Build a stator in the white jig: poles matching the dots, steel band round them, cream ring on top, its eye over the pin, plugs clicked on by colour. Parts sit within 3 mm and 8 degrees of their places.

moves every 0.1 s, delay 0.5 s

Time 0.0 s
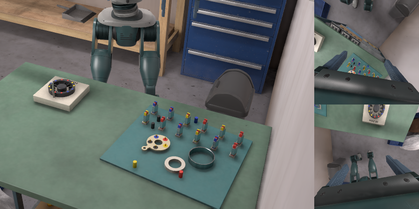C535 R446645631500600500400500495110e379603660 L532647608501600500600499505110e575606667

hold
B501501497
B505505488
B511510475
B517516463
B522520452
B526523443
B530525436
B533528429
B534529426
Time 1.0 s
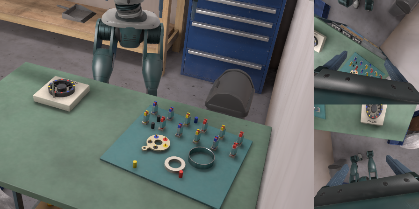C535 R443645629500600500400500502110e378603663 L527647600501600500600499498110e575606656

B535530423
B536530423
B534529426
B532528430
B529525436
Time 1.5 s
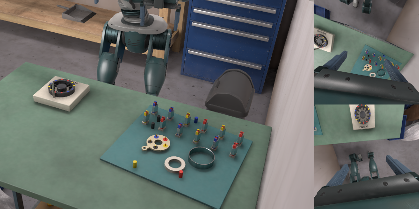C535 R433645624500600500404500526110e378603672 L508648575501600500596499474110e567606617

B526522444
B521519453
B516515465
B510510476
B505504489
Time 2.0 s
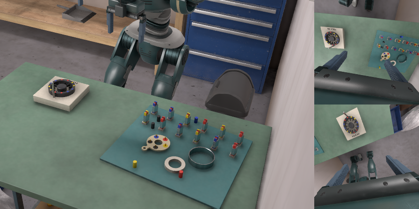C535 R421645620500600500414500551110e381603682 L479648553501600500586499449110e548606578

hold
hold
hold
hold
hold
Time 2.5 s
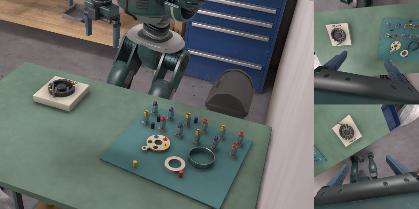C535 R415645620500600500421500561110e383603686 L465648546501600500579499439110e537606563

hold
R493500505 L506502499500498500460
R485500510 L514506497500495500460
R479500515 L526511495500491500460
R475500518 L538515492500487500460
R472500520 L549519490500483500460
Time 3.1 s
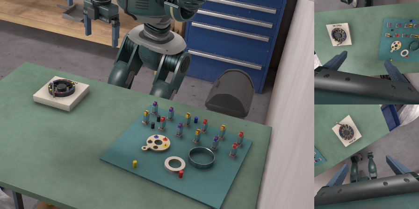C535 R415645620500600500421500561110e383603686 L465647547501600500579499439110e537606563

R469500522e493509528 L555522489500480500460e550515505
R468500522e494509529 L557523488500478500460e550517509
R468499522 L557523488500477500460e548522511
R471500521 L557523489501477499466e545523514
R473500519 L558524488501476499500e543524517
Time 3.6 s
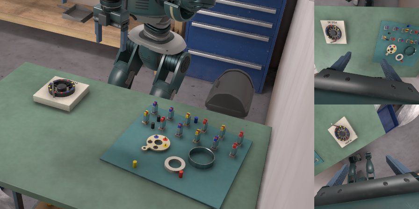C535 R405645628500600500421500561110e379608697 L478653543501600499588499452079e553610562

R477500516 L558523488500476500500
R482500512 L558524488500477500500
R490500507 L558523488500477499500
L558523488500477499500
L557523488500477499500
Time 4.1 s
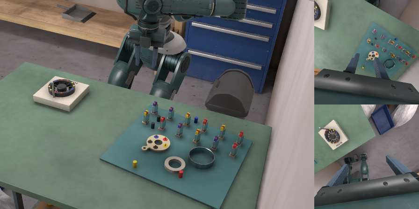C535 R390645640500600500421500561110e377614711 L509666536500600500600500492034e579622568

L558524489500477499500
L558523489500477500500
L558523488499477500500
L557524488499477499500e510516517
L556525489500477499500e508514514
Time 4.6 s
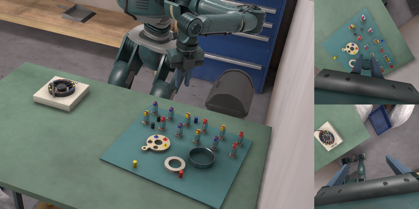C535 R383645645500600500421500561110e377616715 L540678529500600500593500536023e596637579

L551526489500479500500e505509509
L545527491500482500500e503505506
L533526493499486499500
L521525495499490499500
L511519497500494499500
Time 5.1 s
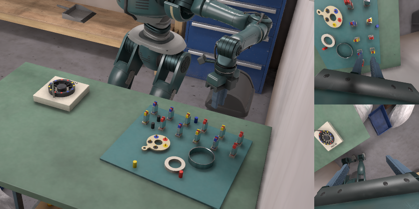C535 R384645645500600500421500561110e377616715 L571692521500600500569500572023e604646589

L504512498
L500506499
hold
hold
hold
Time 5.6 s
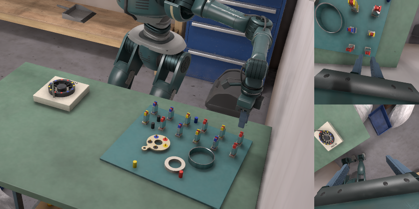C535 R384645645500600500421500561110e377616715 L590706517500600501547499588023e605647590

L498505502
L497510505500500501500
L498513504
L499513502e500497499
L500511500e500494499
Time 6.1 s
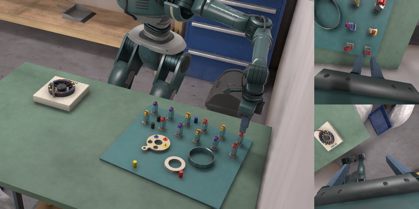C535 R384645645500600500421500561110e377616715 L590708517501600500546499589023e605647590

L500508500e500495500
L500504500
L500501499
hold
hold
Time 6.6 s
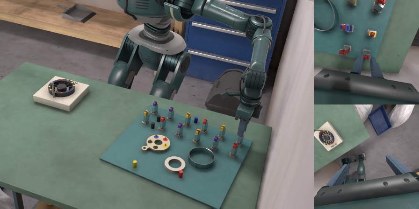C535 R384645645500600500421500561110e377616715 L589714518500600501546499589023e605646590

L500500500500500500495
hold
L500500500500500500495
hold
L500499500
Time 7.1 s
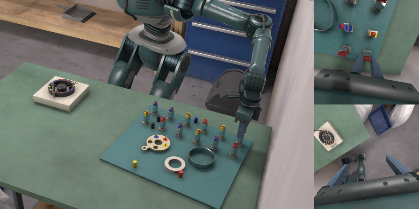C535 R384645645500600500421500561110e377616714 L589715518500600501546499589023e605645590

L500493500
L499485501499499500505
L495472502
L489461504500499500500
L475459508501498500500
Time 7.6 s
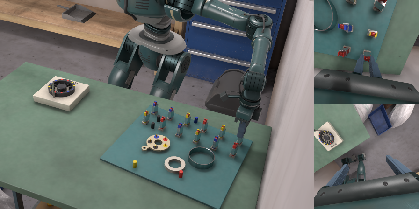C535 R384645645500600500421500561110e377616714 L589715518500600501546499589017e605645590

L462464514501497500500
L451474517500496500500
L443484520500495500500e496500494
L439491521501494500500
L439495521501493501500
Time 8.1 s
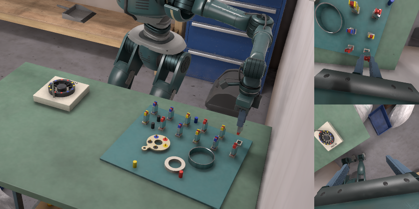C535 R384645645500600500421500561110e377616714 L584700520500600500544500590017e606646592

L438498522501493501500
L438498522500493501500
L438497522500493501500
L438497522501493501500
L438498521501493501500e468479469
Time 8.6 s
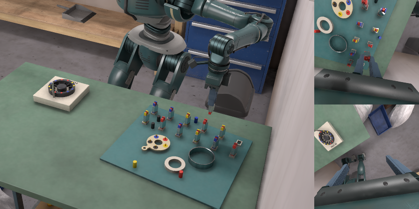C535 R384645645500600500421500561110e377616714 L555691532501600500535500594017e604644588

L438498522501493501500e464477469
L439497522500493501500e460477471
L439498522500493501500e453479472
L438497521500493501500e448480474
L438497521501493501500e444482478
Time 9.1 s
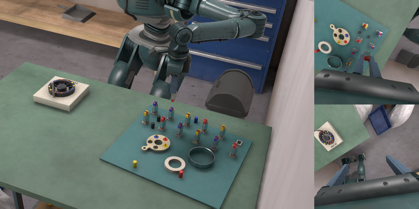C535 R384645645500600500421500561110e377616714 L522689544501600500522500598017e591635574

L438497522501493501500
L438498522500493501500
L438497522500493501500
L439497522500493500500
L438497522500493500500
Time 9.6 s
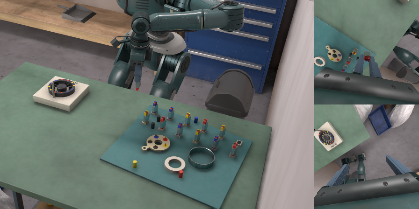C535 R384645645500600500421500561110e377616714 L490688557501600500509500600017e564624561

L439497521500493501500e438494508
L440497521500493501500
L439498521500494501500
L442502520500495501500
L448507518500496501500
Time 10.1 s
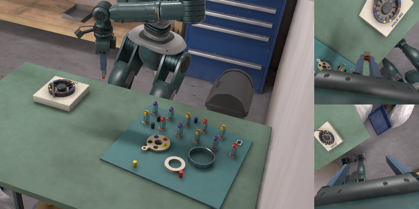C535 R384645645500600500421500561110e377616714 L458686570501600499496501600017e530619559

L461513513500497501500
L472518508500497500500
L485517503
L495513501
hold
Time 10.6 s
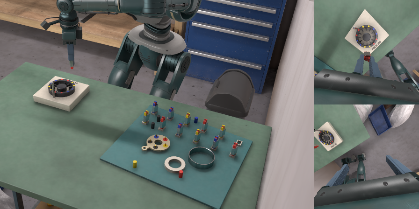C535 R383645645500600500421500561110e377616714 L427687583501600500485500599017e500621569

hold
L500500500
hold
L500502500
L502509499499500500500
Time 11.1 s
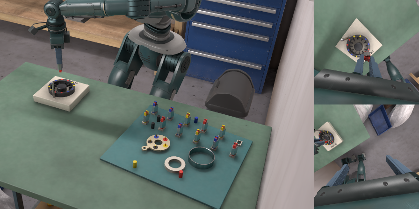C535 R384645645500600500421500561110e377616714 L420694585501600500482500598017e492626573

L503517498
L502520498
L501518498
L500516498
L500514499
L500512499
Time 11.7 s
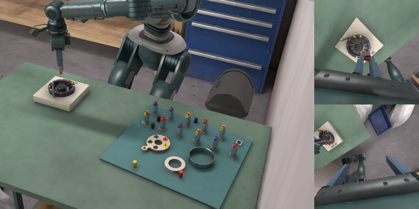C535 R384645645500600500421500561110e377616715 L420698585501600499482501598017e492627573

L500511499
L500509499
L500507500
hold
L500501500
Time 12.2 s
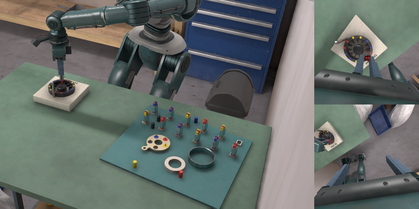C535 R384645645500600500421500561110e377616715 L421706584501600499482501598017e492632573

hold
hold
L500501500500500500510
L500501500500500500506
hold
hold
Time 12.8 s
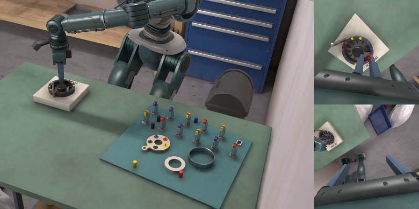C535 R384645645500600500421500561110e377616715 L421709584501600499482501598017e491634573

L500496500
L500489500
L501481499500501500500
L503475499
L513474496500502500500e513480494
L528479492500503500500
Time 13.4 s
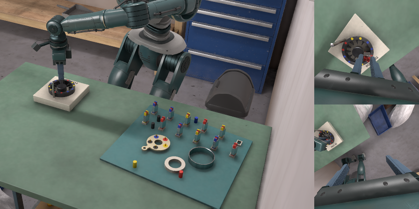C535 R384645645500600500421500561110e377616715 L421709584501600499482501598023e491634573

L543487487500506500500
L555494484500508500500
L561500482500510500500
L563503482500510500500
L564504482501511499500
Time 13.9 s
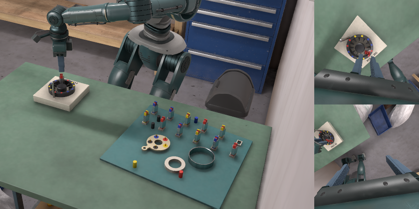C535 R383645645500600500421500561110e377616715 L425698582501600499485502599023e498625569

L563504482501511499500
L563505482500511500500e564502500
L563505482500511500500
L564504481500511499500
L563504481500511499500
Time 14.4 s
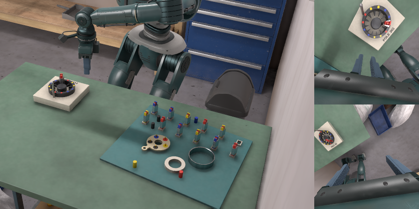C535 R384645645500600500421500561110e377616715 L455696573500600499501501600023e529623558

L563505481500511499500
L564505482500511499500
L562507483500511499500
L558509483500510499500
L548514486500509499500
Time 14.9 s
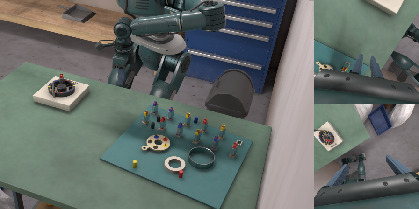C535 R384645645500600500421500561110e377616715 L488698562499600500522501598023e565627560

L536518489500507499500
L522519493500504499500
L510516497500502499500
L503510499
hold
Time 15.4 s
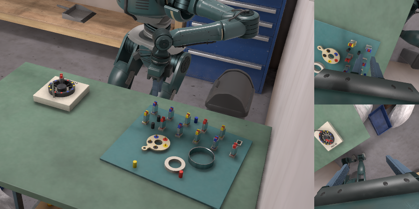C535 R384645645500600500421500561110e377616715 L520702552499600500541500591023e593638576

hold
hold
L500506500
L500513499
L500513499
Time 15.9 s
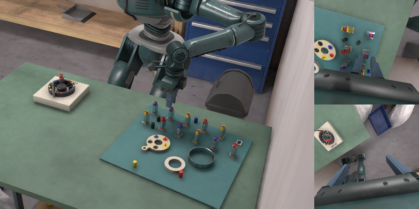C535 R384645645500600500421500561110e377616714 L528710549500600501546499589023e596640578

L500509500
hold
L500502500
hold
L500500500
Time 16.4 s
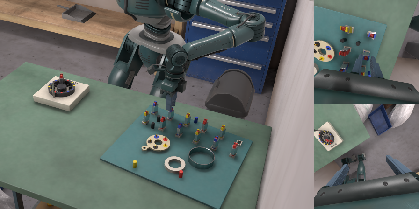C535 R384645645500600500421500561110e377616714 L528714549500600501546499589023e595640577

L500500500500500500495
hold
L500500500
L500500500500500500495
hold
L500500500500500500495
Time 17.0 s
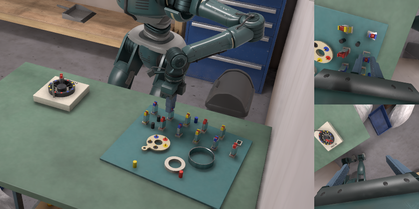C535 R384645645500600500421500561110e377616714 L528715549500600500546499589023e594640577

L500498500
L500493500
L499484500
L495471502500498500500
L487460503500495500500
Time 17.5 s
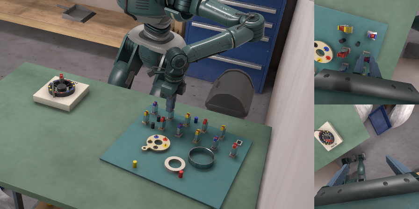C535 R384645645500600500421500561110e377616714 L528715549500600500546500589017e594640577

L472458507500491500500
L457463511500487500500
L446473514500484500500e460475469
L440483516500483500500
L437491516500482500500
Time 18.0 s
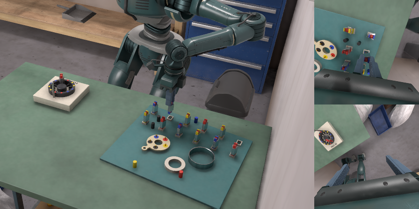C535 R384645645500600500421500561110e377616714 L526703550500600500543500590017e595639577

L436495517500481501500
L436496517500481501500e438485480
L436496517500481501500e436486486
L436496516500481501500e436488492
L436496516500481501500e436491498
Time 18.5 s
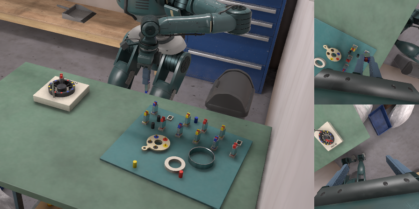C535 R384645645500600500421500561110e377616714 L497690558501600499515500599017e571627563

L436496516500482501500e436493504
L436496516500482501500e437496509
L437496516500481501500e438499514
L438497516500481500500e439502519
L440500514500482500500e442506523
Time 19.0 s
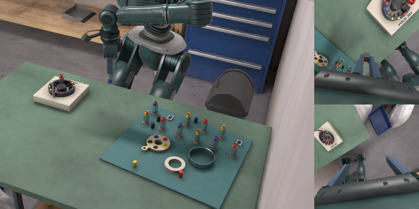C535 R384645645500600500421500561110e377616714 L463688568501600499479501598017e536620558

L444505513499484501500e447508526
L456513510499487501500
L470518506500491501500
L485517501500495501500
L495513499
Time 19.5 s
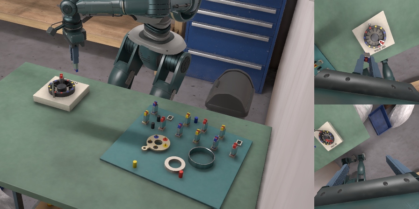C535 R384645645500600500421500561110e377616714 L427687579502600499445502584017e502620568

L499507499
hold
hold
hold
L500507499
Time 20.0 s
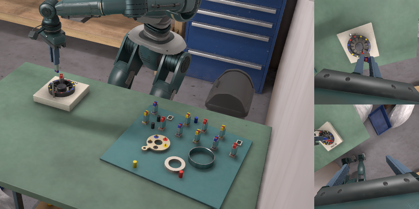C535 R384645645500600500421500561110e377616714 L416694582501600499436501577017e489626576

L500515498
L500518499
L501517499
L502515499
L502514499
L501513499
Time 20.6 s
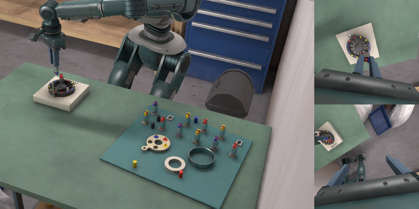C535 R384645645500600500421500561110e377616714 L416697582501600499436501577017e489629576

L501512499
L500509500
L500506500
L500503500
hold
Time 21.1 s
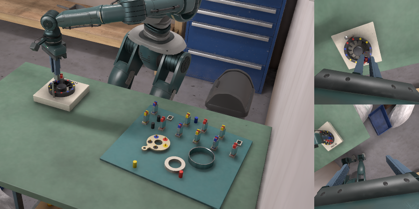C535 R384645645500600500421500561110e377616714 L416705582501600499436501577017e488633575

hold
L500500500500500500510
L500500500500500500506
hold
hold
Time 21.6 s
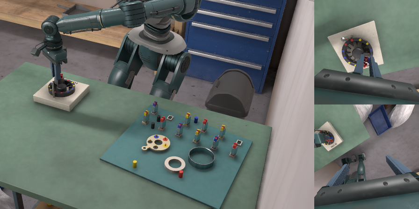C535 R384645645500600500421500561110e377616715 L416709581500600499436501577017e488635575

L500497500
L500490500
L501482500
L503475500
L513474497500503500500
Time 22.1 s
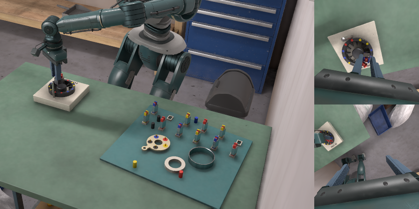C535 R384645645500600500421500561110e377616714 L416709581500600499436501577023e488635575

L528479493500509500500
L543486490500514500500
L555493487500518500500
L562499486500521500500
L564503486500523499500
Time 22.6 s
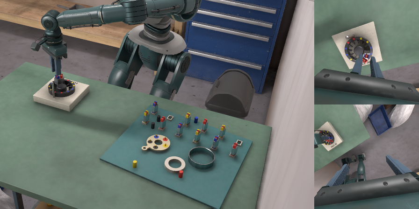C535 R384645645500600500421500561110e377616714 L417700581500600499437501577023e492629573

L564504486500523499500e562498486
L563504486501523499500e561498492
L564504485501523499500
L564504485500522499500
L564504486500522499500
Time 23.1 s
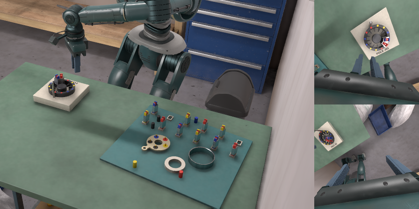C535 R384645645500600500421500561110e377616715 L444696574499600498463501593023e519623560

L564504486500523499500
L563506485500523499500
L560509486500521499500
L552514488500518499500e548514524
L540519491500513499500e532512519
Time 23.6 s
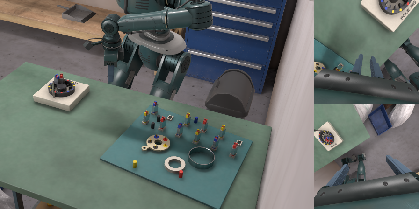C535 R384645645500600500421500561110e377616715 L478697565500600499505501600023e554626558

L525524494500508499500e517509511
L511529497
L503526499
L500518500500500500500
L500510500
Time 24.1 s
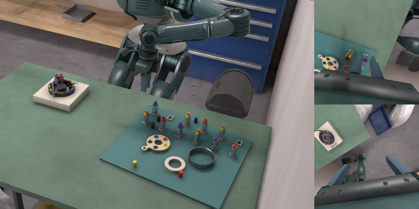C535 R384644645500600500421500561110e377616715 L508702557500600500541500591023e583634568

L500504500
hold
hold
L500500500500500500495
hold
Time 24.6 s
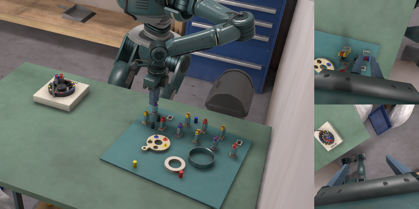C535 R384645645500600500421500561110e377616715 L513715556500600500546500589023e583636568

L500500500500500500495
hold
L500499500500500500495
L500493500
L499484500500499500500
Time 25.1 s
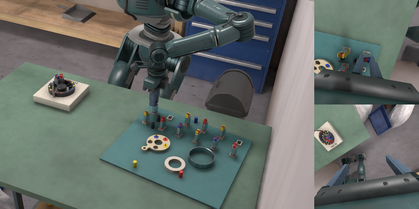C535 R384645645500600500421500561110e377616715 L513715556500600500546500589018e583636568

L495471501500496500500
L487460502500492500500
L473458505500485500500
L458463508500478500500e465477481
L446473510500474500500e450474477
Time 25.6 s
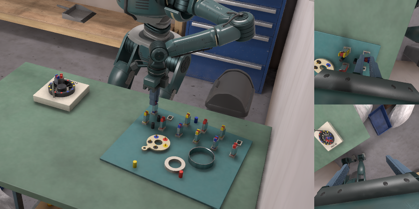C535 R384645645500600500421500561110e377616715 L513712556500600500546500589017e584636569

L440483511500471500500e440478478
L437490512500470501500e437482483
L436494512500470501500e434484489
L436495512500470501500
L435495512500470501500
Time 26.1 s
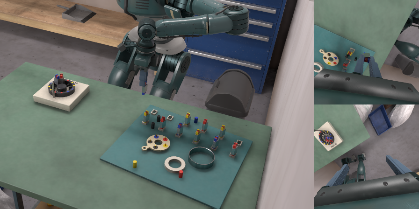C535 R384645645500600500421500561110e377616714 L496693560500600499515501599017e570626562

L436496512500470501500
L436496511500470500500
L436496511500470500500
L437496511499471500500
L440500511499471500500
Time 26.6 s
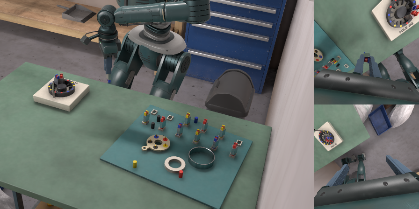C535 R384645645500600500421500561110e377616714 L461689568501600499460501592017e534619558

L445504509499473501500
L457512506500478501500
L470518503499484500500
L485517501499491500500
L495513499
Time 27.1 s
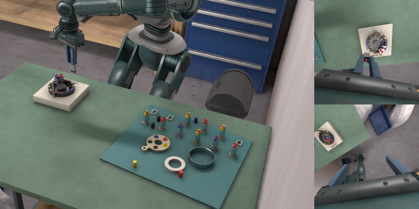C535 R384645645500600500421500561110e377616714 L428687576502600499418503557017e500620569

L500507498500499501500
hold
hold
hold
L500508499
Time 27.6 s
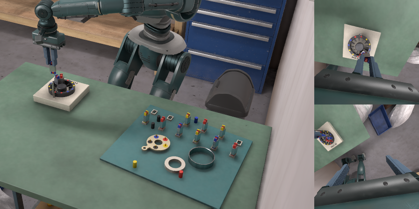C535 R384645645500600500421500561110e377616714 L414694579502600498406503535017e486627578

L500515499
L501518500
L501517500
L502516500
L502514499
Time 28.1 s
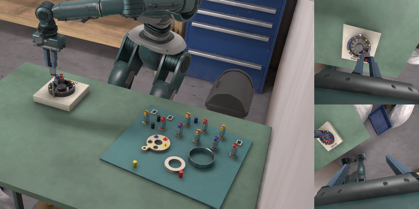C535 R384645645500600500421500561110e377616714 L414697578502600499406502535017e487628578

L502512500
L501511500
L501509500
L500507500
hold
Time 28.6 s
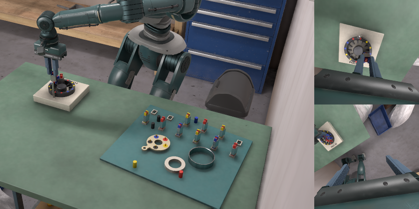C535 R384645645500600500421500561110e377616714 L414705578502600499406502535017e486632577

hold
hold
L500501500500500500510
L500501500500500500506
hold
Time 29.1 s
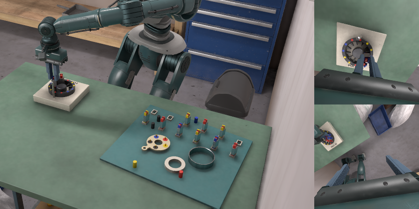C535 R384645645500600500421500561110e377616715 L415709578502600499406502535017e486635577

hold
L500496500
L500489500
L501481500
L503475499e503482499
L513474496500498500500
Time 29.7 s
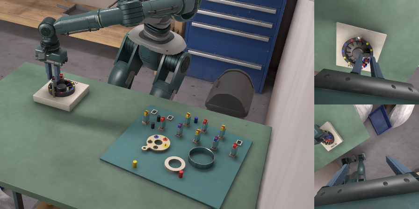C535 R384645645500600500421500561110e377616714 L415709578501600499406502535023e486635577

L528479492500495500500
L542486488500493500500
L553493484500491499500
L560498482501488499500
L563501482501484500500
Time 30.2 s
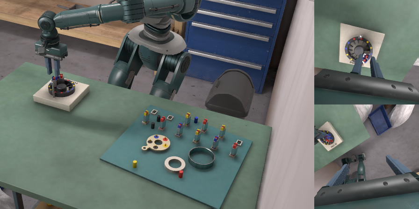C535 R384645645500600500421500561110e377616715 L416700578501600498406502534023e489627576

L563503482500483500500
L562503482500483499500
L562503481500483499500e558495495
L563504482501482499500e559497500
L563504482501482499500
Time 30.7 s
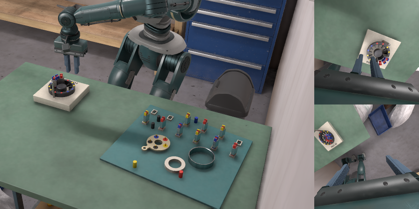C535 R384645645500600500421500561110e377616715 L442695569502600499401502517023e516619562

L563503482500483499500e564515506
L563503481500483500500e564520511
L562504481500483500500e561526516
L563503481500482499500
L563503482500483499500
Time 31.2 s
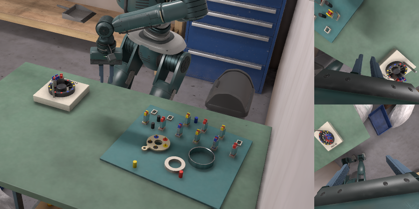C535 R384645645500600500421500561110e377616715 L475697558501600500401501485023e548617559

L563503482500483499500
L563503482500483499500
L563503481500483499500
L562503481500483499500
L563503481499482499500
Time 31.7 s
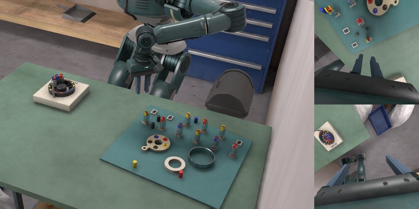C535 R384645645500600500421500561110e377616715 L508698547501600500411501454023e581630568

L562503482499483499500
L561505483500484499500e514517523
L557508484500486500500
L547513486500489500500
L535518489500492499500
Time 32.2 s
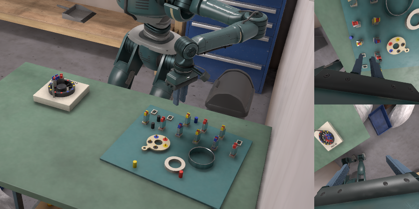C535 R384645645500600500421500561110e377616715 L541700537500600501430501428023e601642584

L521518493500495499500
L509514497
L502509499499499500500
hold
hold
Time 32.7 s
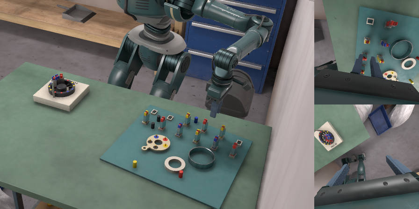C535 R384645645500600500421500561110e377616714 L570705527500600501451501413023e606648592

hold
L500506500
L500512500
L500513500
L500509499
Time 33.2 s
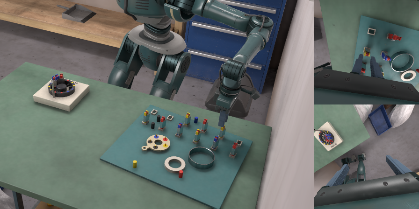C535 R384645645500600500421500561110e377616714 L573710526500600501454501411023e606648593

hold
L500501500
hold
hold
L500500500500500499495
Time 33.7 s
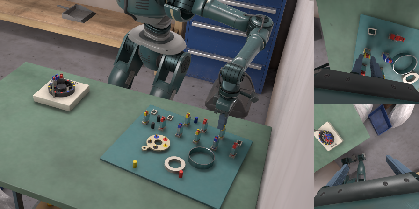C535 R384645645500600500421500561110e377616714 L573715526500600501454501411023e606647592

hold
L500500500500500500495
hold
L500500500500500500495
hold
L500499500
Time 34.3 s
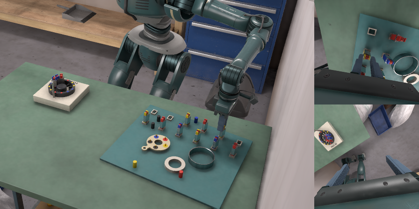C535 R384645645500600500421500561110e377616714 L573715526501600501454501411018e606647592

L500493500
L499483501500501500500
L494469502501505500500
L485459504501510500500
L470459507500519500500
L455464511500527500500
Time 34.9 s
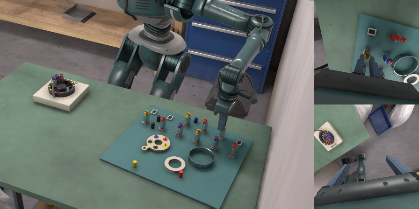C535 R384645645500600500421500561110e377616714 L573714526501600501454501411017e606647592

L444475514500536500500
L437486516500543501500
L434493517500548501500
L434496517500549500500
L434497517501550500500e469478468
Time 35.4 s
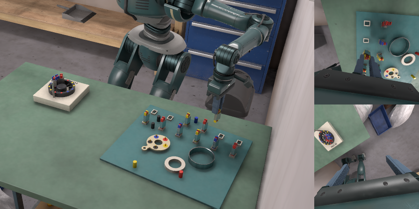C535 R384645645500600500421500561110e377616714 L561695530501600500432501427017e605645590

L434497517501550501500e465476468
L433497517500550501500e460476469
L434498518500549501500e453480470
L433497517501550501500e447482472
L433497517501550501500e444485476
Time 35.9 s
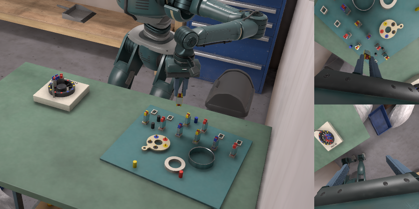C535 R384645645500600500421500561110e377616714 L527690540502600500400502506017e592636575

L434497517500549501500e442487481
L434496516500549501500
L434496516500550501500
L434497516500550501500
L434497516500549501500
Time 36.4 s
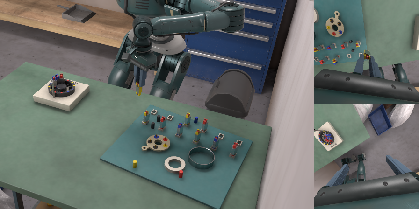C535 R384645645500600500421500561110e377616714 L492689551501600500446501584017e565625561

L434497517500549501500
L434497517500549501500e436504512
L434497516500548501500e436506518
L437500514500543501500e440509523
L442505513500537501500e443512527
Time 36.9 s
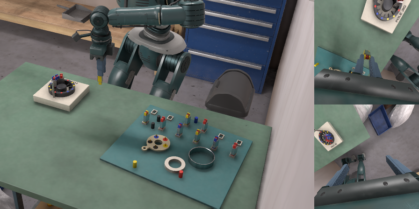C535 R384645645500600500421500561110e377616714 L457687561502600500536499593017e530623558

L453512510500528501500
L468518507499518501500
L483518502499510501500
L494514499
L499507498
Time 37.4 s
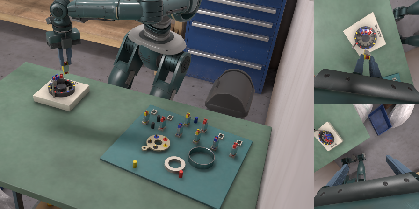C535 R384645645500600500421500561110e377616714 L423687572502600500594498535017e497627570

hold
L500500499500500500500
hold
hold
L500507500
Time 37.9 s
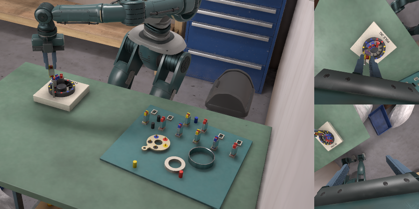C535 R384645645500600500421500561110e377616714 L414694574501600500598499517017e488633576

L501515499
L501518499
L501517500
L502516501
L502514501
L501513501
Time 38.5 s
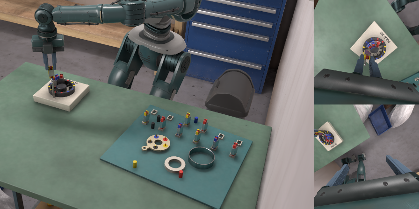C535 R384645645500600500421500561110e377616715 L414696574501600500599499517017e488635576

L501512501
L501509500
L500506500
L500503500
hold
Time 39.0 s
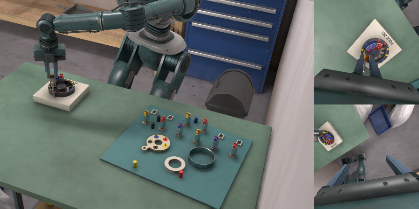C535 R384645645500600500421500561110e377616715 L415705574501600500599499517017e488639575

hold
L500500500500500500510
L500500500500500500506
hold
hold
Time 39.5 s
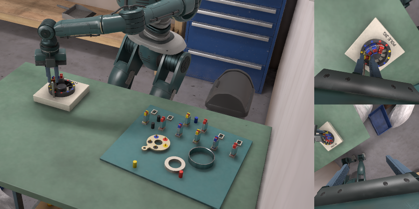C535 R384645645500600500421500561110e377616715 L415709574501600500599499517017e488641575

L500497500
L500490500
L501482499
L502475499
L511475497500497500500
L525479492500493500500
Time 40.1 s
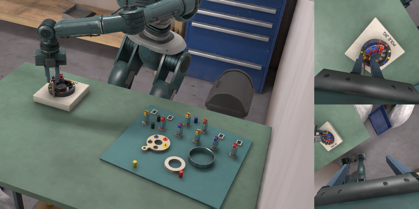C535 R384645645500600500421500561110e377616715 L415709574501600500599499517023e488640575

L540486486500490500500
L552493482500486500500
L559499481500483500500e556489476
L560502481501482500500
L560503480501482499500
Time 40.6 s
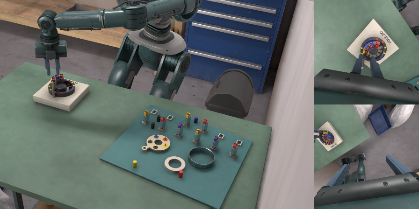C535 R383645645500600500421500561110e377616715 L418698573501600499598499520023e494633570

L561504479500482499500
L560504480500482499500
L560504480501482500500
L561504480501482500500
L561504480500482499500e556501510
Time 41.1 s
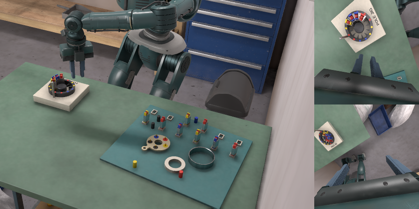C535 R384645645500600500421500561110e377616715 L447696562500600500588500547023e524629558

L559506481500483499500
L555509482500484499500
L547514484500486499500
L535519488500490500500
L522524493500494500500
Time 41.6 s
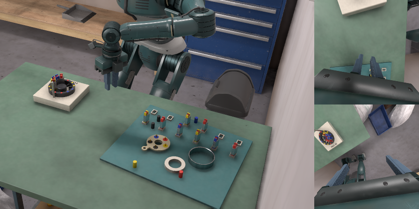C535 R384645645500600500421500561110e377616715 L483698549500600500565500576023e556630557

L509528497
L502525499
L500518500
L500510500
hold
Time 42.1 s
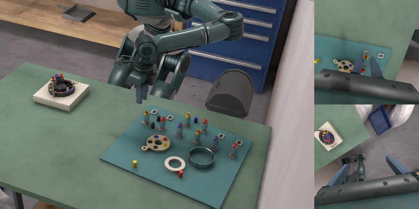C535 R384645645500600500421500561110e377616714 L504705541500600500547500588023e574635563

hold
hold
L500500500500500500495
hold
hold
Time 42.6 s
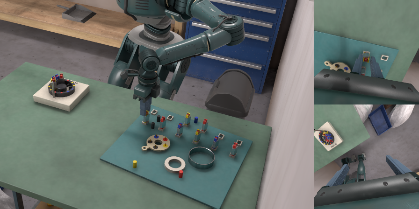C535 R384645645500600500421500561110e377616714 L505715541500600500546500589023e573638563

L500500500500500500495
hold
L500500500500500500495
L500497500e500496500
L500491500e499494500
L497479501500497500500
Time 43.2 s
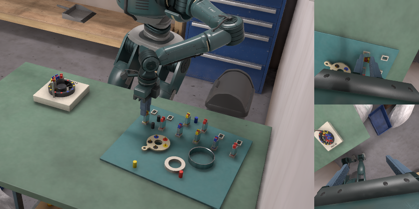C535 R384645645500600500421500561110e377616714 L505715541500600500546500589017e573638563

L494467502500491500500
L485460504500481500500
L472460508500470500500
L458466512501462500500
L448475515501455500500e457482486
L443485517500452500500e449483487
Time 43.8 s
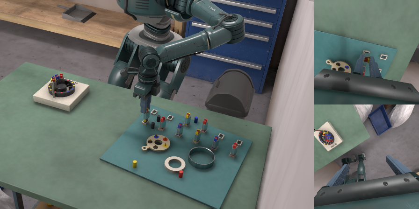C535 R384645645500600500421500561110e377616715 L504709541500600500543500590017e574635563

L441491517500451500500e446486490
L440494518500451501500e444489494
L440495518500451501500e443492498
L441495517500451500500e443493503
L441495517500451500500e441493508
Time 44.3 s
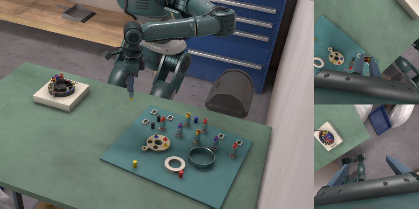C535 R384645645500600500421500561110e377616714 L485691547500600500478500598017e555626558

L442496517500451500500e442494513
L441496518500451501500
L443498517500452500500
L447502515500453500500
L457509512499459500500
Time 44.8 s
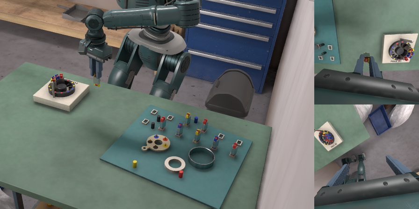C535 R384645645500600500421500561110e377616714 L453688558501600499410501543017e523622559

L470516509499469500500
L482517504500481500500
L493515501500491501500
L499509500500497501500
hold
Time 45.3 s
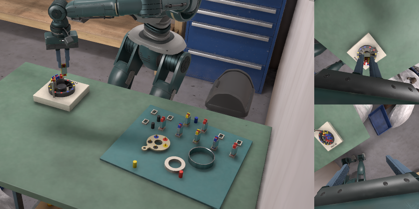C535 R383645645500600500421500561110e377616715 L423688568501600499410501457017e494623572

hold
hold
L500507499
L500515499
L501518500
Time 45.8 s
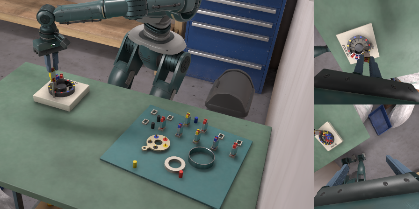C535 R384645645500600500421500561110e377616715 L416694570501600499423500436017e490627575

L501517501
L501516502
L501514502
L501513501
L501511501
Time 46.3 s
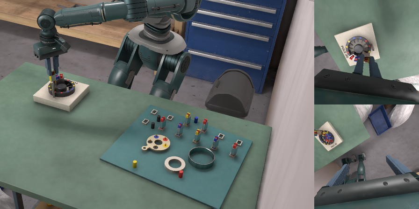C535 R384645645500600500421500561110e377616715 L416699570501600499423500436017e489630575

L500509500
L500506500
L500503500
L500501500
hold
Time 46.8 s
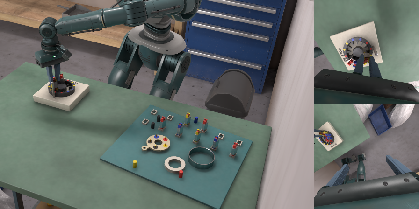C535 R384645645500600500421500561110e377616715 L417708571501600499423500436017e489634575

hold
L500501500499500500510
L500501500499500500506
L500500500500500500500
hold
L500496500
L500489500
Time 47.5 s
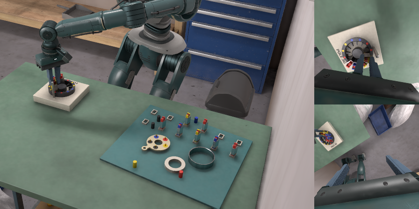C535 R384645645500600500421500561110e377616715 L417709571501600499423500436017e489635575

L501481500
L503475499
L514474497
L531479493500498500500
L546486489500497500500
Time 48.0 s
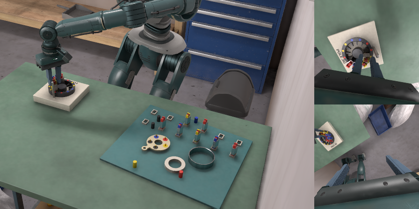C535 R384645645500600500421500561110e377616715 L417708571501600499423500436023e489633575

L557493487500496500500
L563498486501495499500
L565501485501495499500e561488485
L565503485501494499500
L566503485501494499500
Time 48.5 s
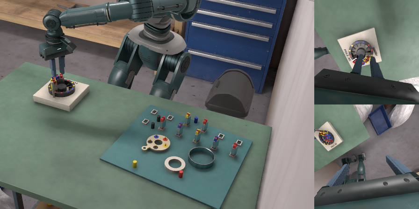C535 R383645645500600500421500561110e377616715 L426696568501600498424499435023e502624567

L566503485500494499500
L565503485500494500500
L565503485500494500500
L566503485501495499500
L566503485501495499500
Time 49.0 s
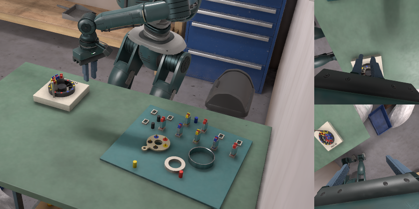C535 R384645645500600500421500561110e377616715 L460696560501600499431500428023e534619558

L565503485500494499500
L566503485500494499500
L566503485500494499500
L566503485500494499500
L566503485500495499500
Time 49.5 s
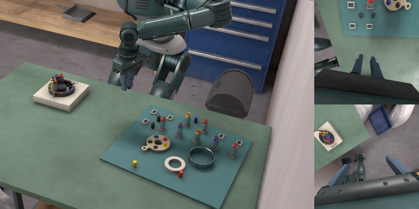C535 R384645645500600500421500561110e377616715 L494697550500600500439500421023e569625563

L564504485500495499500
L563507485500495499500
L556512487500496499500
L543518490500497499500
L528524494
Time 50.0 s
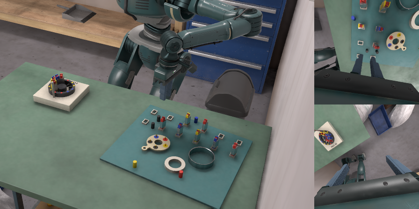C535 R384645645500600500421500561110e377616715 L532698541500600501448500414023e596639579

L513528497
L504526499
L500519499
L500511500
hold
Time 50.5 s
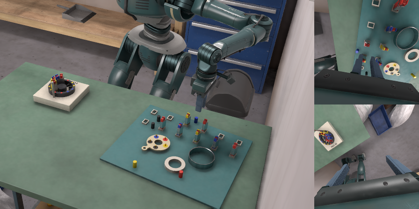C535 R384645645500600500421500561110e377616715 L556705534500600501454501411023e605646591

hold
hold
L500500500500500500495
hold
L500500500500500500495
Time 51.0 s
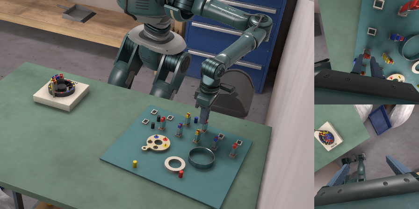C535 R384645645500600500421500561110e377616714 L558715534501600501454501411023e605646590

L500500500500500500495
hold
L500500500500500500495
L500499500
L500493499
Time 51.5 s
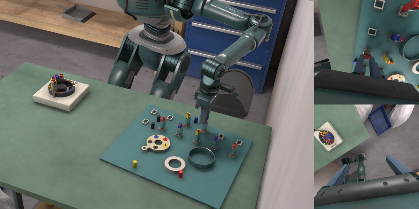C535 R384645645500600500421500561110e377616714 L558715534500600501454501411017e605646590

L499485500
L495472501500504500500
L488461503500509500500
L474459505500516500500
L459463508500523500500
L448474511501530499500
L441484513501536499500
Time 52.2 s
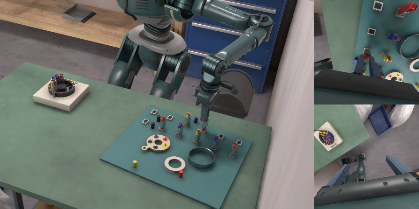C535 R384645645500600500421500561110e377616714 L557708534500600501452501412017e605646591

L437491513501539500500
L437494513500540501500e464475467
L436497514500540501500
L437496513500540501500
L437497513500540500500
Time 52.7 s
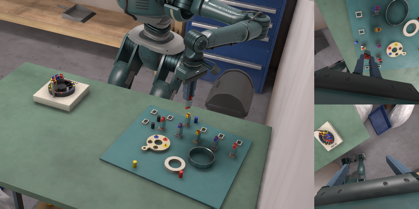C535 R384645645500600500421500561110e377616714 L535692540502600501417502444017e597639580

L437497513500540500500
L437497513500540501500e443487480
L436496513500540501500e442488485
L436496513500540501500e440492489
L436496513500540501500e440495494
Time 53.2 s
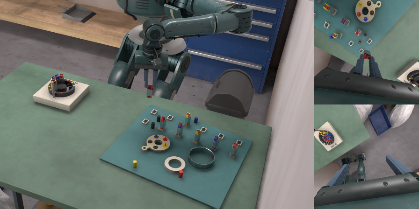C535 R384645645500600500421500561110e377616714 L501689548503600500401503517017e573627564

L436496512500540501500
L437496512499539501500
L437497512499539501500
L437497512499539501500
L440501511499536501500
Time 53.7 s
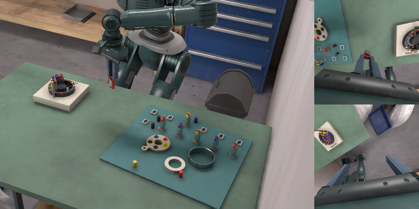C535 R384645645500600500421500561110e377616714 L467687557502600499440502580017e540622557

L446506510499531501500
L458512507500523501500
L471517504500516501500
L486516500499508501500
L495512499499503501500
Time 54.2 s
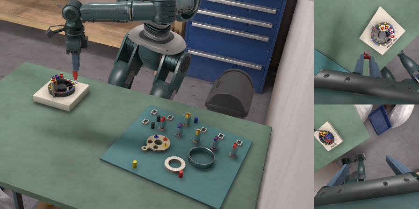C535 R384645645500600500421500561110e377616714 L434686565501600497508502600017e508625564

L499506499
hold
hold
hold
L501508500
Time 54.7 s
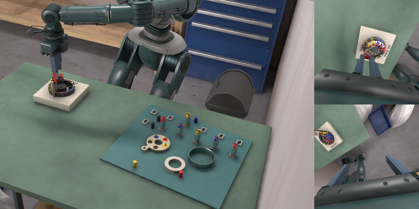C535 R384645645500600500421500561110e377616714 L420693568499600497535503594017e495631570

L501516500
L501518500
L501516501
L500515502
L500514502
L500513502
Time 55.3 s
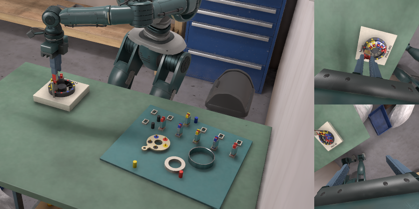C535 R384645645500600500421500561110e377616715 L420696568499600497534503594017e495633570

L500512501
L500509500
L500506500
L500504500
hold
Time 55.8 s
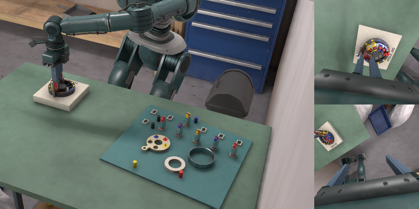C535 R384645645500600500421500561110e377616715 L421705569499600497534503594017e495637570

hold
L500500500500500500510
L500500500500500500506
hold
L500500500
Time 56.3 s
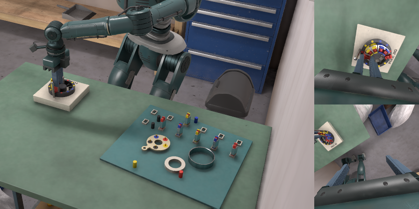C535 R384645645500600500421500561110e377616715 L421709569499600497535503594017e495639570

L500496500
L500490500
L501481500
L504474499500499500500
L514473494500496500500
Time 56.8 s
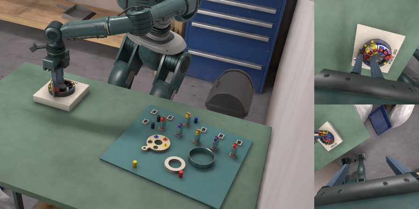C535 R384645645500600500421500561110e377616714 L421709569499600497535503594023e495639570

L529480488500491499500e528480487
L544487483500485499500e541483482
L555493479500479500500
L561499477501473500500
L563502477501468500500
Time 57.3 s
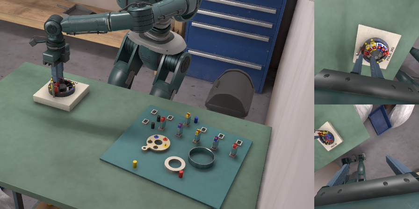C535 R384645645500600500421500561110e377616715 L422700569499600497533503594023e498633568

L563503477501465499500
L563503476501464499500
L562503476500464499500e557498502
L563504477500464499500e556500506
L562503477501465500500e553504509
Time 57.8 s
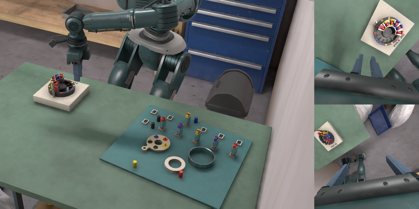C535 R384645645500600500421500561110e377616715 L448695557500600497496503600023e526627558

L563503476501464500500e552506513
L562503477500464499500e549508516
L562503477500464499500e545510518
L561502477500465500500e541509520
L562503477500465500500e538509522
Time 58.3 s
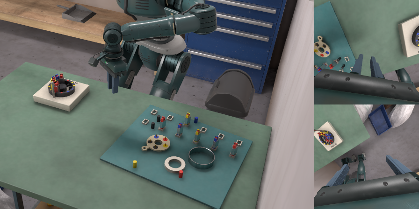C535 R384645645500600500421500561110e377616715 L482697544501600498435502576023e557628558

L562503476500465499500e532510521
L562503476500464499500e527509520
L562503477500464500500
L561502477500465500500
L561503477500465499500
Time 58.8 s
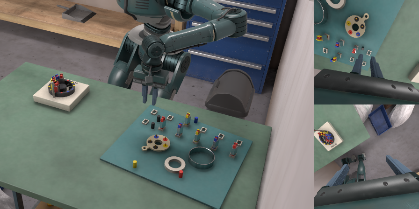C535 R384645645500600500421500561110e377616715 L515698530501600500402501519023e581633567

L562503477500465499500
L560505478499468500500
L557508479499472500500
L547512482500478499500
L535517486500483499500
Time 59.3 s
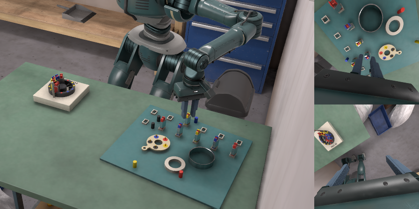C535 R384645645500600500421500561110e377616714 L548700516501600501412501453023e593638576

L521518491499489499500
L509515495
L502510498499499500500
hold
hold
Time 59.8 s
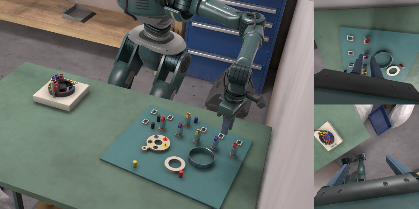C535 R384645645500600500421500561110e377616714 L577704505500600502448501415023e593639576

hold
L500506500
L500512500
L500513500501500499500
L500509499
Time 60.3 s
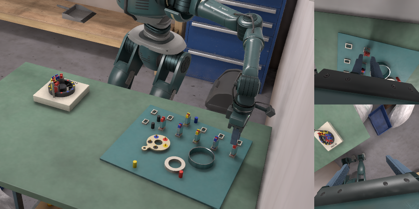C535 R384645645500600500421500561110e377616714 L581710503500600501454501411023e592640575

L500504500
L500501500
hold
hold
L500500500500500500495
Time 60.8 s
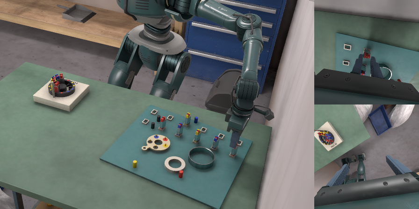C535 R384645645500600500421500561110e377616714 L581714503501600501454502411023e591640574

hold
hold
L500500500500500500495
hold
L500500500500500500495
L500499500
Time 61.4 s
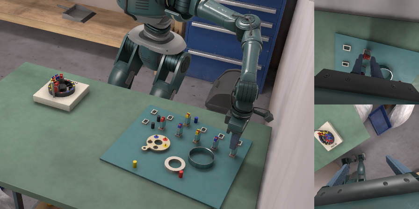C535 R384645645500600500421500561110e377616714 L581715503501600501454502411019e591640574

L500493500
L499485500
L495472502500502500500
L489461505500505500500
L475458509500510500500
L462464514500514500500
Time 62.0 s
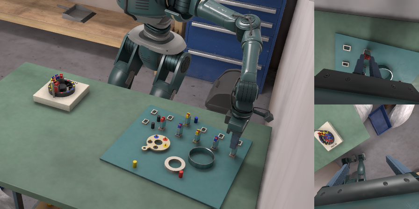C535 R384645645500600500421500561110e377616714 L581715503501600501454502411017e591640574

L451474518500519500500
L444484521501524500500e497495498
L441492523501527500500e493493494
L439496523501528501500e489492490
L439498523501528501500e486492487
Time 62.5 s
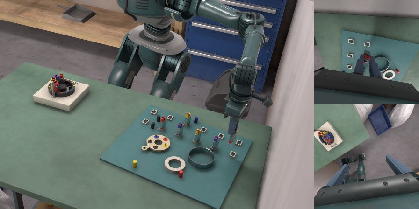C535 R384645645500600500421500561110e377616714 L573697506501600500445501417017e595639577

L439498523501529500500e481489484
L439498523500529500500
L439497523500529501500
L439497523501529501500
L439497523501528500500
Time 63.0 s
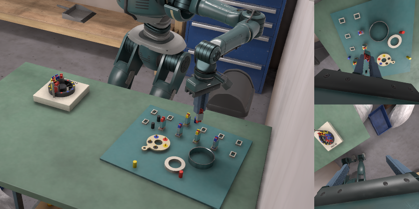C535 R384645645500600500421500561110e377616715 L543690518502600500413502450017e591635574

L438498523500528500500
L440498523500528500500e456488482
L440497523500529501500e454487485
L440497523500529501500
L440497523500528500500
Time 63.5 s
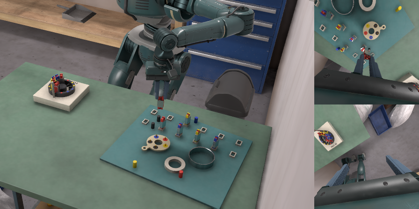C535 R384645645500600500421500561110e377616714 L511689532502600500400502503017e575629564

L440497522500528500500
L439497523500528501500
L440497523500528501500
L440497522500528501500e444498507
L441498522500527501500
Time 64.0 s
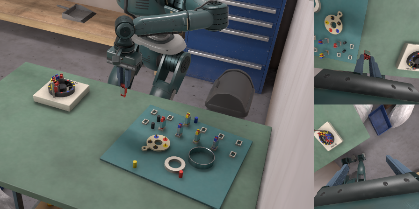C535 R384645645500600500421500561110e377616714 L479688546502600499416503554017e548624557

L443501522499523501500
L449506519499519501500
L461513514500514501500
L474518509500510500500
L487517504
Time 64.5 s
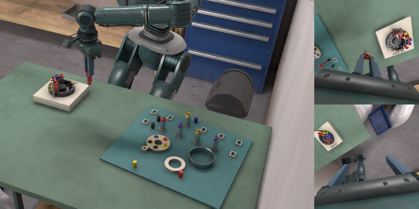C535 R384645645500600500421500561110e377616714 L446686559502600498455502589017e517623561

L495512501499502501500
L500506499
L501502499500500500500
hold
hold
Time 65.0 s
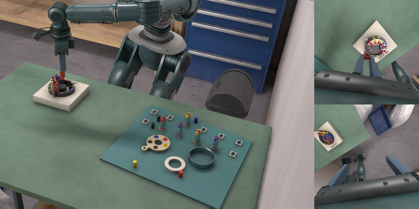C535 R384645645500600500421500561110e377616714 L425692568501600498482502598017e499629568

L500507500
L500515501
L500519501
L500517501
L500515501
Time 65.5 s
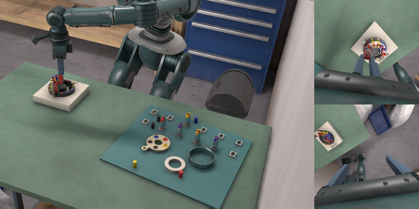C535 R384645645500600500421500561110e377616714 L425695568501600497483503599017e499630568

L500514502
L499513502
L499511501
L500509500
L500507500
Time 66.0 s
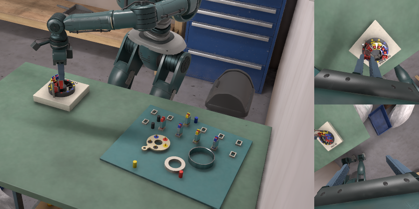C535 R384645645500600500421500561110e377616714 L425702569501600497483503599017e498634568

hold
hold
hold
hold
L500501500500500500510
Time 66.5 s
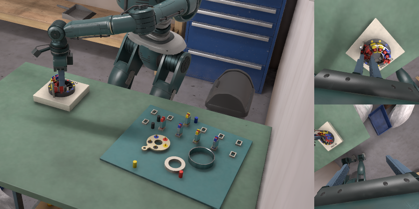C535 R384645645500600500421500561110e377616714 L425709569501600497483503599017e497637568

L500501500500500500506
hold
hold
L500496500
L500489500
L501481500
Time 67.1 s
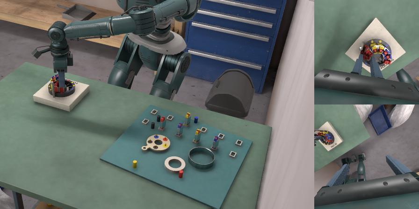C535 R384645645500600500421500561110e377616714 L424709569501600497483503599026e497638568

L504474499
L514474495500502500500
L531479489500504500500
L546487483501507500500
L556494479501509500500e555490482
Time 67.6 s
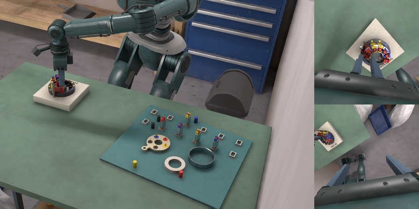C535 R384645645500600500421500561110e377616714 L425705569501600497483503599023e498635568

L561499478501510500500
L563502478501511500500
L564503477500511499500
L564504477500511499500
L563503478501511499500
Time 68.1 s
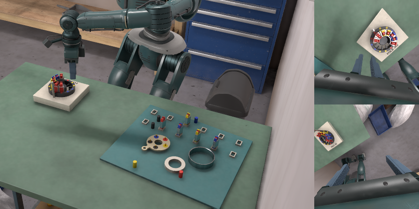C535 R384645645500600500421500561110e377616714 L443695562500600498493502600023e517628560

L563503478501511499500
L563503477500510499500e554505514
L562503477500510499500e552505518
L562503478500511499500e547508520
L563503478500511499500e545510523
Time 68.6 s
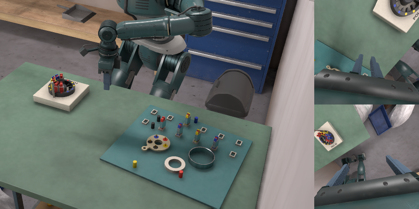C535 R384645645500600500421500561110e377616715 L476697549500600499513501599023e550630556

L562505478500511500500e539509524
L560507478501510499500
L553511481501509499500
L541517485500506499500
L527524491500503499500
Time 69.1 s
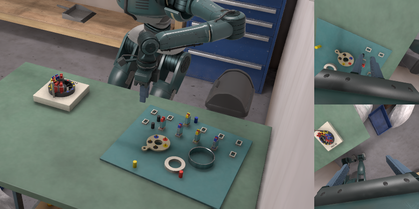C535 R384645645500600500421500561110e377615715 L510698536500600500533500594023e579634565

L512529496
L503527499
L500519499
L499510500
L500504500
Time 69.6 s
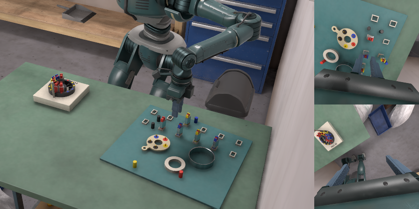C535 R384645645500600500421500561110e377616714 L535706526500600501545499589023e591639574

L500501500
hold
hold
L500500500500501500495
hold
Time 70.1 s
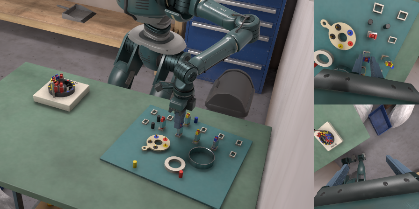C535 R384645645500600500421500561110e377616714 L535715525501600501545499589023e589640573

L500500500500500500495
hold
L500500500500500500495
hold
L500496500
L500490500
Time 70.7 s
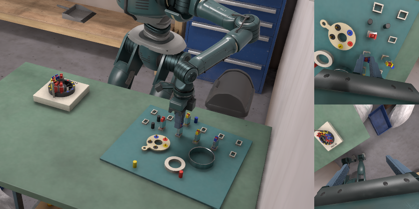C535 R384645645500600500421500561110e377616714 L535715525501600501546499589017e589640573

L497478501500502500500
L492464503500505500500
L481458507500511500500
L466460513500518500500e488487491
L453468517500524500500
L445478520500528500500
L442488523500531500500
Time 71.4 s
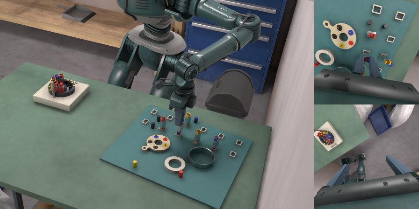C535 R384645645500600500421500561110e377616714 L535708526501600501548499588017e590639573

L439493524500531501500
L438495523500531501500
L438496523500531501500e451488481
L439496523500531501500
L440495523500531501500
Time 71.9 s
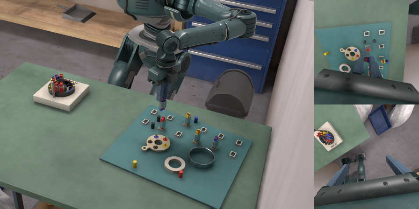C535 R384645645500600500421500561110e377616714 L513691535501600500579499561017e578632565

L439496524500531500500
L439496523500531500500
L439496523500531501500e442495501
L440496523500531501500
L442498523500530501500
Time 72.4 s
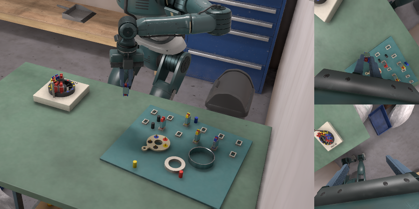C535 R384645645500600500421500561110e377616714 L480689549500600500600500507017e551627557

L444502522500529501500
L452508518500524501500
L465515513500518501500
L479518506500511501500
L492516502500505501500
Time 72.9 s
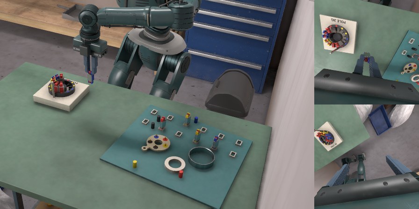C535 R384645645500600500421500561110e377616714 L448686563501600500587500450017e519626559

L499510500
hold
hold
hold
L500507500
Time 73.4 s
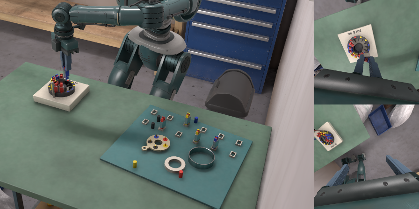C535 R384645645500600500421500561110e377616714 L428693571500600501565501424017e503632565

L500515501
L499519501
L499518501
L499515501499501500500
L499514501
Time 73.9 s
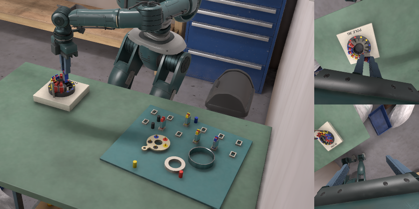C535 R384645645500600500421500561110e377616714 L428696571499600501564501423017e503633565

L498513501500500500500
L499511500
L500509500
L500507500
hold
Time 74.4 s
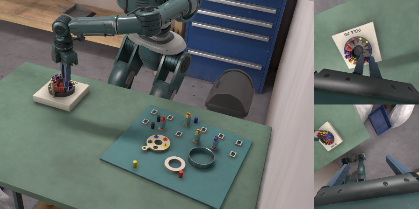C535 R384645645500600500421500561110e377616714 L428705571500600500564500423017e502637565

hold
L500501500500500500510
L500501500500500500506
hold
hold
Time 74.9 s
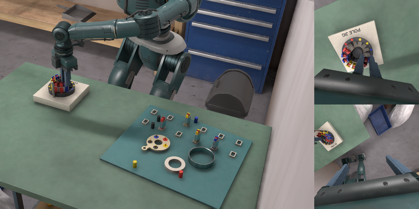C535 R384645645500600500421500561110e377616714 L428709571500600500564500423017e501640566

L500498500
L500492500
L500485500
L502477499500499500500
L508472497500498500500
L523475490500494500500e525483490
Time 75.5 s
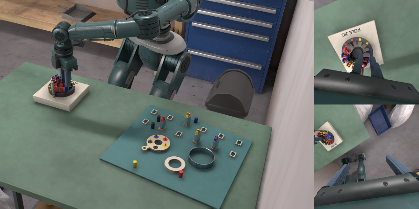C535 R384645645500600500421500561110e377616714 L428709571500600500564500423023e501640566

L540483484500489500500e540485485
L553491478500483500500e552489484
L560497476500478499500e557493487
L562501475501475499500
L563502474501473499500
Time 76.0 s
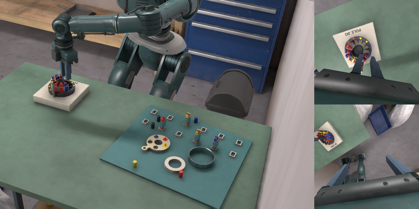C535 R383645645500600500421500561110e377616714 L430698570499600500566500425023e507633563

L564502474500472499500
L564503475500472499500
L563503475500473499500e556502510
L562503475500473499500e553502514
L563502475500472500500e551504518
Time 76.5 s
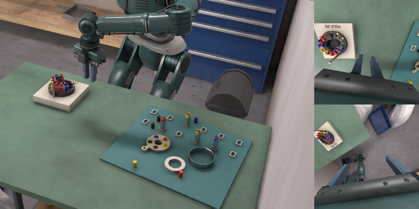C535 R384645645500600500421500561110e377616714 L459695557499600500589501454023e537630556

L563503475500472500500
L563503474500472499500
L562502474500473499500
L562502475500473499500
L563502475500473499500
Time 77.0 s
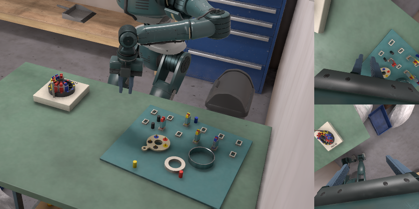C535 R384645645500600500421500561110e377616715 L493697542500600500600500504023e568632561

L563502475501473499500
L563503475500473500500
L561505476500475500500
L558508477500479499500
L547514481500484499500
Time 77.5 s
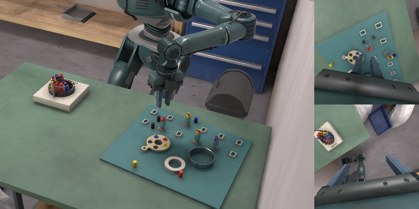C535 R384645645500600500421500561110e377616714 L527698527500600500584500554023e589637572

L535520486500490499500
L519526492499495499500
L507529496499498500500
L501524499
L499516500
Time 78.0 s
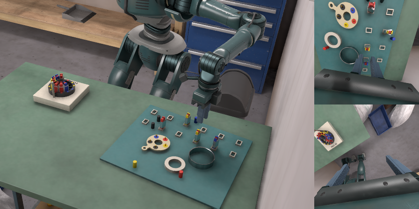C535 R384645645500600500421500561110e377616714 L559701513500600501552499585023e595640578

L499507500
hold
L500500500
hold
L500500500500500500495
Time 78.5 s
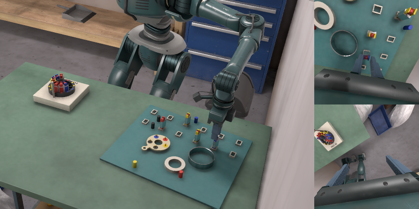C535 R384645645500600500421500561110e377616714 L566714510500600501546499589023e594641577

hold
L500500500500500500495
hold
L500499500500500500495
L500492500
L499483500
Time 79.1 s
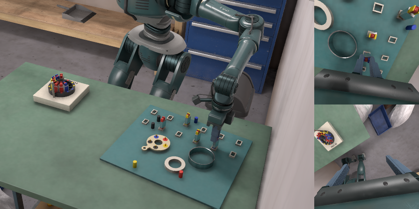C535 R384645645500600500421500561110e377616714 L566715510500600501546499589018e594641577

L494470503500502500500
L487460506500505500500
L473458511500508500500
L458464517500511500500
L448475522500515499500e492493493
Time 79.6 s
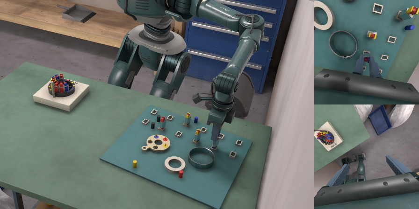C535 R384645645500600500421500561110e377616714 L566712510500600500546500589017e595641577

L441485526501517500500e489491489
L438492527501519501500e484491486
L438497526500519500500e479491482
L438497526500519500500
L438496527501519501500
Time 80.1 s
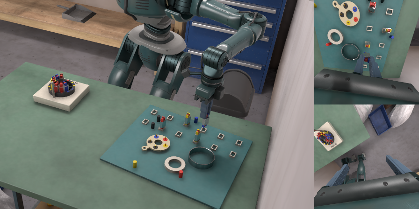C535 R384644645500600500421500561110e377615714 L549693518501600500561500579017e595639577

L438497528501519501500
L438497527500519501500
L438497527500519501500e457489479
L438497526500519501500e452488481
L438497526500519501500e448488484
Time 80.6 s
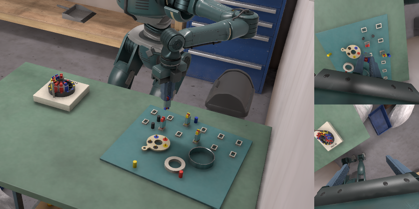C535 R384645645500600500421500561110e377616714 L516690534501600500585499553017e583634568

L438496527500519501500
L438496527500519501500
L439497527500519500500
L439497526500519501500
L439497526500519501500
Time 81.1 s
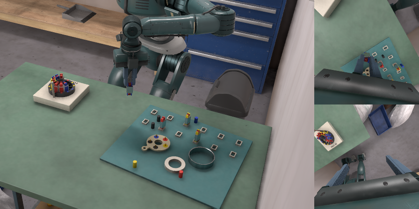C535 R384645645500600500421500561110e377616714 L483688549500600500598500520017e557628558

L441500525500517501500
L446505524500515501500e446503513
L458512518500512501500e457504513
L471518512500508501500e470508510
L485518505500504501500e484510505
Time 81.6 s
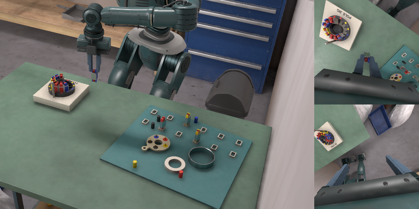C535 R384645645500600500421500561110e377616714 L450686565500600500599500484017e525626558

L495514501e495508501
hold
hold
L500500500
hold
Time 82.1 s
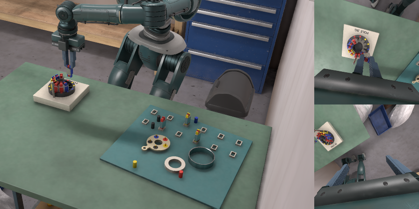C535 R384645645500600500421500561110e377616715 L431693575500600500594500465017e505630564

L500502500
L500508500
L500515501
L500517501
L499517500
L498515500
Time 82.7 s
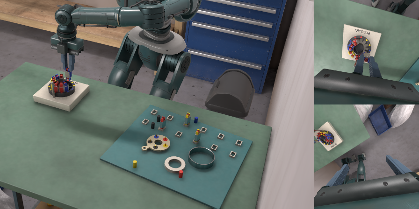C535 R384645645500600500421500561110e377616715 L430695575499600500594501465017e505631564

L498514500
L498513500
L499512500
L500509500
L500506500
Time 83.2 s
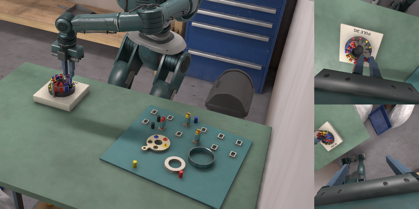C535 R384645645500600500421500561110e377616715 L430704575499600500594501466017e504635564

hold
hold
L500501500500500500510
L500501500500500500506
hold
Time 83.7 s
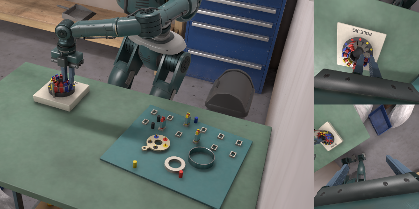C535 R384645645500600500421500561110e377616715 L429709575499600500594501465017e503638565

hold
L500499500
L500493500
L500485500
L502477499
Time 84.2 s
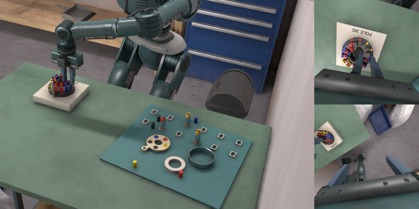C535 R384645645500600500421500561110e377616715 L429709575499600500594501465023e503638565

L507473497500499500500
L522476491500495500500
L538482484500490500500
L551491478500485500500
L558497474500482499500
L561501473501480499500e559496492
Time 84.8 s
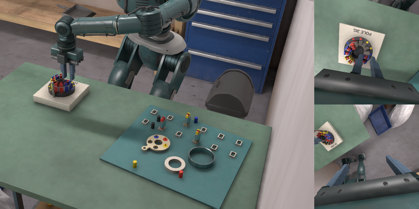C535 R384645645500600500421500561110e377616715 L430702575499600500594501466023e505634564

L562502473500478499500e560496497
L562502474500477499500
L561502474500478499500
L561503473501478499500
L562503474501478499500
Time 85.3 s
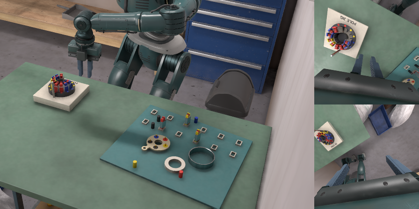C535 R384645645500600500421500561110e377616715 L454695563499600499599501489023e532630556

L562503474500478499500
L562503473500477499500e545505520
L561503473500477499500e541504522
L561503474500478499500
L562503474500478499500
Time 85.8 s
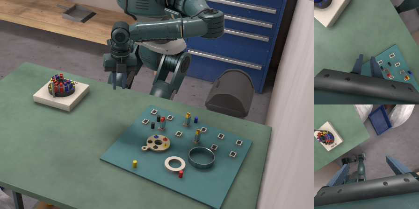C535 R384645645500600500421500561110e377616715 L487697548500600500595500531023e563632559

L562503473500478499500
L560505475500480499500
L555508477500482500500
L545514481500487500500
L534520485499491499500
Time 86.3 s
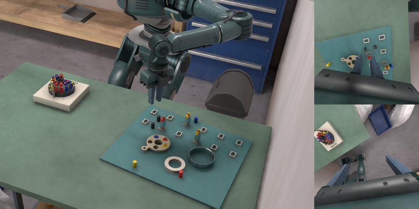C535 R384645645500600500421500561110e377616714 L519698533500600500574500567023e586636570

L518527492499495499500
L506529497
L500523499
L499515500
L500507500
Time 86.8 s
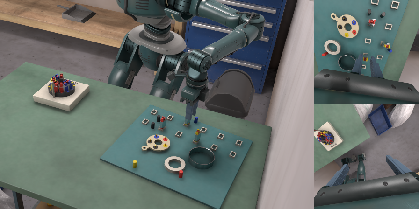C535 R384645645500600500421500561110e377616714 L548703520500600501549499587023e594640577

hold
L500500500
hold
L500500500500500500495
hold
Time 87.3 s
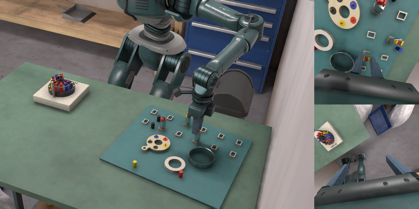C535 R384645645500600500421500561110e377616714 L550715518501600500546499589023e593641576

hold
L500500500500500500495
hold
L500500500500500500495
L500499500
L500493500
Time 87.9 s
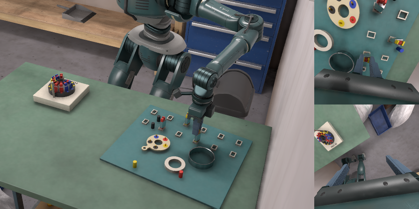C535 R384645645500600500421500561110e377616714 L551715518501600500546500589018e593641576

L499483500
L494469502500501500500
L487459506500503500500
L473458513500506500500
L459464519501509500500e491491492
L448475524501511500500e485488487
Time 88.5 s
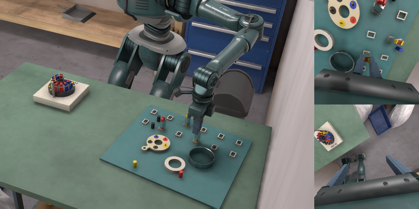C535 R384645645500600500421500561110e377616714 L550712518500600500546500589017e594641577

L442485526500513500500
L439492528500513500500
L439495529500513500500
L439497528500513501500
L438497529501514501500e461486478
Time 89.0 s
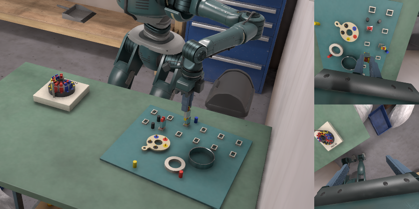C535 R384644645500600500421500561110e377615715 L534693526501600500557500582017e591637574

L439496528501513501500
L439495528500513501500
L439497529500513501500
L439497528500513501500
L439496528500514500500e441491492
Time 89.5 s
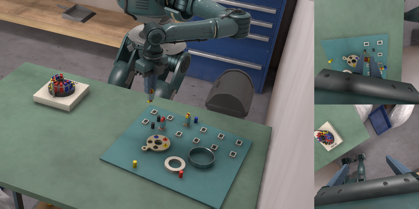C535 R384645645500600500421500561110e377616714 L502690543501600500576500565017e573631563

L440496528500514500500e440491497
L440496528500513501500e441494502
L440497528500513501500
L442500527500512501500
L447504525500511501500
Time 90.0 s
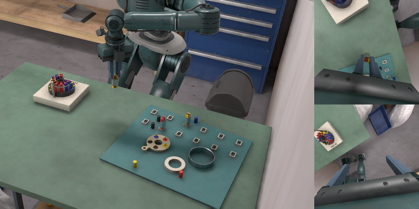C535 R384644645500600500421500561110e377616714 L469688559501600499590500545017e543626556

L458512519500508501500
L471517513499506501500
L485517506
L495513501500501501500
L500507499
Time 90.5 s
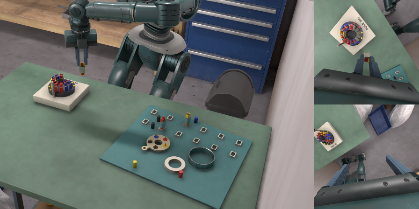C535 R384645645500600500421500561110e377616715 L438687575500600500597500523017e511626562

hold
hold
L500508501
L500515501
L499519500
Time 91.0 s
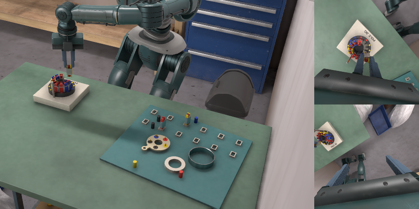C535 R384645645500600500421500561110e377616715 L430695579499600499599501517017e504630565

L498517499
L499515500
L499514499
L499513499
L499511499
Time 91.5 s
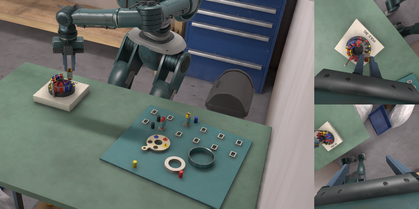C535 R384645645500600500421500561110e377616715 L430700579499600499599501517017e503633565

L499508500
L500506500
L500504500
hold
hold
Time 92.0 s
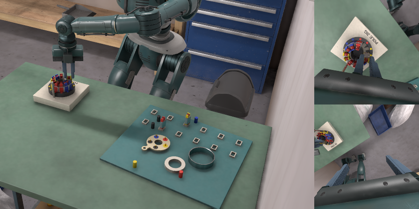C535 R384645645500600500421500561110e377616715 L429708579499600499599501517017e502637565

L500501500500500500510
L500501500500500500506
hold
hold
L500496500
L500489500
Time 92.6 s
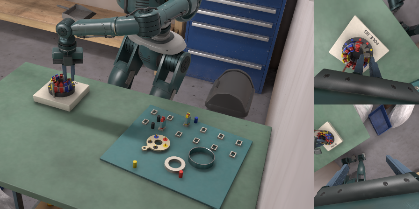C535 R384645645500600500421500561110e377616715 L429709579499600499599501517017e502638565

L501480500
L504474499
L515474495500498500500
L531479490500494500500e530482489
L547487486500491499500
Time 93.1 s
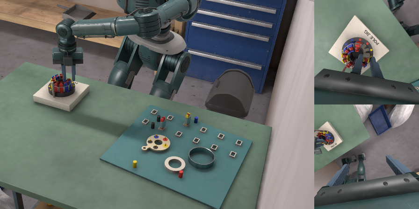C535 R384645645500600500421500561110e377616715 L429708579499600499599501517023e502637565

L558494483500488499500
L564499481500485500500
L565502481501484500500
L564503482501484499500
L565504481500484498500e564501505
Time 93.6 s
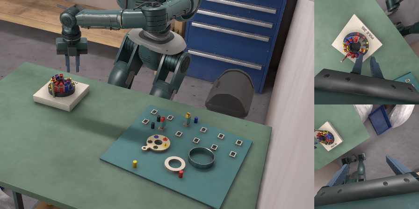C535 R384645645500600500421500561110e377616714 L442696575499600499597501525023e514629560

L565504481500484499500e564503511
L565504481501484499500e563507516
L565504480501484499500
L565504481500485499500
L565503481500485499500
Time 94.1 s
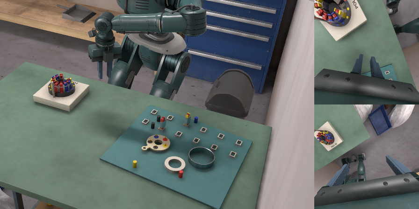C535 R384645645500600500421500561110e377616715 L472696565499600499587501549023e549629556

L565502481500484499500
L564504481500484499500
L562507482500486499500
L554512484500488499500
L542517488500491500500
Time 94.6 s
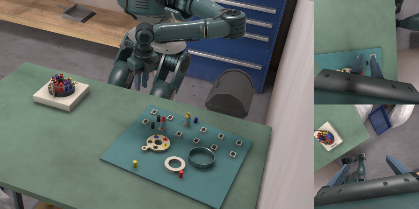C535 R384645645500600500421500561110e377615715 L507698553500600500570500572023e583635568

L527524492500495500500e508507513
L513529496500498499500e502504503
L503527498e498501497
L500519499e497500497
L500511501
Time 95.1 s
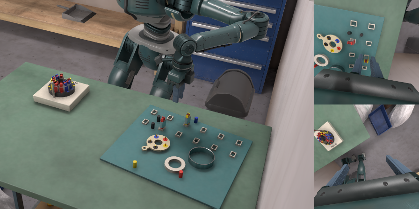C535 R384645645500600500421500561110e377615715 L540703542500600501548500588023e601641585

hold
hold
hold
L500500500500500500495
hold
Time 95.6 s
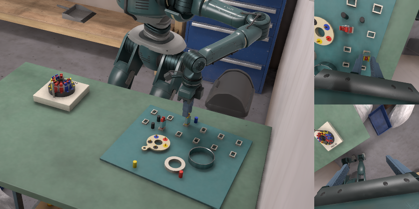C535 R384645645500600500421500561110e377616714 L543715541501600501546499589023e601642585

L500500500500500500495
hold
L500500500500500500495
hold
L500496500
L500489499
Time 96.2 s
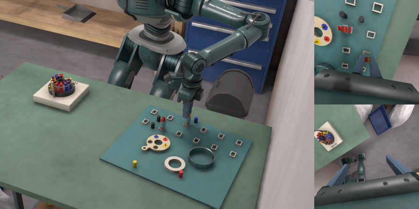C535 R384645645500600500421500561110e377616714 L543715541501600501546499589017e601642585

L496476501
L490462503500501500500
L478457507500502500500
L462460512500504500500
L449470516501505500500
L441481519501506500500e466482466
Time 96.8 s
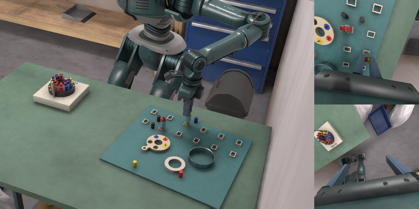C535 R384645645500600500421500561110e377616714 L543710541501600500546499589017e602642585

L437489520500506500500e460480464
L436493520500506500500e454480465
L435496521501507500500e447482467
L434496521500507501500e441484471
L435497521500506501500e439486477
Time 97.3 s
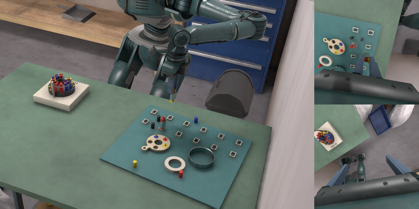C535 R384644645500600500421500561110e377615714 L521692549501600501553499585017e591637574

L435496521500506501500
L435496520500506501500
L435496521501506501500
L435496521501506501500
L435496521500506501500e433494507
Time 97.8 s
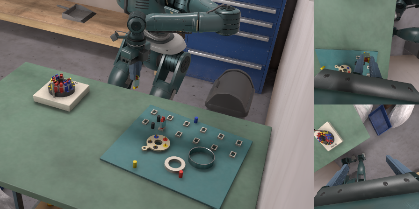C535 R384645645500600500421500561110e377616714 L487689562502600500562499578017e561627559

L436498520500506500500
L438501518500506501500
L447508516500506501500
L461515511499504501500
L476518506499502501500
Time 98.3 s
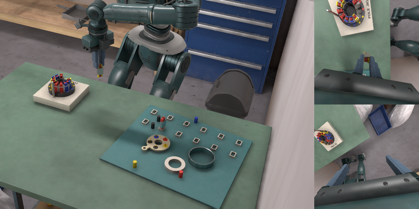C535 R384645645500600500421500561110e377616714 L453687574502600500571498571017e525624558

L490516502500501501500
L497511499
hold
hold
hold
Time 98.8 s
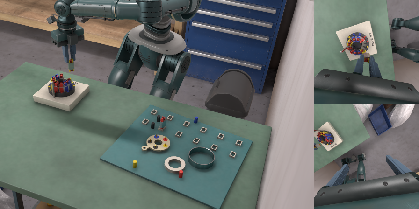C535 R383645645500600500421500561110e377616714 L429692583502600500577499564017e500628567

L500507500
L499515500
L499518500
L499517499
L499516498
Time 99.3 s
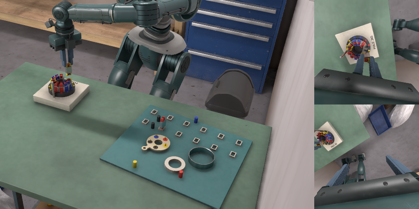C535 R384645645500600500421500561110e377616715 L428695583502600500577499564017e500629567

L500515498
L500513499
L499511499
L499509500
L500507500
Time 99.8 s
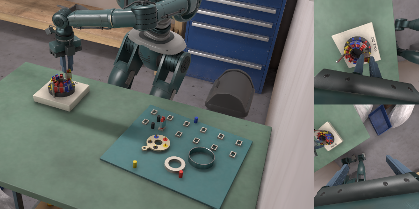C535 R384645645500600500421500561110e377616715 L427703583502600500577499564017e498634568

hold
hold
L500501500500500500510
L500501500500500500506
hold
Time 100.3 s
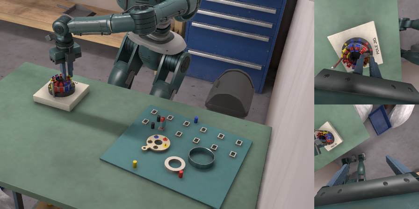C535 R384645645500600500421500561110e377616715 L427709582502600500577499564017e498637568

hold
L500498500
L500492500
L501485499
L503477498
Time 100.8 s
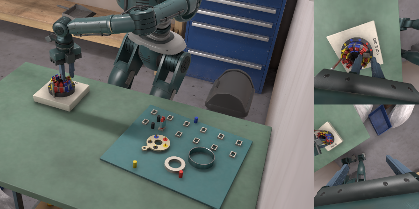C535 R384645645500600500421500561110e377616715 L427709582502600500577499564023e498637568

L507473497500499500500
L521476490500498500500
L538483482500496500500
L551491475500494500500e551488482
L558497472500493500500
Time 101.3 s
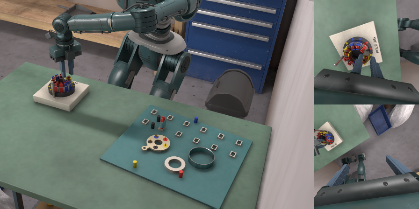C535 R384645645500600500421500561110e377616715 L428702582501600500577499564023e499634567

L561500471500493500500
L561502470500493499500
L561504470501493499500
L560503470500492500500e559503503
L561503470500492500500e558503508
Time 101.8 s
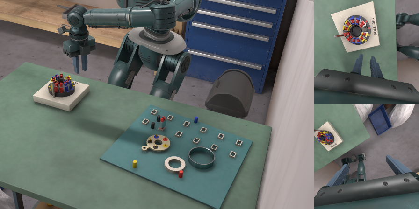C535 R384645645500600500421500561110e377616714 L448695571501600499571500570023e521628559

L561503471500493499500e557504513
L561504471500493499500
L561503470500492499500
L559505472500492499500
L555508473500493500500
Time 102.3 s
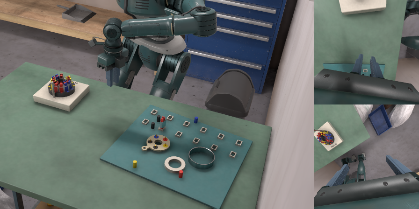C535 R384644645500600500421500561110e377615715 L480696554500600500561500580023e554629557

L546514478500495500500
L534520484500496499500
L518526491
L507529496e500502500
L501524499499500500500
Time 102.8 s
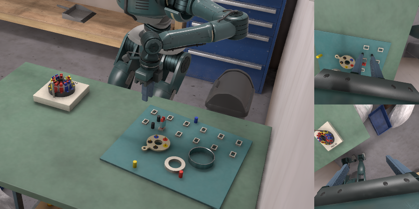C535 R384645645500600500421500561110e377616714 L512699538500600501549499587023e580635566

L499515500
L500508501
L500502500
hold
hold
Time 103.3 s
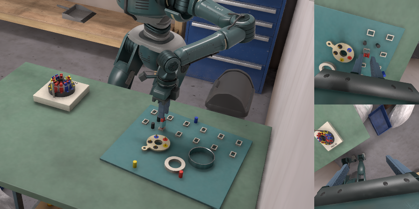C535 R384645645500600500421500561110e377616715 L521712532501600501546499589023e584638568

hold
L500500500500500500495
hold
L500500500500500500495
hold
L500499500500500500495
L500493500
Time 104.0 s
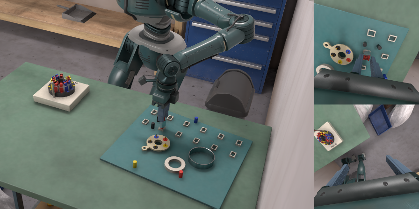C535 R384645645500600500421500561110e377616715 L521714533501600500546500589022e584638568

L499483500
L494468503
L486457507500499500500
L471457514
L457464521501499500500e475483485
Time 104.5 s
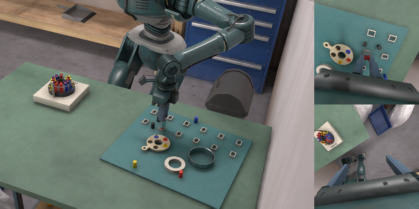C535 R384645645500600500421500561110e377616715 L521714533501600500546499589017e584638568

L446475526501498500500
L441485529500498500500
L439493531500498500500
L439495530500498500500
L438495530500498501500e444488487
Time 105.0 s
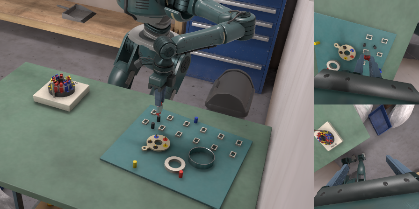C535 R384645645500600500421500561110e377616714 L512695537500600500545500589017e579633566

L438495531500498501500e442487492
L439495531500498501500
L439495530501498501500
L439496530501498500500
L440496530500498500500
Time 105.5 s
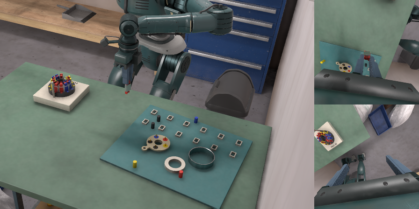C535 R384645645500600500421500561110e377616714 L481688554501600500541500591017e552626557

L441499529500498501500
L445503527500498501500
L457511521e457505518
L469517514499499501500
L484517506
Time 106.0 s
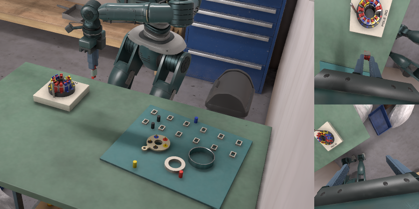C535 R384645645500600500421500561110e377616714 L448686572502600500538499593017e518623560

L495513501
L500508500
hold
hold
L500499499
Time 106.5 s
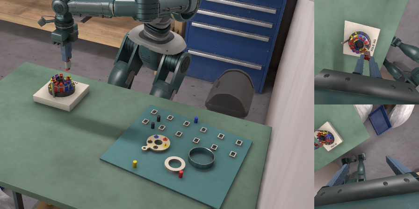C535 R384645645500600500421500561110e377616714 L425691585501600500535500594017e497626569

L500501499
L500507500
L500514501
L500517501
L500517499
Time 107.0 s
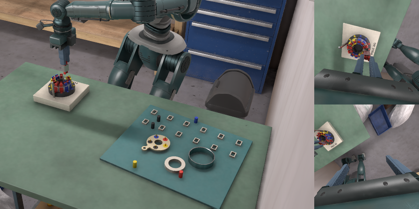C535 R384645645500600500421500561110e377616715 L425694585500600499535500594017e497627569

L500515497502500499500
L499513496503500499500
L499512496504500499500
L499511497505500499500
L499510498504500499500
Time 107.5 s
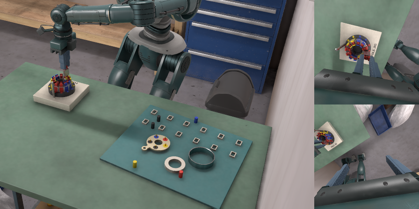C535 R384645645500600500421500561110e377616715 L425700585500600499535500594017e497631569

L500508499
hold
L500501500
hold
hold
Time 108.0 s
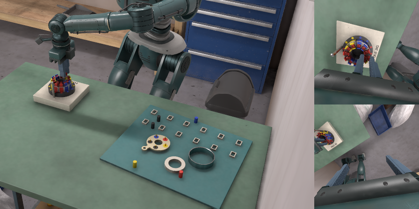C535 R384645645500600500421500561110e377616715 L424707583503600507535493593017e496637569

L500501500500500500510
L500501500500500500506
hold
hold
L500497500
L500492500
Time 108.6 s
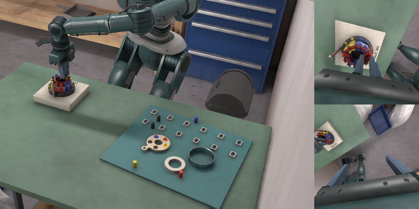C535 R384645645500600500421500561110e377616714 L424708583503600507535492593017e495637569

L500485500
L500479500
L500480500
L500485500
L500492500
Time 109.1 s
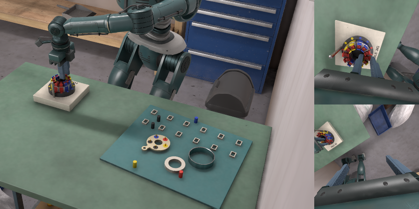C535 R384645645500600500421500561110e377616714 L424707583503600507535492593023e496637569

hold
hold
hold
L504496497500500500540
L511492493500500500540
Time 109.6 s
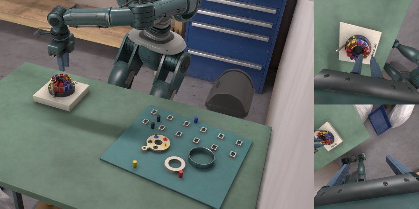C535 R384645645500600500421500561110e377616714 L424698583503600507535492593023e496632569

L523492485500500500540
L536496477499501500540
L547500470499501500540
L552503466499501500540e551495483
L555505465499501500540
L555505465499501500540
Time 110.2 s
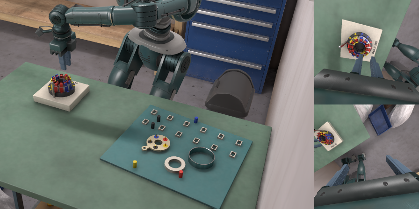C535 R384645645500600500421500561110e377616715 L431695578503600507535493593023e501631566

L554506465500501500540
L555506465499501500538
L555506465499502499500
L554505465e545503505
L555506465499501500500e544503508
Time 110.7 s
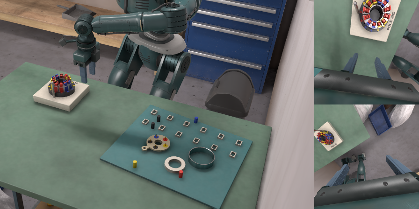C535 R384645645500600500421500561110e377616715 L456697561502600505537495593059e529629557

L555506465e541503510
L555506466499501500500
L554506465499501500500
L555506465499501500500
L555506465499501500500
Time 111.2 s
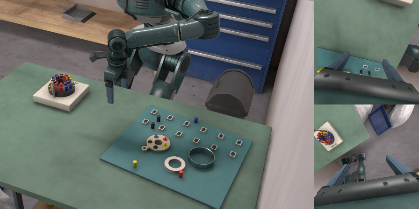C535 R384645645500600500421500561110e377616715 L485700541502600504539496592097e556632557

L555506465499501500500
L555506465499501499500
L555506466499502499500
L553507466498502500500e505501503
L551510467
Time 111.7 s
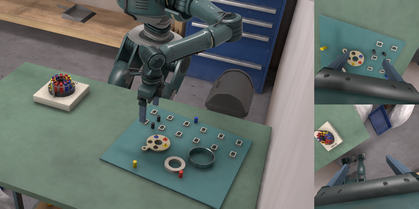C535 R384645645500600500421500561110e377616715 L514703521501600503541497591097e574636563

L546514470
L534519478499501500500
L522521485
L511518492
L504513497
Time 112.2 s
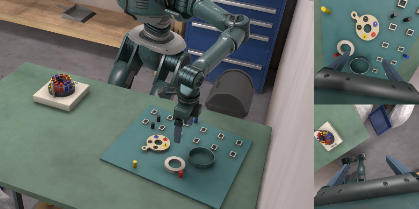C535 R384644645500600500421500561110e377615715 L543707501501600501543499590097e578638565

L500507500
hold
hold
L500500500
L500501500
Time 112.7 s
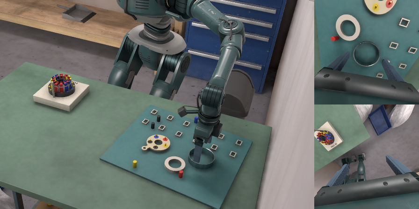C535 R384645645500600500421500561110e377616715 L554717494500600501544499590097e574642563

L500508500
L500514500
L500514500
L500510500
L500505500
hold
L500500500
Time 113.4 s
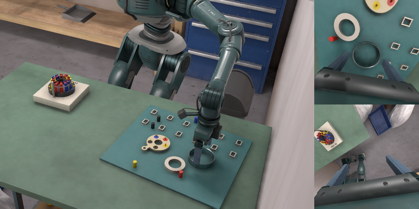C535 R384645645500600500421500561110e377616715 L554719494500600500544499590097e574643563

hold
L500500500500500500495
hold
L500500500500500500495
hold
L500500500500500500495
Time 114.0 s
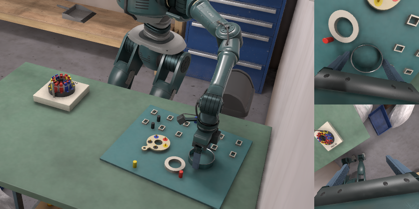C535 R384645645500600500421500561110e377615715 L554723494500600500544499590097e573644562

hold
L500499500
L500494500
L500485500
L496471502
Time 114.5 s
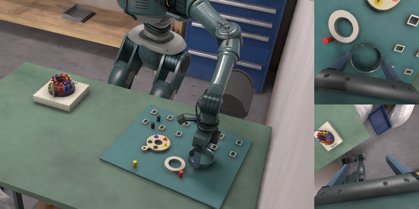C535 R384645645500600500421500561110e377615715 L554723494500600500544500590087e573644562

L490461506500501500500
L478459513500503500500
L466463520500504500500
L455473525500504500500e504488503
L448484529501505500500
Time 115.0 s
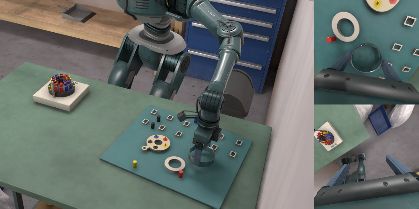C535 R384645645500600500421500561110e377616715 L553717494500600500544500590087e575642563

L445492532501506500500
L443496533501507500500
L443497532500507501500
L444497532500506501500e479495489
L444497532501506500500e474493488
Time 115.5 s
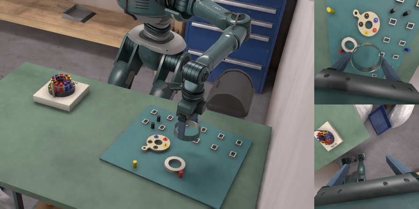C535 R384645645500600500421500561110e377616715 L534700506501600500550500587087e579635566

L444497532501507500500e469494487
L443498533500507501500e467494488
L444498533500506501500e463493489
L445497532500507500500
L445497532500507500500
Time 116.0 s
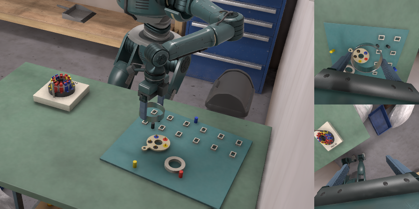C535 R384645645500600500421500561110e377616714 L505698525501600500560500580087e569633561

L445497532500506501500
L445497532500506501500
L444497532500507500500
L444497532500507500500e446497505
L445497532500506501500e447497509
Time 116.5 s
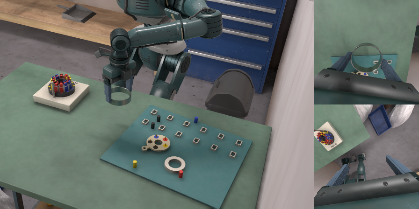C535 R384645645500600500421500561110e377616714 L475697543501600499570500571087e548630556

L446498532500506501500e448500513
L449500530500506500500e449502517
L452503527500505500500
L462507522500503501500
L473511516500502501500
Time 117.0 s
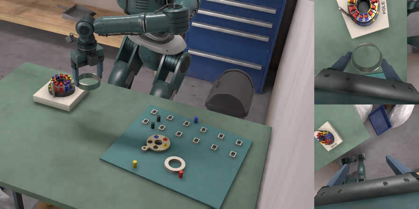C535 R384645645500600500421500561110e377615714 L446696562501600499578500563087e519629559

L485513508
L494511503
L499506500
hold
L500500500500501500500
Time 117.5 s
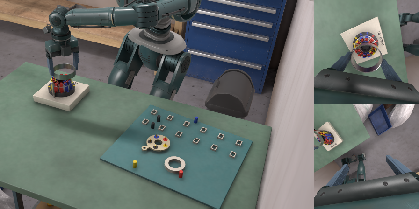C535 R384645645500600500421500561110e377616714 L424698576501600499583500556087e497632569

hold
hold
L500506500
L500513500
L501515500
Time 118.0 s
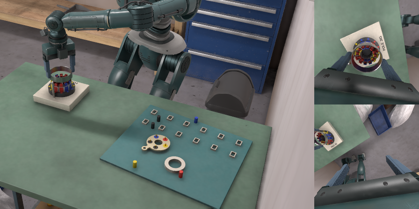C535 R384645645500600500421500561110e377616714 L422702577501600499583500556087e495634570

L501512500
L500510500
L500509500
L500510500
L500509500
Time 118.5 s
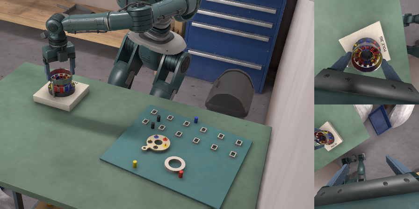C535 R384645645500600500421500561110e377616714 L422706577501600499583500556087e495637570

L500507500
L500504500
hold
hold
L500500500500500500510
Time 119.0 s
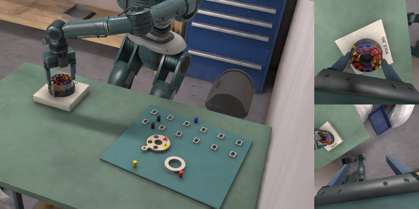C535 R384645645500600500421500561110e377616714 L422712577501600499583500556087e494640570

L500500500500500500507
hold
hold
hold
L500494500
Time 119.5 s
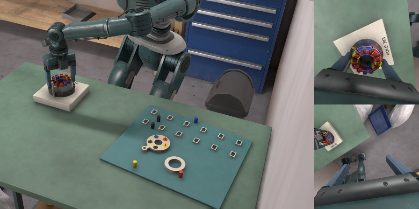C535 R384645645500600500421500561110e377616714 L422713577501600499583500556093e494640570

L500486500
L500475499
L501469499
L508472495500499500500
L518480489500498500500
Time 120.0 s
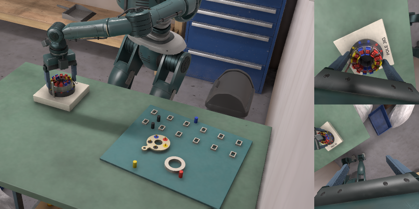C535 R384645645500600500421500561110e377616714 L422712577501600499583500555094e494640570

L531488479500496500500
L543495472500494500500
L551501468500492500500e550494481
L554505466501491499500e551496485
L554506466501490499500
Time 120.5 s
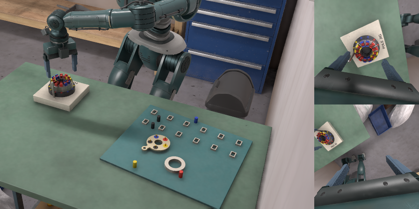C535 R384645645500600500421500561110e377616714 L426698574500600499582500557094e499632567

L554507466500490499500
L553507466500491500500
L553508465500491500500
L553508465500491499500
L554507466500491499500
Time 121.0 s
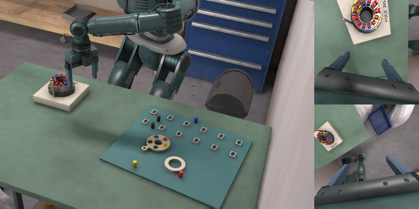C535 R384645645500600500421500561110e377616715 L452699556500600500573500568094e525630557

L554507466500490500500e540503507
L554507466500490500500e535502508
L553507465500491499500e531504509
L552509466500491499500e525505508
L550512469500491500500
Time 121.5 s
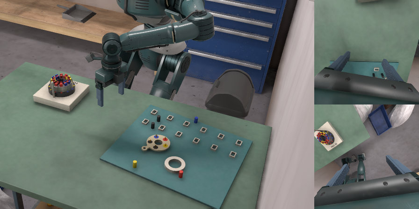C535 R384645645500600500421500561110e377616714 L480703537500600500560500580094e551633556

L545515472500491500500
L534519478499493499500
L521521486499495499500
L511518493
L504513497500499500500
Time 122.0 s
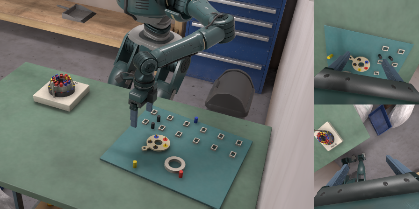C535 R384645645500600500421500561110e377616715 L507707518500600501545499589094e567636560

L500507500
hold
hold
hold
L500507500
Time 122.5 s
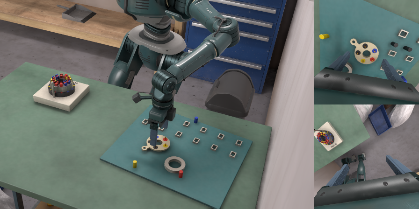C535 R384645645500600500421500561110e377616715 L518717510501600500538499593094e569640560

L500514500
L500516500
L500513500
L500509500
L500506500
L500503500
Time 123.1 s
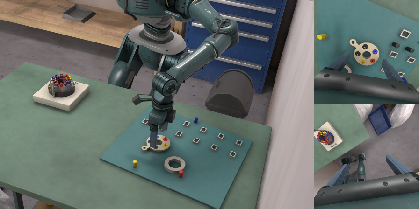C535 R384645645500600500421500561110e377616715 L518719510501600500538499593094e568641560

hold
hold
L500500500500500500494
hold
hold
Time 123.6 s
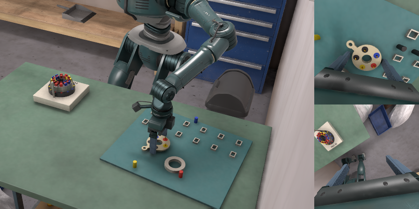C535 R384645645500600500421500561110e377616715 L518725510501600500538499593094e567643560

L500500500500500500494
hold
L500500500500500500494
hold
hold
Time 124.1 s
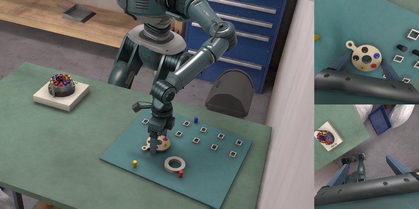C535 R384645645500600500421500561110e377616715 L518725510501600500538499593088e567643560

L500499500
L500493500500500500494
L499484500
L496470502500499500500
L491458506500498500500
L479454513500495500500e502481502
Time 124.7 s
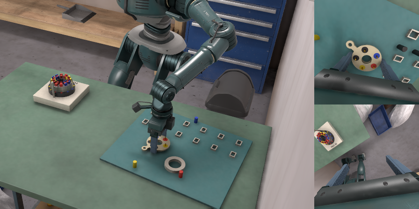C535 R384645645500600500421500561110e377616715 L518725510501600500538499593080e567643560

L467458521500493500500
L455469528500492500500
L449481532501491500500
L446490535501491500500
L444495536500491500500e466490491
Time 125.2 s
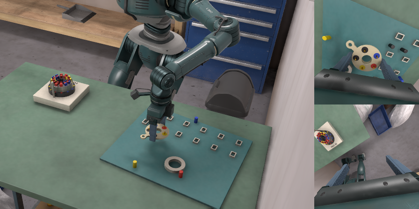C535 R384645645500600500421500561110e377616714 L514708513500600500534500594080e569637561

L444497536500490500500
L444496535500490501500
L445497535501490501500
L445496535500490501500
L445496535500490500500
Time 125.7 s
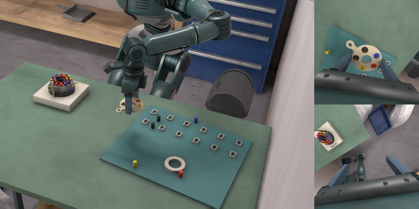C535 R384645645500600500421500561110e377616714 L487698532501600500518500598080e556631557

L444497536500491500500e447496505
L444497536500491501500e448496509
L445497535500491501500e448498513
L448499533500491500500e449501517
L452501531500491500500e451502520
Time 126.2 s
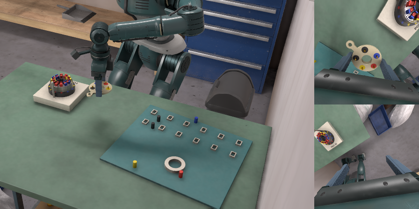C535 R384645645500600500421500561110e377616714 L458696552501600499499501600080e532629556

L461507525500493501500
L471511518500496501500
L484513510500498501500
L494511504
L500506500
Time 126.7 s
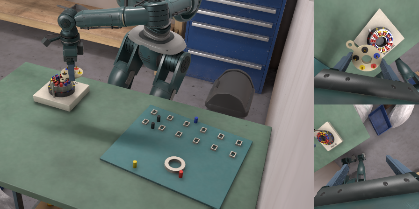C535 R384645645500600500421500561110e377616714 L430695571501600499482501598080e503628566

L500502500500500500500
L500500500
hold
hold
L500504499
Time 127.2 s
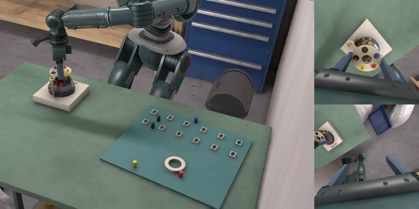C535 R384645645500600500421500561110e377616714 L422701577500600499478501598080e495632570

L500508500
L500509500
L500508500
L500509500
L500509500
L500507500
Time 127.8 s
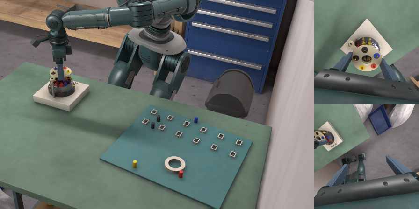C535 R384645645500600500421500561110e377616714 L422703577500600499478501598080e495633570

L500505500
hold
hold
L500501500500500500510
L500501500500500500509
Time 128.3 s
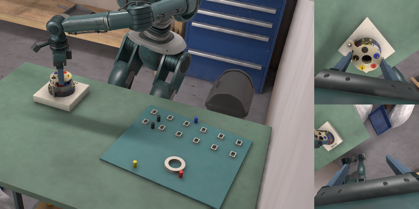C535 R384645645500600500421500561110e377616714 L422707576501600499478501598080e495635570

hold
hold
L500499500
L500495500
L500489500
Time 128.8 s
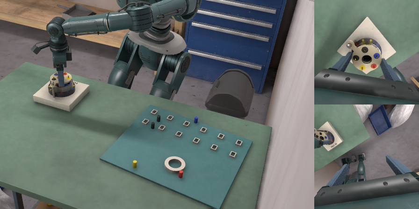C535 R384645645500600500421500561110e377616714 L422708576501600499478501598089e495636570

L500483500
L500479500
L500483500
L500489500
hold
L500499500
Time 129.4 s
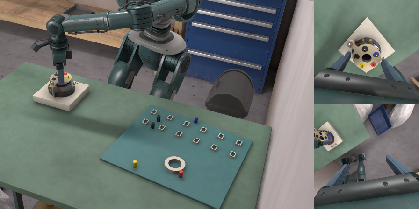C535 R384645645500600500421500561110e377616714 L422703577500600499478501598089e495633570

L500500500
hold
L501500500500500500494
L506498499
L515496497
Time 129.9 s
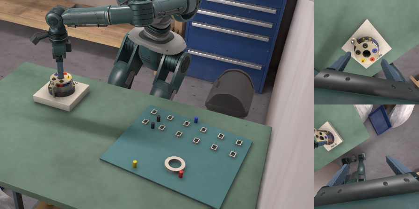C535 R384645645500600500421500561110e377616714 L422698576501600499478501598089e496631570

L531497493500500500494
L545499490
L556502488500500500494
L563504488
L566506487501500500494e563496487
L566506487
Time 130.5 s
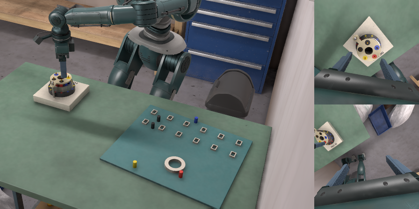C535 R383645645500600500421500561110e377616714 L429697575500600499478501598077e502629566

L566506487500500499494
L567506487
L566506486500501499494
L567506486
L567507487501500499494e564509523
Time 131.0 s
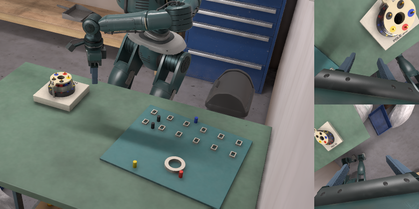C535 R384645645500600500421500561110e377616715 L462699567499600500478500598065e534627556

L566506487
L566506486500500499494
L566506486
L566506486500500499494
L566507487
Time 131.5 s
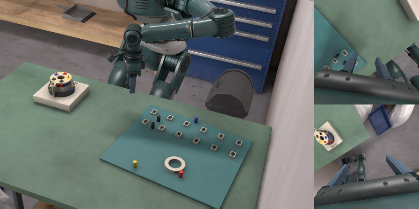C535 R384645645500600500421500561110e377616715 L498703559500600500479500598047e571631562

L564510487500500499494
L558513488
L544518491500500499494
L531522493e508507516
L516520496
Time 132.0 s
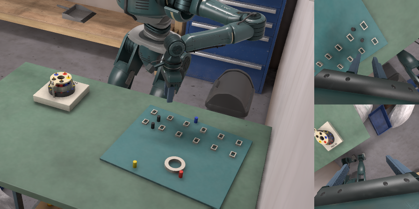C535 R384645645500600500421500561110e377616714 L532706551500600501479499598035e600641583

L506514498
L501507500
hold
hold
L500500500
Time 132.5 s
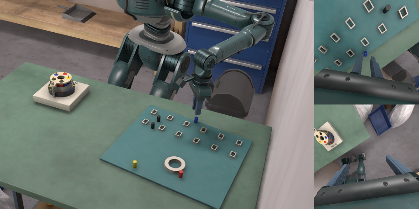C535 R384644645500600500421500561110e377615715 L553715546500600501479499598022e608646595

L500501500
L499508500
L499514500
L500514500
L500510500
L500505500
hold
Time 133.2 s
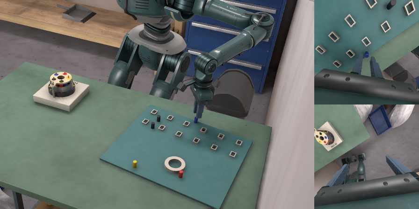C535 R384645645500600500421500561110e377615715 L553718546500600501479499598022e607646594

hold
hold
L500500500499501500478
hold
L500500500500500500500
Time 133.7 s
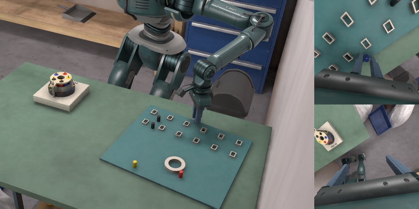C535 R384645645500600500421500561110e377615715 L553723546501600501479499598022e606645593

hold
hold
hold
L500496500
L500490500
L498478500
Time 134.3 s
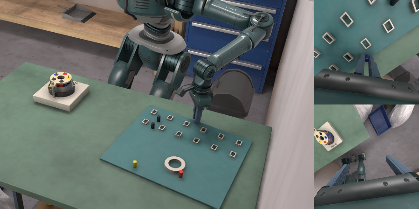C535 R384645645500600500421500561110e377615715 L553723546501600500480500598013e607645593

L495464501
L485455503e499501498
L472454506e493498487
L458461509e486492475
L447472512
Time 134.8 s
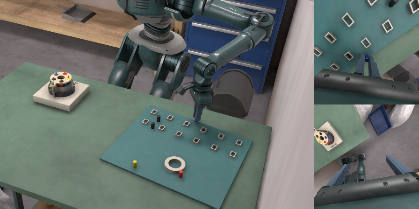C535 R384645645500600500421500561110e377615715 L553718546500600500479500598012e607645594

L440483513
L437492514
L437496514
L436497514e451477461
L436498514e445477465
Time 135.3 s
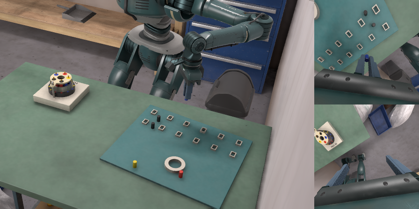C535 R384644645500600500421500561110e377616714 L536697550501600500479500598012e602642585

L436498514e441482470
L436498514e438487475
L436497514e437489481
L436497514e435489488
L436497514
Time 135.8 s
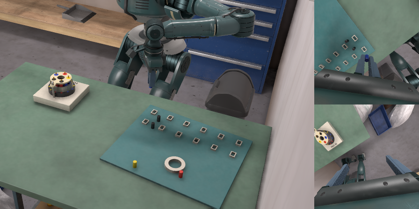C535 R384645645500600500421500561110e377615714 L502694559502600500479501598012e576630564

L436497513
L436497513
L436498513
L436498513
L438499513
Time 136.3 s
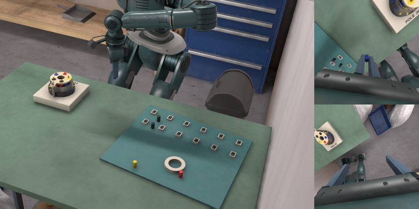C535 R384645645500600500421500561110e377616714 L468692568502600499479501598012e540624557

L442501512500500501500
L450505509
L460510507
L474513503
L488513500
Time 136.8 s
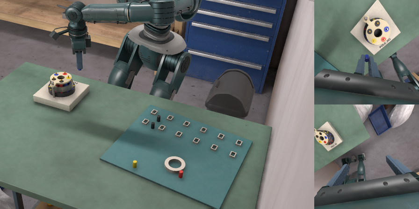C535 R384645645500600500421500561110e377616714 L434691577502600499479501598012e507626564

L497509498
hold
hold
hold
L500505500
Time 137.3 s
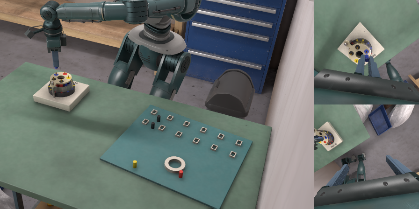C535 R383645645500600500421500561110e377616714 L416696581501600499479501598012e490631574

L500509500
L500510500
L500508499
L500509500
L500511500
L500511500
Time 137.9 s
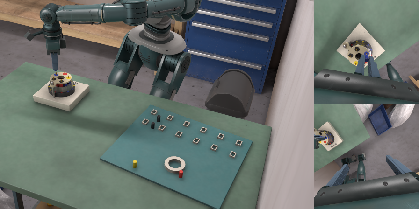C535 R384645645500600500421500561110e377616714 L416699581501600499479501598012e490633574

L500512500
hold
hold
L500503500
L501498500
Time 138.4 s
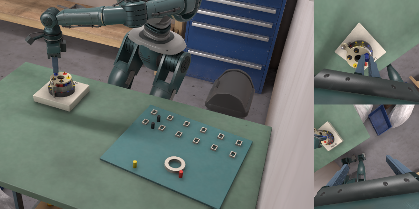C535 R384644645500600500421500561110e377616715 L416701581501600499479501598012e489634574

L500497500
hold
L500499500
hold
hold
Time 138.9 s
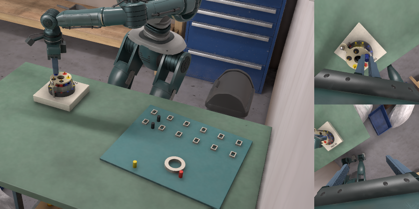C535 R384645645500600500421500561110e377616715 L416702581501600499479501598012e490634574

L501501500
L501503500
hold
hold
L500501500500500500510
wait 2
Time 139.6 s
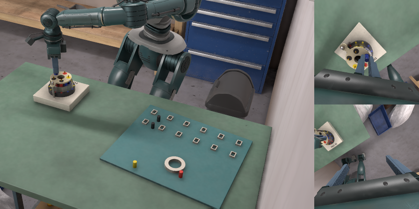C535 R384645645500600500421500561110e377616714 L417702581501600499479501598012e490634574

hold
L500499500
L500493500
L501486499e502488500
L509483497
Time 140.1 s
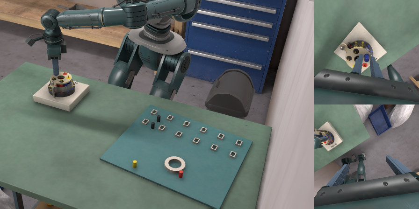C535 R384645645500600500421500561110e377616714 L417703581501600499479501598022e490635574

L521485493
L538492487
L551498483
L559503481
L563506480
L564509479
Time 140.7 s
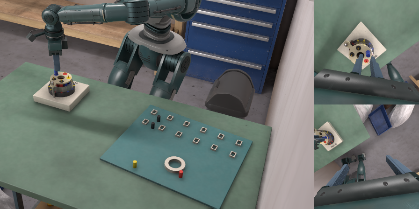C535 R383645645500600500421500561110e377616715 L421696580501600499479501598022e494629571

L564510479
L563509479
L563509480500501499500e562502501
L564509479e561504506
L564509479e561507511
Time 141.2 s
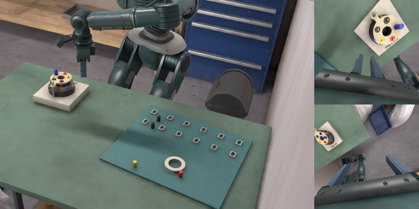C535 R384645645500600500421500561110e377616715 L452698568500600499479501598022e524627558

L564510479e559509516
L562510480e557510521
L559513481
L555517483
L542520487
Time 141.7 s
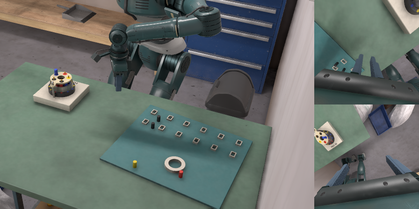C535 R384645645500600500421500561110e377615715 L486703556500600500480500598022e558630558

L529523491
L515520495
L505514497
L500507499
hold
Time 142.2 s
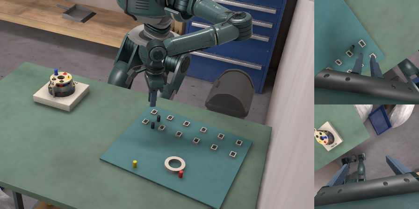C535 R384644645500600500421500561110e377616714 L515711546500600500480500598022e583637568

hold
hold
L499507500
L499514500
L499515500
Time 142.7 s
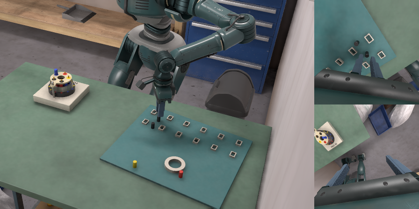C535 R384645645500600500421500561110e377616714 L519717544501600500480500598022e585638569

L500510500
L500505500
hold
hold
hold
L500500500500501500478
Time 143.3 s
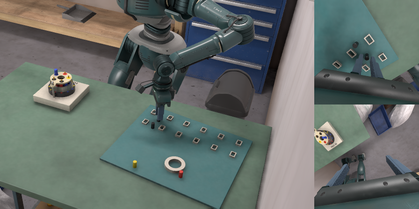C535 R384645645500600500421500561110e377616714 L518722544501600500480500598022e583639568

hold
hold
hold
hold
hold
L500496500
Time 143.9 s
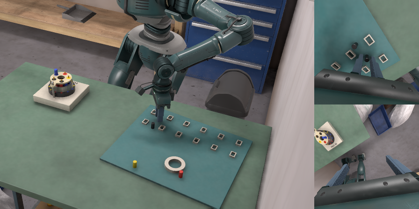C535 R384645645500600500421500561110e377616714 L518723544501600500481500598014e583639568

L500489500
L497476501
L493461502e503489503
L483453504
L468453508
L454463511
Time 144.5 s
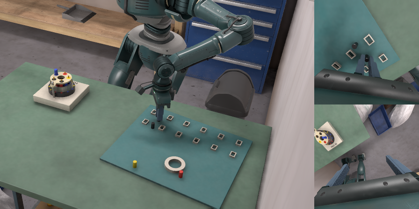C535 R384645645500600500421500561110e377616714 L518721544501600500481500598012e584639568

L443474513
L436485515e446481477
L435493516
L434495516
L434496516
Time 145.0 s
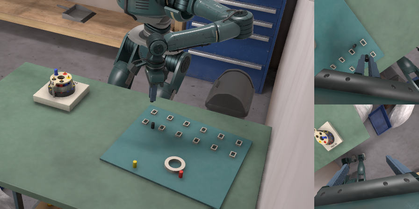C535 R384645645500600500421500561110e377616714 L505699548501600500481500598012e577632565

L434496516
L434497516e436496502
L434497516
L434497515
L436497515
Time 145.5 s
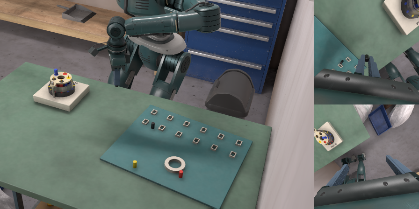C535 R384645645500600500421500561110e377616714 L471693557502600500481501598012e544625557

L439499514
L447504511
L458510509
L472513505
L487513501
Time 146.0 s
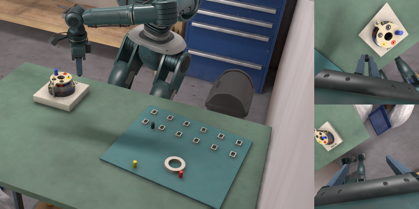C535 R384645645500600500421500561110e377616714 L435692567502600500481501598012e509626563

L497510499
hold
hold
hold
L500504499
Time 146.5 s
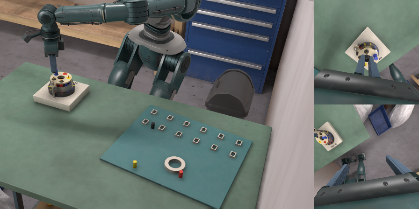C535 R383645645500600500421500561110e377616714 L416696573501600499481501598012e490632574

L501508499
L501510499
L501509500
L500509500
L500510500
L500511500
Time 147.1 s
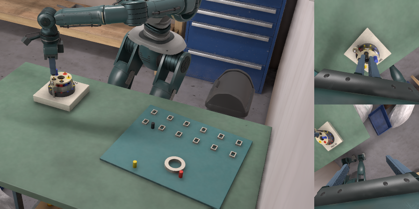C535 R384645645500600500421500561110e377616715 L416698572501600499481501598012e490633574

L500512500
hold
hold
L500503500
L500498500
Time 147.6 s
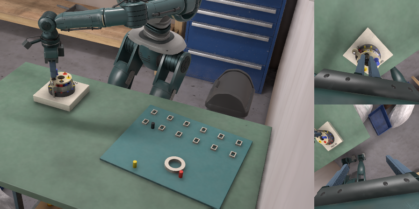C535 R384644645500600500421500561110e377616715 L416701572501600499481501598012e490635574

L500497500
hold
hold
hold
L500501500
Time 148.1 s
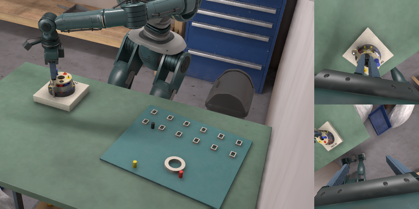C535 R384645645500600500421500561110e377616715 L416702572501600499481501598012e490635574

L500503500
hold
hold
hold
L500501500500499500510
hold
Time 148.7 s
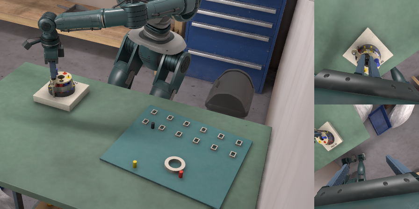C535 R384645645500600500421500561110e377616715 L416702572501600499481501598012e490635574

L500501500500500500500
hold
L500498500
L500493500
L502487500
L509484497
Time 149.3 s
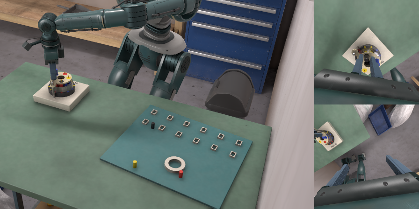C535 R384645645500600500421500561110e377616715 L416702572501600499480501598022e490635574

L519485493
L535491486
L549498482e546487476
L556503479e553490477
L560506478
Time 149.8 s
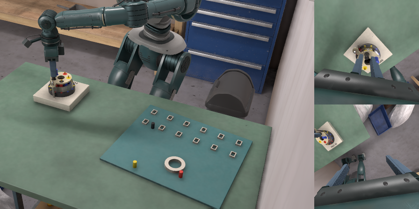C535 R383645645500600500421500561110e377616715 L418698572501600499480501598022e492632573

L561509478500501500500
L561510477
L560509478
L561509478
L561509478
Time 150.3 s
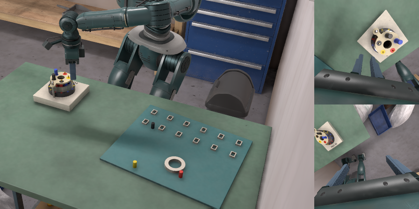C535 R384645645500600500421500561110e377616715 L443697562500600499480501598022e516627560

L560509477e552505507
L560509477e550504511
L559510478
L556513480
L551517482
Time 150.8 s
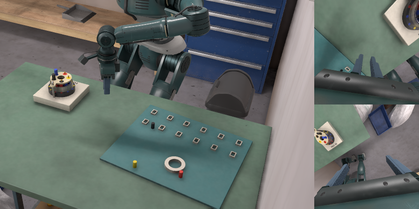C535 R384645645500600500421500561110e377616715 L475702548500600499481501598022e548630556

L539521486
L526523490
L512519495
L504513498
L501506500
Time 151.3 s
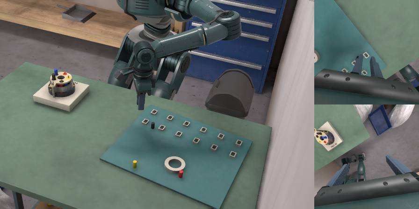C535 R384645645500600500421500561110e377616715 L506708536500600500481500598022e573634563

L500502500
hold
hold
L500508500
L501515500500501500500
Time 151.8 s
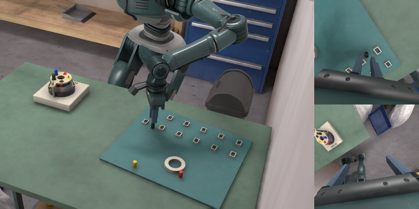C535 R384645645500600500421500561110e377616715 L513717533501600500481500598022e576637564

L501515500
L500510500
L500505500
hold
hold
hold
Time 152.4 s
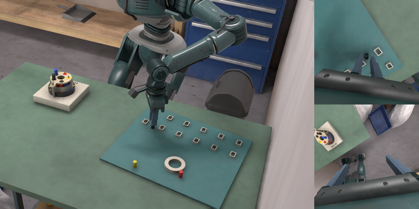C535 R384645645500600500421500561110e377616714 L513721533501600500482500598022e575639563

L500500500500500500478
hold
hold
hold
L500496500
L500490500e501494501
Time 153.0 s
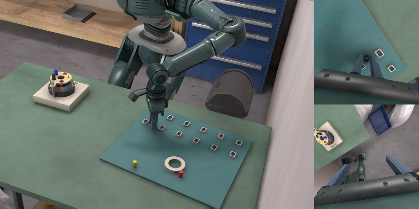C535 R384645645500600500421500561110e377616714 L513723533501600500482500598022e575639563

L498478500
L495465501
L487457505
L476455509
L463461514
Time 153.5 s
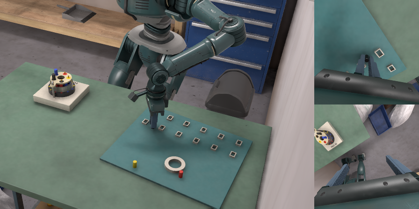C535 R384645645500600500421500561110e377616715 L513722533501600500482500598012e575638564

L452471518e466482486
L444481521
L441489521
L441495522
L441496522
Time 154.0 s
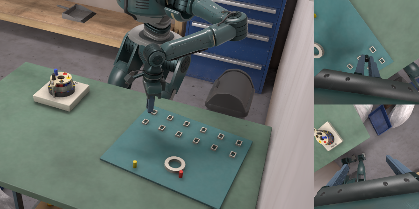C535 R384645645500600500421500561110e377615715 L505702536500600499482501598012e572632562

L440496522e445494496
L440496522e443493501
L440496522
L440496522
L443498522
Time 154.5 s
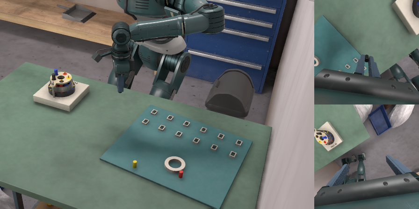C535 R384645645500600500421500561110e377615715 L475694548501600499482501598012e545626556

L446500520
L454505517
L465510513
L477512507
L489512502
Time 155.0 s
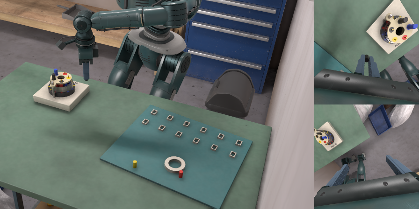C535 R384645645500600500421500561110e377616714 L443692562501600499482501598012e514625561

L498509500
hold
hold
L500500500
hold
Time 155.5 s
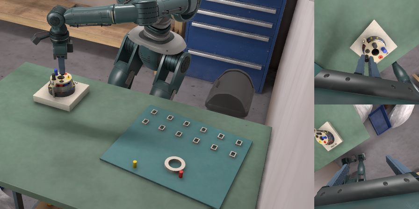C535 R384645645500600500421500561110e377616714 L424696570501600499482501598012e498630569

L500502500
L500506500
L500509500
L500510500
L500509500
L500509500
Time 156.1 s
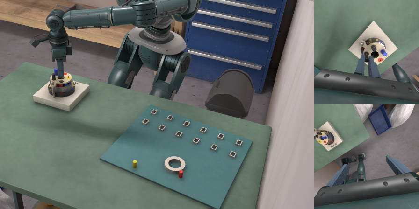C535 R384645645500600500421500561110e377616714 L424698570501600499482501598012e498630569

L500511500
L500512500
L500511500
hold
hold
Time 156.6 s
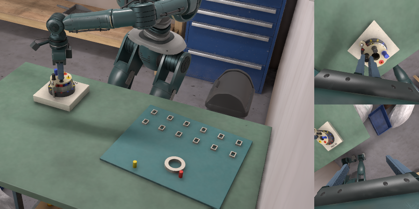C535 R384644645500600500421500561110e377616714 L424701570500600499482501598012e497632569

L501503500
L501498500
L500497500
hold
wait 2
L500501500
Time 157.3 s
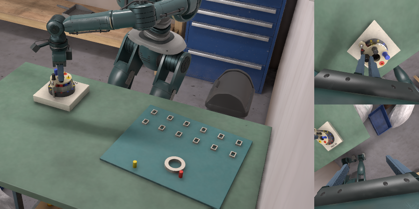C535 R384645645500600500421500561110e377616714 L424702569500600499482501598012e497633568

L500503500
hold
hold
L500501500500499500510
L500501500500499500509
L500501500500500500500
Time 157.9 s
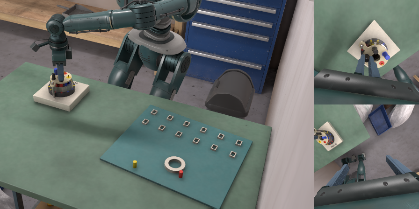C535 R384645645500600500421500561110e377616714 L424702570501600499482501598012e497633568

hold
L500499500
L500493500
L501487499
L506484494500499501500
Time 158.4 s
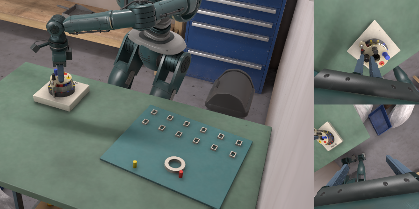C535 R384645645500600500421500561110e377616714 L424703569501600499481501598021e497633568

L513485486500498501500
L524490474500495501500
L534496464499493502500e536494484
L540502456499491503500e542496484
L542505454499490503500
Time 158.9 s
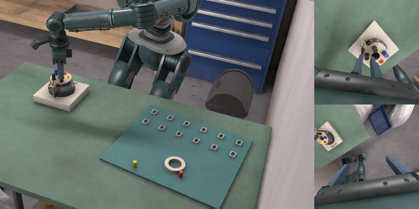C535 R384645645500600500421500561110e377616714 L425698569500600499481501598021e499631568

L543506453499489503500
L543507453498489504500
L543508454498489503500
L542508454498489503500
L542507453498489503500
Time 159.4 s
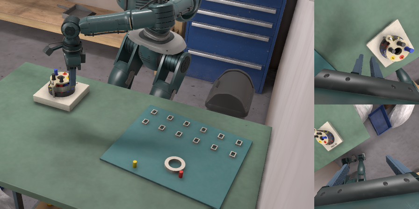C535 R384645645500600500421500561110e377616715 L442697549496600497468501595021e518629559

L543508453498490503500
L543507453498490503500e522506500
L543507453497489503500e519505501
L543508453497488503500e513507500
L543510454497489502500
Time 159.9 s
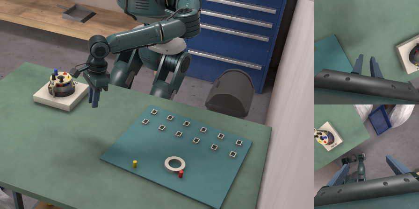C535 R384645645500600500421500561110e377616715 L464700522490599493449501586021e537632556

L540512456497490502500
L536515461497490502500
L527519471497492502500
L517522481498494501500
L508519490
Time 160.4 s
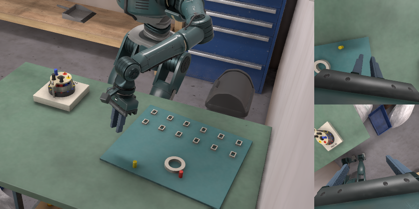C535 R384645645500600500421500561110e377616715 L486705496487598487433501574021e546637555

L502513496499499500500
L499506500
hold
hold
hold
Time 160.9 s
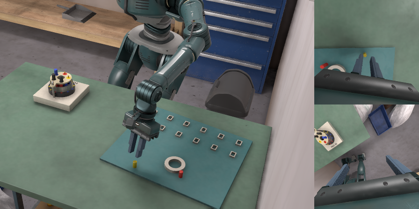C535 R384645645500600500421500561110e377616715 L499715482486597482424501565021e543645555

L500508500
L501516499
L500517499
L500512500
hold
hold
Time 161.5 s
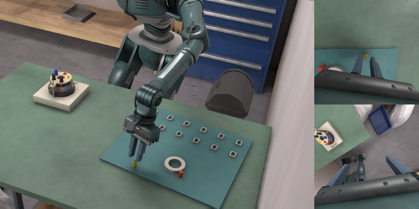C535 R384645645500600500421500561110e377616714 L499716482486597481424501565021e543646555

hold
L500500500500500500479
hold
hold
hold
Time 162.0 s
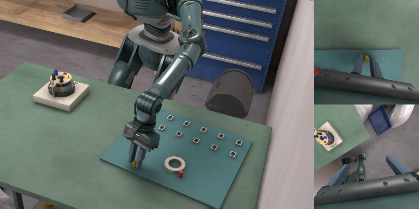C535 R384645645500600500421500561110e377616714 L499722482486597481424501565021e541649556

L500499500
L500493500
L500484500
L498469503
L493457508
L484453519
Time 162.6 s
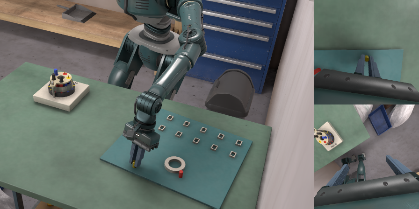C535 R384645645500600500421500561110e377616714 L499722482486597481424501565012e541649556

L476456530
L468468541e513475504
L462480548e506480503
L459490551e498487501
L458495552e492490500
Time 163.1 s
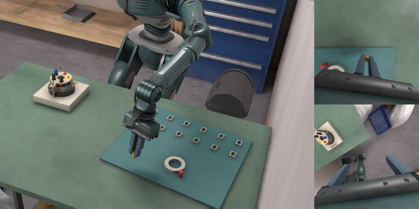C535 R384645645500600500421500561110e377616714 L497708484486597481424501564012e548639555

L459497552e487491499
L458496553e482491499
L458496552e477491499
L458497552e473491500
L459497552e468491501
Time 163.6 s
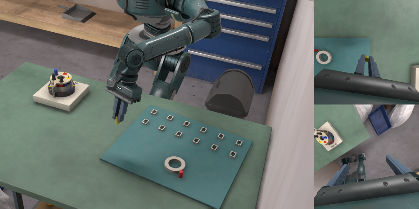C535 R384645645500600500421500561110e377616714 L479695509486597481423502564012e550629557

L459497553
L459496552
L459497551
L460499550
L464502546
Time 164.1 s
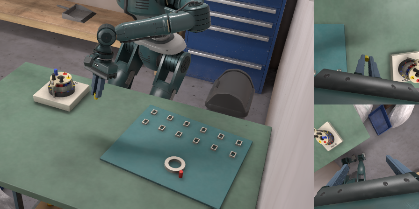C535 R384645645500600500421500561110e377616714 L458693538486597480423502564012e536624557

L471507538e466500511
L479511527e472502510
L488513515
L495512506
L499507501
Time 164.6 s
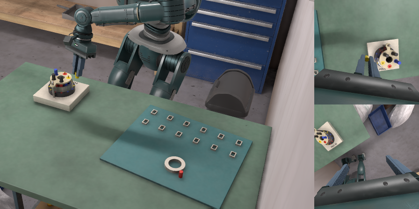C535 R384645645500600500421500561110e377616714 L437692566486597480423502564012e514622562

hold
hold
L500504500
L500508500
L500510500
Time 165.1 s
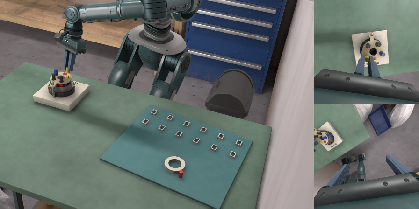C535 R384645645500600500421500561110e377616714 L429697577486597480423502564012e506624565

L500509500
L500509500
L500510500
L500511499
L500512499501500500500
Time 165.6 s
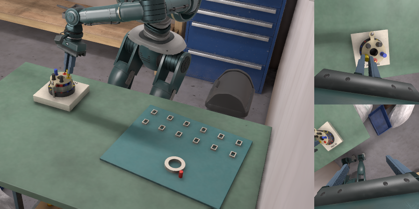C535 R384645645500600500421500561110e377616714 L429700576486597480423502564012e505625565

hold
hold
hold
L500503500
L501498500
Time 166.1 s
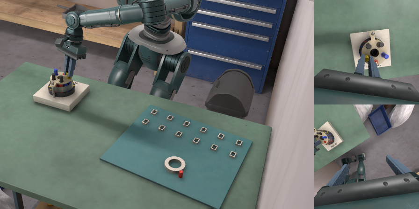C535 R384645645500600500421500561110e377616715 L429702576485597480423501564012e505627565

L500497500
L500497500
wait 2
L500501500
L500503500
hold
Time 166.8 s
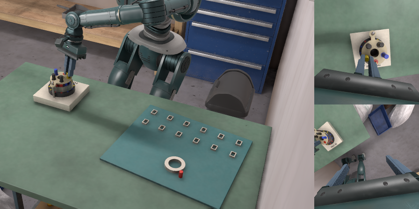C535 R384645645500600500421500561110e377616714 L429702576486597481423501564012e505626565

hold
hold
L500501500500500500510
hold
hold
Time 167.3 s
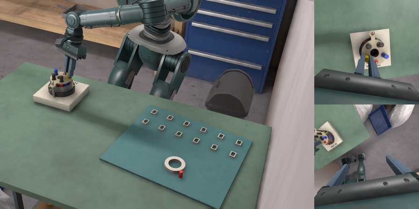C535 R384645645500600500421500561110e377616714 L429702576485597481423501564012e505627565

hold
L500496500
L500490500
L503485496500499500500
L510483490500498500500
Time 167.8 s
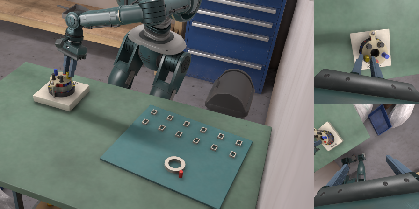C535 R384645645500600500421500561110e377616714 L429702576485597481423501564022e505627565

L522487481499497500500
L534492469499495500500
L543498460500492500500e543495489
L547503457500489500500
L548505457499488500500
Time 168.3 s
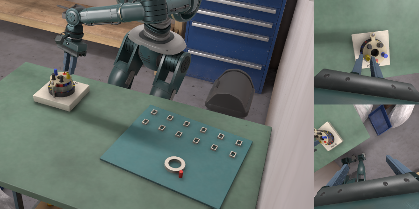C535 R384645645500600500421500561110e377616714 L431697574486597480423501563022e508624564

L548506457499488500500
L548506456499488500500
L548506456499487500500e540505501
L548506456499487500500e537504503
L548505456499487500500e534506504
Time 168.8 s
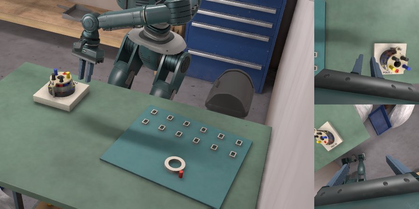C535 R384645645500600500421500561110e377616715 L453696553488597477413501550022e531623558

L549506456499488500500e531507505
L549506456499488500500
L549506456498487500500
L548506457498487500500
L548506457499488499500
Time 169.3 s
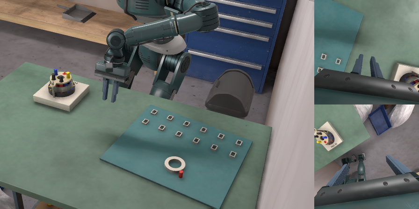C535 R384644645500600500421500561110e377616715 L478699529493596474404501528022e553626557

L549505456499487499500e507505502
L549506456499487500500e503503501
L548506457499488500500
L547509459499488500500
L543512461498489500500
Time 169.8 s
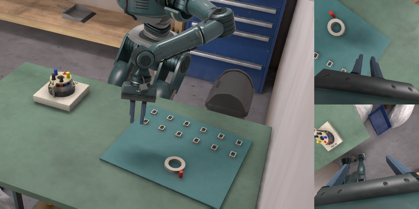C535 R384645645500600500421500561110e377616715 L504702504500596471400501505022e564631560

L536517468498491499500
L525521478499494499500
L514520487499496500500
L505516494
L500509498
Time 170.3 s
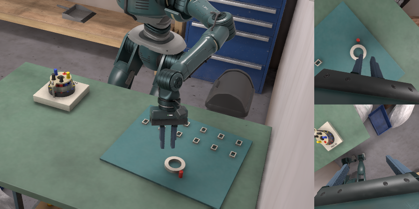C535 R384645645500600500421500561110e377616714 L529707480506595471402501482022e563635559

L499504499
L500501500500499500500
hold
hold
L500508501
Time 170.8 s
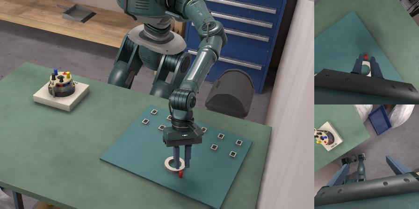C535 R384645645500600500421500561110e377616714 L536716473508595470403501476022e557642557

L500515501
L499516500
L499511500
hold
L501501500
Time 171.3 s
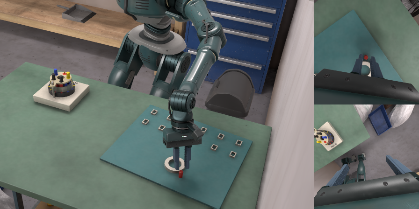C535 R384645645500600500421500561110e377616714 L536718474509595470403501475022e557643557

hold
hold
L500500500500500500478
hold
hold
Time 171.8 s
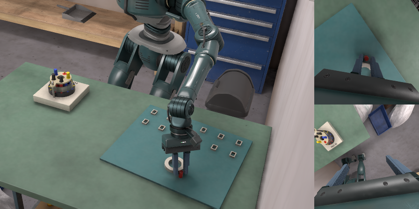C535 R384645645500600500421500561110e377616714 L536722473509595470403501475022e555645557

hold
L500499500
L500493500
L500485501
L497471503
L493458506
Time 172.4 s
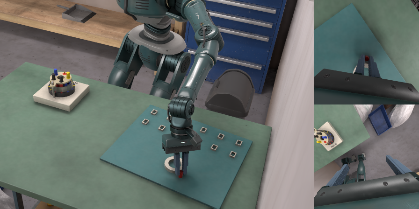C535 R384645645500600500421500561110e377616714 L536722473509595470403501475012e555645557

L484454514
L473457524
L463467533e511477506
L456479540e505481504
L453489543
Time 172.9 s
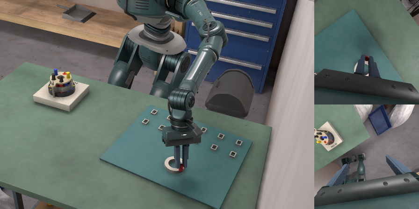C535 R384645645500600500421500561110e377616714 L535710475509595470403501475012e560639558

L452495544
L450498544
L451498544
L451498545e477490495
L451498545e472489495
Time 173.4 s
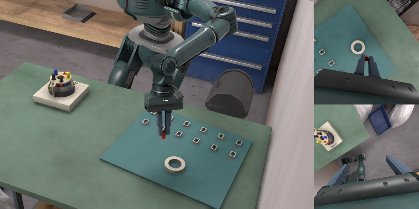C535 R384645645500600500421500561110e377616714 L516695493509595470403501475012e565628560

L452498544e469491495
L451498544e465491496
L452498544
L452498544
L452498544
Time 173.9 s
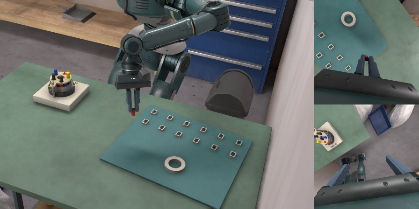C535 R384645645500600500421500561110e377616714 L490693518509595469403501475012e555623558

L452498544
L452497544e451494509
L452497544
L452497544500501501500
L453499543
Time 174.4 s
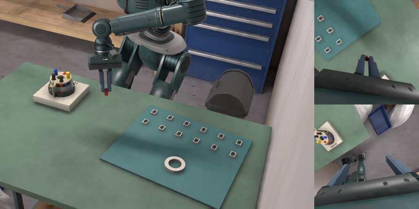C535 R384645645500600500421500561110e377616714 L465692543509595469403501475012e532620558

L455500541
L459503538
L466508531
L475512523
L487512512
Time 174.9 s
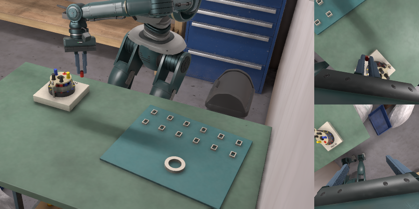C535 R384645645500600500421500561110e377616714 L440690568508595469403501475012e505619567

L495511504
L499507501
hold
hold
hold
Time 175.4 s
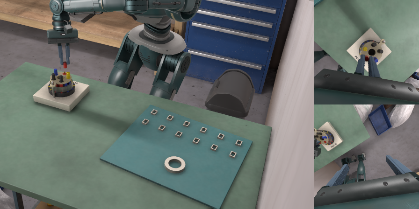C535 R384645645500600500421500561110e377616714 L425695583508595469403500475012e489624577

L500504499
L499509499
L499510500
L499508501
L500508500
L500510500
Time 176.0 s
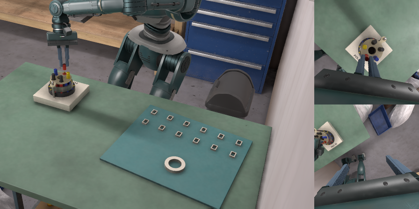C535 R384645645500600500421500561110e377616714 L424697583508595469403500476012e488625577

L500511500
L500512499
hold
hold
hold
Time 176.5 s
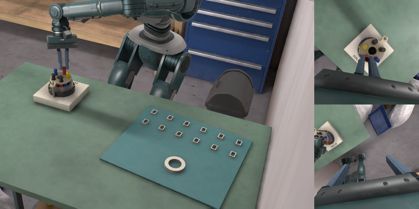C535 R384644645500600500421500561110e377616715 L424700583508595468403500476012e488627577

L500502500
L500498500
L500497500
hold
hold
hold
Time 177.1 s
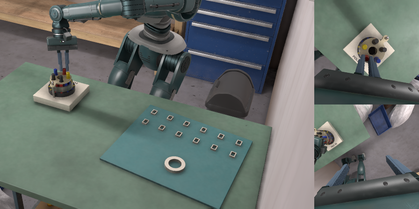C535 R384645645500600500421500561110e377616715 L424702583508595468403500476012e487628577

L500501500
L501503500
hold
hold
L500501500500500500513
hold
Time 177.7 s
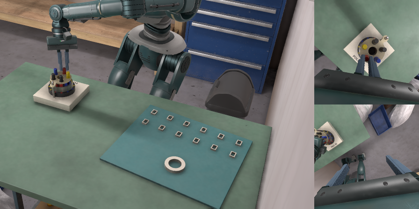C535 R384645645500600500421500561110e377616714 L424701583508595469403500476012e488627577

hold
hold
L500499500
L500493500
L500485500
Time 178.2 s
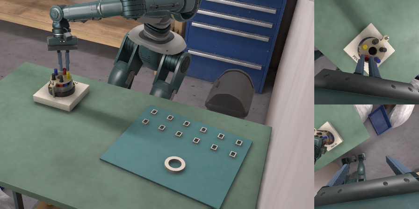C535 R384645645500600500421500561110e377616714 L424702583508595469403500476022e488628577

L501473500
L504463499
L511461498
L518465497
L527472495e524478491
L533478494
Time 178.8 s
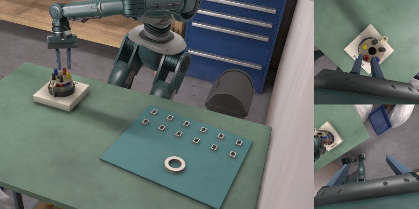C535 R384645645500600500421500561110e377616714 L424697583508595469403500476025e489624577

L534484494
L531489494
L523493496
L514496498
L506498499
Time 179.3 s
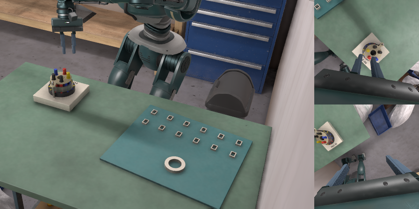C535 R384645645500600500421500561110e377616715 L434679581508595469403500476025e501612572

hold
hold
hold
hold
hold
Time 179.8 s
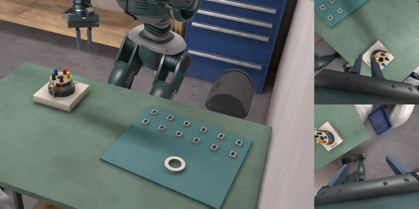C535 R384645645500600500421500561110e377616715 L446674579508595469403500476025e511610568

hold
hold
hold
hold
hold
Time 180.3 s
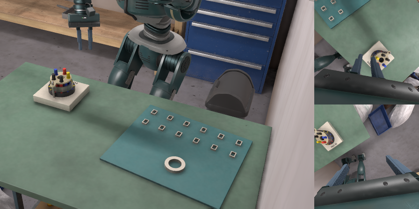C535 R384645645500600500421500561110e377616715 L446674579508595469403500476025e511609568

hold
hold
hold
hold
hold
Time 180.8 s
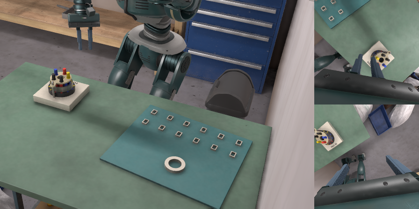C535 R384645645500600500421500561110e377616714 L446674579508595469403500475025e511610568

done
